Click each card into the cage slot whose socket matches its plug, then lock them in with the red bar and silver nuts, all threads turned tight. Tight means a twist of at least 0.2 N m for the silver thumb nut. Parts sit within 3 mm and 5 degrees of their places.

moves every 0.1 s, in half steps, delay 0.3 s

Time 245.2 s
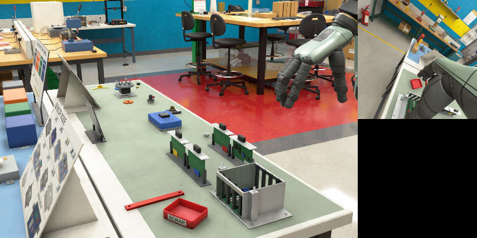C519 R573562464500600500402500480115t519487648i527625649m505626650r484626645e635570520

hold
Rm500498500
Ri497500500m500477498r500488501
Ri495500500m501448482r500451492
Ri493500499m502437455r502431465
Rm502456451r503443438
Rm502482466r504475447
Rm501496487
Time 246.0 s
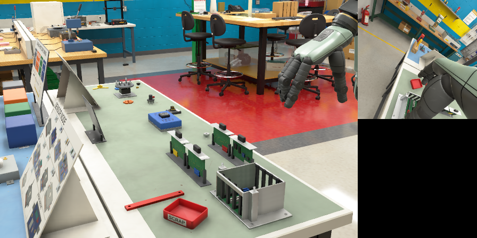C519 R573562465500600500402500480104t519487648i524625649m505597645r484605646e635570520

Rm500498492r500500492
Ri500501500m500500495
R498504510502496502500t500503501i500497500m500500496
R495512524501488504500t500507501i500493500
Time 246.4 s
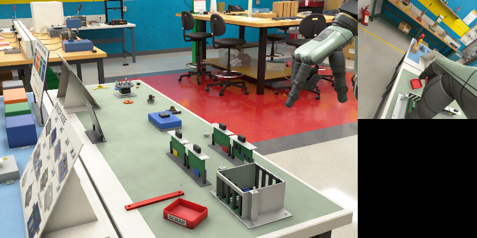C519 R573562465500600500402500480080t520487647i520621650m508553595r487549582e635570520

R493520537503480507500t500510501i500491500
R488528551504474509500t500510500i500491500
R487532559506470509500t500510500i500491500
R488534561506468509500t500510500i500490500
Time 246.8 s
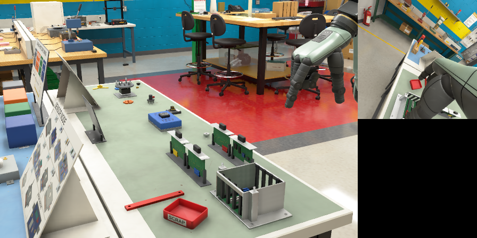C519 R572563467498600501403498476075t520490648i520616650m508553590r487549580e635572522

R488534563506468511500t500511500i500489500
R486534562506468511500t500511500i500489500
R486534562506468509500t500511500i500489500
R486534562506468509500t500510500i500495500
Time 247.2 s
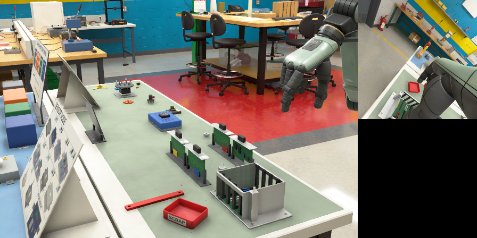C519 R569570479490599504411493455055t520504649i520604650m508553590r487549580e636582534

R486534562504468511500t500499500i500499500
R488534563504468511500t500508499i501490499m500500498r500500498
R488534563506468509500t499500500i500498500m500500501r500500499
R488534563506468509500t500504500m500500501r500500501
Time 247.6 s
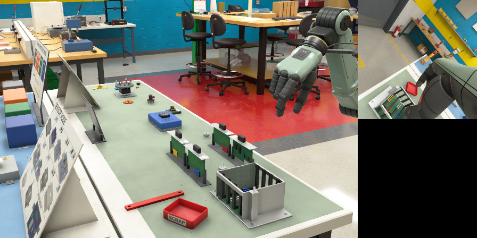C519 R565578493480598505426488434035t520518649i520591650m508552589r487549580e638591548

R486534562506468511500r500500501
R486534562506468511500t500502500i499501500
R486534562506470511500
R486536562506470509500
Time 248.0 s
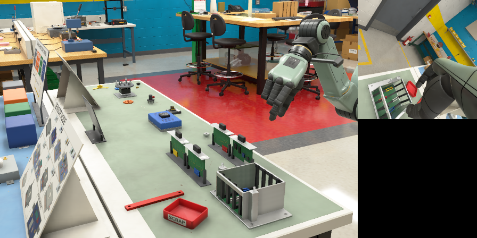C519 R562585507471596502447486417031t519520649i520588650m508552590r487549579e642597561

R486536564506468509500
R486536564506468511500
R486534562506468511500
R486534562506468509500
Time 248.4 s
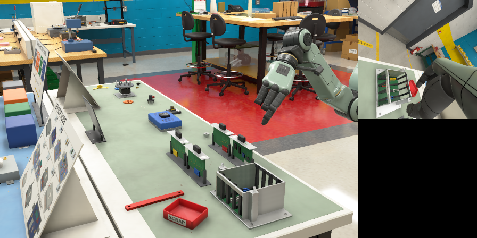C519 R559593521462593498470486406029t519522649i520589650m508552590r487549580e645600571

R486534564508468510500
R486534564508468510500
R486534562506468509500
R486534564506470511500
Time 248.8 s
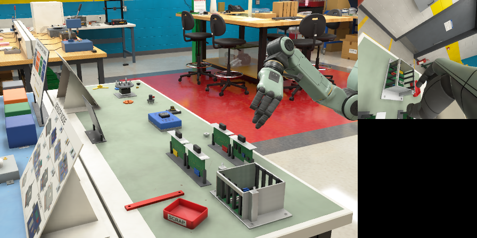C519 R555600535456589492496489401029t519522649i520589650m508552590r487549580e646601579

R486532561506470511500
R487530557506472509500
R489524545507478507500
R492516531505484505500
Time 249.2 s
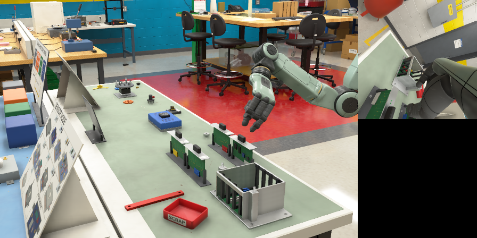C519 R552608549451586484521494402029t519522649i520589650m508552590r487549580e644600585

R495508517504492503500
hold
hold
R500502500
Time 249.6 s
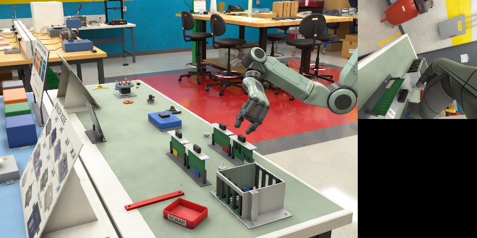C519 R549613559449583478539499408029t519522649i519589650m508552590r487549580e640598589

R498520498500498500500
R498536498
R498538498
R500532498
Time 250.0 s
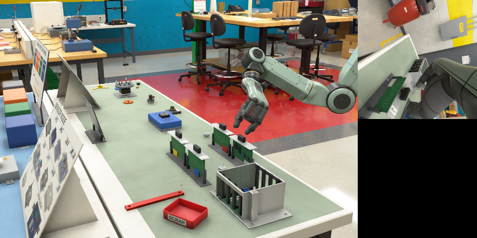C519 R549614560449583478540500408029t519522649i519589650m508552590r487549580e640598589

R500518498
R500504500
hold
Rt500502500i500498500
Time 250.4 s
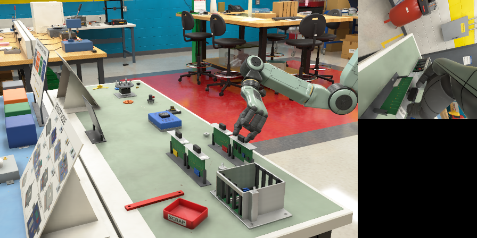C519 R548622559449583477541500409029t519522649i519589650m508552590r487549580e642599589

Rt500505500i500495500
Rt500508500i500492500
Rt500510500i501490500
Rt500506500i500494500
Rt500499500i500498500
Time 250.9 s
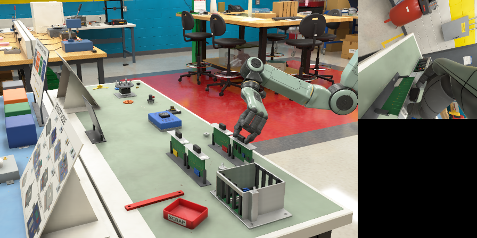C519 R548622559449583477540500409027t519524649i520588650m508552590r487549580e642599588

Rt501509497i502489497m500500498r500500498
Rt502520494i503479493m500499496r500500496
Rt503527492i505472491
Rt502523494i504477493m500500496r500500496
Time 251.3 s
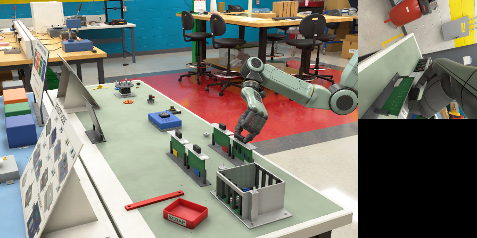C519 R548622559449583477540500409018t519529649i520582651m508552590r487549580e642599588

Rt501516496i502484496m500500496r500500497
Ri502483495m500500496r500500497
Rt501519495i503480494m500500496r500501497
R500496500t501512497i502487497m500500496r500501497
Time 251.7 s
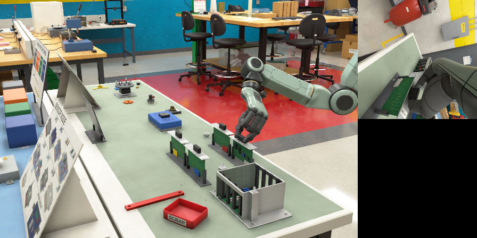C519 R548622559449583477540500409015t520531648i521580650m508552585r487549575e642599588

R500476500t501511498i502488497m500500496r500501497
R498452500m500500497r500501497
R498430500m500501498
R501416496t501513497i502487497r499501498
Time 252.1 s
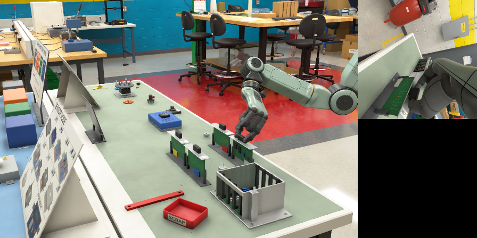C519 R549621559449583477540500409016t520531648i520580650m508552579r487550571e642599588

R500414488500508500500t501516496i502485496m500502499r499501499
R498418477500516498500t501519495i502482495
R497440465500524500500t502521494i503479494
R496468455500530500500t502524493i504476492
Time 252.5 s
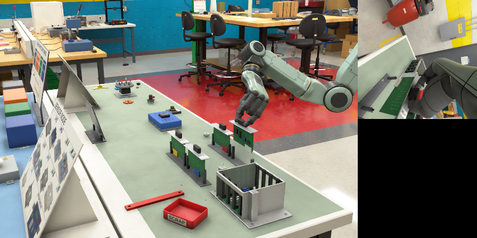C519 R548605558448583478539500408017t520530649i521580650m508553577r486551568e637597589

R498488449500534500500t502526492i504474491
R498496449500536502500
R498500449500536502500
R498500449500536502500t503526492
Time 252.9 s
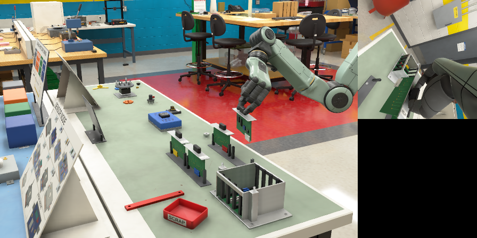C519 R547594550446583489520501402016t520531648i520580650m508554576r486551568e635596585

R496500448500536502500
R496500448500534502500
R496500448500534502500
R495500450500536502500
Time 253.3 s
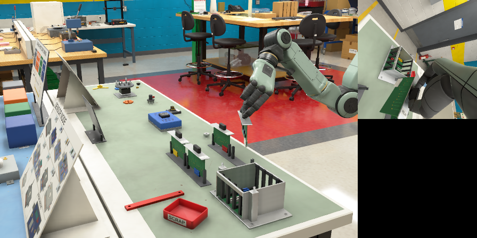C519 R547594540445583505492501400016t519531648i520580650m508554576r486551568e641599578

R496500448500536502500
R496500448502536502500
R496500448502534502500
R494500448500534502500
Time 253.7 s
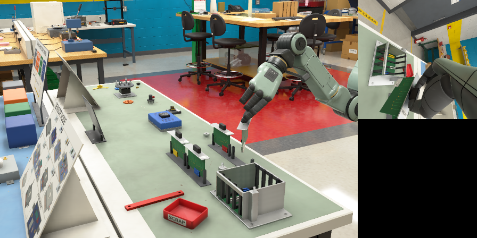C519 R546594529448583520465501406016t519531648i520580650m508554576r486551568e644599570

R493500450500536502500
R493500450502536502500
R495500450502534500500
R496500448500534500500
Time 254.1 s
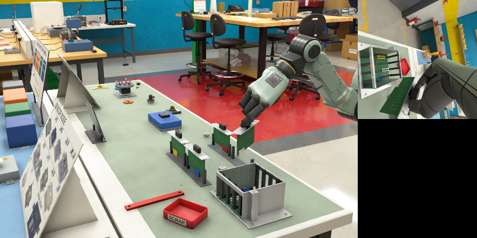C519 R545594518455583534440501420016t519531648i520580650m508554576r486551568e643597561

R493500450500534502500
R493502450502534502500
R495512454502532502500
R495526462500526502500
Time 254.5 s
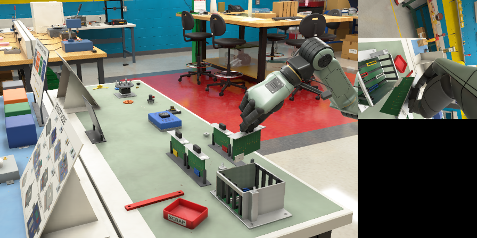C519 R544594507466582545421501439016t519531648i520580650m508554576r486551568e641592550

R498534479500514500500
R499534494500506500500
R500520500
R500506500
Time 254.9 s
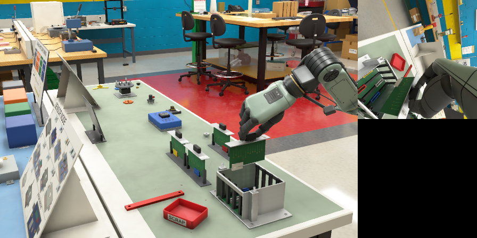C519 R543598498476582553409501458016t519531648i520580650m508554576r486551568e638586539

hold
hold
R502508502
R501518504498498502500
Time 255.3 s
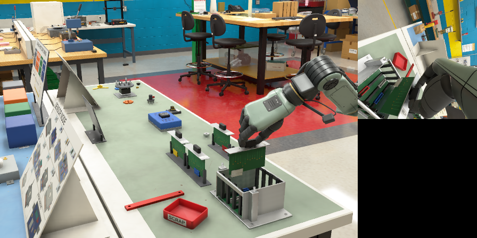C519 R543602498477582553408500460016t519531648i520580650m508554576r486551568e638586539

R502524502
R500528500500500502500
R500536500
R500546500
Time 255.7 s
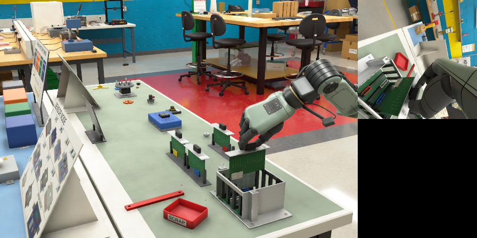C519 R543605498476582552409500459016t519531648i520580650m508554576r486551568e639587540

R500554500
R500556500
R500546500
R502534500
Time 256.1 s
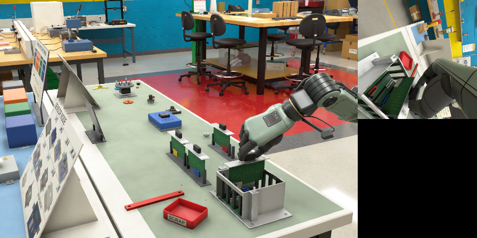C519 R543614498476582552409499459016t519531648i520580650m508554576r486551568e641589542

R502528500
R502530500
R500530502
hold
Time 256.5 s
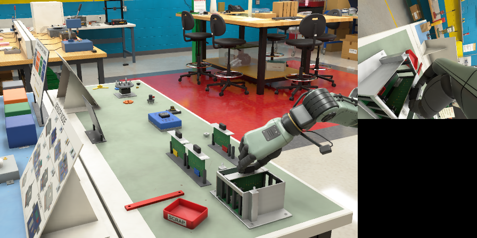C519 R543622498476582552409498460016t519532648i520580650m508554576r486551568e643591543

R500518502
R500510502
R500500502
R500494502
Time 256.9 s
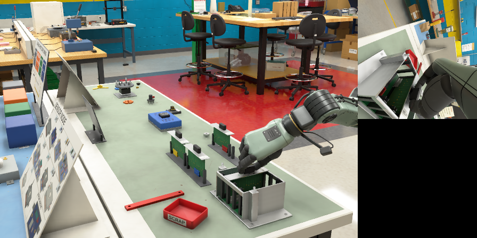C519 R544622498475582552408498460016t518532648i520580650m508554576r486551568e643591543

R500492500
hold
hold
R500496500500500500500t501513497i502486497
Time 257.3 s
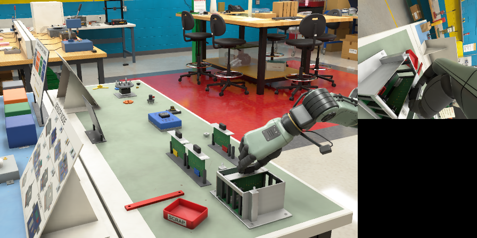C519 R543622498476582552409499459016t519532648i520580650m508554576r486551568e643591544

Rt499500500i500500501
R500474500t500499500i500501500
R499454504498502500500
R490460512493512503500i500500499
R481478525489524504500t500499500i500502500m500499505r500498504
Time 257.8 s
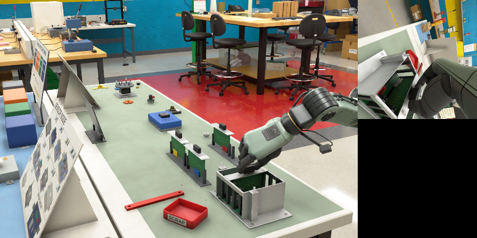C519 R543621498476582552409500459019t520530649i520582651m508554576r486551568e643591543

R474490530485530505500t500495500i499505500m500500507r501497507
R472496529482532507500t500493500i499508500m500500507r501497508
R474498532482532507500m500500503r500499507
R474498532482530507500i500503500m500500503r500500505
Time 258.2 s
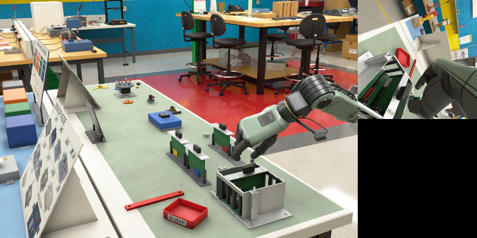C519 R541614502480585549404495471019t520530648i520582650m508553579r486550570e640589543

R474498530484530507500m500500503
R474498532484532507500m500499505
R474500532482532507500
R474498532482530507500
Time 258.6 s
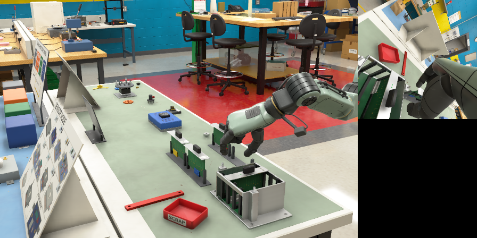C519 R535613508487590541401487496029t520523648i519590650m508554585r486548579e636587543

R476498532484530507500m500500501
R476498532484532507500
R474498532482532507500
R474498532482530507500
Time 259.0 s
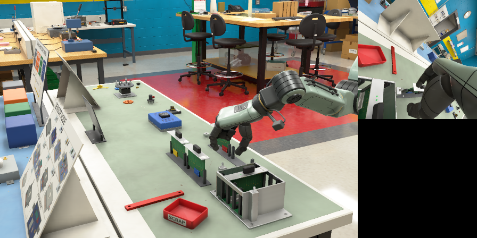C519 R529613515491595531404484522028t520523648i520590650m508552589r487548579e631585544

R476498532484530507500
R476498532484530507500
R476498532482530507500
R476498532482532507500
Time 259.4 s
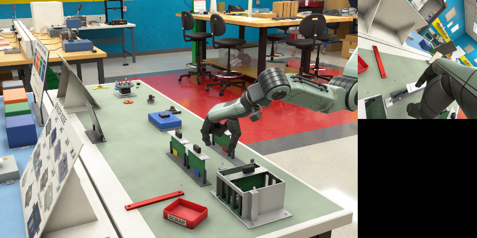C519 R523613521493598520413484547028t520523648i520590650m508552589r487548579e626582545

R476500532484532507500
R474498530484530507500
R476500532483530505500
R478498530482530507500
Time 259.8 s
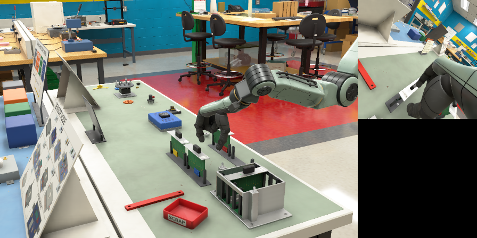C519 R517613528491599509428487569028t520523648i520590650m508552589r487548579e621579547

R478498530484530507500
R481498527487526506500
R484498521489520504500
R490500512491512502500
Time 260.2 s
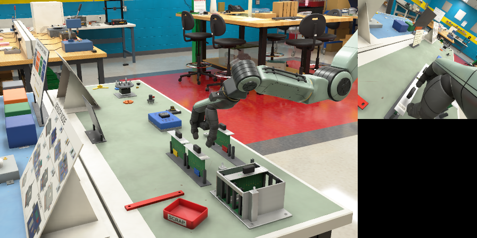C519 R512613534487599498447495585028t520523648i520590650m508552589r487548579e616575549

R495500505496506501500
hold
hold
R502518500502500500500
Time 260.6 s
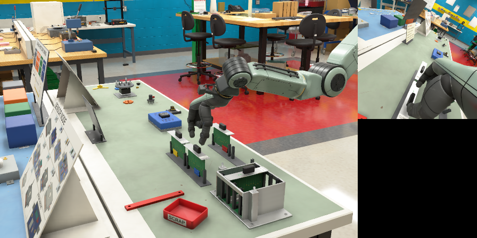C519 R508613538483598492459500591028t520523648i520590650m508552589r487548579e612572551

R502538500
R502542500
R500532500
R500520500
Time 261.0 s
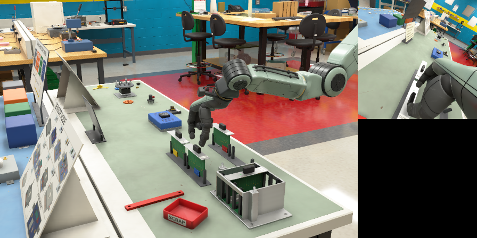C519 R509616538483598493459500591028t520523648i520590650m508552589r487548579e612572551

hold
hold
Rt500501500i500499500
Rt500504500i500495500
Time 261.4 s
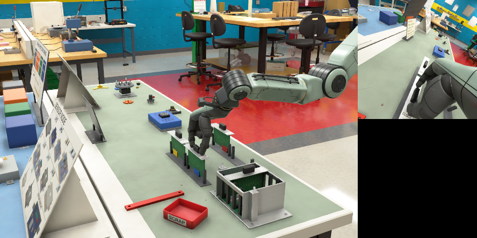C519 R509622538483598493459500591028t520523648i520590650m508552589r487548579e613573551

Rt500508500i501492500
Rt500510500i501490500
Rt500501500i500498500
Rt501508498i501491498m500500498r500501498
Rt502518495i503481494m500500496r500500496
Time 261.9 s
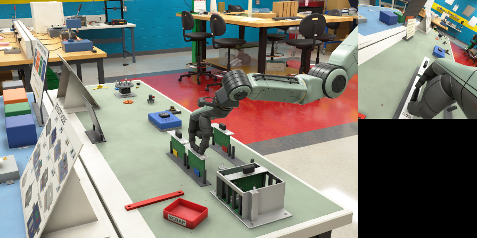C519 R509622538483598493459500591020t520529648i520583650m508552589r487548579e613573551

Rt502525493i504475492
Rm500500496r500500497
Rt502526492i504475492m500500496r500500497
Rm500500496r500500497
Rm500500496r500501497
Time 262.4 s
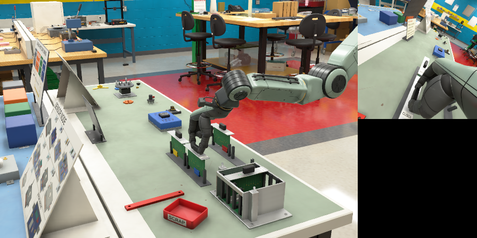C519 R509622538483598493459500591016t520531648i521580649m508553586r487548576e613573551

Ri503475492m500500496r500501497
R500494500
R500474500m500501497r500501497
R500452500
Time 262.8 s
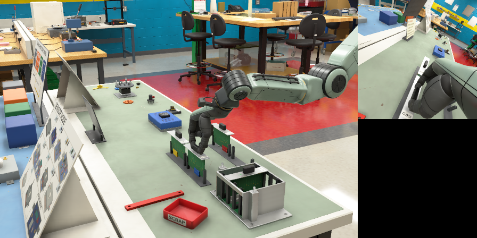C519 R509622538483598493460500591015t520532648i521580649m508553581r487549572e613573551

R502430500
R502416498500498500500m500501499r500502499
R505412495500492500500
R510418490500486500500
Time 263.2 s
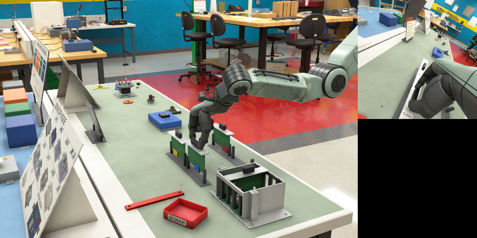C519 R509616538483598493459500591016t520532648i520581649m508554577r487550569e612572551

R518440483502476500500
R522466480502468498500
R525486478500466498500
R523496476500464500500
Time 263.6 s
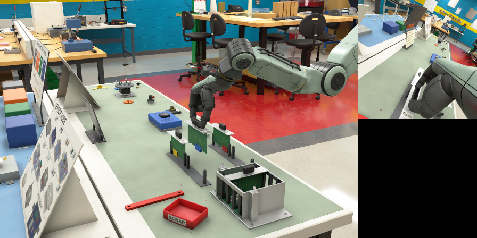C519 R510598537483598491454500589016t520532648i520581649m508555576r487552567e611571550

R523502476500464500500
R523500476500464500500
R523498476500464500500
R523500476500464498500
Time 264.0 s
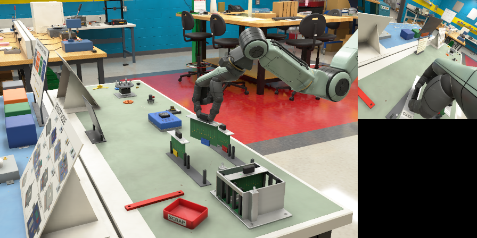C519 R515593532486598489433499574016t520532648i520581649m508555576r487552567e616576552

R525500476498466498500
R523500476498466500500
R523500476500464500500
R523498476500464500500
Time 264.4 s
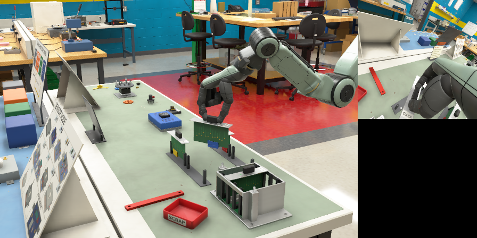C519 R521593526490598486415499552016t520532648i520581649m508555576r487552567e621582554

R525500476498464500500
R525500476498464498500
R523498478500464498500
R523500478500466500500
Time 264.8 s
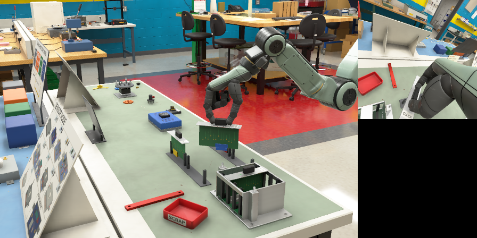C519 R526593521494599484404499527016t520532648i520581649m508555576r487552567e625585556

R523500476498466500500
R523500474498464500500
R523500474500464500500
R523502476500464498500
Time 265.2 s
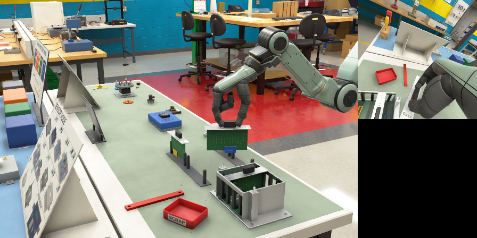C519 R532593515499599483400499500016t520532648i520581649m508555576r487552567e627587558

R521512477498468498500
R516526483498474500500
R510536490500484500500
R505536497
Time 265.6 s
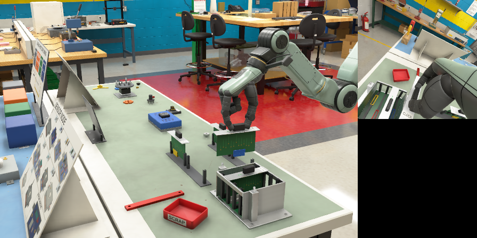C519 R537594510504599484404500472016t520532648i520581649m508555576r487552567e627588559

R502520500
R500504500498500500500
R500500500
hold
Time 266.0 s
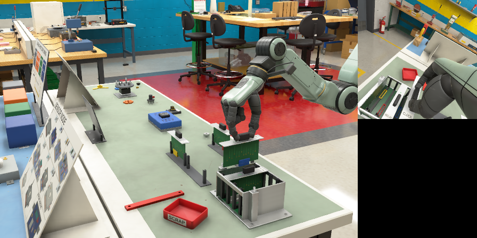C519 R540601507507599485409500459016t520532648i520581649m508555576r487552567e629590561

hold
R500508498502502500500
R500518498
R500524498
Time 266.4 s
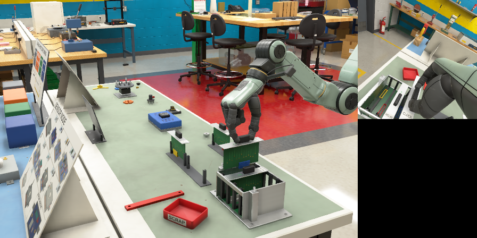C519 R540601507507598484409500459016t520532648i520581649m508555576r487552567e630590561

R500528500
R500536500
R502546500
R502554500
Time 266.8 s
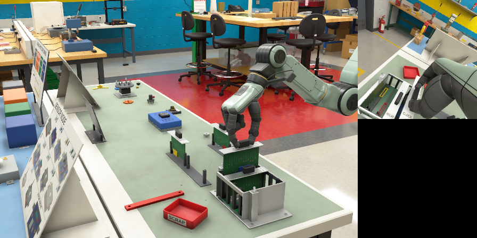C519 R540606507507599485408500460016t520532648i520581649m508555576r487552567e631591561

R500556500
R500546500
R502534502
R502528502
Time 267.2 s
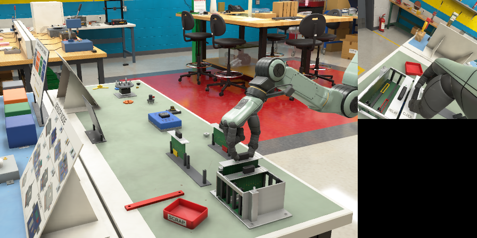C519 R540616507507599485408500460016t520532648i520581649m508555576r487552567e634593563

R500524500
R500526500502500498500
hold
R500514500
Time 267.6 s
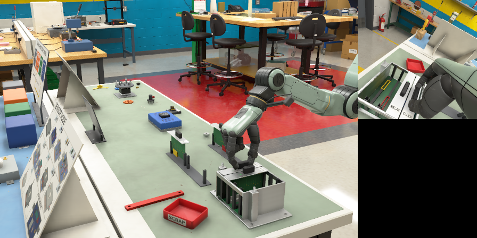C519 R540622507506599484408499460016t520532648i520581649m508555576r487552567e637595564

R502506500
R502496500
R502490500
R500488500
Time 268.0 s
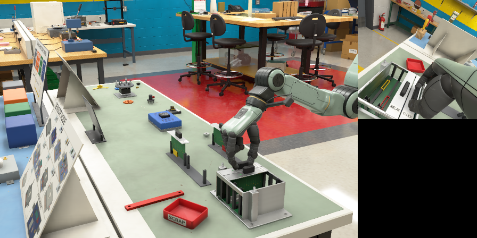C519 R540622507507599485408500460016t520532648i520581649m508555576r487552567e636594563

hold
hold
R502494500t501513497i502487497
R502492500t501500500i500499500
R500472500t500499500i500501500
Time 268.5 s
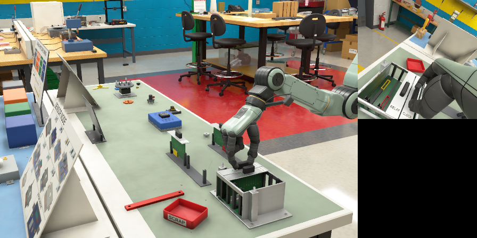C519 R540622507507599486408501460016t519532648i520581650m508555576r487552567e636594563

R497452504500502500500
R488462522500514500500t500500499i500501500
R476484542500528498500t500497500i500503500m500499505r500498505
R466494550500534500500t500494501i499506500m500499507r500499506
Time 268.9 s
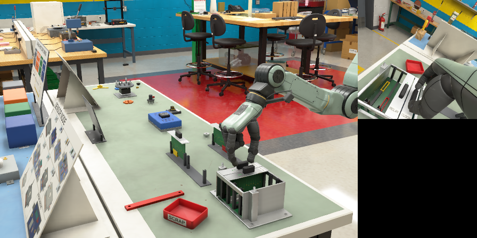C519 R539617507506599485408500460018t519530648i520582650m508555576r487552567e636594563

R464498552500536500500t500493501i499506500m500500507r500499506
R466500552500536500500m500500507r500499506
R466500552500536500500i500502500m500499506r500498505
R466500552500536500500r500498504
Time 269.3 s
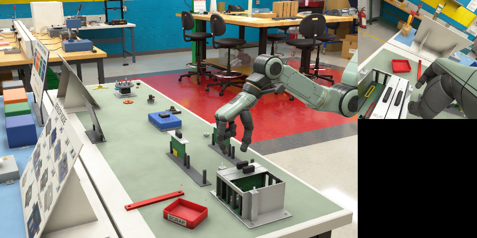C519 R534613516503599484402500481024t519526648i520586650m508553582r487551573e634593564

R466500552502536502500
R466500552502536502500m499500502
R464500550500536500500r500500501
R464498550500536500500m500500501
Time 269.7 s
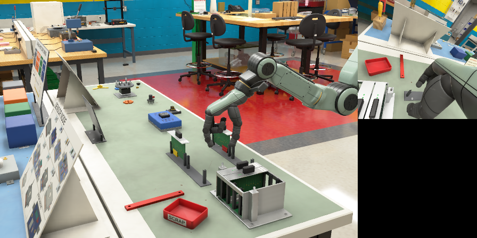C519 R525613527499598483400500509029t519523648i520589650m508552588r487548579e631592565

R466500550502536500500
R466500552502536502500
R466498552502536502500
R466498550500536500500
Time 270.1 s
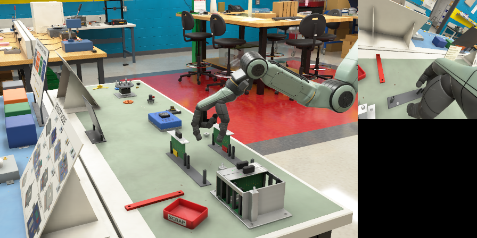C519 R517613539494598483407501536029t519523649i520590650m508552590r487548580e627589566

R464498550500534500500
R464500550502536500500
R466500550502536500500
R466498550500536502500
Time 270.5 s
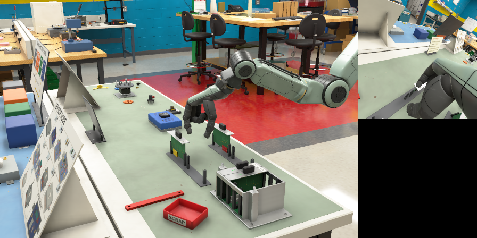C519 R509613550489598485420500560029t519523649i520590650m508552590r487548580e621585566

R464498550500536502500
R466498549502532500500
R470498541502530500500
R478498530500524500500
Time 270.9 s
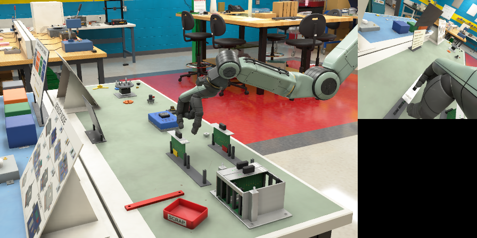C519 R500613562485598489440500580029t519523649i520590650m508552590r487548580e613578566

R486498522500514502500
R494498511502506502500
R499500504502502500500
hold
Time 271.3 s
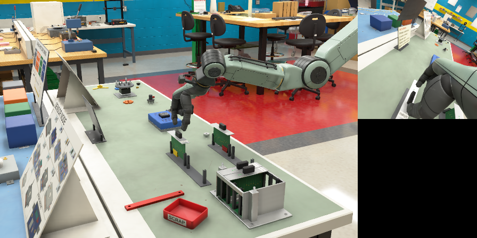C519 R494613570484598492458501591029t519523649i520590650m508552590r487548580e604569567

hold
R500520498
R500538498500502500500
R502542498
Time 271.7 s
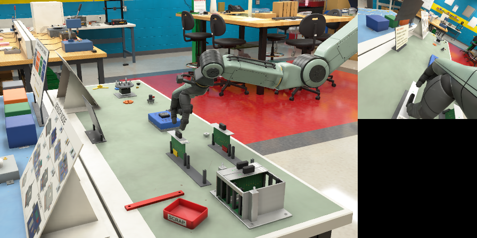C519 R494613572483598493459500591029t519523649i520590650m508552590r487548580e604568567

R500534498
R500522500
hold
hold
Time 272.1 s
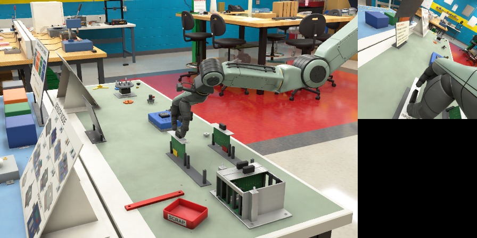C519 R494620571483598493460500592029t519523649i520590650m508552590r487548580e604568567

Rt500502500i500499500
Rt500505500i500495500
Rt500508500i500492500
Rt500510500i501490500
Rt500502500i500498500
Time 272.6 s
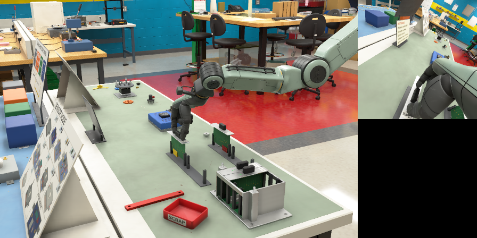C519 R494622571483598493460500592028t519523649i520589650m508552590r487548580e604568567

Rt501510498i501490498m500500498r500500498
Rt502520494i503480494m500499496r500500496
Rt502526492i504474492
Rm500500496r500500496
Rt502526492i504474491m500500496r500500497
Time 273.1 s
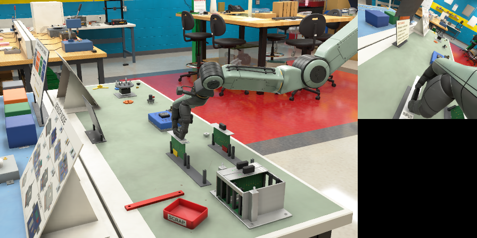C519 R494622571483598493460500592017t520531648i520581650m508552588r487548579e604568567

Rm500500496r500500497
Rm500500496r500501497
hold
R500496500m500500496r500501497
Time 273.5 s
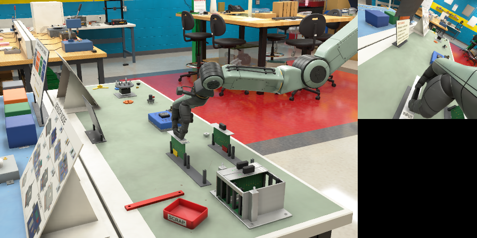C519 R494622571483598493460500592015t520532648i520580650m508552583r487548574e604568567

R500474500
R500450500m500501497r500501497
R502428498
R503416496500498500500
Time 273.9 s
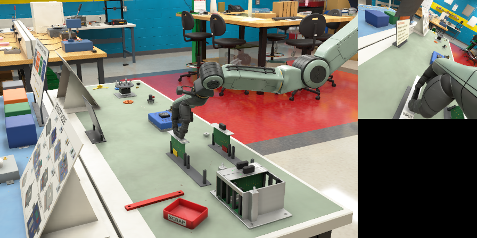C519 R494621571483598493460500592015t520532648i520580650m508552578r487550570e604568567

R509414485500492498500m500501499r500502499
R517420473500486498500
R527440454500476500500
R538464438500468500500
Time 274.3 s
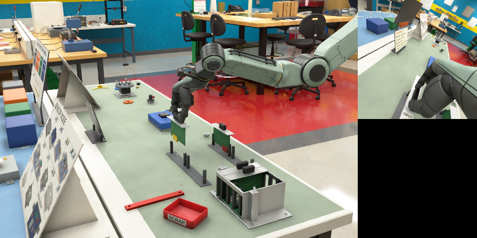C519 R494605571483598493459499591015t519532648i520580650m508553576r487550568e603567566

R544484431500464498500
R544496431500464498500
R542502431500464498500
R542502431500464500500
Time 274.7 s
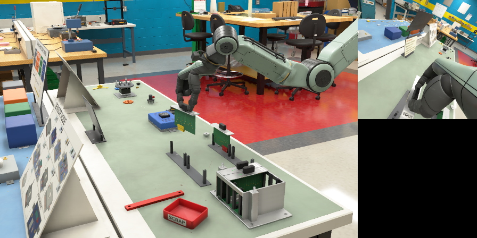C519 R501593560484598490442499581016t519532648i520580649m508554576r487552567e607571564

R544500431498462500500
R544500431498462498500
R541500433500464498500
R542500431500464500500
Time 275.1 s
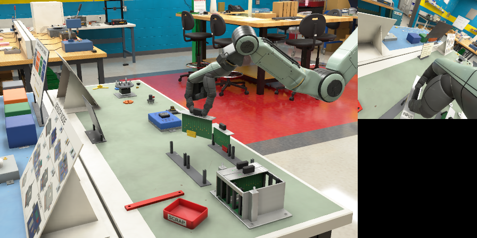C519 R511593544488598487421499562016t519532648i520580649m508554576r487552567e615579561

R542500431498464500500
R542500431498464498500
R543500433498464498500
R543500433498464500500
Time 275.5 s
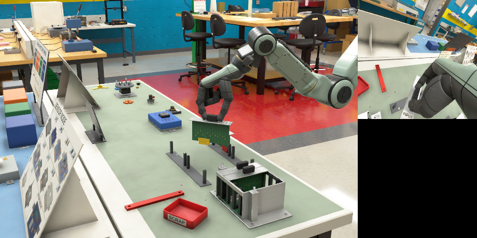C519 R521593529492598484407499537016t519532648i520580649m508554576r487552567e622583558

R541498433500464500500
R542498431500464498500
R542500431498464498500
R542500431498464500500
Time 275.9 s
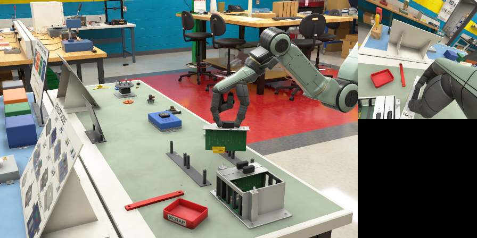C519 R531593513497598483401499510016t519532648i520580649m508554576r487552567e626586556

R541500433498464500500
R541502433498464500500
R538514440500468500500
R532526449500474498500
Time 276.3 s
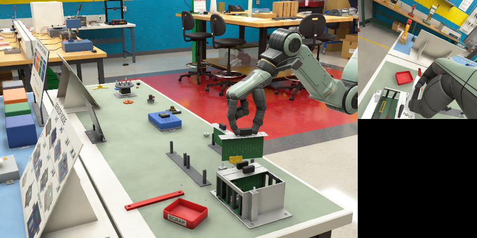C519 R541593498503599483402500482016t519532648i520580649m508554576r487552567e629587553

R518534469498484498500
R506534489498494500500
R502522500
R500506502
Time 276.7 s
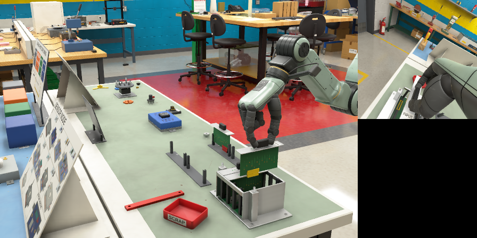C519 R549597485507599485408500461016t519532648i520580649m508554576r487552567e631587550

hold
hold
R500508500500502502500
R502518500502504502500
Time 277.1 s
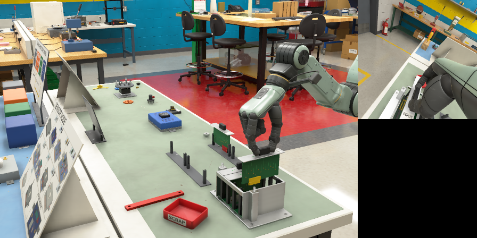C519 R549601485507598484409500460016t519532648i520580649m508554576r487552567e633589551

R502524498t503527492i504474492
R500528500
R500536500
R500544500
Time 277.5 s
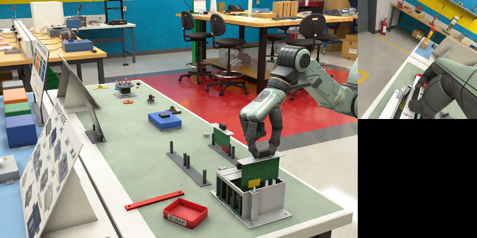C519 R550604485506599485408500461016t519532648i520580649m508554576r487552567e634590551

R500554502
R500558502
R500550500
R500536500
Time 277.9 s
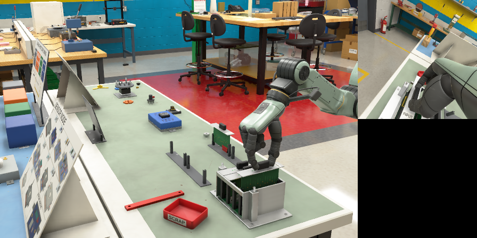C519 R549613484506599485408500461016t519532648i520581650m508554576r487552567e637592553

R500528500
R502528500
R500530500
hold
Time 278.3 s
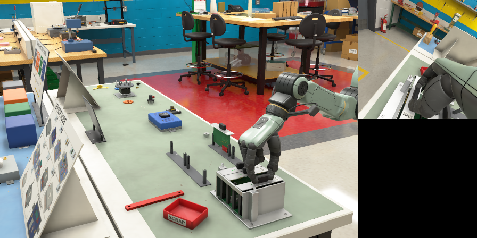C519 R549622485506599485408499461016t519532648i520580650m508554576r487552567e640594554

R500520500
R500510500
R500500500
R500494500
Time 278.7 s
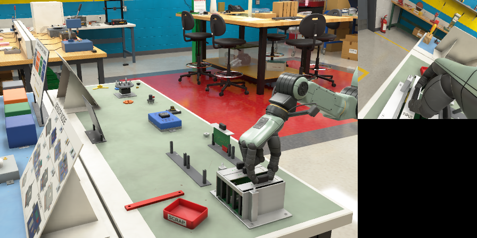C519 R550622485506599485408500461016t520532648i520580650m508554576r487552567e640593554

R500492500
hold
hold
R500496500t501514497i502487497
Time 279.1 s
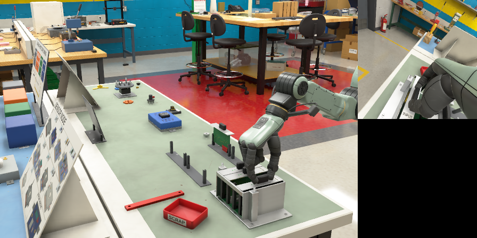C519 R550622485506599485408500461016t519532648i520580650m508554576r487552567e640594555

R500494500t501500500i500499500
R500474500t500499500i500501500
R499454506500502500500
R498460534500514500500i500501500
R494480564500526500500t500499500i500502500m500499505r500498504
R491492580500534500500t500495500i499505500m500498508r500498506
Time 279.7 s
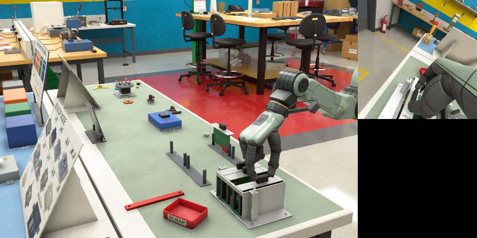C519 R549618485506599484408499461019t519530649i520581650m508554576r487552567e639593554

R492500586500536498500t500493500i499507500m500498509r500499506
R492502586500536498500t500494500m500500507r500499507
R490502584500536500500i500503500m500500503r500499506
R490502584502536500500m500500503r500498505
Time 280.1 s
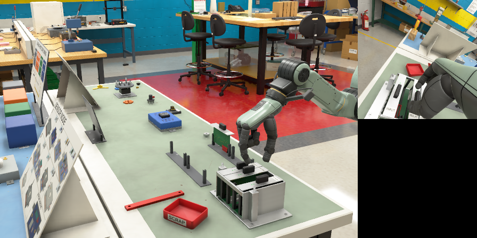C519 R547613499502599483402499481022t519527649i520585650m508552582r487550572e641595558

R492502586502536498500m500500503r500499502
R492502586500536498500
R492504586500536500500
R490502586502536500500
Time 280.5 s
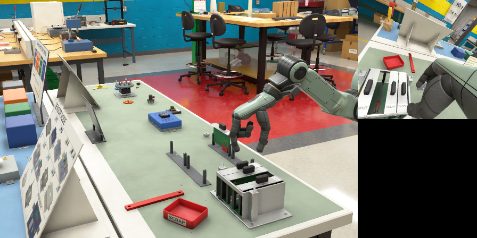C519 R545613517497598483400499509028t519523649i519590650m508552588r487548579e644598563

R490502586502536498500
R490502584500536500500
R492502584500538500500
R492500584500536500500
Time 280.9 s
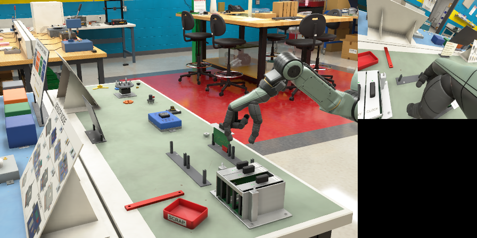C519 R542613537493598483407499536029t519523649i519590650m508552589r487548579e646600568

R490500584502536498500
R490500584502536498500
R488500583500536500500
R490500584500536500500
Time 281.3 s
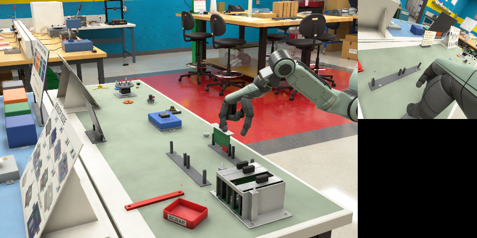C519 R540613555488598485420500560029t519523649i519590650m508552589r487548579e645600571

R490500584502536500500
R489500577502534500500
R491500570500530500500
R494500554500524500500
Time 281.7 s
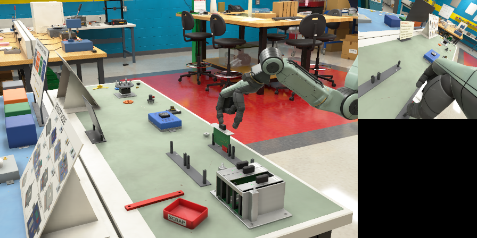C519 R537613574485598488440500580029t519523649i519590650m508552589r487548579e642599574

R495498536502516500500
R499500516
hold
hold
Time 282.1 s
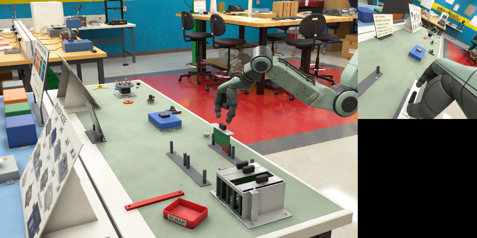C519 R535613588482598491458500591029t519523649i519590650m508552589r487548579e638597577

hold
R498518500500502498500
R498538500
R500542500
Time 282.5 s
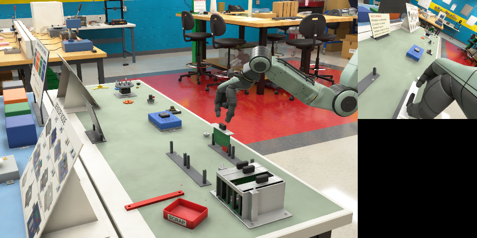C519 R535613590482598492459500591029t519523649i519590650m508552589r487548579e638597578

R500534498
R500518498
R502506500
hold
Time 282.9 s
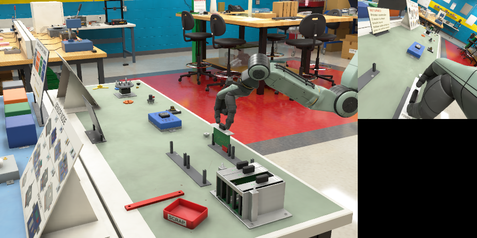C519 R535620590483598493460500592029t519523649i519590650m508552589r487548579e639598578

Rt500502500i500498500
Rt500505500i500494500
Rt500509500i501491500
Rt500510500i501490500
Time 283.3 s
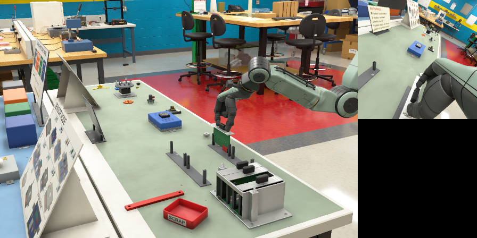C519 R535622590483598493460500592029t519523649i519590650m508552589r487548579e640598578

Rt500504500i501494500m499501500
Rt500503499i500495499
Rt501513497i502485496m500500497r500500498
Rt502524493i504476492m500500496r500500496
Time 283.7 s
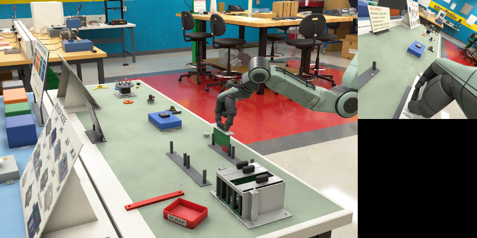C519 R535622589483598493460500592018t519530649i520582651m508552589r487548579e640598578

Rt503527492i505474491m500500496
Rt502528492i504473491m500500496r500500496
Rm500500496r500500497
Rm500500496r500500497
Rm500500496r500501497
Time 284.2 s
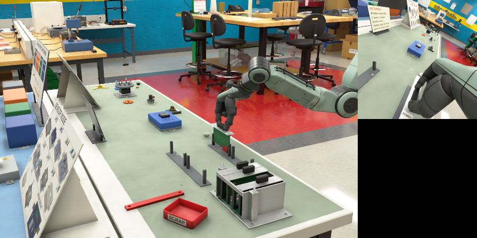C519 R535622590483598493460500592016t520531648i521580650m508553585r487548576e640598578

R500496500
R500476500m500500497r500501497
R500450500
R500428498t503528492m500501498r500501498
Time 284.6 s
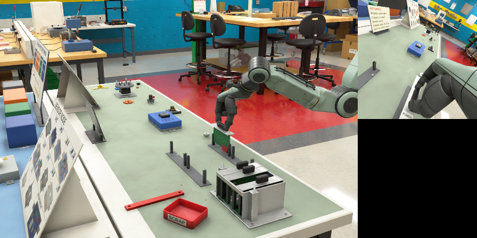C519 R535622590483598493460500592016t519531648i520580650m508553580r487549572e640598578

R501416496500498500500
R501414486500492500500m500501499r500502499
R502418470500486498500
R504440448500476498500
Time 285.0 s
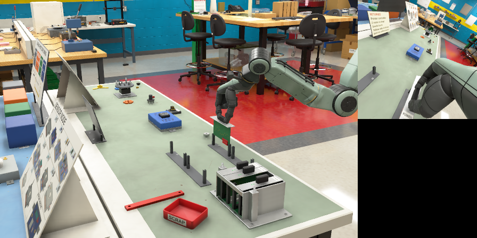C519 R535612589483598493460500592016t519531649i520580650m508553577r487550569e637597577

R507464432500468500500
R508484426500464500500
R506494424500464500500
R506500424500464500500
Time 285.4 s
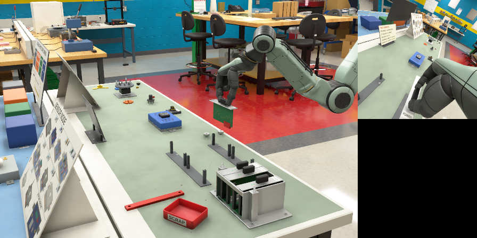C519 R536595583484598491450500587016t519531649i520580650m508554576r487552568e631593575

R506500424498464500500
R508500424498464500500
R508500424500464500500
R506500424500464500500
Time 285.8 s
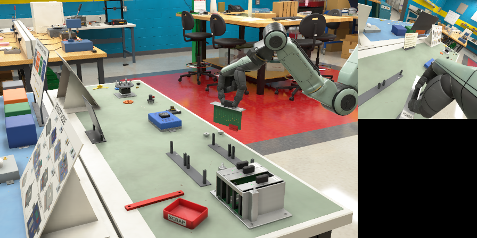C519 R538593565487598488428499570016t519531649i520580650m508554576r487552568e633594571

R506498426498464500500
R506498424498464500500
R506500424498464500500
R506500424498464500500
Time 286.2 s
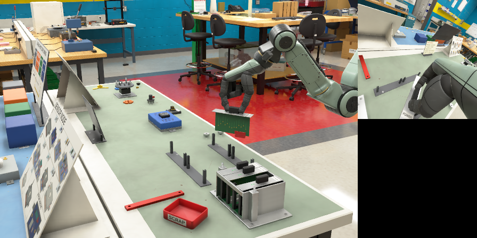C519 R540593548491598485412499547016t519531649i520580650m508554576r487552568e635594567

R506500424498466500500
R508498424500466500500
R508498424500464500500
R506498424498464500500
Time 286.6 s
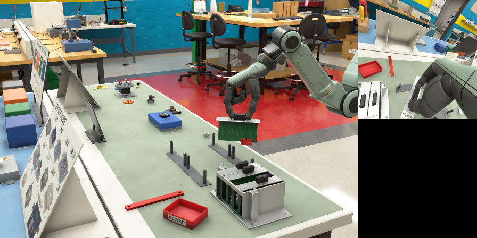C519 R541593531496598483402500520016t519531649i520580650m508554576r487552568e635593563

R506500424498464500500
R506500424498464500500
R506502426498464500500
R505514432498468500500
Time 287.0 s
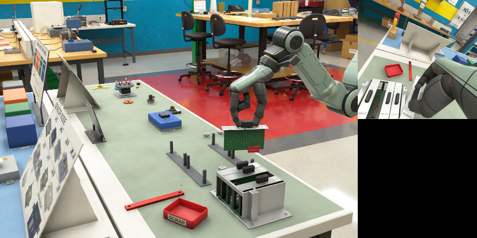C519 R544593513501599483400500493016t519531649i520580650m508554576r487552568e633591559

R503526443498474502500
R504534466498484500500
R502534488
R500522500
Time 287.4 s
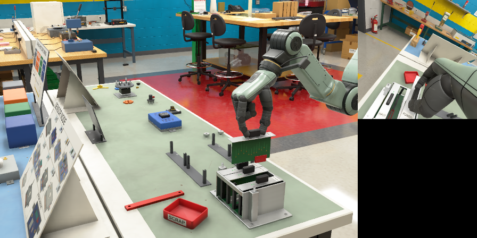C519 R545594497506599484406501467016t519531649i520580650m508554576r487552568e630588554

R500508502500500502500
R500500502500500502500
hold
R500500500
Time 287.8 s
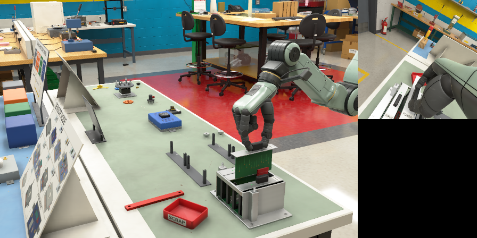C519 R546601492508598484408501460016t519531649i520580650m508554576r487552568e632589554

R500508500500502500500
R502518500
R502524500500502500500
R500528500
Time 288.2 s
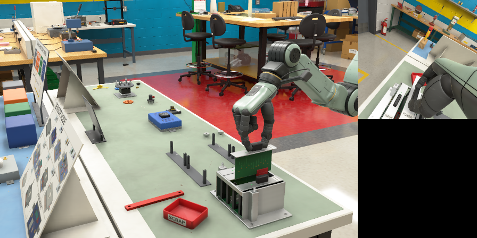C519 R546601492507598484408500460016t519531649i520580650m508554576r487552568e632589554

R500536500
R500544500
R500554500
R502558500
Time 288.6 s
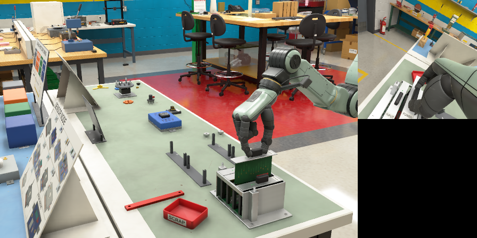C519 R546606492507598484408500461016t519531649i520580650m508554576r487552568e634591555

R500548500
R500536500
R502528502t504527491
R502528502
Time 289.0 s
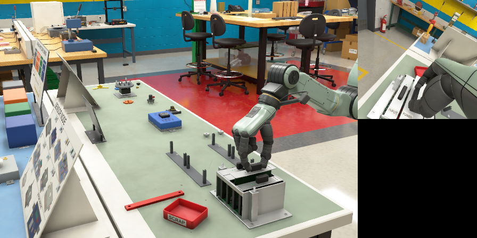C519 R546618492507598484408500461016t519531649i520580650m508554576r487552568e637593557

R500530500
R500526500
R500518500
R500508500
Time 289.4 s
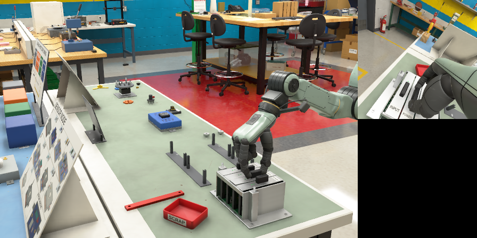C519 R546622492506598483408499461016t520531648i520580650m508554576r487552568e639594558

R500500500
R500492500
R500490500
hold
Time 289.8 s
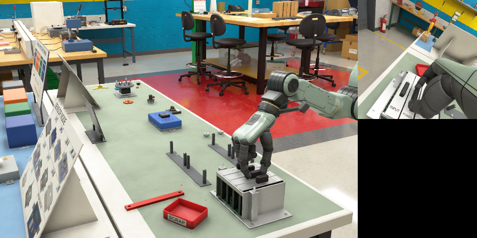C519 R546622492507598484408500461016t520531648i520580650m508554576r487552568e638594558

hold
R500494500t501514497i502486496
Rt501500500i500499500
R502476500t500499500i500501500
R502452502
R502434502i500501500
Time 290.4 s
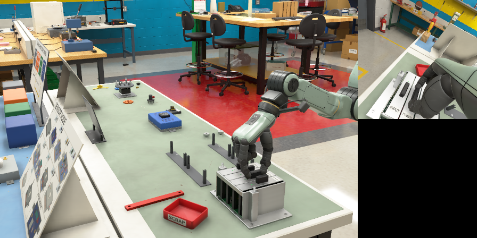C519 R546622492507598484408500461017t519531648i520580650m508554576r487552568e639594558

R500426502t500497500i499504500m500499504r500498504
R498422500t500495500i499507500m500500507r500497507
R500428500m500500507r500497508
R502442500m500497506r500499506
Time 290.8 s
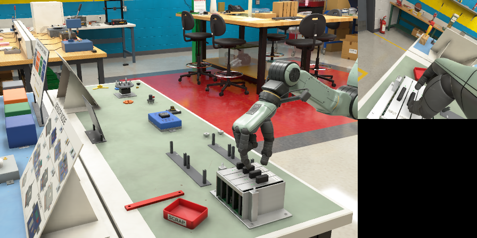C519 R546612492506598484408499461019t520529648i520581650m508554576r487552568e636593557

R500460500m500498505r500500504
R500480500m500499504r500500503
hold
Rm500501502
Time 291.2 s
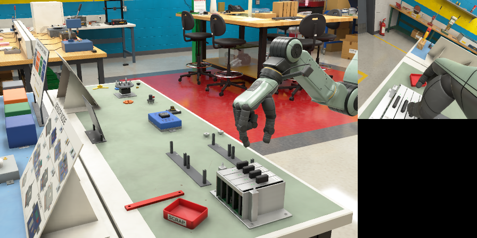C519 R546597492506598484408500461026t519525648i519588650m508552584r487548576e631588553

hold
B500500501
B500500509
Rm500501501 B500500523
R501500496 B500500534
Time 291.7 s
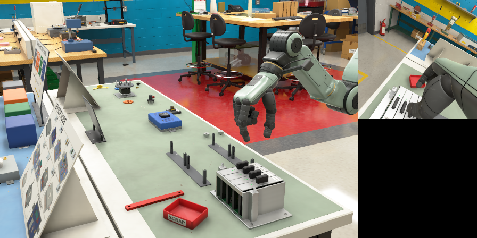C519 R546594492507598484408500461026t519524648i519588650m508552589r487548579e630587553

B500500537
B500500530
B500500515
R498500506 B505500503
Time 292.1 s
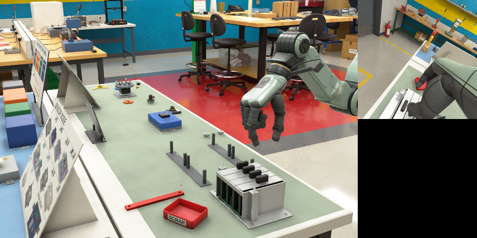C519 R552594483508598484411500455026t519524648i519588650m508552589r487548579e632587548

B516500499
R496502501 B528500499
B538500500
B546500500
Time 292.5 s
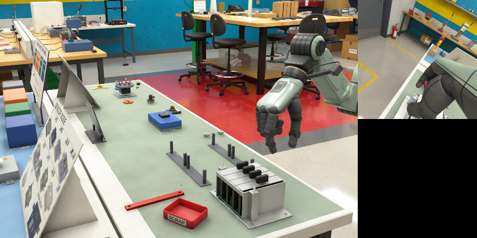C519 R558594474508599485413500450027t519524648i519588650m508553590r487548579e633587544

B552500500
B553500500
B551500500
B546500500
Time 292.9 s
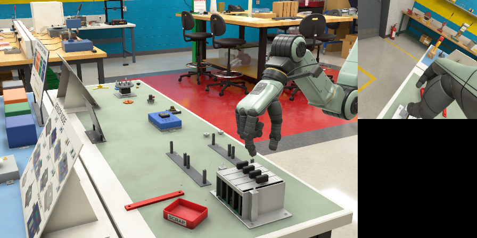C519 R542594469508598485413500450027t519524648i519588650m508553590r487548579e618587539

B539500500
B528500500
B515500500
hold
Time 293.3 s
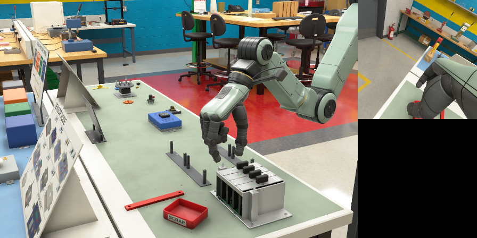C519 R521594462509598485413500450027t519524648i519588650m508553590r487548579e597587532

hold
hold
hold
hold
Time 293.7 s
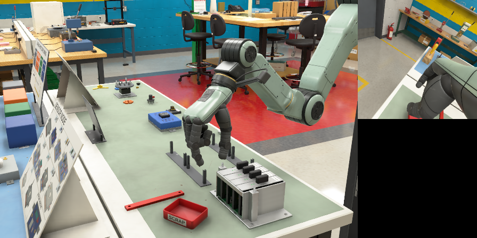C519 R513595460509598485413500450027t519524648i519588650m508553590r487548579e589587530

Ri500501500
Rt500492502i500509502
Rt500479502i500521501
Rt500473501i500530499
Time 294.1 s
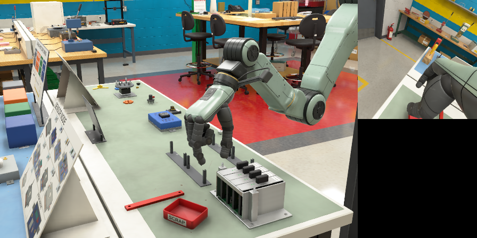C519 R513594460509598485413500450027t519524648i519588650m508553590r487548579e589587530

Rt500473497i500524497
Rt500483497i500514497
hold
hold
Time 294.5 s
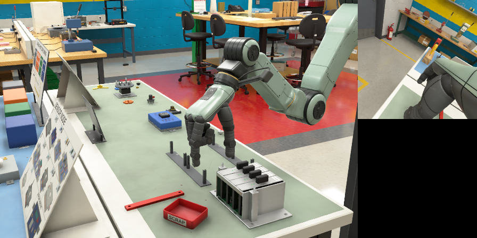C519 R514594460509598485413500450058t519504651i519611652m508553590r487548579e589587530

hold
R493504508500508500500t500507501i500497501
R484510516500518500500t500510501i500494501
R480514525500526500500t500512500i500491501
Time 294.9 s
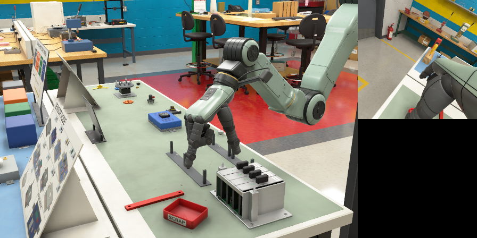C519 R514594460509598485413500450082t519487648i519624648m508553590r487548579e589587530

R476516530497532501500t500511500i500490500
R473518533497536501500t500510500i500491500
R473520533500536500500t500510500i500490500
R471518531500536500500t500509495i500490499
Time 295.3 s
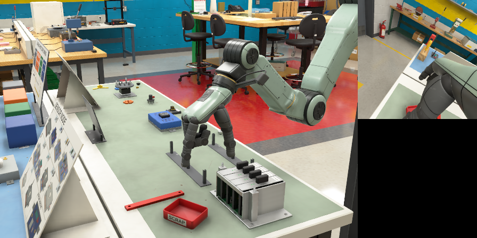C519 R511596463507598484408500462068t520498649i519617650m508553590r487548579e590588531

R471518531499536502500t501511487i501490493
R473518533499536502500t501509485i501490488
R473518533500538500500t501506488i502491484
R473518533500538500500t501506492i502491488
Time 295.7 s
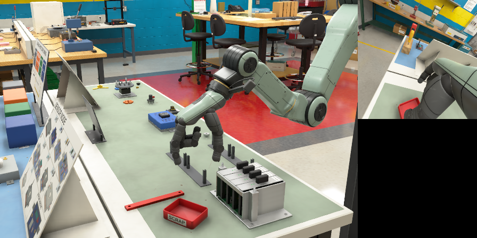C519 R504600470502598481401500489048t520511648i519604650m508553590r487548579e592590532

R471520531500536500500t501508496i502491494
R471520531501536503500t501505497i501492498
R471518531501536503500t501506499i501497499
R473518531500536500500t500503500
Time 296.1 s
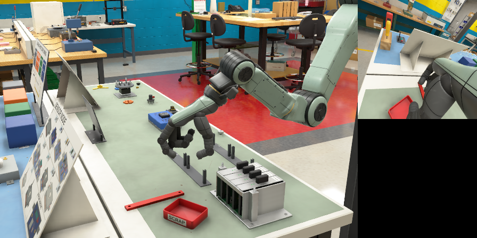C519 R497604478496598480402500517030t521522631i522590632m508553590r487548579e592590532

R473518533500536500500t500500499i501494499m500500499r500500499
R471518533500536500500t500498500i500499500m499500500r500500501
R471518533499536502500t500502500i499499501r500500501
R471518533499538502500t500504499i500497499m500500499r500500499
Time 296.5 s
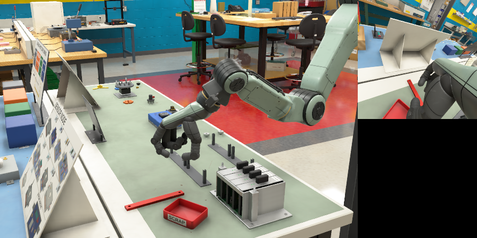C519 R491609485491598482410500544019t522529629i523583630m508553590r487548579e589588531

R473518531500538500500t501509497i502491497m501500496r500500496
R473522531500536500500t500501500i500501500m500500501r500500501
R474530529500534500500m500500502r500500502
R475546526500530500500
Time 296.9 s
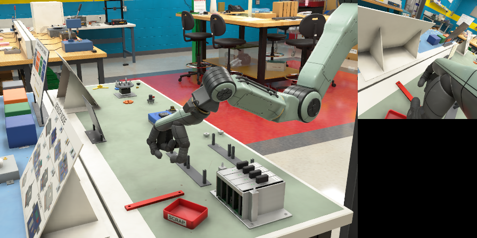C519 R484613492485598484426500568016t522531628i523580630m508553589r487548580e585584530

R479562521499524502500
R487568515499518502500
R493566508500510500500
R499564504500504500500
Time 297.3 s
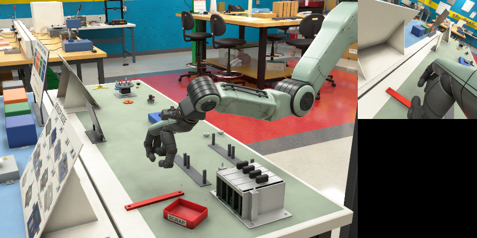C519 R478620499482598488447501585015t522532628i523581630m508553590r487548580e579579528

R499560502
R500550500
R500538500
R501520498
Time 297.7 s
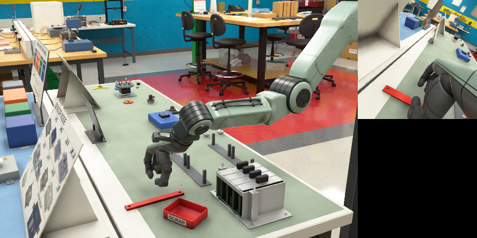C519 R476636501481598490455501589015t522532628i523581630m508553590r487548580e577577527

R502506501
hold
hold
R500514500
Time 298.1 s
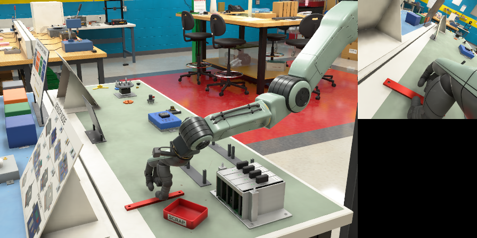C519 R476644501481598490455501589015t522532628i523581630m508553590r487548580e576576527

R499530502501500503500
R499532502
R500526500
R500514500
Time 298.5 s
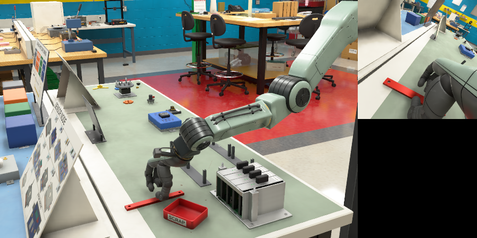C519 R476645501481598489455501589015t522532628i523581630m508553590r487548580e576576527

hold
hold
Rt500501501i500499501
Rt500504501i500495501
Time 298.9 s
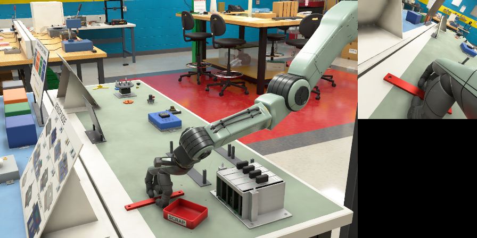C519 R475650501479597490455500589015t522532628i523581630m508553590r487548580e575575526

R502506501t500508501i501492501
Rt500509500i501495500
R501506503t500507500i501495500
Rt500496500i500498499
Rt500498498i501495497m500500497r500500497
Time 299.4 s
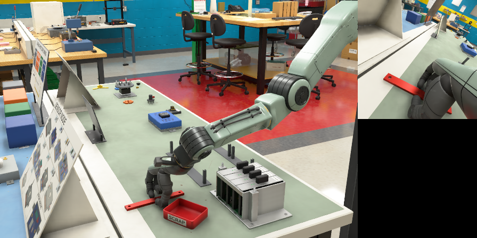C519 R475650501479597490455500589009t522536629i523576631m508553590r487548580e575575526

Rt500502497i501493496m500499496r500500496
Rt500505498m500500496
Rt500507499i501493498m500500496r500500496
Rt500507498m500500496
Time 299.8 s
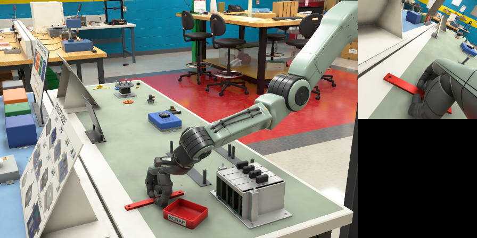C519 R475651502479597490455500589006t523537628i524573630m508553589r487548579e575575526

Ri501492497m500500496r500500497
Rt500508498i501491497m500500496r500501497
R502500501m500500496r500501497
R502480501
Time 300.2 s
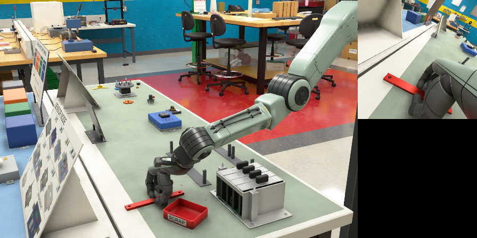C519 R475651502479597490455500589005t523538628i524572630m508552583r487548574e575575526

R500454500t501508497m500501497r500501497
R503428499500498500500t501507497i501493496
R507416498501496498500t501506497m500501498r500501498
R513414498501490498500t501507497r500502499
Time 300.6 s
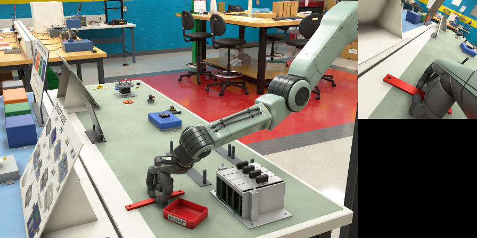C519 R476649502480597490455500589005t522538629i524571631m508552578r487549570e576576527

R520418496501484498500t501508496i502492495
R531428495499476497500i502492496
R540440494499470497500t501510496i502490496
R546460494501466498500
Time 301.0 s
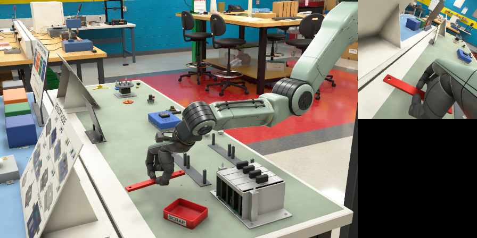C519 R477632501480597489451500587006t522538629i524571631m508554576r487551568e580580529

R547480492499464497500
R547492492499462497500
R547498492499462497500
R547500492499464497500
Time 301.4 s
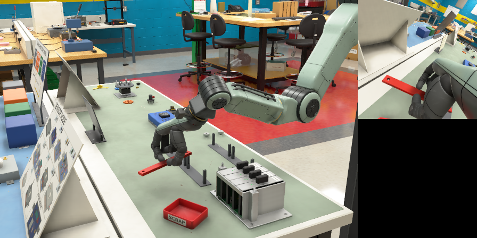C519 R486618500484598485433501575005t522538629i525571631m508554576r487552567e587587533

R547500492499464497500
R547500492499464496500
R547500492499464496500
R545500489499464497500
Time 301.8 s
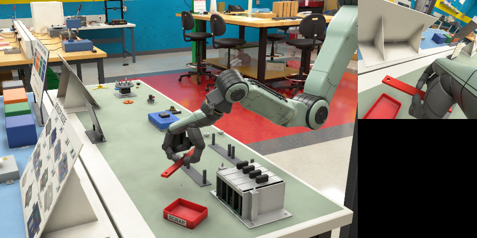C519 R496617498491598481415502553005t522538629i525571632m508554576r487552567e597595539

R545500489497464497500
R547500492497464497500
R547500492499464497500
R547500492499464496500
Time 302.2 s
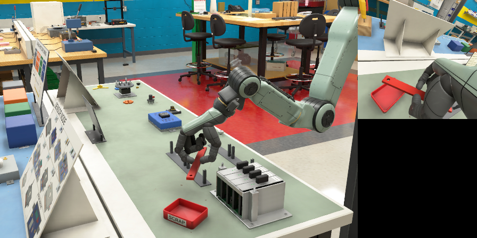C519 R507617495498598479404504527005t522538629i525571632m508554576r487552567e604599544

R545500489499464496500
R545500489499464497500
R545500489497464497500
R545500491497464495500
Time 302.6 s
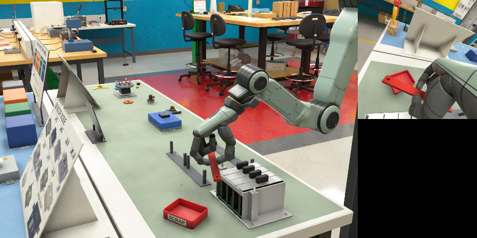C519 R518617493506598479400506499005t522538629i525571632m508554576r487552567e609602549

R542500492499468496500
R529510495499478497500
R516522495499486497500
R507518498
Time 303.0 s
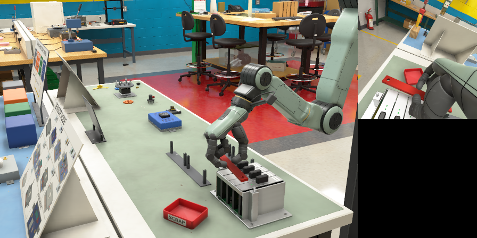C519 R529617491514597481405508471005t522538629i525571632m508554576r487552567e613604552

hold
hold
R499502502500502500500
R499506502498504499500
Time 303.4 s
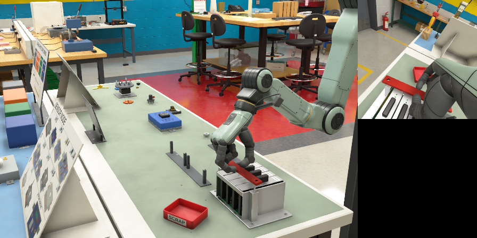C519 R534621490517597482409509460005t522538629i525571632m508554576r487552567e615604554

R499508502499506497500
R499508502499506497500
R499510502498504499500
R499510502
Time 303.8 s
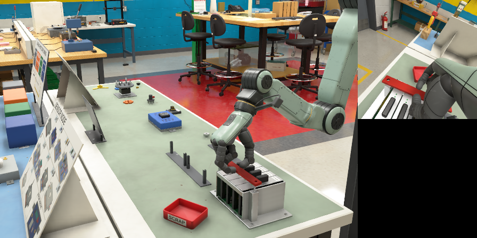C519 R533621490517597481408509461005t522538629i525571632m508554576r487552567e616604554

R500512500t502509497
R500512500
hold
R500500500
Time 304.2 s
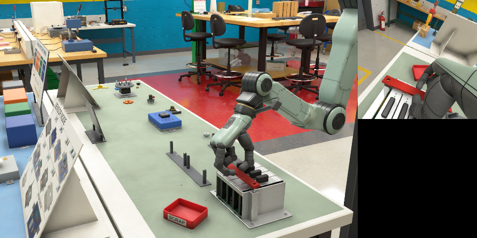C519 R533623491518596480407510464005t522538629i525571632m508554576r487552567e617605555

R500500500500502500500
hold
Rt501508497i501491495
hold
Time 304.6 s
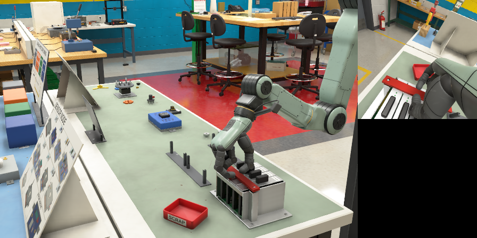C519 R533625491518596480407510464005t523538629i525571632m508554576r487552567e618605555

R500502500501500498500i501492495
R500504500502500494500
R500506500502500492500
R500508500502500494500t501506497i501493496
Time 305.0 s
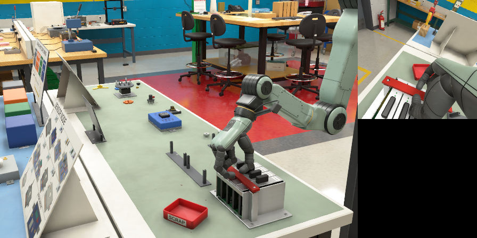C519 R533625491518596480407510465005t523537629i524571632m508554576r487552567e618605555

Rt500502499i500498499
Rt500499500i500501500
R499502502
R499502502500500500500t500499500i500501500
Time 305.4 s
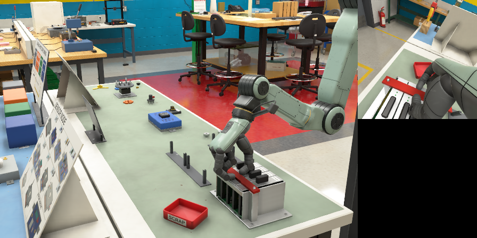C519 R533626491522596481408515465006t523537629i524571631m508554576r487552567e616604554

Rt500498500i500502500
R500502500t499496501i499503500
Rt499493501i499507500m500499504r500498503
Rt498494501m500499507r500497507
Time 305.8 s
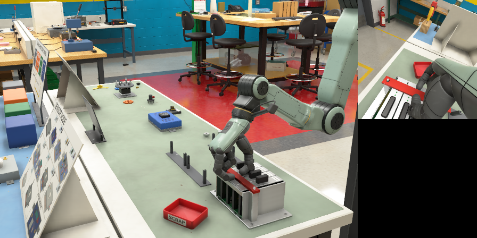C519 R533626491523596482408515465007t523537629i524572632m508554576r487552567e615604554

Rt498496499i500505499m500500507r500497508
R500498500m500500507r500499507
R500478500t499500500i500501500m500500508r500499506
R500456506i500499500
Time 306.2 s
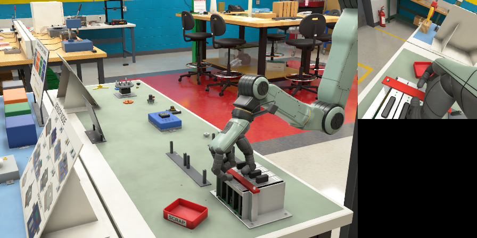C519 R533626491522596482408515465015t523531629i523578631m508553581r487549573e615604554

R501454536502504501500t500504499i500496499m500500501r499500500
R505468569504508501500t501505498i501494498m500500497r500501497
R506484592505510504500t500503499i500498499m500500498r500501498
R506494600505510504500t500498500i499505500m500500501r500500501
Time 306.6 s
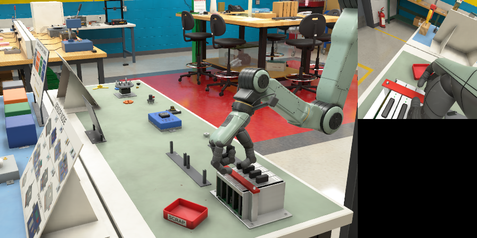C519 R533620492522596481407515465016t522531629i523579630m508553589r487548580e614604553

R507500603506510502500t500494501i499509501r500499503
R505502604506512502500i499507501m500500502
R505502604508512502500r500500501
R507502603508512502500
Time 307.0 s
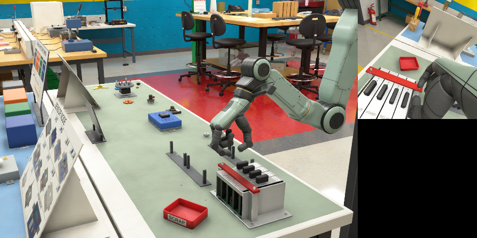C519 R534617513518597483405513473013t522533628i523579629m508553588r486549578e618605559

R507500603508512502500
R505500604508512502500
R505502604508512502500
R505502604507512504500
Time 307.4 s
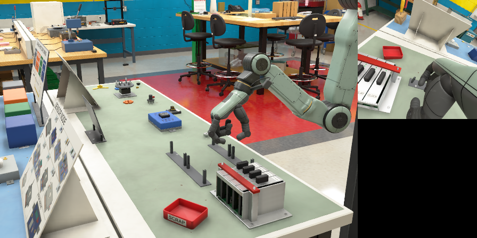C519 R535617536514598485402512483020t522529628i523584630m508553589r486548580e625607564

R507500605507512504500
R507500603508512502500
R505500602508512502500
R505502604508512502500
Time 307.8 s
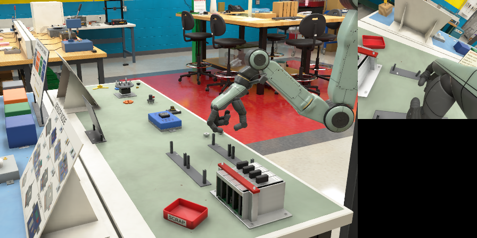C519 R536617559510599488401509492020t522529628i523584630m508553589r486548580e630607567

R505502604506512502500
R505500604508512502500
R505500604508512502500
R505500604507512504500
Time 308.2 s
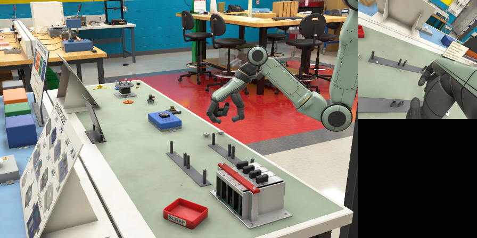C519 R537617582507599491400507502020t522529628i523584630m508553589r486548580e631608569

R507500605507512504500
R507502605508512502500
R504508600508512502500
R503516595508512502500
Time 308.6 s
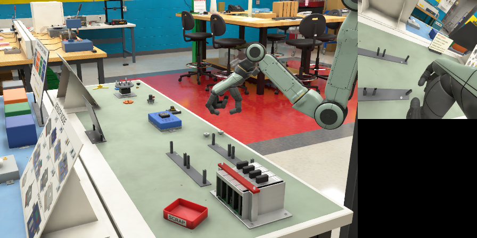C519 R538617605503600494401504511020t522529628i523584630m508553589r486548580e628607573

R504530581506510502500
R503546564506508502500
R503558545
R502562526504504501500
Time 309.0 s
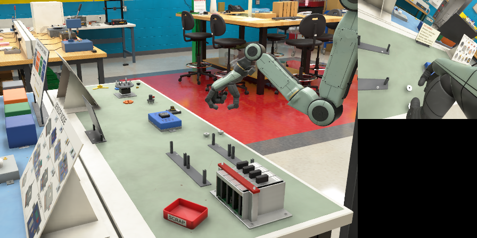C519 R539620627501600498402502520020t522529628i523584630m508553589r486548580e625606578

R500562513
R500558506
R499550502
R500540500
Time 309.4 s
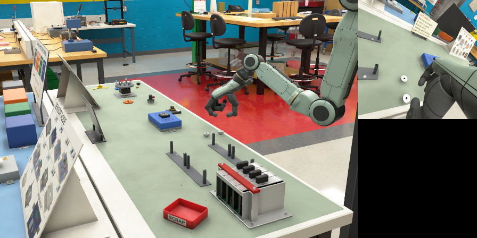C519 R540632636501600499403501523020t522529628i523584630m508553589r486548580e627606579

R501522498
R501506498
hold
hold
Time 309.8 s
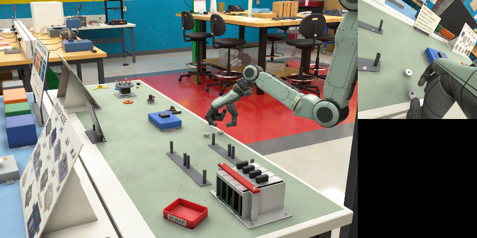C519 R540642636501600500403501523020t522529628i523584630m508553589r486548580e629607576

R496518501499500502500
R494536500
R496538499
R498530499
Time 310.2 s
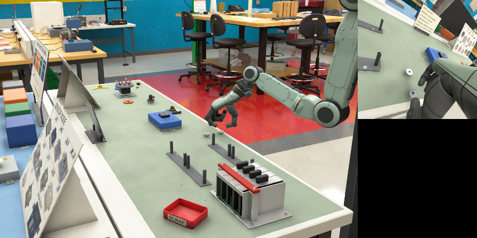C519 R539643636500600500403500523020t522529628i523584630m508553589r486548580e629607576

R500516500
hold
hold
Rt500501500i500499500
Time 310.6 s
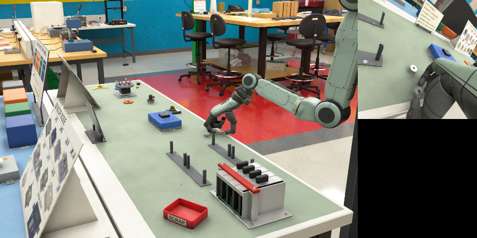C519 R538650636500600500403500523020t522529628i523584630m508553589r486548580e630607575

Rt500505500i501495500
Rt500508500i501492500
Rt500510500i501490501
Rt500499500i499500500r500500499
Rt500500499i500499499m500500497r500500497
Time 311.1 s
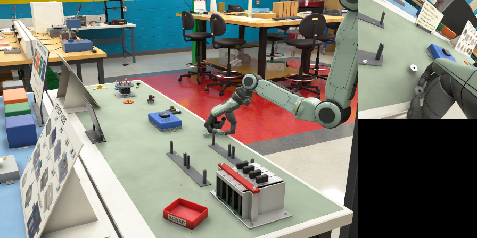C519 R538650636499600500403499523016t522532629i523581630m508553589r486548580e630607575

R500502500t501504497i501497497m500500496r500500496
Rt501507498i501494498m500500496r500500496
Rm500500496r500500497
Rt500505499i501494499m500500496r500500497
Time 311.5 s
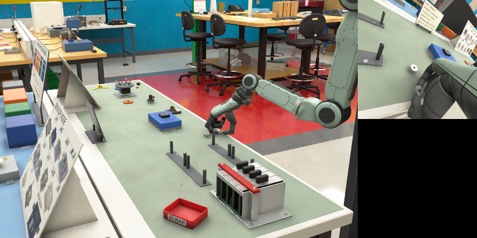C519 R539650636499600500403500523010t522535628i524577629m508553588r486548578e630607575

Rt500506498m500500496r500501497
Ri501494498m500500496r500501497
Ri501493498m500500496r500501497
R500496500m500500497r500501497
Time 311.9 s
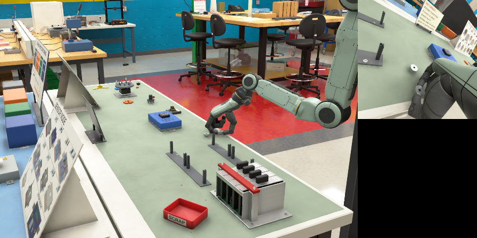C519 R538650636499600500403500523008t523537628i524575630m508553582r486549573e630607575

R500478500m500501497r500501497
R500454500
R499434496500498500500r500502498
R498422487500496500500
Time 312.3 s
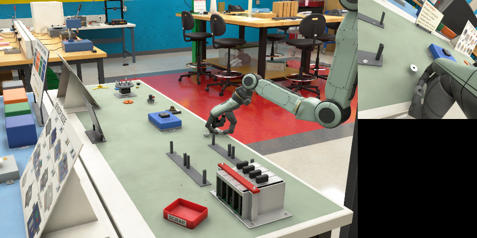C519 R539650636500600500403500523007t522537628i524575630m508553578r486550569e630607575

R497418476498492499500
R495422463498486499500
R493434443501480498500
R490446426499476497500
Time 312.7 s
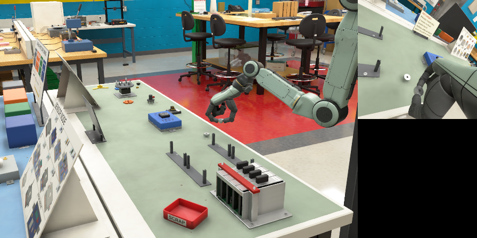C519 R538634634499600500402499521008t522537628i524575630m508554576r486552567e628607576

R488462412498472499500
R488480404498468499500
R488492400498466499500
R486498397498466499500
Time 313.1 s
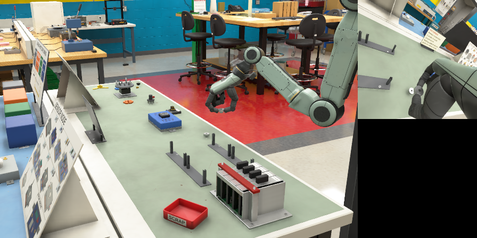C519 R537620621499600501400499506008t522537628i524575630m508554576r486552567e626606577

R488500398498466499500
R488500398497466501500
R486500397497466501500
R488500398498466499500
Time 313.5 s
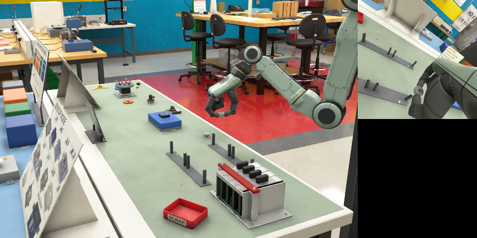C519 R534619598500600501402500481008t522537628i524575630m508554576r486552567e627607574

R488502398498466499500
R486502397498466499500
R486500397498464499500
R486500397496466501500
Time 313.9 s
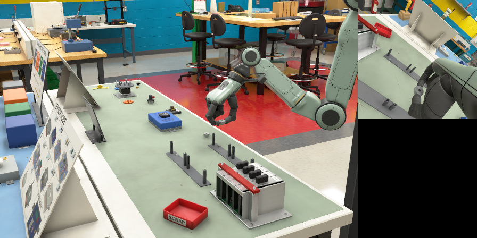C519 R532619576500600501410500456008t522537628i524575630m508554576r486552567e626607571

R488500398496466501500
R489500396498466499500
R487500395498466499500
R486500397497466501500
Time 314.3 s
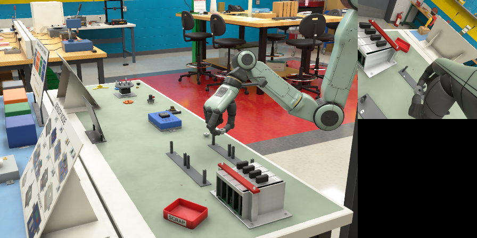C519 R529619554500600501424500435008t522537628i524575630m508554576r486552567e622607569

R488500398497466501500
R488500398497466501500
R488500404498468499500
R489502415498472499500
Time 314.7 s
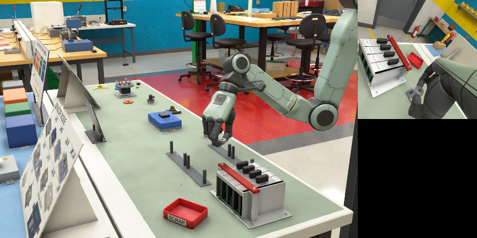C519 R527619531500600501444501417008t522537628i524575630m508554576r486552567e615605565

R493512443497482501500
R498522474497492501500
R501516492
hold
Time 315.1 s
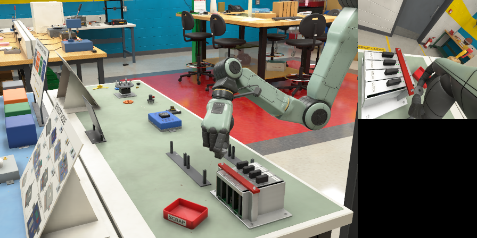C519 R525619511500600501463501407008t522537628i524575630m508554576r486552567e605602559

hold
hold
R501502498497498501500
R500504500496498501500
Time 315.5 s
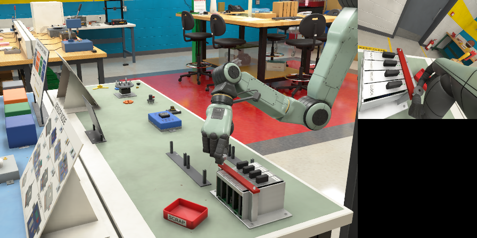C519 R525622510500600500465500406008t522537628i524575630m508554576r486552567e606602558

R500504500496500501500
R500504500497500503500
R500506500
R500508500
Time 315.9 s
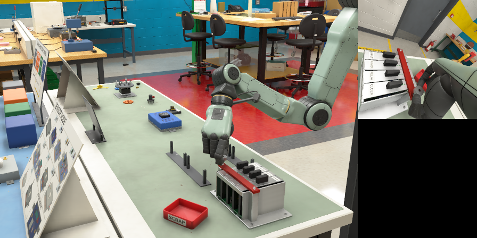C519 R525622509499600498466498406008t522537628i524575630m508554576r486552567e606602559

R500510500498500499500
R500510500498502499500
R500506500500514500500
R500506500500528500500
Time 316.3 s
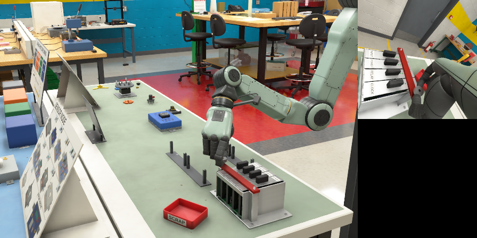C519 R525624509498600497466497406008t522537628i524574630m508554576r486552567e607603559

R500506500500536500500t502506499i501494497
R502504501500538500500
R502504501500536500500
R500504500502536501500
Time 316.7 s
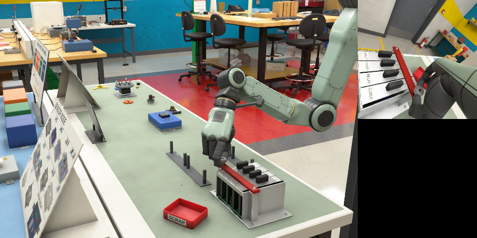C519 R525625509498600496453496412008t522537628i524574630m508554576r486552567e611604560

R502504501502536501500
R502504501500536500500
R502504501500538500500
R500504500500538500500
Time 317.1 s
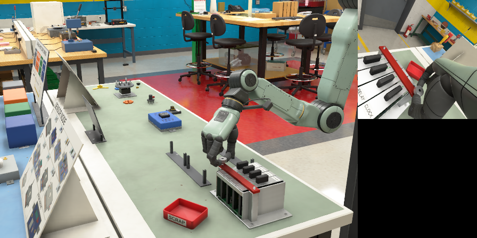C519 R525624510497600498430496429008t523536628i524574629m508554576r486552567e617605560

R502504501500536500500
R503504499500536500500
R501504498502536501500
R500504500502534501500
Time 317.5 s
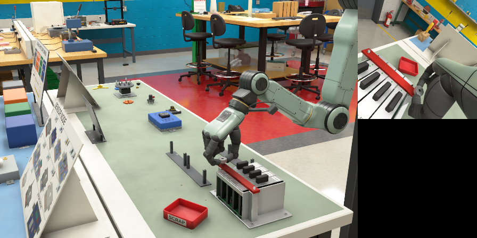C519 R525624510497600498413496451008t523536628i524574629m508554576r486552567e622606560

R500502500500522500500
R501500498
R500496500
R500494500
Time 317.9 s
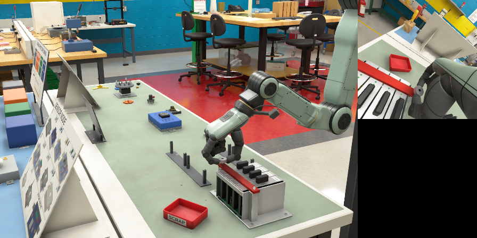C519 R525624510496600499403496474008t523537628i524574629m508554576r486552567e624606559

hold
hold
R500498500t501505498i501495497
R500496500t500502499i500498499
R500478500t500499500i500501500
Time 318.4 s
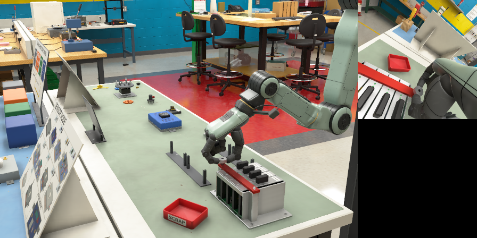C519 R525624510496600499403496476008t523536629i524575630m508554576r486552567e623606558

R500458506
R499464542500498500500t500499500i500501500
R501486578501494498500i500502500m500499505r500498504
R499498596501494498500t500495500i499506500m500498508r500498506
R497500602501494498500t500493500i499508500m500498509r500499506
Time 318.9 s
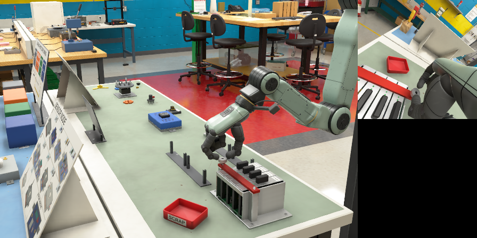C519 R525619511496600499403496476009t523536629i524575630m508554576r486552567e622606558

R499502602501494498500m500500507r500499507
R500502601503494499500t499498500m500501505r500499506
R498500598503494499500r500498505
R498500600501494498500m500500502
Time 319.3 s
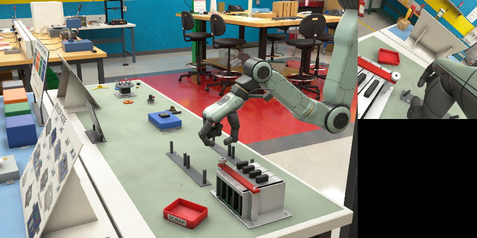C519 R524617530497600499404496471016t523531629i523581630m508552584r486550573e624607563

R497500602501494498500
R498500600503494499500
R498500600503496499500
R498502600503496499500
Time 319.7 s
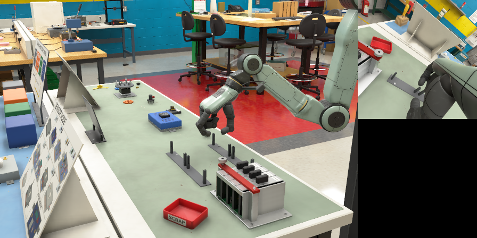C519 R524617553497600499406497466020t522528629i523584630m508552589r486548579e625607567

R500500601503494499500
R500500601501494498500
R498500600501494498500
R498500600503494499500
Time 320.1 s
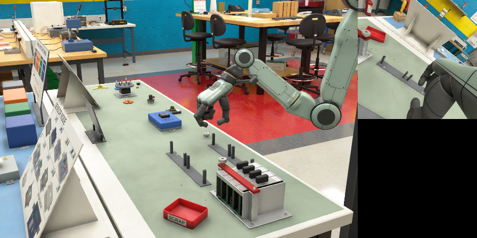C519 R523618575498600499407498462020t522529629i523584630m508552589r486548580e621606572

R498500600503494499500
R498502598501494498500
R499508596503496499500
R499516590503496499500
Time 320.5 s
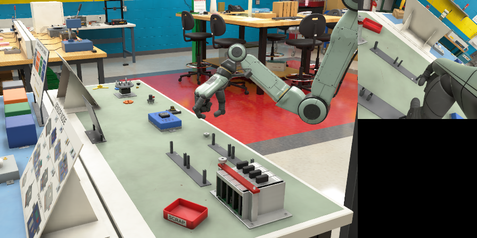C519 R523618598498600499410498457020t522529629i523584630m508552589r486548580e614604580

R497532575501496498500
R498548558503496499500
R501556538
R500558521502500501500
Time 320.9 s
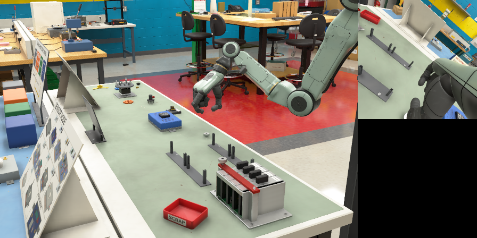C519 R522620619499600499411499453020t522529629i523584630m508552589r486548580e608600591

R499558508
R501556503
R502548501
R500536500
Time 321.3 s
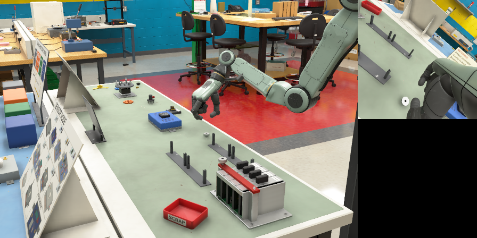C519 R522632629500600499412500452020t522529629i523584630m508552589r486548580e608599594

R500520500
hold
hold
hold
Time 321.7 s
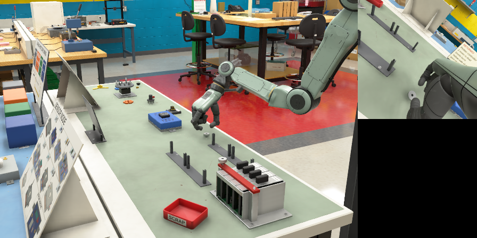C519 R522642630500600499412500452020t522529629i523584630m508552589r486548580e609600593

R500516500
R498532499
R500534500
R500526500
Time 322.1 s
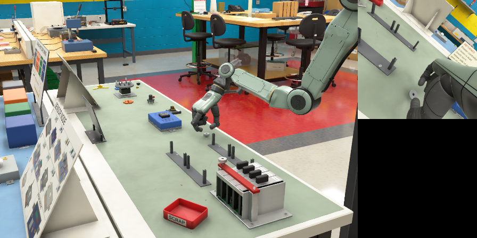C519 R522643630500600500412500452020t522529629i523584630m508552589r486548580e610600593

R501514498502500501500
hold
R500500500
Rt500502500i500499501
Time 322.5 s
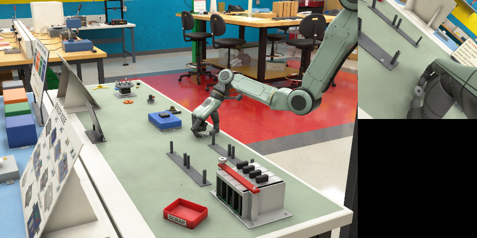C519 R522650630500600500412500452020t522529629i523584630m508552589r486548580e610600592

Rt500505500i500495501
Rt500508500i500492501
Rt500510500i501490500
Ri500495500
Rt500497499i500499499
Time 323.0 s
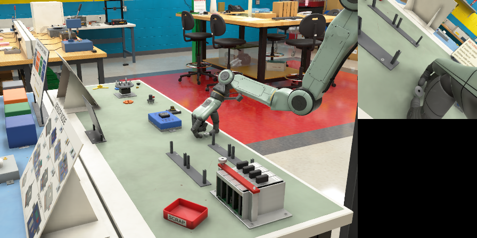C519 R522650630500600500412500452017t522531629i523583631m508552589r486548580e610600592

Rt501496498i501497498m500500499r500501499
Rt501500497i501494497m500500496r500500496
Rt501504498i501494498
Rm500500496r500500496
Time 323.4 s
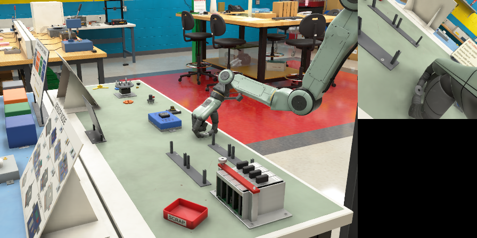C519 R522650630500600500412500452008t522536629i523576631m508552589r486548580e610600592

Rt500506499i501494499m500500496r500500497
Ri501493498m500500496r500500497
Rt500506498i501492497m500500496r500501497
R500496500m500500496r500501497
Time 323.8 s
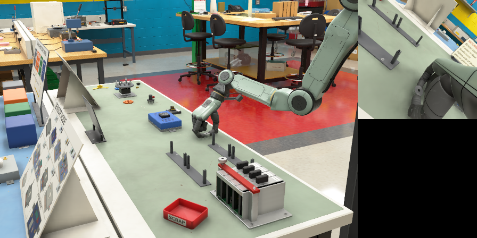C519 R522650630500600500412500452008t523535628i524574630m508552585r486548575e610601592

R500476500
R501452498m500501497r500501497
R502430494
R502418486
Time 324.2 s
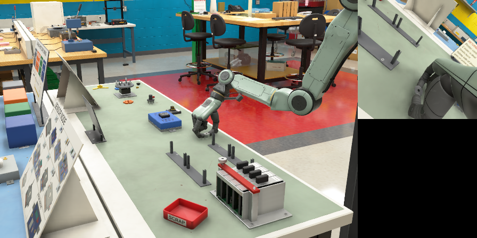C519 R522650630500600500412500452008t523536628i524574630m508552580r486549571e610600592

R502416473m500501498r500502499
R503422457498498499500
R505434437
R509450419
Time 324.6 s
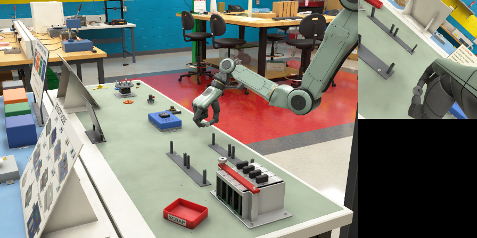C519 R522636628499600501412500452008t523536628i524574630m508553577r486550568e610600592

R511468407499498497500
R511482399
R512494395498498499500
R512500395
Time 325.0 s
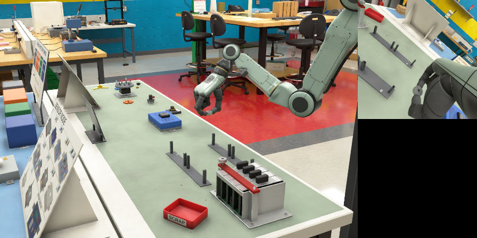C519 R524621615499600501413500451008t523536628i524574630m508554575r486552568e610601588

R512500395498498499500
R512500395
R512500397497498501500
R512500397497496501500
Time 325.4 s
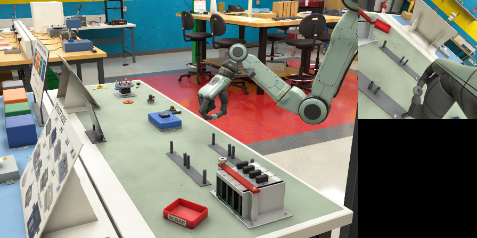C519 R527618592500600501413500450008t523536628i524574630m508554575r486552568e617605578

R512500395
R512502395
R512500397500498500500
R512500397
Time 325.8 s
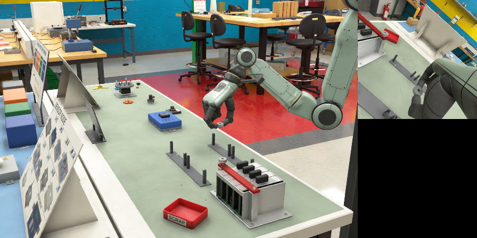C519 R530618569500600501414500449008t523536628i524574630m508554575r486552568e624607570

R510500394497498501500
R512500395
R512500397497498501500
R512500397
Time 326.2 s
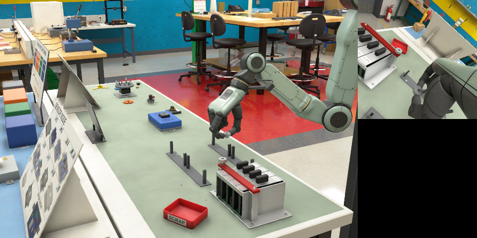C519 R533618545500600501415501448008t523536628i524574630m508554575r486552568e628607566

R510500394498496499500
R510498394
R510500396
R512500397497498501500
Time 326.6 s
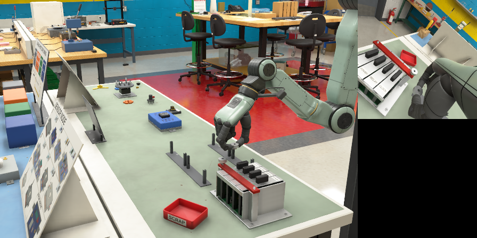C519 R536619522500600501415500447008t523536628i524574630m508554575r486552568e628607563

R512500395
R512498397
R510500402498498499500
R508502414
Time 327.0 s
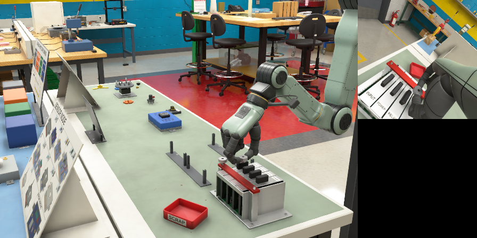C519 R538619498500600501416501445008t523536628i524574630m508554575r486552568e623606557

R505512443
R503520471
R501516492
hold
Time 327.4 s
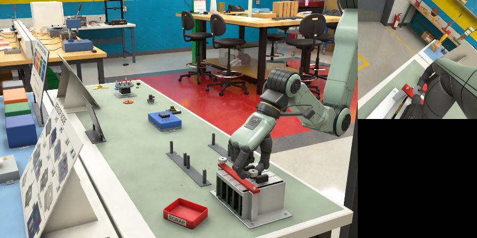C519 R541619476500600501417501445008t523536628i524574630m508554575r486552568e618604547

hold
hold
R499504504500498500500
R496506505
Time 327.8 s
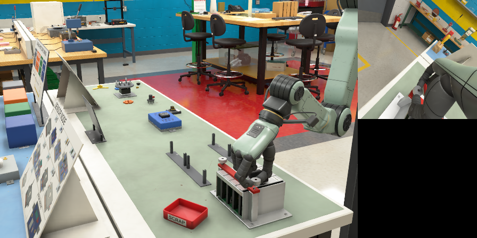C519 R541622473500600500417500445008t523536628i524574630m508554575r486552568e618604546

R497508503
R497510501
R500510500
R500508500499502502500
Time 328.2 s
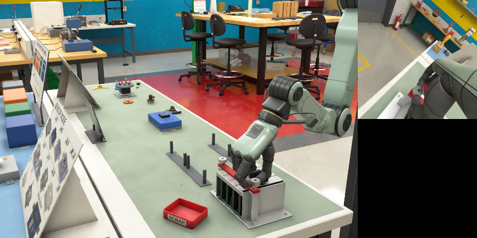C519 R541623473500600500417500444008t523536628i524574630m508554575r486552568e619604547

R501504503499516502500
R501504503500530500500
R502504501501534498500
R502504501500536500500
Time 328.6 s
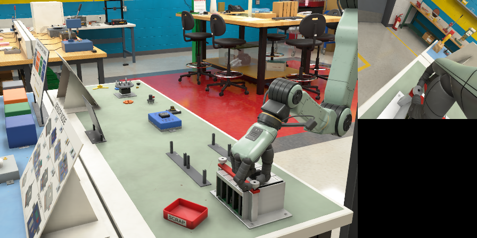C519 R541624473499600500417499444008t523536628i524574630m508554575r486552568e619604548

R502504501500536500500
R501504503500536500500
R502504501502536501500
R502504501503536499500
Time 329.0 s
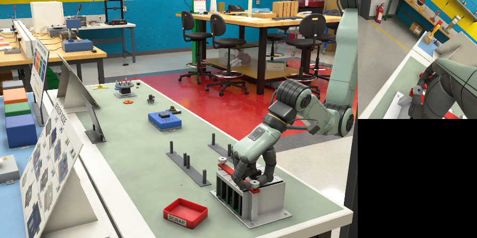C519 R541624473499600499406499466008t522536628i524574630m508554575r486552568e620604546

R502504501501538498500
R502504501500538500500
R502504501500536500500
R502504501503536499500
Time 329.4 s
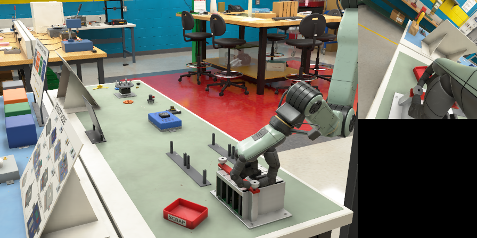C519 R542624474499600499400499493008t522536628i524574630m508554575r486552568e620603542

R502504501503536499500
R502502501501534498500
R500500500501522498500
R500498500
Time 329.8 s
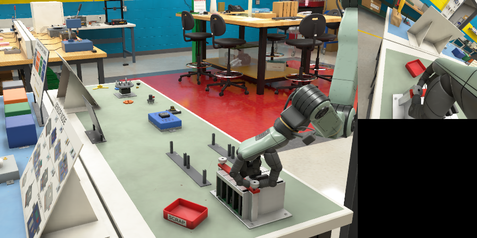C519 R542624474499600499402499522008t522536628i524573630m508554575r486552568e618601537

R499494502
R499492502
hold
hold
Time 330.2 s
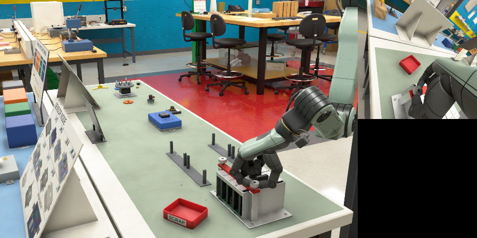C519 R542624474500600500407500537008t522536628i524574630m508554575r486552568e617600533

R500498500t500504498i501494497
R500496500t500502499i500498499
R499478502t500499500i500501500
R499458502
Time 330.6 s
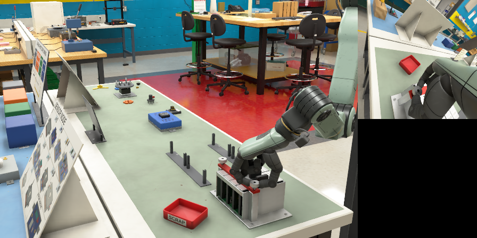C519 R542624474500600500407500537008t522536629i524574631m508554575r486552568e616599533

R500454500t500499500i500501500
R500464500t500497500i499505500m500499505r500498504
R500480500t500493501i499508499m500498509r500499506
Rt500495500m500499510r500499506
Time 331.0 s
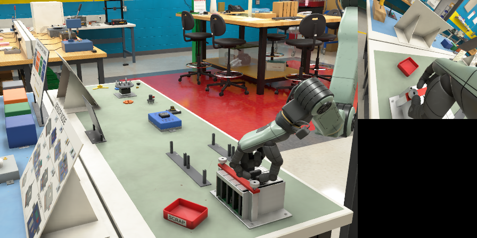C519 R542618474500600500407500537010t522535629i524574631m508554575r486552568e615599531

Rt500498500i499504500m500500507r500499506
Rm500500505r500498505
Ri500501501r500499504
Rt515508503i500509504m499500509r500499503
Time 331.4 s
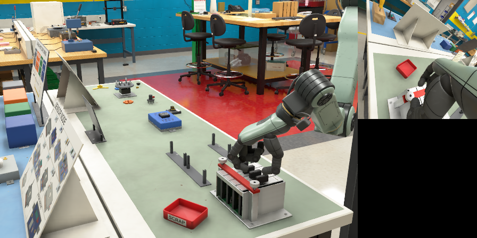C519 R542614474500600500407500537019t522529629i523582630m508552585r486550574e614598529

Rt543529500i500536510m498514539r500498519
Rt556551486i503566500m496566560r496528556
Rt541566468i508572480m498618530r492590556
Rt505566460i509543481m500612489r491623512
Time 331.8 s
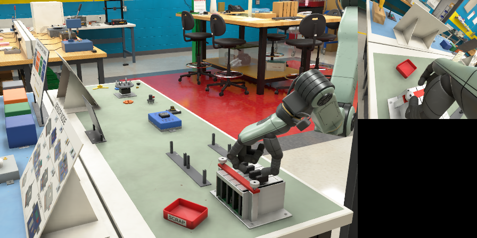C519 R542614474500600500407500537017t532534632i522590634m508552595r487548580e614598529

Rt492544469i508516489
Rt487521486i505505495m501512490r500526486
Rt493502500i499492509m500491507r501500499
Rt495484512i490456529m499449524r502470517
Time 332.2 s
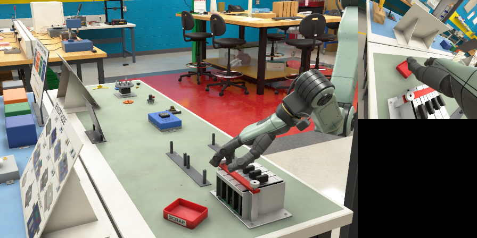C519 R542614474500600500407500537040t582612596i530666621m505675632r478655633e614598529

Rt487468516i489416533m500396504r504421513
Rt470456511i494407516m502392459r507393473
Rt454453497i499442501m503435441r507420443
Rt456452496m502481460r504469447
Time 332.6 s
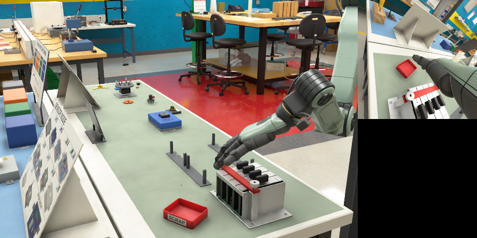C519 R542614474500600500407500537013t578609598i526640643m505643647r479646637e614598529

Rt458452495i500494498m501497487
Rt462454490i499496499m500499496r500500492
R500500500500498500500t465455489r500500497
R501500504500492500500t465455489i498495499
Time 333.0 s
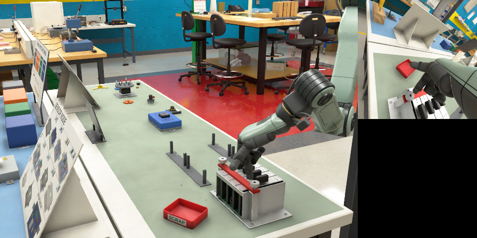C519 R542614474500600500407500537000t568601609i521568652m508553592r487548585e614598529

R500500506500482500500t464452487i497495498
R499500510500474500500t464452488
R498502512500468500500t485450481i496496499
R498502512500466500500t490466494i496496499
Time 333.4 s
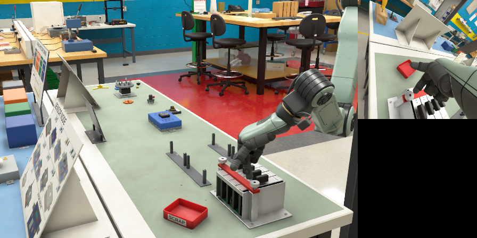C519 R542614474500600500406500533000t566602611i521568652m508552589r487548580e615598530

R498502512500464500500t494489497
R498500512499464502500i496498499
R498500514497464501500t498498498i497497499
R500502513498466499500t498499499i497497499
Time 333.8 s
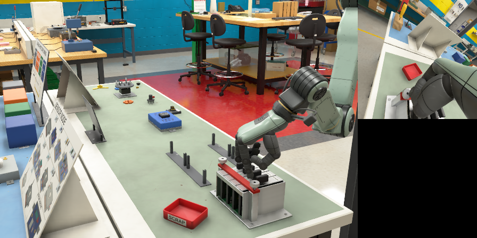C519 R542614477500600500400500508000t535556597i522564651m508552589r487548580e617601536

R498504512500472500500i498497499
R499518508500482500500t498500500
R499528502500492500500t498500499i499499499
R500522500t498500500
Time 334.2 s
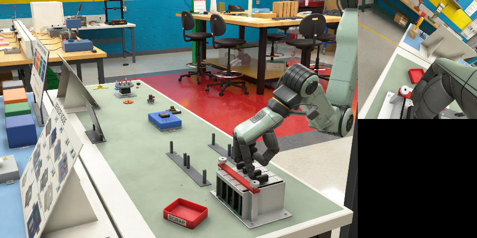C519 R542615479500600500402500482000t532553596i523560650m508552589r487548580e619603543

Rt498500500
Ri500497499
hold
R495500496t499500500
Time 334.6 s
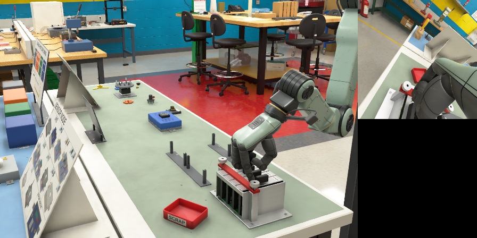C519 R541619480500600500403500476000t529553596i523558649m508552589r487548580e620604547

R468498475i500499500
R448498452t499500500
R490498440i500501501
R541500444
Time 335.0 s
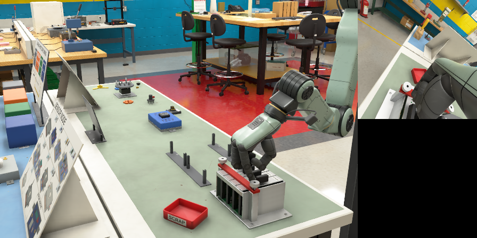C519 R540619479500600500403500476000t528553596i524555648m508552589r487548580e620604546

R543498478i500501500
R514498515
R492500531498500499500
R487502536i499502501
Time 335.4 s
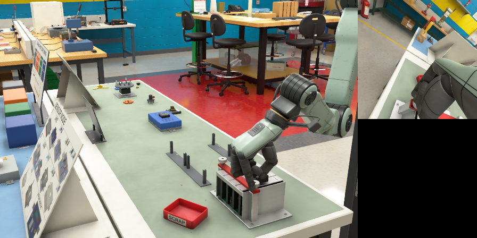C519 R540619467500600501403500476000t527553597i524556649m508552589r487548580e616601539

R494502544
R507502551i499499500
R515500547
R508500528i501495498
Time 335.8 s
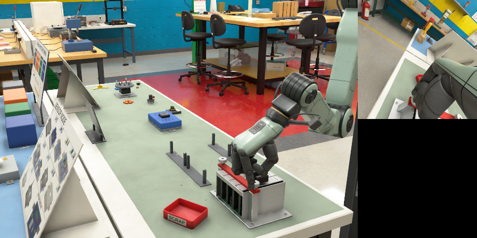C519 R539619471499600499403499476000t527553597i523563650m508552589r487548580e617602541

R472502489i500496499
R449504455i500498500
R489502442i500498500
R540498446i500499500
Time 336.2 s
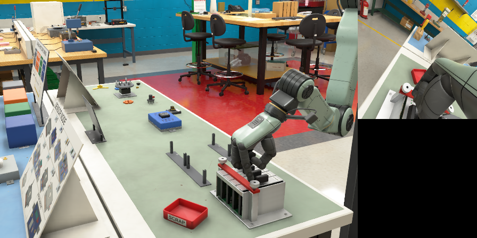C519 R540619479499600499403499476000t527553596i523558649m508552589r487548580e620604546

R543496482
R517498520i500501500
R495502530
R489504534
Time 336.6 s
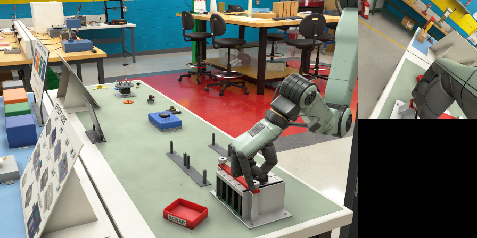C519 R541619468500600500403500476000t527553596i523557649m508552589r487548580e616601539

R495502542i499501500
R503502549i499498499
R511502550i500492498
R510502535i501492498
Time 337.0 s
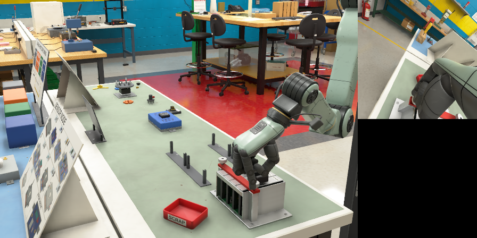C519 R540618470499600499403499475000t527553597i523562650m508552589r487548580e618602541

R475502492
R449502455i499500500
R488502439i500501500
R538500445
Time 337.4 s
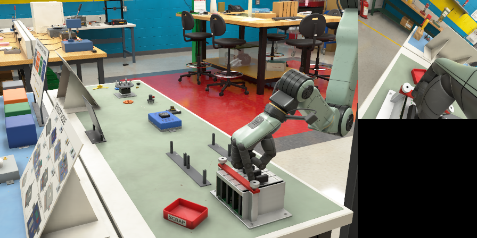C519 R540619479500600499403499476000t527553596i523557649m508552589r487548580e620604546

R541496484
R517496520i500502501
R497500530
R489504534
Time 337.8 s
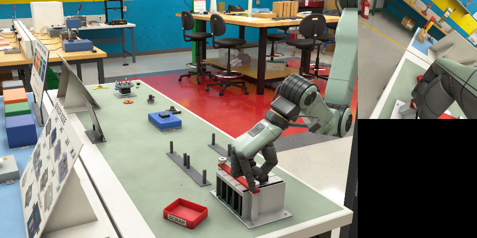C519 R540619468500600500403500476000t527552597i523556648m508552589r487548580e616601539

R493504542i499499499
R504504545
R512502542i500493498
R507500530i501491497
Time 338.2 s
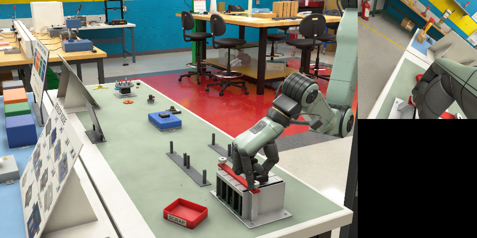C519 R540619471499600499403499476000t527553596i523565651m508552589r487548580e618602541

R473500492i500497499
R448502458i500501500
R486502443
R540500446
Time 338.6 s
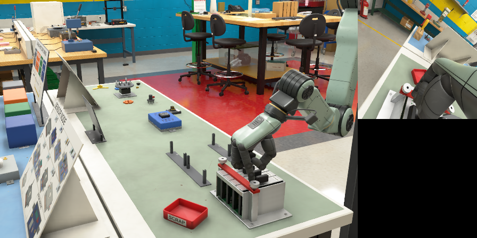C519 R540619479500600500403499476000t527552597i523556648m508552589r487548580e620604546

R544498480i500502501
R517498518
R496500532
R487502534
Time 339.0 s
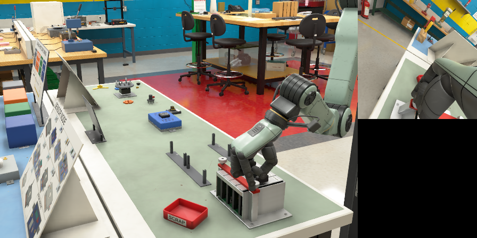C519 R541619468500600500403500476000t527552597i524556648m508552589r487548580e616601539

R491502541i499498499
R504502545
R511502543i500493498
R507502530i501492498
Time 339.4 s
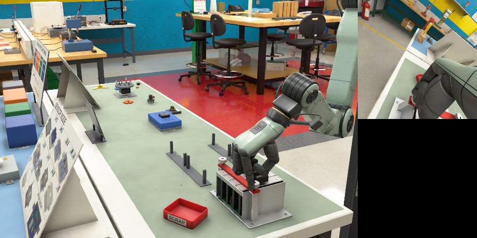C519 R540619471499600499403499476000t527553596i523564651m508552589r487548580e618602541

R475502492i500496499
R449502457i500499500
R486500443i500501500
R540498448
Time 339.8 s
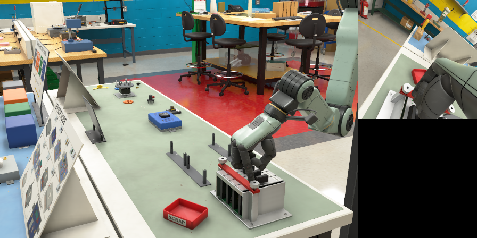C519 R540619479500600499403499476000t527553596i523557649m508552589r487548580e620604546

R543498482
R517498518i500499500
R497500530i500500501
R489504534i500495498
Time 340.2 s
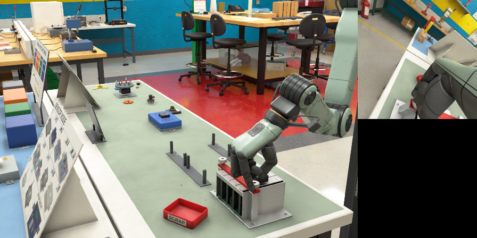C519 R540619468500600500403500476000t527553596i523557649m508552589r487548580e616601539

R494504540i500495498
R506504542
R515502540i501491497
R511500531i501491497
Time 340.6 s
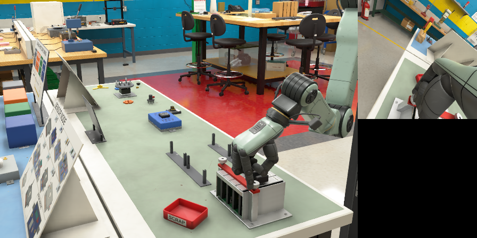C519 R540619471499600499403499476000t527553596i522564651m508552589r487548580e618602541

R475500494
R448502458i500501500
R487502441
R540500446i500502501
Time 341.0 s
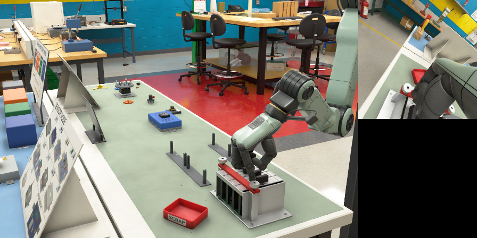C519 R541619479500600500403499476000t527552597i524555648m508552589r487548580e620604546

R541498482
R515496519
R496500532
R489504534
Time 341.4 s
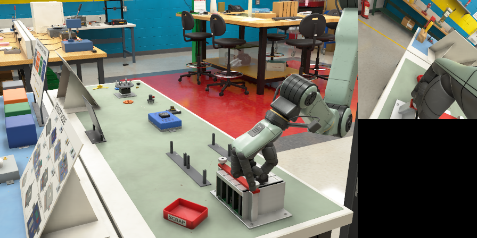C519 R541619468500600500403500476000t527552597i524556649m508552589r487548580e616602539

R494502540
R505502544
R511502543i500493498
R512502535i500492498
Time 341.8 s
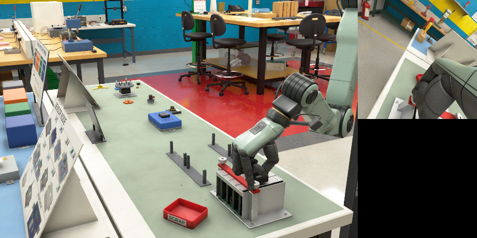C519 R540619471499600499403499476000t527553596i523565651m508552589r487548580e618603541

R505500518i500494498
Ri500498499
R497502501i500501500
Ri500501500
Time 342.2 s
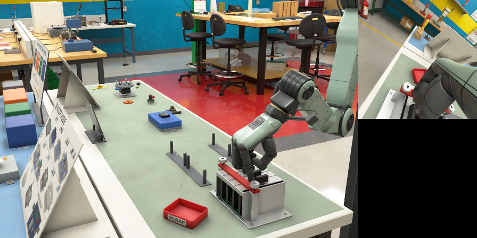C519 R542619480500600500403499476000t527553596i523558649m508552589r487548580e620604546

R497498497i500502501
R469498473
R448500452
R489502442
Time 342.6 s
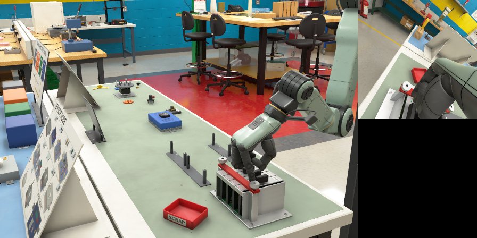C519 R541619480500600500403500476000t527552597i523556648m508552589r487548580e621604547

R541500444
R542498480
R517498520
R496500532
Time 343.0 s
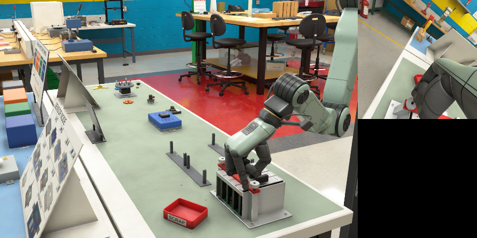C519 R537620470500600500403500476000t527553597i523558649m508552589r487548580e615601540

R489504534i500498499
R495504541i500496499
R506502542
R514502540i500492498
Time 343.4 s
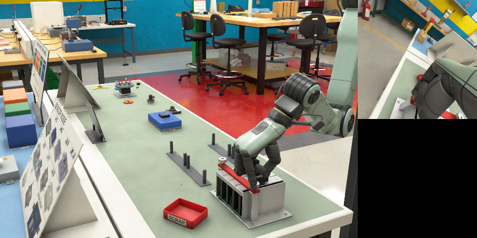C519 R541619470499600499403499475000t527553596i523562650m508552589r487548580e618602541

R507500530
R473500493i501492497
R448502458i500499500
R487502441i500502501
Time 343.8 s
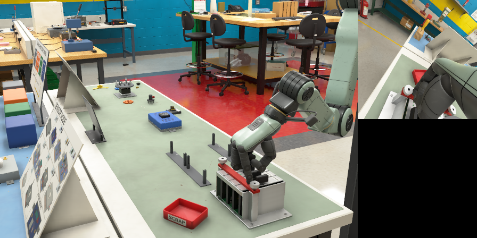C519 R541619478500600499403499476000t527553596i523558649m508552589r487548580e620604545

R540500446i500502501
R543498482
R517498520
R496500532
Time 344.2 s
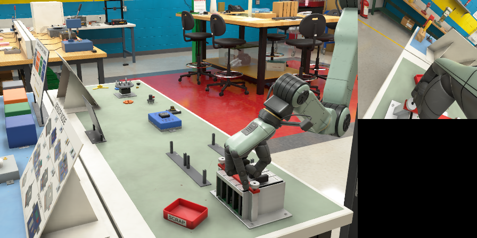C519 R537620469500600500403500476000t527552597i523557649m508552589r487548580e615601540

R489502534
R494502540
R505502544i500494498
R511502543i500493498
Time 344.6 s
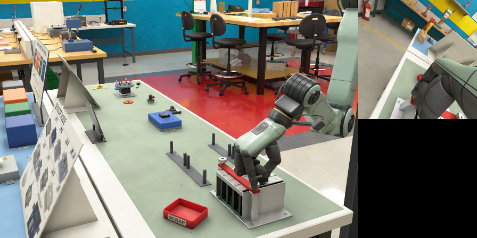C519 R541619469499600499403499475000t527553596i524561650m508552589r487548580e618602541

R507502532i500492498
R475502494i500495498
R448502458i500499500
R487500441
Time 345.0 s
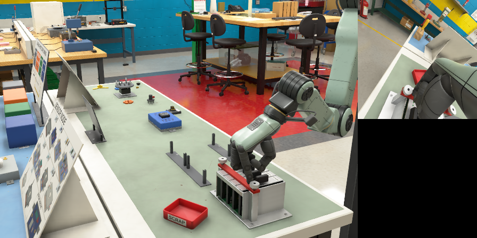C519 R541619479500600499403499476000t527553596i523558649m508552589r487548580e619604545

R541500444i500502501
R544498480
R517496520
R496500532
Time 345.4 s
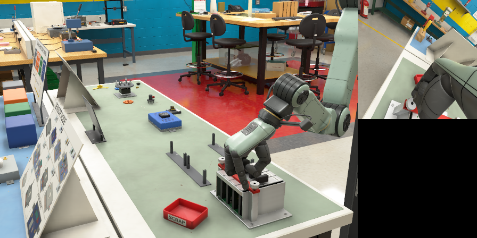C519 R537620470500600500403500476000t527553596i523557649m508552589r487548580e615601540

R489504534
R494504540i500496499
R505502544i500494498
R513502540i500493498
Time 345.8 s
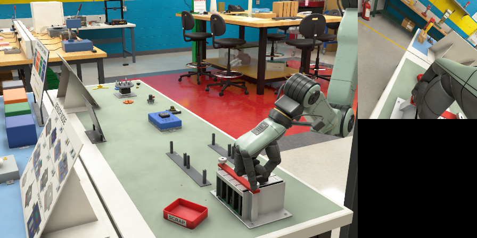C519 R541619470499600499403499475000t527553596i524562650m508552589r487548580e618602541

R507502530i500493498
R473502493i501492498
R448500458i500497499
R487500441i500501500
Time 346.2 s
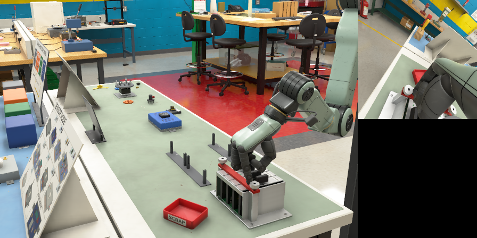C519 R541619478500600499403499476000t527553596i523560650m508552589r487548580e620604545

R538500445
R541498482
R517496520
R496500532
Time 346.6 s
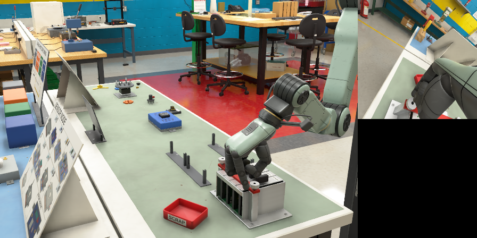C519 R537620470500600500403500476000t527553596i523557649m508552589r487548580e615601540

R489504534i499503501
R496504539i499500500
R507500536i500495499
R510500535i501492498
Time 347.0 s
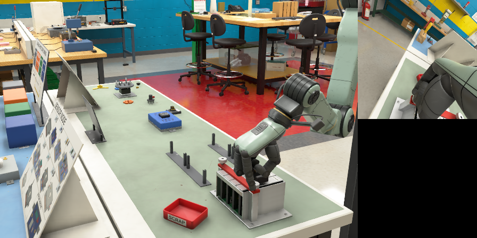C519 R541619470499600499403499476000t527553596i523565651m508552589r487548580e618602541

R502500528i501492498
R470502495i501492498
R448502460
R489500442i500499500
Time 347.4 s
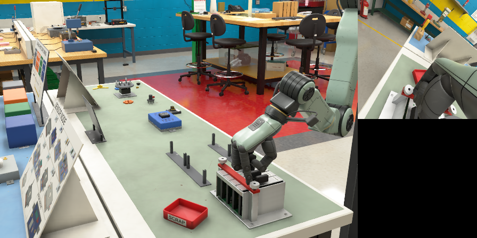C519 R541619478500600499403499476000t527553596i522562650m508552589r487548580e620604545

R541498444
R542498480
R515498519
R496500532
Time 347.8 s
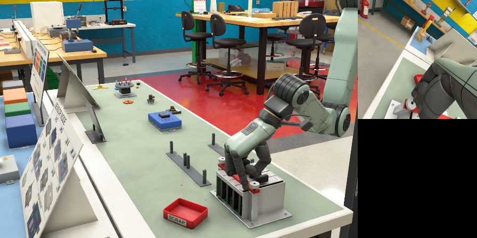C519 R537620470500600500403500476000t527553596i523558649m508552589r487548580e615602540

R489504534
R495502542i500498499
R504502545
R511502543i501493498
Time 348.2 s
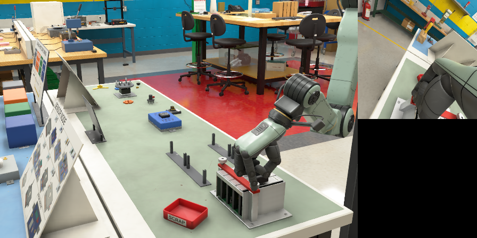C519 R541619469499600499403499475000t527553596i523561650m508552589r487548580e618602541

R509500530i501491497
R475500492i500498499
R449502457i500501500
R487502441
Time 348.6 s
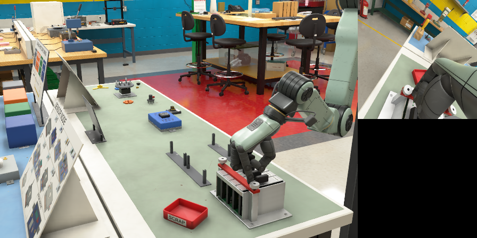C519 R541619479500600499403499476000t527553597i523557649m508552589r487548580e620604545

R538500445
R541498482
R517496520
R496500532
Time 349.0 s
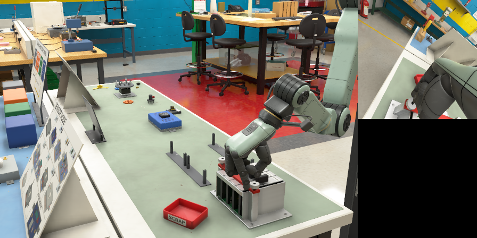C519 R537620470500600500403500476000t527552597i524556648m508552589r487548580e615602540

R489504534i499500500
R495502542i499501500
R500502552i499502501
R506504559
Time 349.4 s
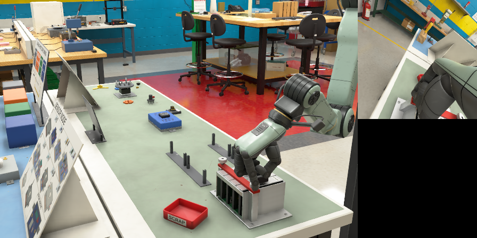C519 R541619469499600499403499475000t527552597i524557649m508552589r487548580e618602541

R513502546i500494499
R509498519i500496499
Ri500498499
R499502497i500499500
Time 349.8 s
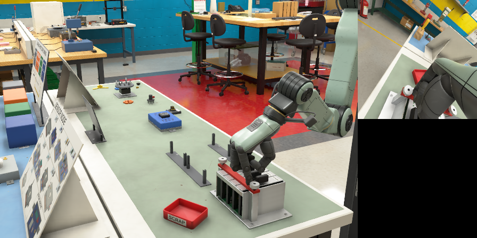C519 R540620479500600499403500476000t527553596i523559649m508552589r487548580e620604545

hold
hold
R499500502
R481500486
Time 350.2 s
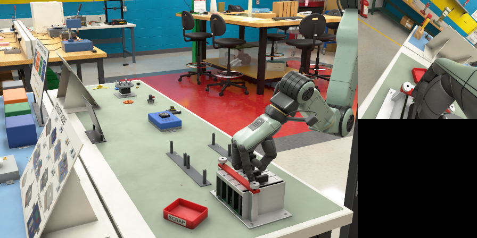C519 R541620480500600500403500476000t527553596i523558649m508552589r487548580e621604547

R451500463
R464500447
R521500440
R548498461
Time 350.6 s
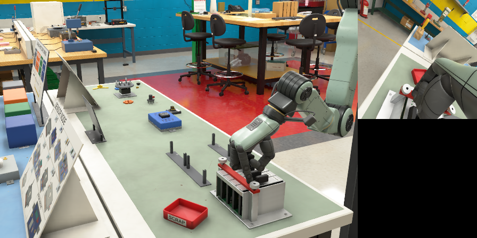C519 R538619478500600500403500476000t527553596i523558649m508552589r487548580e620604546

R530496503
R504498528
R490502532
R490504539i500497499
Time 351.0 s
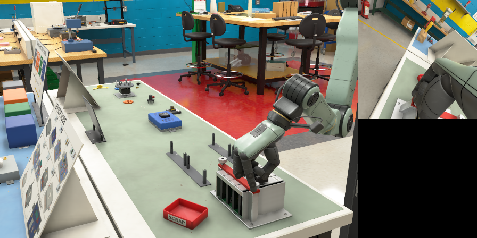C519 R541619468500600500403500476000t527553596i523558649m508552589r487548580e617602539

R497502547i500496499
R506502552i500495498
R510500547i501488496
R493500515i501492497
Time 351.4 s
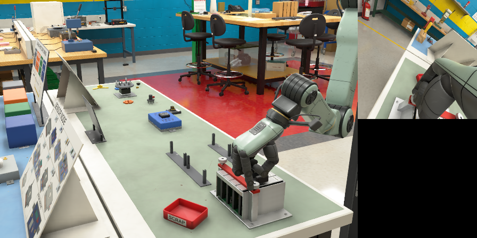C519 R540619472499600499403499475000t527553596i522566651m508552589r487548580e618603542

R457502472i500501500
R463502444i500502501
R517500438
R545498464
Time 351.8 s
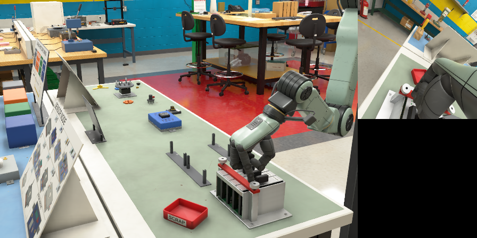C519 R539619478500600499403499476000t527552597i524555648m508552589r487548580e620604546

R530496505
R506498527
R492502531
R490504539
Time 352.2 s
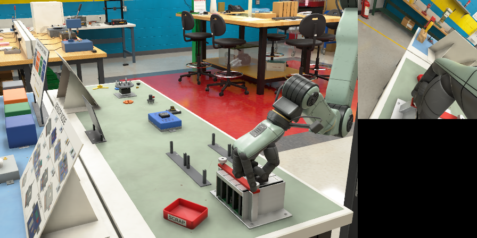C519 R541619468500600500403500476000t527552597i523558649m508552589r487548580e617602539

R497502547i500497499
R502502559i499496499
R501504570i499493498
R508500547i500491497
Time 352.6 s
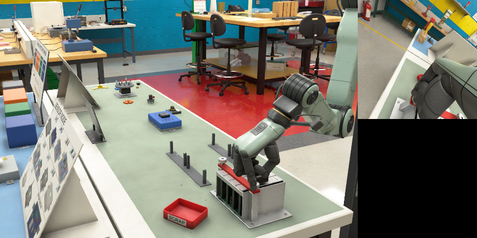C519 R541619470499600498403499475000t527553596i524561650m508552589r487548580e618603542

R507500513i500495499
R502502492i500499500
R500502494
R499500502
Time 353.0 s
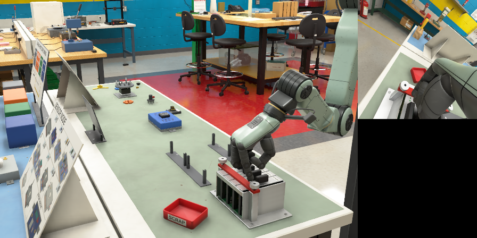C519 R541619482500600499403499476000t527553596i523558649m508552589r487548580e621604547

hold
R499498502
R499500502
hold
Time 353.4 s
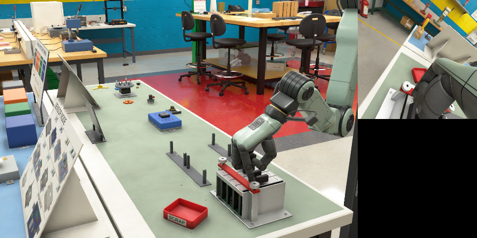C519 R541620480500600500403500476000t527553596i523557649m508552589r487548580e621604547

hold
R499498502
hold
R500496500
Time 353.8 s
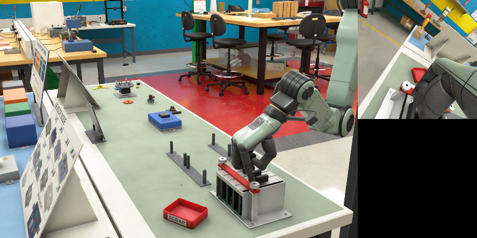C519 R541620480500600500403500476000t527553596i523557649m508552589r487548580e621604547

R496482507500498500500
R490470520500494500500
R478474543500488500500
R466488567500482500500
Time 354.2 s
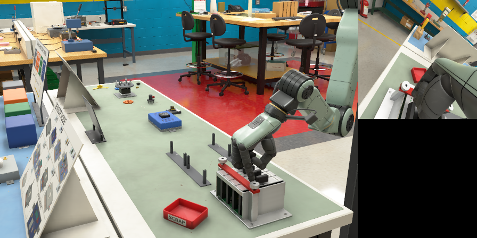C519 R541619481500600500403500476000t527553596i523557649m508552589r487548580e621604547

R458498579500478500500
R457500583500478500500
R457500583500478500500
R459500582500478500500
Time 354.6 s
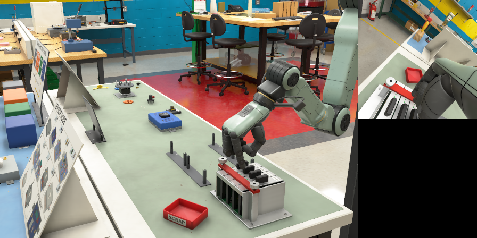C519 R535614492500600500406500465000t527553596i523557649m508552589r487548580e619605550

R461504576500480500500
R467508563500484500500
R482518536502490501500
R494524513
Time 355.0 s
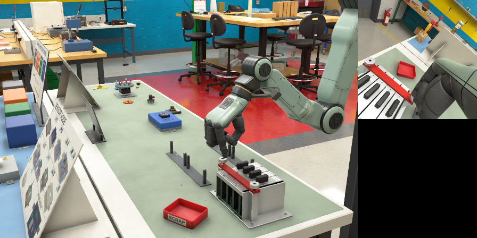C519 R526614510500600499414500449000t527553596i523557649m508552589r487548580e616605556

R500518500
R501506498
hold
hold
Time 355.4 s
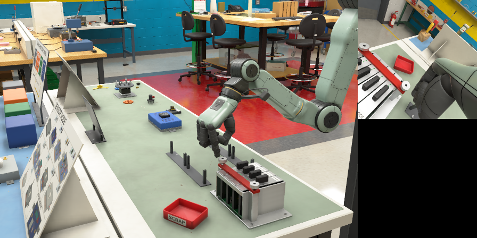C519 R522618517500600500417500444000t527553596i523557649m508552589r487548580e615605559

hold
hold
R501500498
R501500496
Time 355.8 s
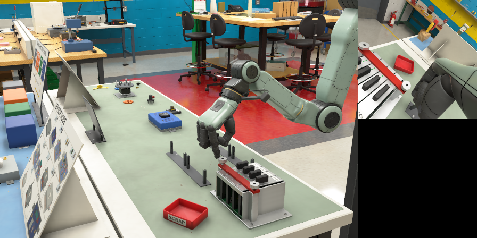C519 R522619517500600500417500444000t527553596i523557649m508552589r487548580e615605559

hold
hold
R477500466
R467502433
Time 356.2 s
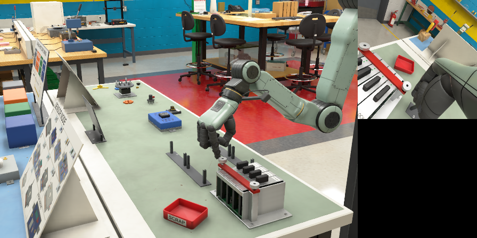C519 R522619516500600500417500444000t527553596i523557649m508552589r487548580e616605559

R510502436
R557500459
R546498494
R509498519498500499500
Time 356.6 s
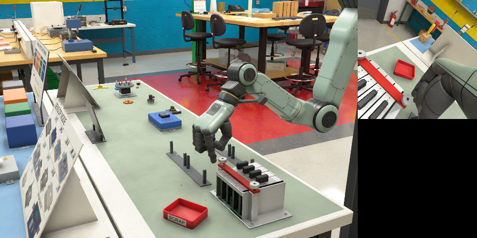C519 R519619507500600500417500444000t527553596i523557649m508552589r487548580e611603556

R483500526
R474502528i500499500
R480504536
R494502544
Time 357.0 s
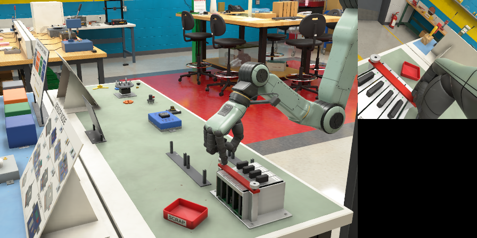C519 R526619506500600499417499444000t527553596i523559649m508552589r487548580e616605557

R501500542i501493498
R500500527i501492498
R478502483i501496499
R466502441i500501500
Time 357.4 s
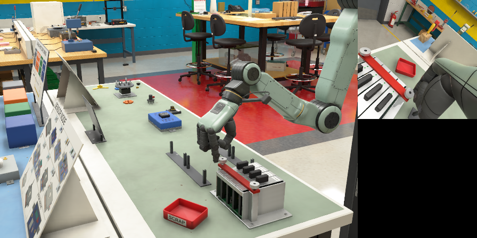C519 R522619513500600499417500444000t527553596i523561650m508552589r487548580e615605558

R509500440
R558500462
R547496498
R507496523
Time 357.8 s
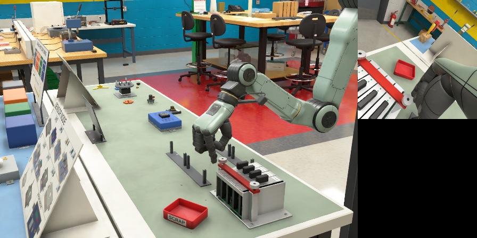C519 R519619507501600500417500444000t527552597i524556649m508552589r487548580e611603556

R485502527
R476504528i499502501
R480502536
R487504548i499501500
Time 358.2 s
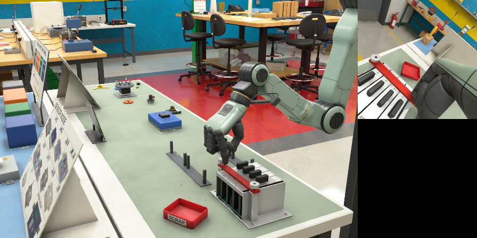C519 R527619506500600499417500444000t527552597i524557649m508552589r487548580e616605557

R495504549
R495502534
R478500483i500498499
R467500439i500501500
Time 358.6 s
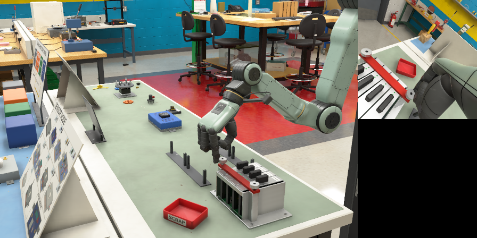C519 R522619513500600499417500444000t527553596i522563650m508552589r487548580e615605558

R509500438
R558500462
R547498498
R509496526
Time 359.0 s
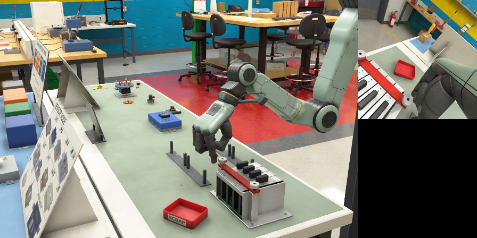C519 R519619507501600500417500444000t527552597i523556648m508552589r487548580e611603556

R485500529
R476504528i499502501
R478502535
R487502546
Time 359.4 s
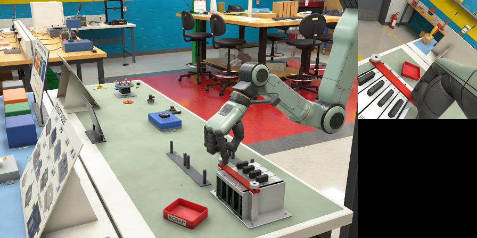C519 R527619506500600499417500444000t527552597i524557649m508552589r487548580e616605557

R495502549
R495502534
R478500483i501495499
R467500439i500499500
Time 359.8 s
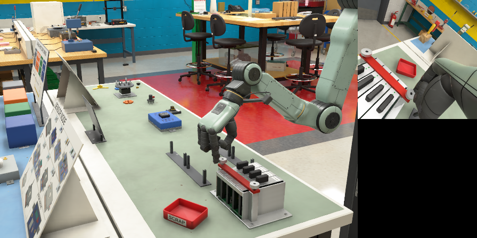C519 R522619513500600499417500444000t527553596i522564651m508552589r487548580e615605558

R508500440
R556500461
R547498498
R509498524
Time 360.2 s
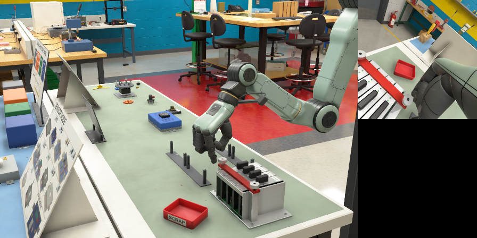C519 R519619507501600500417500444000t527553596i523557649m508552589r487548580e611603556

R485502529
R478504529
R482502536
R492502539i500496499
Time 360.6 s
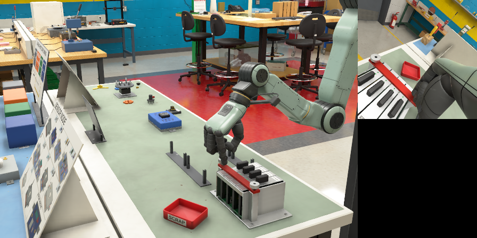C519 R526619506500600499417499444000t527553596i523560650m508552589r487548580e616605557

R497502541i501493498
R495500528i501492498
R476500484i501491497
R466502443i501497499
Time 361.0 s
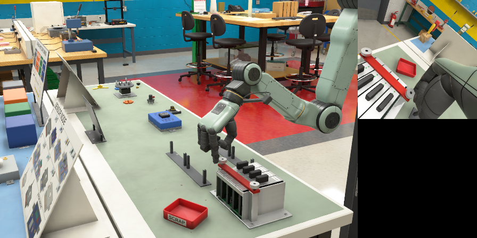C519 R522619513500600499417500444000t527553596i522565651m508552589r487548580e615605558

R509502440
R558500464i500502501
R549496499
R509496524
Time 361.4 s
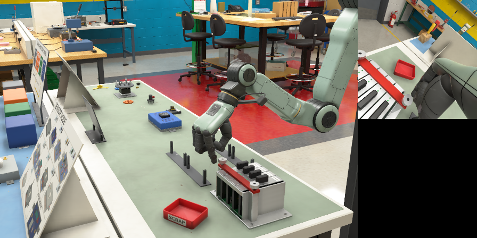C519 R519619507501600500417500444000t527553596i524556648m508552589r487548580e611603556

R483500526
R477504526
R483504534
R493502542i500495498
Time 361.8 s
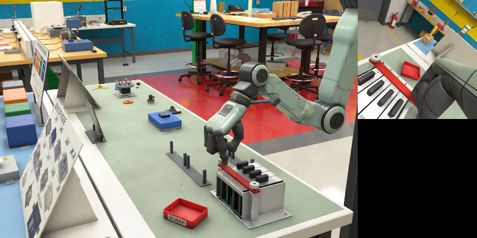C519 R527619506500600499417499444000t527553596i524559650m508552589r487548580e617605557

R497502543i500490497
R495502530i501488496
R476500484i501492497
R466500443i500499500
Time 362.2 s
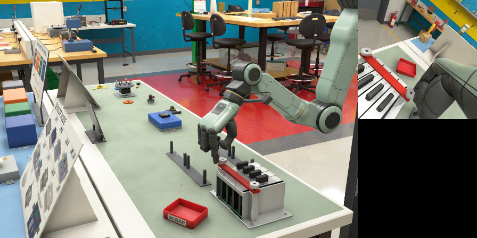C519 R522619513500600499417500444000t527553596i522565651m508552589r487548580e615605558

R509500440i499503501
R558500462
R547498496
R509498524
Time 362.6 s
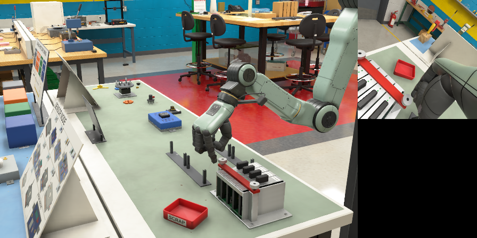C519 R519619507501600500417500444000t527553596i523555648m508552589r487548580e611603556

R485500529i500499500
R476504528
R480504536i500498499
R492504544
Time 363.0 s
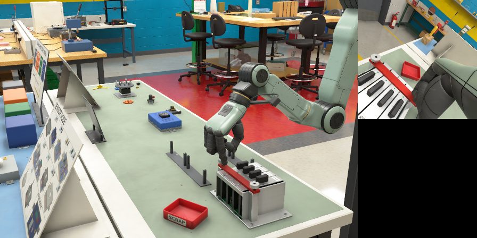C519 R527619506500600499417499444000t527553596i523560649m508552589r487548580e617605557

R498502546i501493498
R501502536i502491497
R501500517
Ri500501500
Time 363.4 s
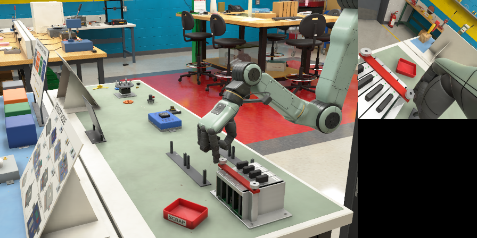C519 R522619513500600499417500444000t527553596i522562650m508552589r487548580e615605558

hold
hold
R477498467
R464500436
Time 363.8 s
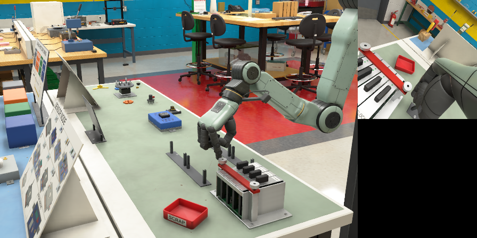C519 R522619516500600500417500444000t527552597i524555648m508552589r487548580e616605559

R507500437
R556500461
R547498498
R509498524
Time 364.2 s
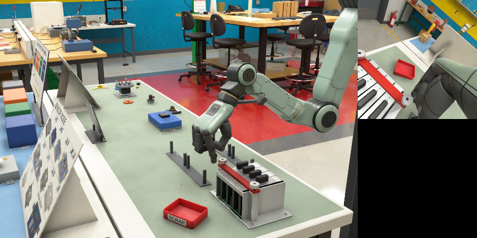C519 R518619508501600500417500444000t527552597i524556648m508552589r487548580e611603556

R485500527
R478504529i499502501
R482502538
R489502547
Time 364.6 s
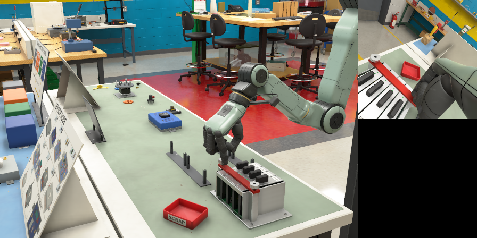C519 R526619506500600499417499444000t527552597i524557649m508552589r487548580e616605557

R496502545
R495500528i501494498
R476500482i500496499
R466502443i500499500
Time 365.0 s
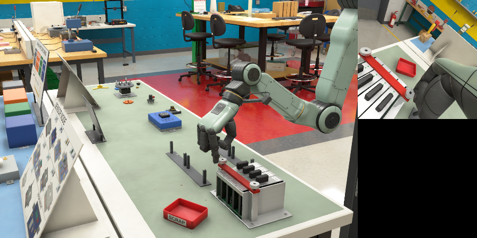C519 R522619513500600499417500444000t527553596i522562650m508552589r487548580e615605558

R509502440i500501500
R558500462
R547496498
R509496524i500502501
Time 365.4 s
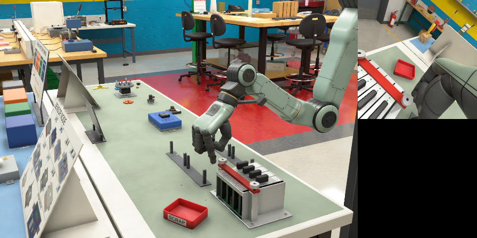C519 R518620507501600500417500444000t527553597i523557649m508552589r487548580e611603556

R485502529
R478504529i499500500
R482504536i499499500
R491502541
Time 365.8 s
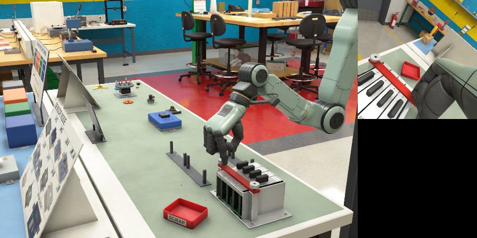C519 R526619506500600499417499444000t527552597i524558649m508552589r487548580e616605557

R497502543i501490497
R495500528i501490497
R476500484
R464502442i500501500
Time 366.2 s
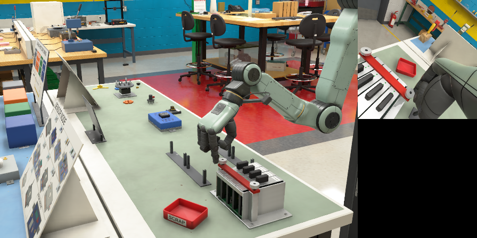C519 R522619513500600499417500444000t527553596i522563651m508552589r487548580e615605558

R509502440
R558500464
R547496498i500499500
R509496524
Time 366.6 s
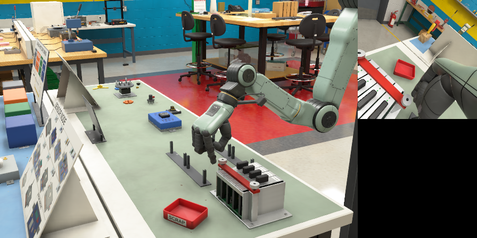C519 R518620507501600500417500444000t527553596i523557648m508552589r487548580e611603556

R485502529i500501500
R478504529i500497499
R485504535
R495502541i500494498
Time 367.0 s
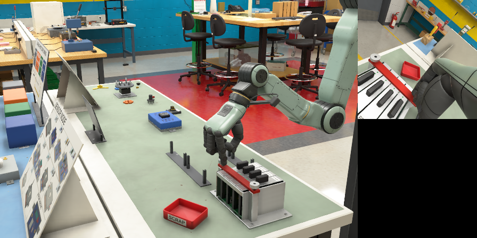C519 R526619506500600499417499444000t527553596i523561650m508552589r487548580e616605557

R499502542i501492498
R495502528i501491497
R476500484i501495498
R466500443i500501500
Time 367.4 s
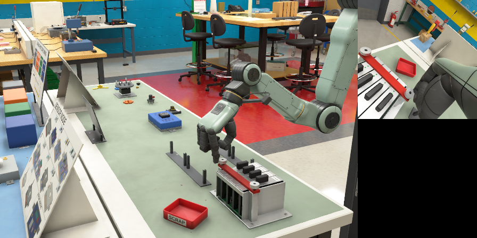C519 R522619513500600499417500444000t527553596i522561650m508552589r487548580e615605558

R508500442
R558500462i499503501
R547498496
R509498524
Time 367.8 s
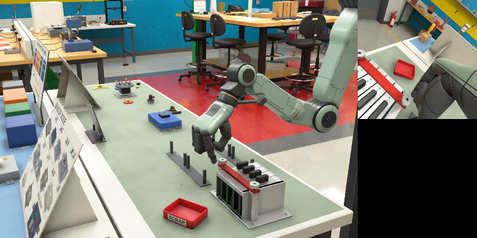C519 R518620508501600500417500444000t527553596i524555648m508552589r487548580e611603556

R485502529i499503501
R478504529i500502501
R485504535i500498500
R495502536i501495499
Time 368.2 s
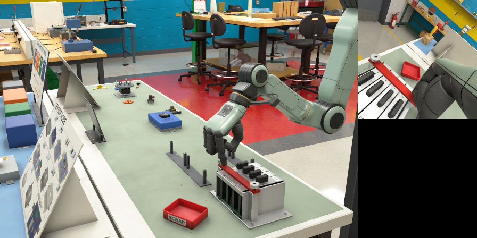C519 R526619506500600499417499444000t527553596i523562650m508552589r487548580e616605557

R497500535i501493498
R492500525i501492498
R473500485i501490497
R465500445i500498499
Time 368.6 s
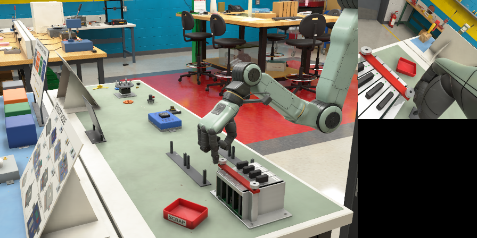C519 R523620513500600499417500444000t527553596i522565651m508552589r487548580e615605558

R510500442
R558500462i500503501
R547498496i500501500
R510498522i500501501
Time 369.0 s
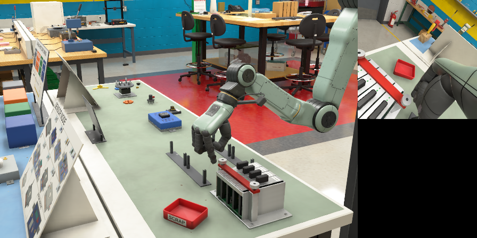C519 R518620508501600500417500444000t527553596i524555648m508552589r487548580e611603556

R485502529
R478504529
R483502534i500493498
R494502538
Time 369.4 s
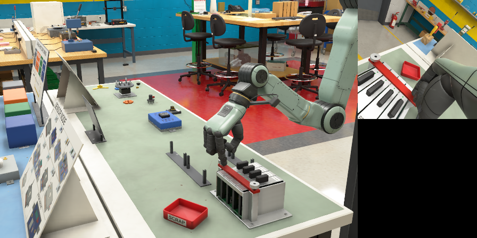C519 R526619506500600499417499444000t527553596i523561650m508552589r487548580e617605557

R498500539i501489497
R496500526
R476500484i501495498
R465502445i500501500
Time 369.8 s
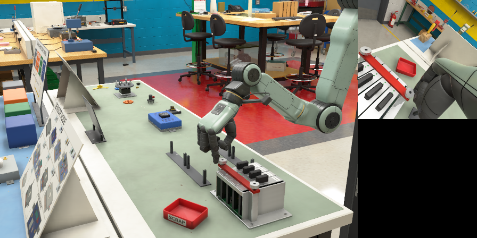C519 R522620513500600499417500444000t527553596i522562650m508552589r487548580e615605558

R508502442
R558500462i500502501
R547496496i500499500
R509496524i499500500
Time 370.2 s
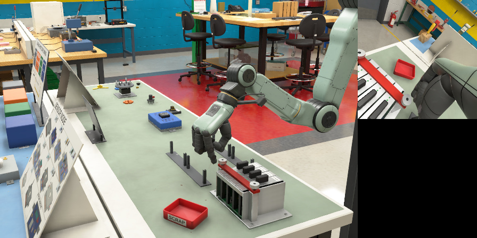C519 R518620508501600500417500444000t527553596i524556648m508552589r487548580e611604556

R485502529i500501500
R476504528
R482504536i500498499
R494502540
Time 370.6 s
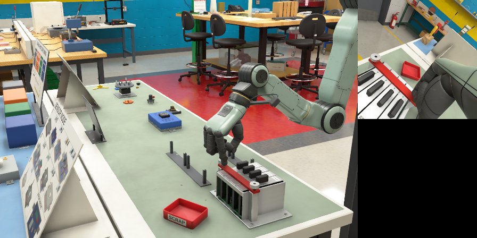C519 R526619506500600499417499444000t527553596i523560650m508552589r487548580e617605557

R498500539i500492498
R498500533i501492498
R496500520i501493498
Ri500498499
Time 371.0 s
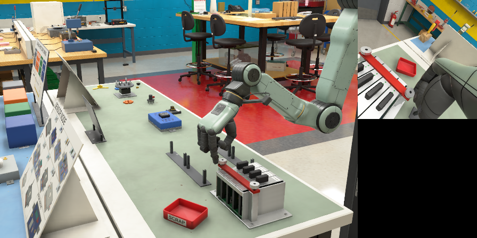C519 R522620513500600499417500444000t527553596i522564650m508552589r487548580e615605558

hold
R500500500
R498500493i500502501
R479500466
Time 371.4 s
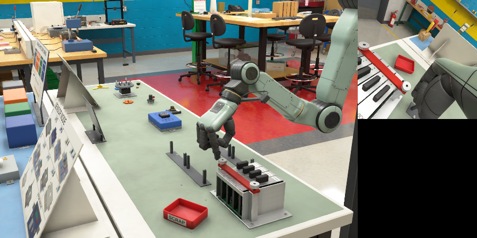C519 R522620517500600499417500444000t527552597i523556648m508552589r487548580e616605559

R467500439
R510500440
R558500462
R547498496
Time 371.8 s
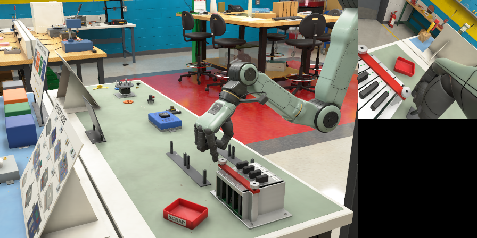C519 R519620511500600500417500444000t527552597i523557649m508552589r487548580e613604558

R509498524
R485500529
R478504529i500498499
R482502536
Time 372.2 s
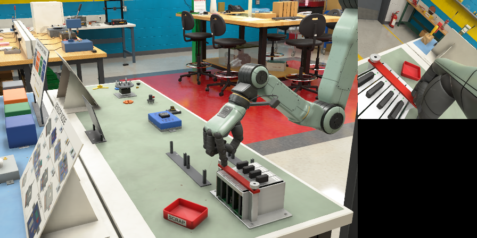C519 R526619506500600500417500444000t527553597i523559649m508552589r487548580e616605557

R487502546
R494502553
R497500537i500492498
R478498485i500497499
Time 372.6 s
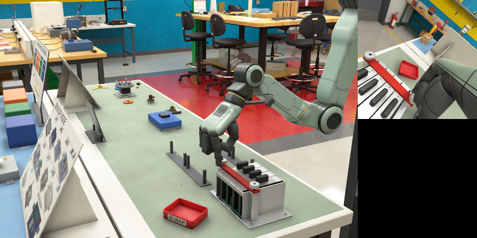C519 R523620509500600499417499444000t527553596i523565651m508552589r487548580e615605557

R467502439i500501500
R509502438
R558500462
R547496498i500499500
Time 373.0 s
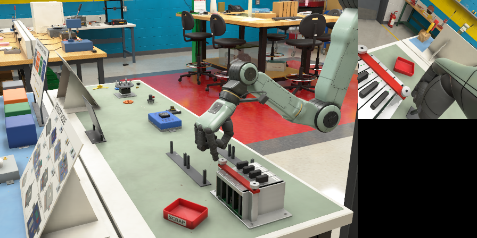C519 R519619512500600499417500444000t527553597i523556648m508552589r487548580e613604558

R509498524
R485502529i500501500
R476504528i500498499
R480502538
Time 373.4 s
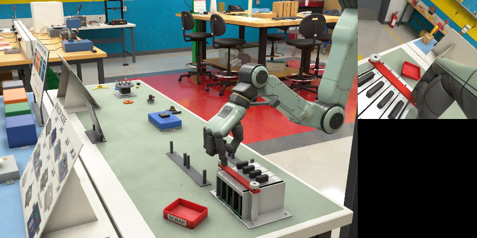C519 R526619506500600499417500444000t527553596i523559649m508552589r487548580e617605557

R484502551
R479502565i499502501
R471504577504504501500i499499500
R470506572
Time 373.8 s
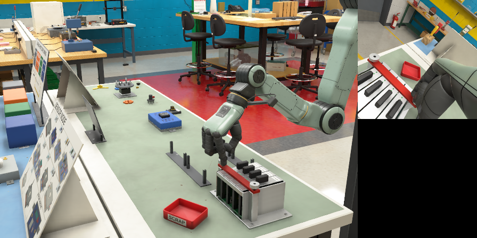C519 R526619506501600498418500443000t527552597i524558649m508552589r487548580e616605557

R494502532i500491497
R506498495
R508498480
R502500488502498501500i500499500
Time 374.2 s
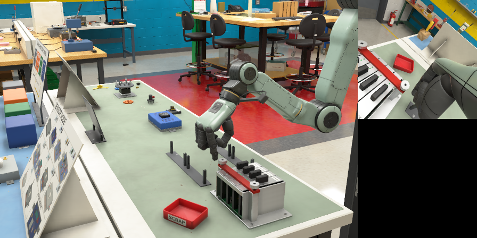C519 R521620519501600499417500445000t527553596i523559649m508552589r487548580e615605560

Ri500498500
Ri500499500
R501500504i500501500
R503500499
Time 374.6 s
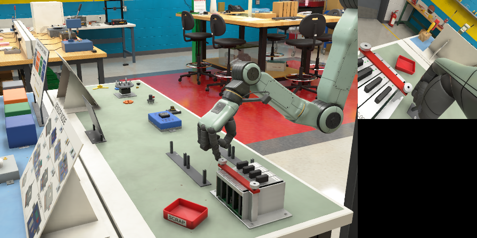C519 R522620516500600500417500444000t527553596i523557649m508552589r487548580e616605559

R501492498500502500500
R497478501
R499472504
R499474502
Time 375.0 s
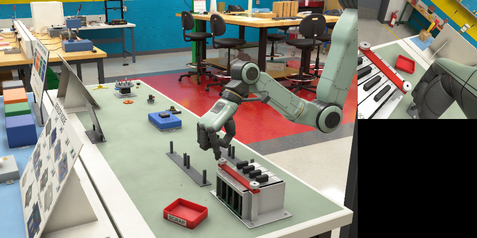C519 R522620516500600500417500444000t527552597i523556648m508552589r487548580e616605559

R501482498
R501492498
hold
hold
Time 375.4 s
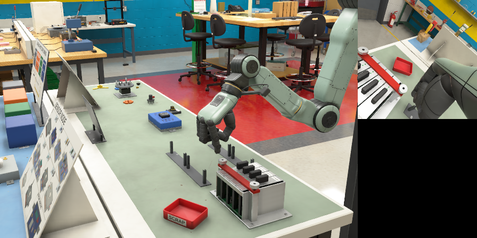C519 R522614517500600499417500444000t527552597i523556648m508552589r487548580e613604559

hold
hold
Rt500501502i499506502m500500501
Rt499500518i499515504m499501514
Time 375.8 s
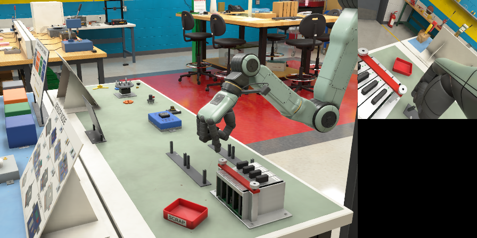C519 R522614517500600499417500444000t527552597i523556648m508552589r487548580e613604558

Rt496481544i500542505m499511537
Rt493447548i504556501m499545554
Rt494441529i505550497m501569542
Rt497457506i504525496m502558518
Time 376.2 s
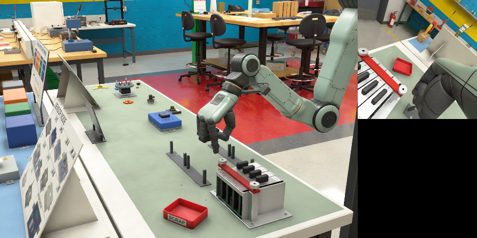C519 R522614516500600500417500444000t526553609i523566651m507552600r487548580e613604558

Rt499481498i505513497m501530502
Rt500492498m501509499
Rt500497499m500503500
hold
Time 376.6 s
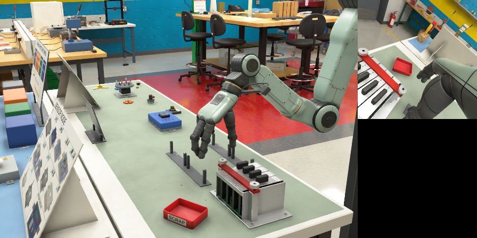C519 R522614516500600500417500444109t520492649i527619651m508621650r487548580e613604558

R501500498500496500500t500505501i500494501m500496500
R502500494500488500500t500508501i500491501m500492500
R506502489500482500500t500511501i500489500m500489500
R507504485500476500500t500510500i500490499m500489500
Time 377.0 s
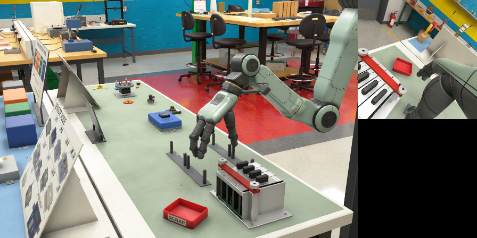C519 R522614516500600500417500444115t520487648i531625649m508626650r487548580e613604558

R508502482500470500500t500510500i500490500m500489500
R509502480500468500500t500510500i500490500m500490500
R506502481500470500500t500511500i500490500m500490500
R505502483500472500500t500511500i500490500m500489500
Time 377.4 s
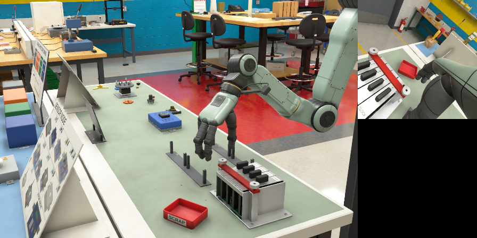C519 R523614514500600500427500431091t520501649i531610650m508612650r487548580e611604558

R506502487498476499500t500511500i500490500m500489500
R505502491498484499500t500510500i500489500m500489500
R502500494500492500500t500509500i500489500m500489500
R501500498500496500500t500509500i500495500m500490500
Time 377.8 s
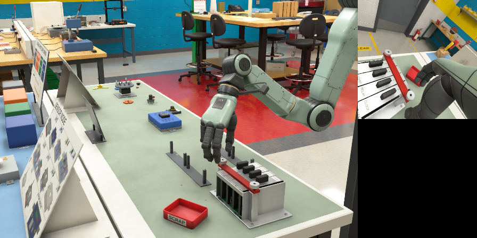C519 R525615510500600500445500417064t520514649i531597650m508598650r487548580e608603558

Rt500508500i500496500m500495500
R500500500t500503500i500497500m500497500
Rt500499500i500499500m500499500
Rt500503499i500498499m500497499r500500499
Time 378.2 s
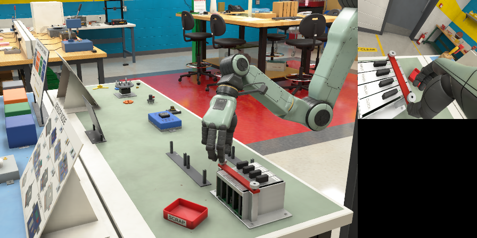C519 R525615509500600500450500413040t520526649i531586650m508585650r487548580e607602557

R500506500t500501500i500499500m500499500
R500516500t500506499i500497500m500498500r500500499
R500522500t501511498i499495499m500496499r500500496
R500520500t500501500i500501500m500501500r500500501
R502514501500502500500t499496501i500502501r500500502
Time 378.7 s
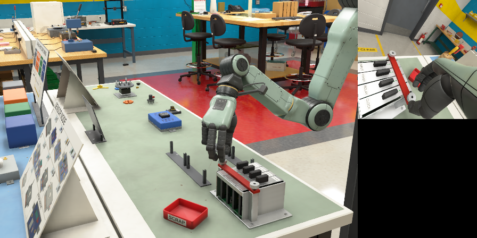C519 R525615509500600500450500413033t520529648i531583649m508582649r487548579e607602558

Rt499494501m500503501
R501504498
Rt500499500
Rt500504500i500496500m500497500
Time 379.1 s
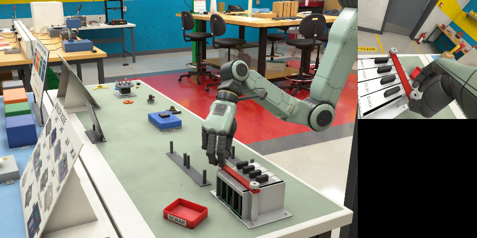C519 R525619509500600500450500414030t520532648i530582650m508582649r487548579e609603558

Rt500505500i500494500m500495500
Rt500505500i500494500m500495500
Rt500504500i500494500m500495500
Rt500499500i500499499m500495500
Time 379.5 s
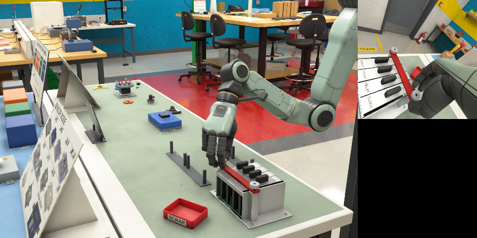C519 R526620509500600500449500414032t519530649i530581650m508582650r487548580e609603558

Ri500499499m500495500
Rm500495500
Rm500495500
Rt500501500m500499500
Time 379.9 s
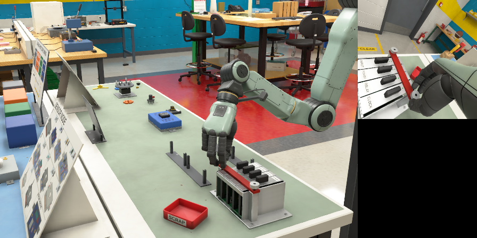C519 R525620509500600500449500414023t519533649i531577651m508575650r487548580e609603558

Rt501511498i500496499m500496498r500500498
Rt502517496i499493498m500493496r500500496
hold
Rt501516495i499494498m499491496r500500496
Rt501519494i499493498m499489495r500500497
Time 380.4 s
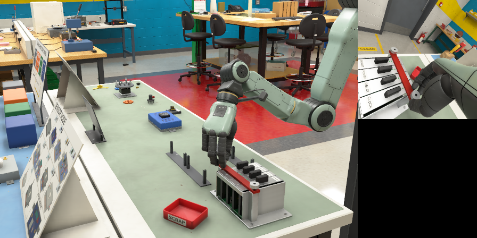C519 R525620509500600500449500414020t519534649i531575650m508571650r487548579e609603558

R499498497500508500500t502522493i499492498m499488495r500500497
R498498499500522500500t503525492i499491497m499487494r500501497
R498498499500532500500t503529489i499490496m499485493r500501497
R498498499500536500500t504532488i498489496m499484493r500501497
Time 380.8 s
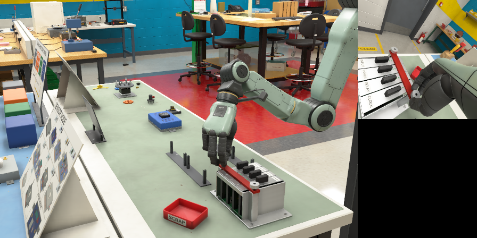C519 R526620509500600500449500414015t519536648i530571648m508571650r487549574e609603558

R498498499500538500500m499484492r500501497
R498498499500538500500t507531488
R497498501499536502500r500501498
R497498501501536503500
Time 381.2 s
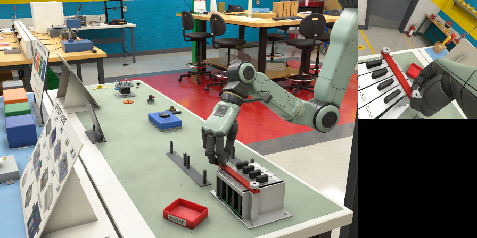C519 R526620509501600500432500426014t517537648i531570648m508571650r487550570e613604558

R496498501502538501500
R496498501500538500500
R497498501500536500500t513531489i498490496r500501500
R497498501500538500500
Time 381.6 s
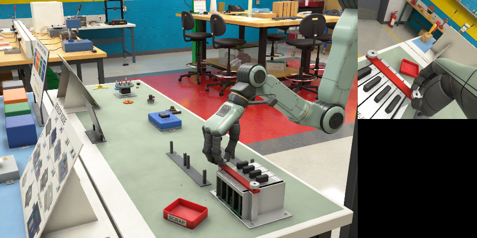C519 R526620509500600500415500448013t514538647i530569648m507571650r487551568e618605558

R498498499502538501500
R499498497502536501500t514530488i497487495m500487494
R499498496500528500500
R499498496500514500500t515530488m500491495
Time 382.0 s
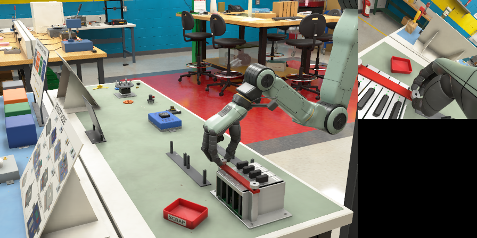C519 R525620509500600499403500474011t513538647i531570649m507568649r487552567e619605556

hold
Rt517529488i497485494m500490495
hold
R501500498t518529489
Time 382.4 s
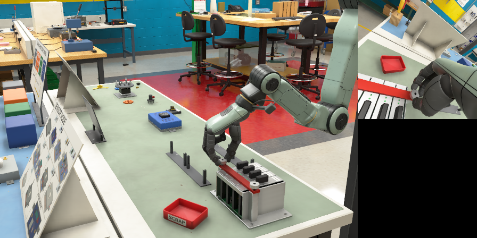C519 R525620510500600500400500493009t512539647i531571649m507566648r487552567e619605555

R501500498
Rt518530488
hold
Rt512518494i497490496m500494497
Rt502503500i499498500m500499500
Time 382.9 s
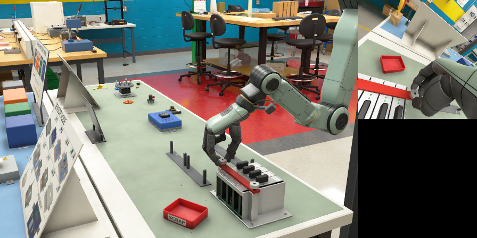C519 R525620510500600500400500493010t513540647i532571649m508566648r487552567e619605555

Rt500499500i500501500m500501500
hold
Rt501500500i500501500m500501500
Rt501500500i500501500m500501500
Rt502497500i500504500m500504500
Rt505494500i500508500m500511500r500498505
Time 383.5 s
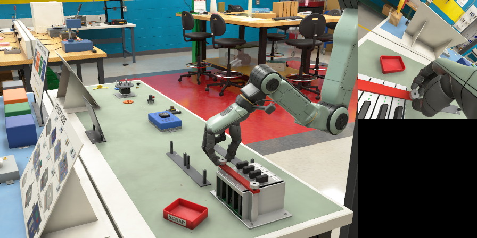C519 R525620510500600500400500493014t512537647i532573649m508568648r487552567e619605555

Rt507494501i499506500m500513501r500497508
Rt505498501m500509501r500497508
R500500500500494500500i499499501m500502501r500499506
R499498497500480500500i500499501r500500504
R499498496500468500500r500500503
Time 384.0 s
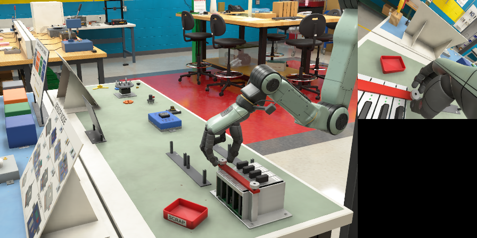C519 R525620509500600500400500493028t517532648i532580649m508578648r487550572e619605555

R499498497500464500500
R500500500500464500500
R500500500500466500500
R501500498498466499500
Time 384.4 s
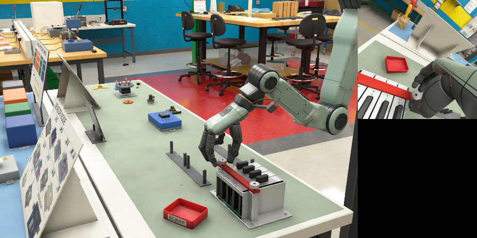C519 R525620509500600500402500479029t519532648i531579650m508580649r487548579e619605556

R501500498498464499500
R500500500500470500500
R499500502500484500500
hold
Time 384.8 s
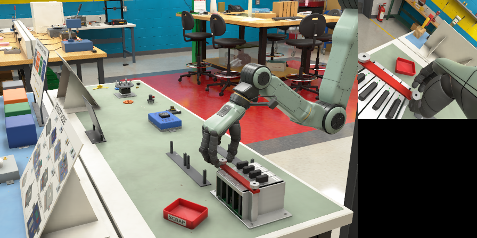C519 R525620509500600500412500453028t519532648i531579650m508580649r487548580e618605557

hold
Rt501502501i500496500m500498501
Rt501504501i500494500m500496501
Rt500504500i500494500m500495500
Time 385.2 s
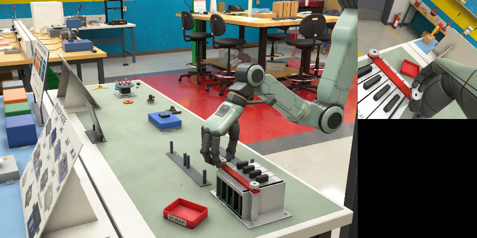C519 R525620509500600500419500441028t519532648i531579650m508580649r487548580e616605558

Rt500501500i500494500m500494500
R501500498i500494500m500494500
Ri500494500m500495500
Ri499498499m500494499
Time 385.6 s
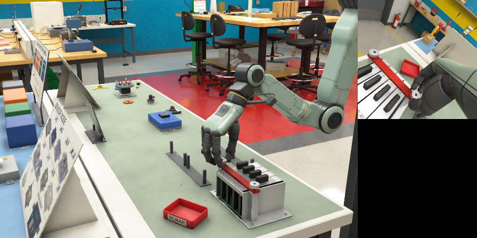C519 R525620509500600500419500441021t519534649i531573650m508576650r487548580e616605558

Rt501512497i499495498m500495498r500500499
Rt503525492i498489496m500491495r500500497
Rt504536486i497484493m499486492r500500496
R500498500t504535486i496484493m499485492r500500496
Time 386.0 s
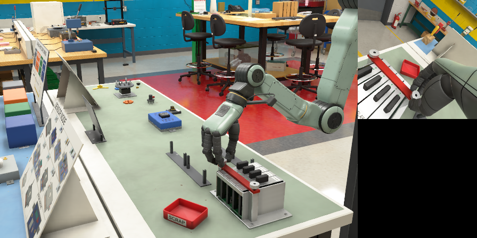C519 R525620509500600500419500441017t519533649i531569650m508570650r487548580e616605558

Ri496483493r500500497
Rt505534487r500500497
Rr500500497
R498498499500506500500r500501497
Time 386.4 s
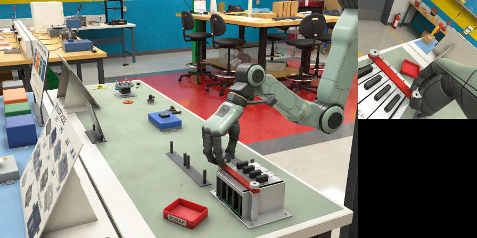C519 R525620509500600500419500441013t519536648i531568650m508570649r487548575e616605558

R498498499500520500500r500501497
R498498499500532500500
R498498499500538500500r500501497
R497498501500538500500
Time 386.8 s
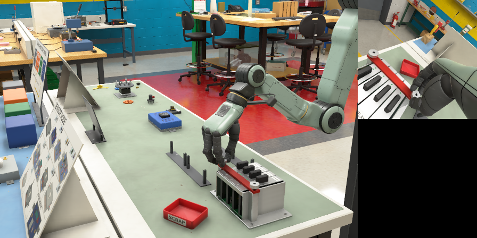C519 R525620509500600500417500444013t519536648i532567650m508570649r487549571e617605558

R497498503502536501500
R497498503502536501500t510534487i496486494m498483492r499502499
R497498503500538500500
R499498504500538500500
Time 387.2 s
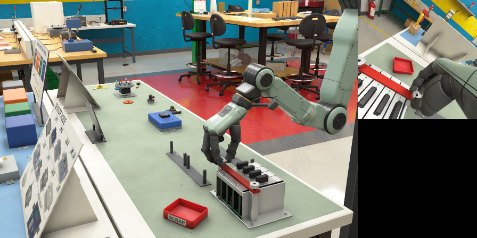C519 R525620508501600499405500469013t515537648i531566649m509571650r487550568e619605557

R496498505502538501500t514534487m500482491
R496498505502538501500
R498498506500538500500
R498498506500534500500t518534488m498481491
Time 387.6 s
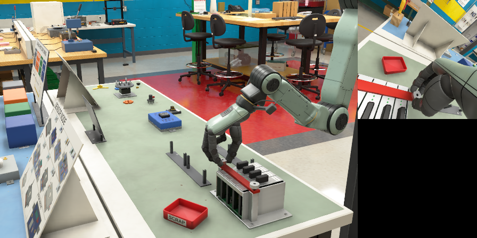C519 R525620508500600499400500496011t512538648i531565649m507572650r486552567e619605554

hold
Rt520534487
hold
Rt521535486i497485493
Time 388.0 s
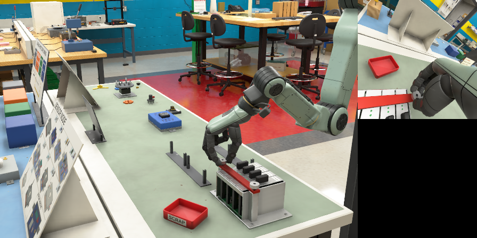C519 R525620509500600499402500520012t510537648i531566649m508571650r486552567e617604551

hold
Rt516530489i496486494m499487493
Rt507513497i497494498m500495498
Rt499500500i499500500m500501500
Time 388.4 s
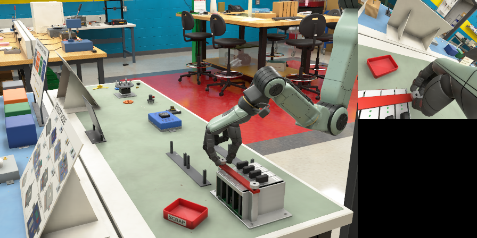C519 R525620509500600499402500520011t513537648i532567649m507569649r486552567e617604551

Rt500499500
Ri500501500m500501500
Rt501500500m500501500
R500500500500502500500t501499500i499502500m500503500
Rt503495500i500508500m501507500r500499502
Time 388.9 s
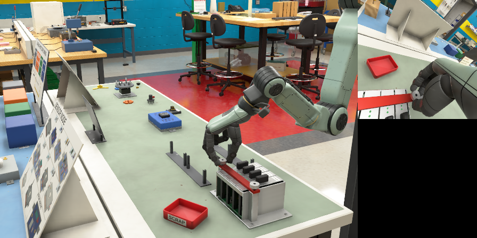C519 R525620509500600499402500520015t511535648i532568650m507571649r486552567e617604551

Rt507492500i500514499m501510500r501497507
Rt507493500i499513499m501509500r501497508
Rt504498500i499506500m500505500r500498508
Rt502502501r500499505
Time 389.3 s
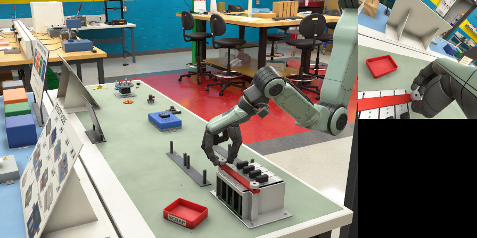C519 R525620509500600499402500521024t513532648i532574650m508576649r486551568e617604551

R500498500r500500504
R501482498501498498500
R503464497501496498500
R507470485500486500500
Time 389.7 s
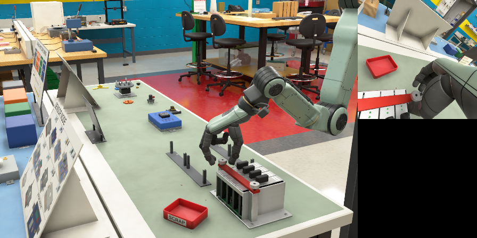C519 R525620509500600499402500521035t519528649i531583650m508583649r486548578e617604551

R513488473500474500500
R515498465500468500500
R516500463500466500500
R515502465500464500500
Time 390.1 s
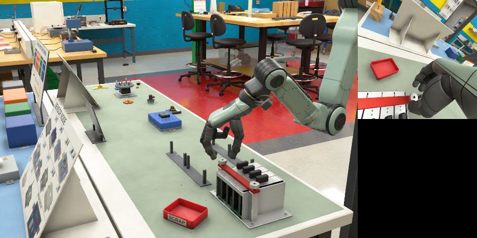C519 R526614507500600500401500513034t519529649i531583650m508583649r487549580e615604549

R515502465500464500500
R517500466498466499500
R517500466498466499500
R515500465498466499500
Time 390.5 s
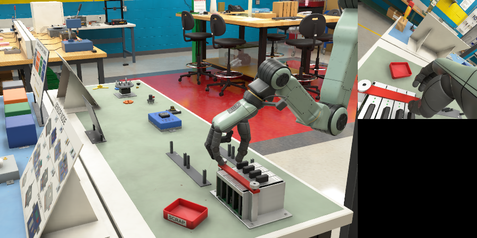C519 R530614499500600501401500486034t519529649i531583650m508583649r487549580e616604550

R516500463498466499500
R516500463498466499500
R515500465498466499500
R515500465500464500500
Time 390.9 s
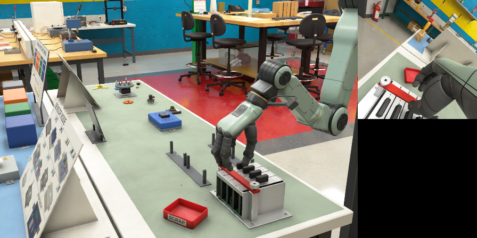C519 R533614491500600500408500460034t519529649i531583650m508583649r487549580e617604550

R515500465500464500500
R515500465498466499500
R515500465498466499500
R515500467498468499500
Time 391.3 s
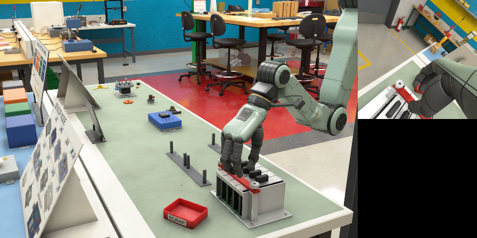C519 R537615482500600501423501437034t519529649i531583650m508583649r487549580e615604549

R514500469498472499500
R510500476498478499500
R507500483500484500500
R504500493500490500500
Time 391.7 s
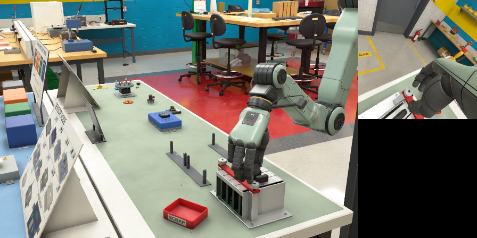C519 R541615475500600500441500419034t519529649i531583650m508583649r487549580e613602547

hold
R500500500
hold
hold
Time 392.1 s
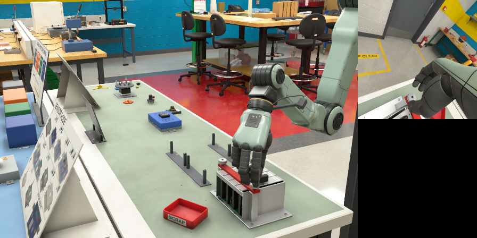C519 R542615472500600500450500413034t519529649i531583650m508583649r487549580e611602545

R500508500
R500518500
R499524502
R497522501500502500500
R500514500
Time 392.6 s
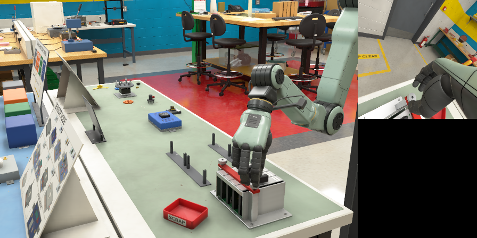C519 R542615472500600500450500413034t519529649i531583650m508583649r487549580e611602545

hold
R500500500
Rt500502499
Rt500506499i500497500m500496500
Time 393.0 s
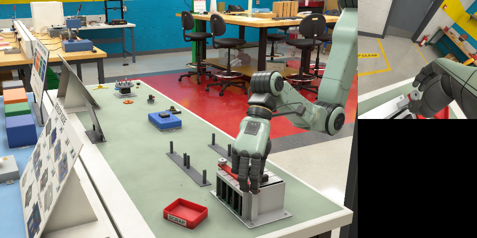C519 R542620472500600500449500414034t519529649i531583650m508583649r487549580e613602547

Rt500505500
Ri500496500m500496500
Rt500498500i500496500m500496500
Ri500496500m500496500
Ri500496500m500496500
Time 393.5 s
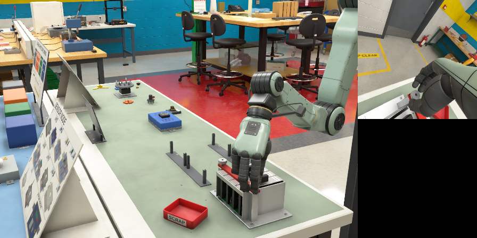C519 R542620472500600500449500414027t519533649i531580650m508579649r487549580e613603547

Ri500496500m500496500
Ri500496500m500496500
Ri500496500m500496500
Ri500496500m500496500
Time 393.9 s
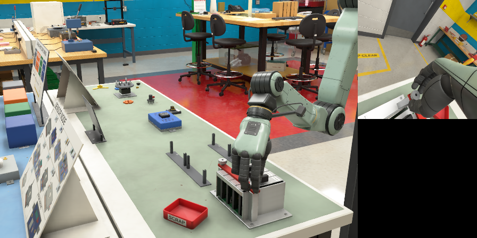C519 R542620472500600500449500414024t519532648i531575650m508574650r487549580e613603547

Ri500496500m501500500
Ri500498500m500501500
Rt501507499i499498499m500497499r500500499
Rt502519495i498493497m499491496r500500497
Rt503529491i498487495m499486494r500500496
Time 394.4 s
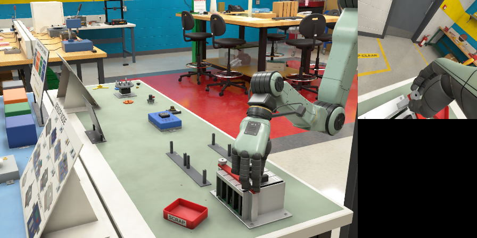C519 R542620472500600500449500414020t519532648i531570650m508571650r487549580e613602547

Rt502522493i498489496m499489495
Ri498489496m500488495r500500497
Rt502522493r500500497
R500498500500512500500r500500497
R500498500500528500500r500501497
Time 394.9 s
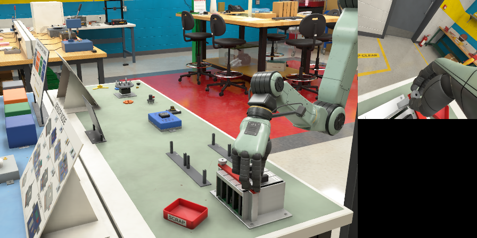C519 R542620472500600500449500414014t520536648i531569649m508570649r487549576e613603547

R500498500500534500500
R499500502500536500500r500501497
R497500501500536500500t505524492m498486493r500501497
R497498501500536500500t506527491i498488495m498484492
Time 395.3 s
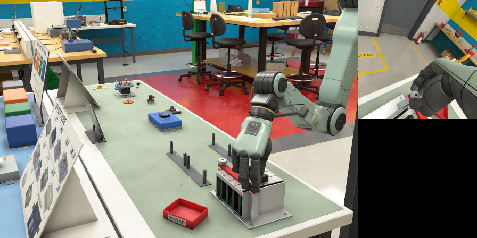C519 R542620472500600500441500419014t519535648i531568649m509570650r487549572e614603547

R497498501500536500500t508530490i497487495m498483492r500501498
R497498501502536501500t510531488i497486494m498482491r500501499
R497498501502538501500t511531489i497487495
R497498501500538500500t512531489
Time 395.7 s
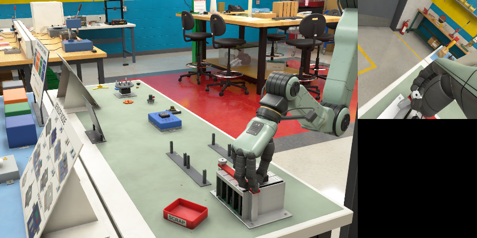C519 R542620472501600500421500439013t515536648i531568649m508570650r487550568e617603546

R497498501500536500500
R498498499500536500500i496486494m501486493
R500498500502536501500t514531489
R500498500502536501500
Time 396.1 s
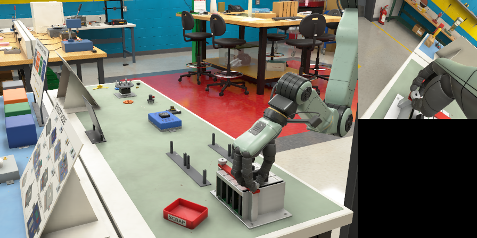C519 R542620472500600500407500463011t513537647i532567649m506568649r487551567e618603544

R500500500500524500500
R501500498500510500500t516531488i495484493
hold
hold
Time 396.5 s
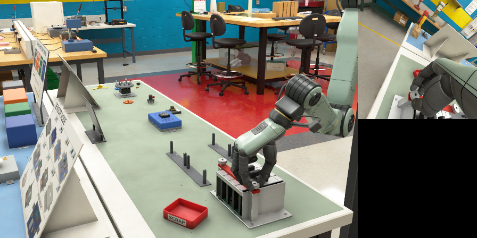C519 R541620472500600500401500489012t513537648i532568649m508568649r487551567e618602540

Rt510520494i498490496m499491495
Rt502503499i500498499m500498499
Rt500499500i501500500m500501500
Ri500501500
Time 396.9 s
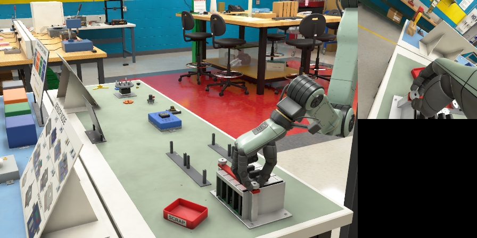C519 R541620472500600500400499494012t513536648i531569649m508568649r487551567e618602540

Rt501500500i500501500m500501500
Rt501500500i500501500
Rt501497500i500504500m500504500
Rt504494501i500510500m500510500r500498505
Rt506496501i499509500m500511500r500499506
Rt505499500i499505500m500506500r500499506
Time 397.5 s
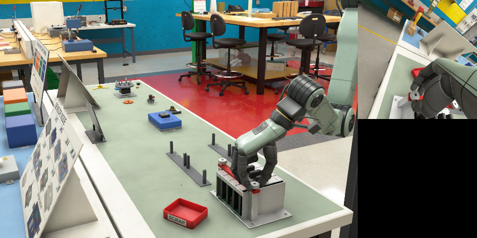C519 R541620472500600500400500494017t512534648i532570650m508570650r487551567e618602539

R500500500500494500500t503502500m500501500r500499506
R500500500500480500500t501503500r500499506
R500498500500468500500r500499504
R501498498500464500500t501501500
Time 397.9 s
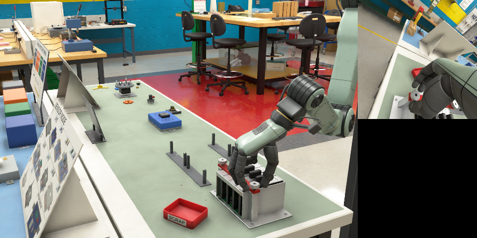C519 R541620472500600500400500494031t518530648i531580650m508581650r487550573e618602539

R500500500500464500500r500500501
R500500500500464500500
R500500500498464499500
R500500500498466499500
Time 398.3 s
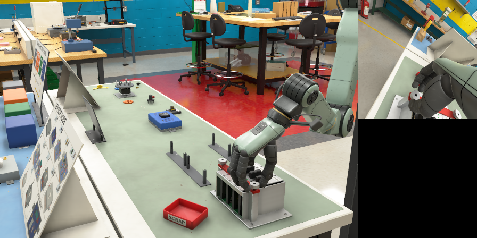C519 R541620472500600500404500473028t519532648i531580650m508580649r487548579e618603542

R500500500500472500500
R500500500500484500500
hold
hold
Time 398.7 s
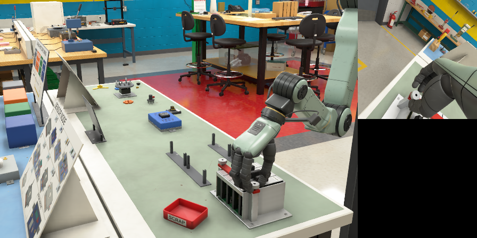C519 R542620472500600500415500447028t520532648i531580650m508580649r487549580e618603545

Rt500502500i500498500m500498500
Rt500504500i500496500m500496500
Rm500496500
Rt500499500i500496500m500496500
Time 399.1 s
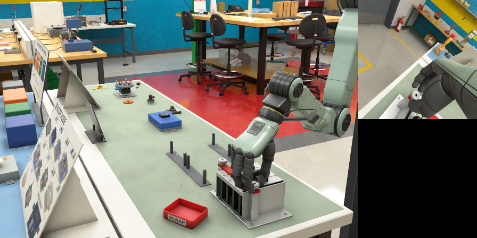C519 R542620472500600500419500441028t520532648i531580650m508580649r487549580e617603546

Ri500496500m500496500
Ri500496500m500496500
Ri500496500m500495500
Ri500496500m500495500
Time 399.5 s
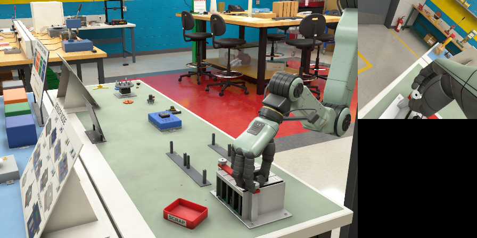C519 R542620472500600500419500442022t520533649i531575650m508575650r487549580e618603546

Ri500496500m499500500
Ri500496500m500501500
Rt500504500i499499500m500497499
Rt501516497i498494498m500491497r500500497
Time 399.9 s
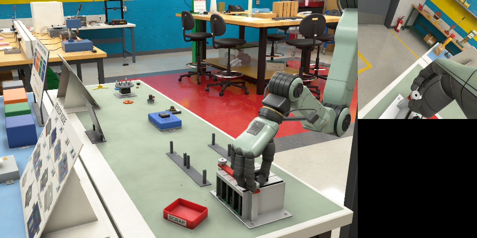C519 R541620472500600500419500442019t519532649i531570650m508571650r487549580e617603546

Rt502522494i498491496m499489495r500500496
Rt502524492i498489495m499488494
Rr500500497
Rt502522493r500500497
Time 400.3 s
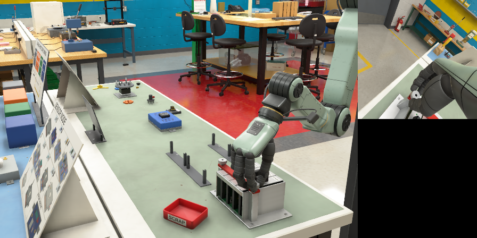C519 R542620472500600500419500442016t519534649i530569650m508570650r487549578e617603546

Rr500500497
Rr500501497
R500498500500506500500r500501497
R499498502500520500500
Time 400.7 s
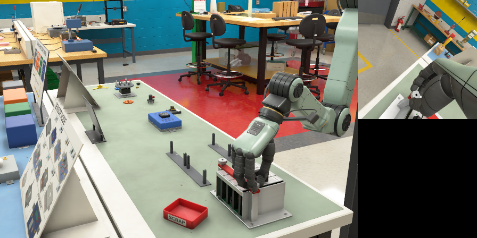C519 R542620472500600500419500441014t519535648i531568649m508570649r487549574e618603546

R499498502500532500500r500501497
R499498502500536500500t503524492i498489496m499488495
R497498501500536500500t504522493i498490497r500501498
R497498501500536500500r500501499
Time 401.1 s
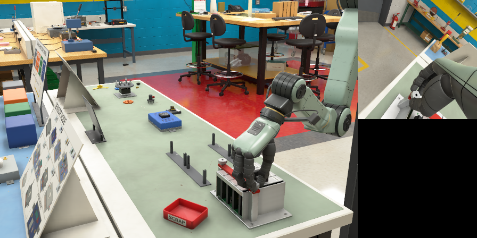C519 R542620472500600500413500450014t519535648i531568649m508570650r487550570e618603545

R499498502500536500500t506525492i498490496m500486494
R499500504502538501500t508528490i497489495m500484492
R499500504502538501500t509531488i497488494m499482491
R499498504501536498500t511531488
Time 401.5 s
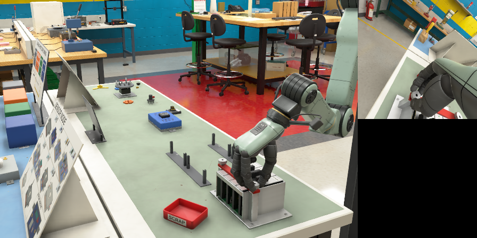C519 R542620471500600499403500476013t515536648i531566649m507571650r487551568e618603542

R499500504501536498500i497489495
R498498506500536500500t514530489
R498498506500532500500
R499498502503518499500t516531489i497486495
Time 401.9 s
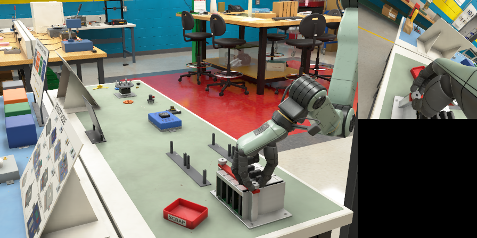C519 R542620471500600499400500503012t512537647i531565648m507571650r487551568e618602538

hold
hold
Rt517531488i497485493m500485492
Rt515527491i497487495m500487494
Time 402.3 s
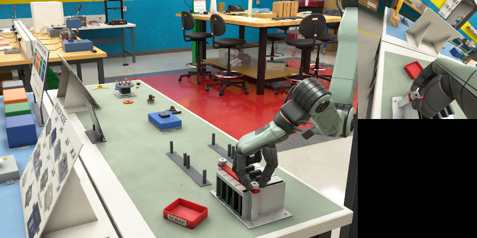C519 R541620472500600500402500521012t512537647i530567649m507568649r487551568e616600534

Rt506512497i499495498m500495497
Rt499500500i499500500m499500500
Ri500501500
Rt501500500m500501500
Rt502500500i500501500
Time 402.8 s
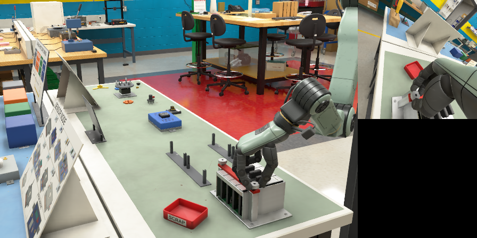C519 R541620472500600500402500521013t512536647i531568649m507569650r487551568e616600534

Rt502498500i500502500m500502500
Rt503495500i500508500m500507500r500499502
Rt506492500i500514500m501511500r500498506
Rt505495501i500511500r500497508
Rt504499501i500505500m501505500r500498508
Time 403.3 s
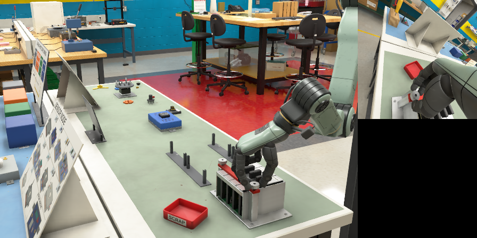C519 R541620472500600500402500521018t512533648i531570650m507571650r487551568e616600533

Rt502502500
Rt501502500r500500503
R500482500m500501500
R502458501498498499500t501501500r500500501
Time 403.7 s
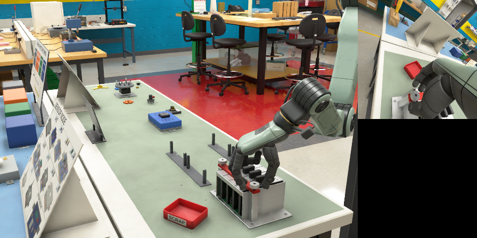C519 R541620472500600500402500521036t518527649i531583650m508582650r487548576e616600533

R509448505500488500500
R515450513500476500500t501499500i500502500m500502500
R520456515500468500500t500495500i500505500m500505500
R524462518500464500500t500492500i500508500m500508500
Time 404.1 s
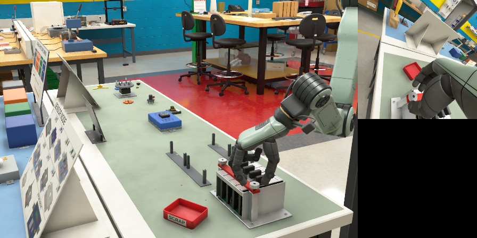C519 R541615472500600500402500521034t519529648i531583650m508583650r487548579e615599532

R522466515500466500500t500490500i500510500m500510500
R519468512501470498500t500492500i500508500m500508500
R515476511501476498500
R510484507500484500500
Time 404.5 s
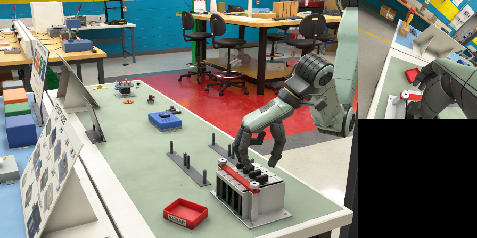C519 R546605475500600500400500498044t519525648i531588650m508588650r487548579e616600535

R505490504500492500500
hold
hold
hold
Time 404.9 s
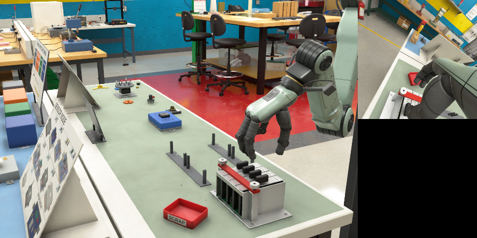C519 R549600478500600500402500479059t519517648i531595650m508596650r487548579e617601538

hold
hold
hold
hold
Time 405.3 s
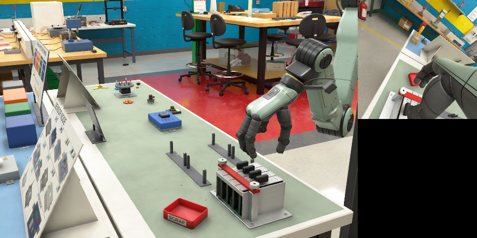C519 R549599478500600500402500478059t519517648i531595650m508596650r487548579e616601538

hold
hold
hold
hold
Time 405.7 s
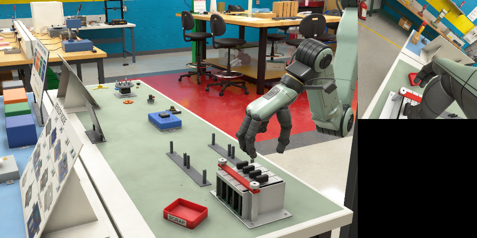C519 R549599478500600500402500478059t519517648i531595650m508596650r487548579e616601538

hold
hold
hold
hold
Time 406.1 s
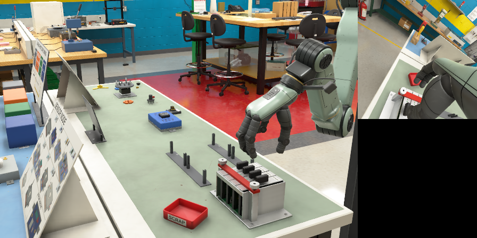C519 R549599478500600500402500478059t519517648i531595650m508596650r487548579e616601538

done
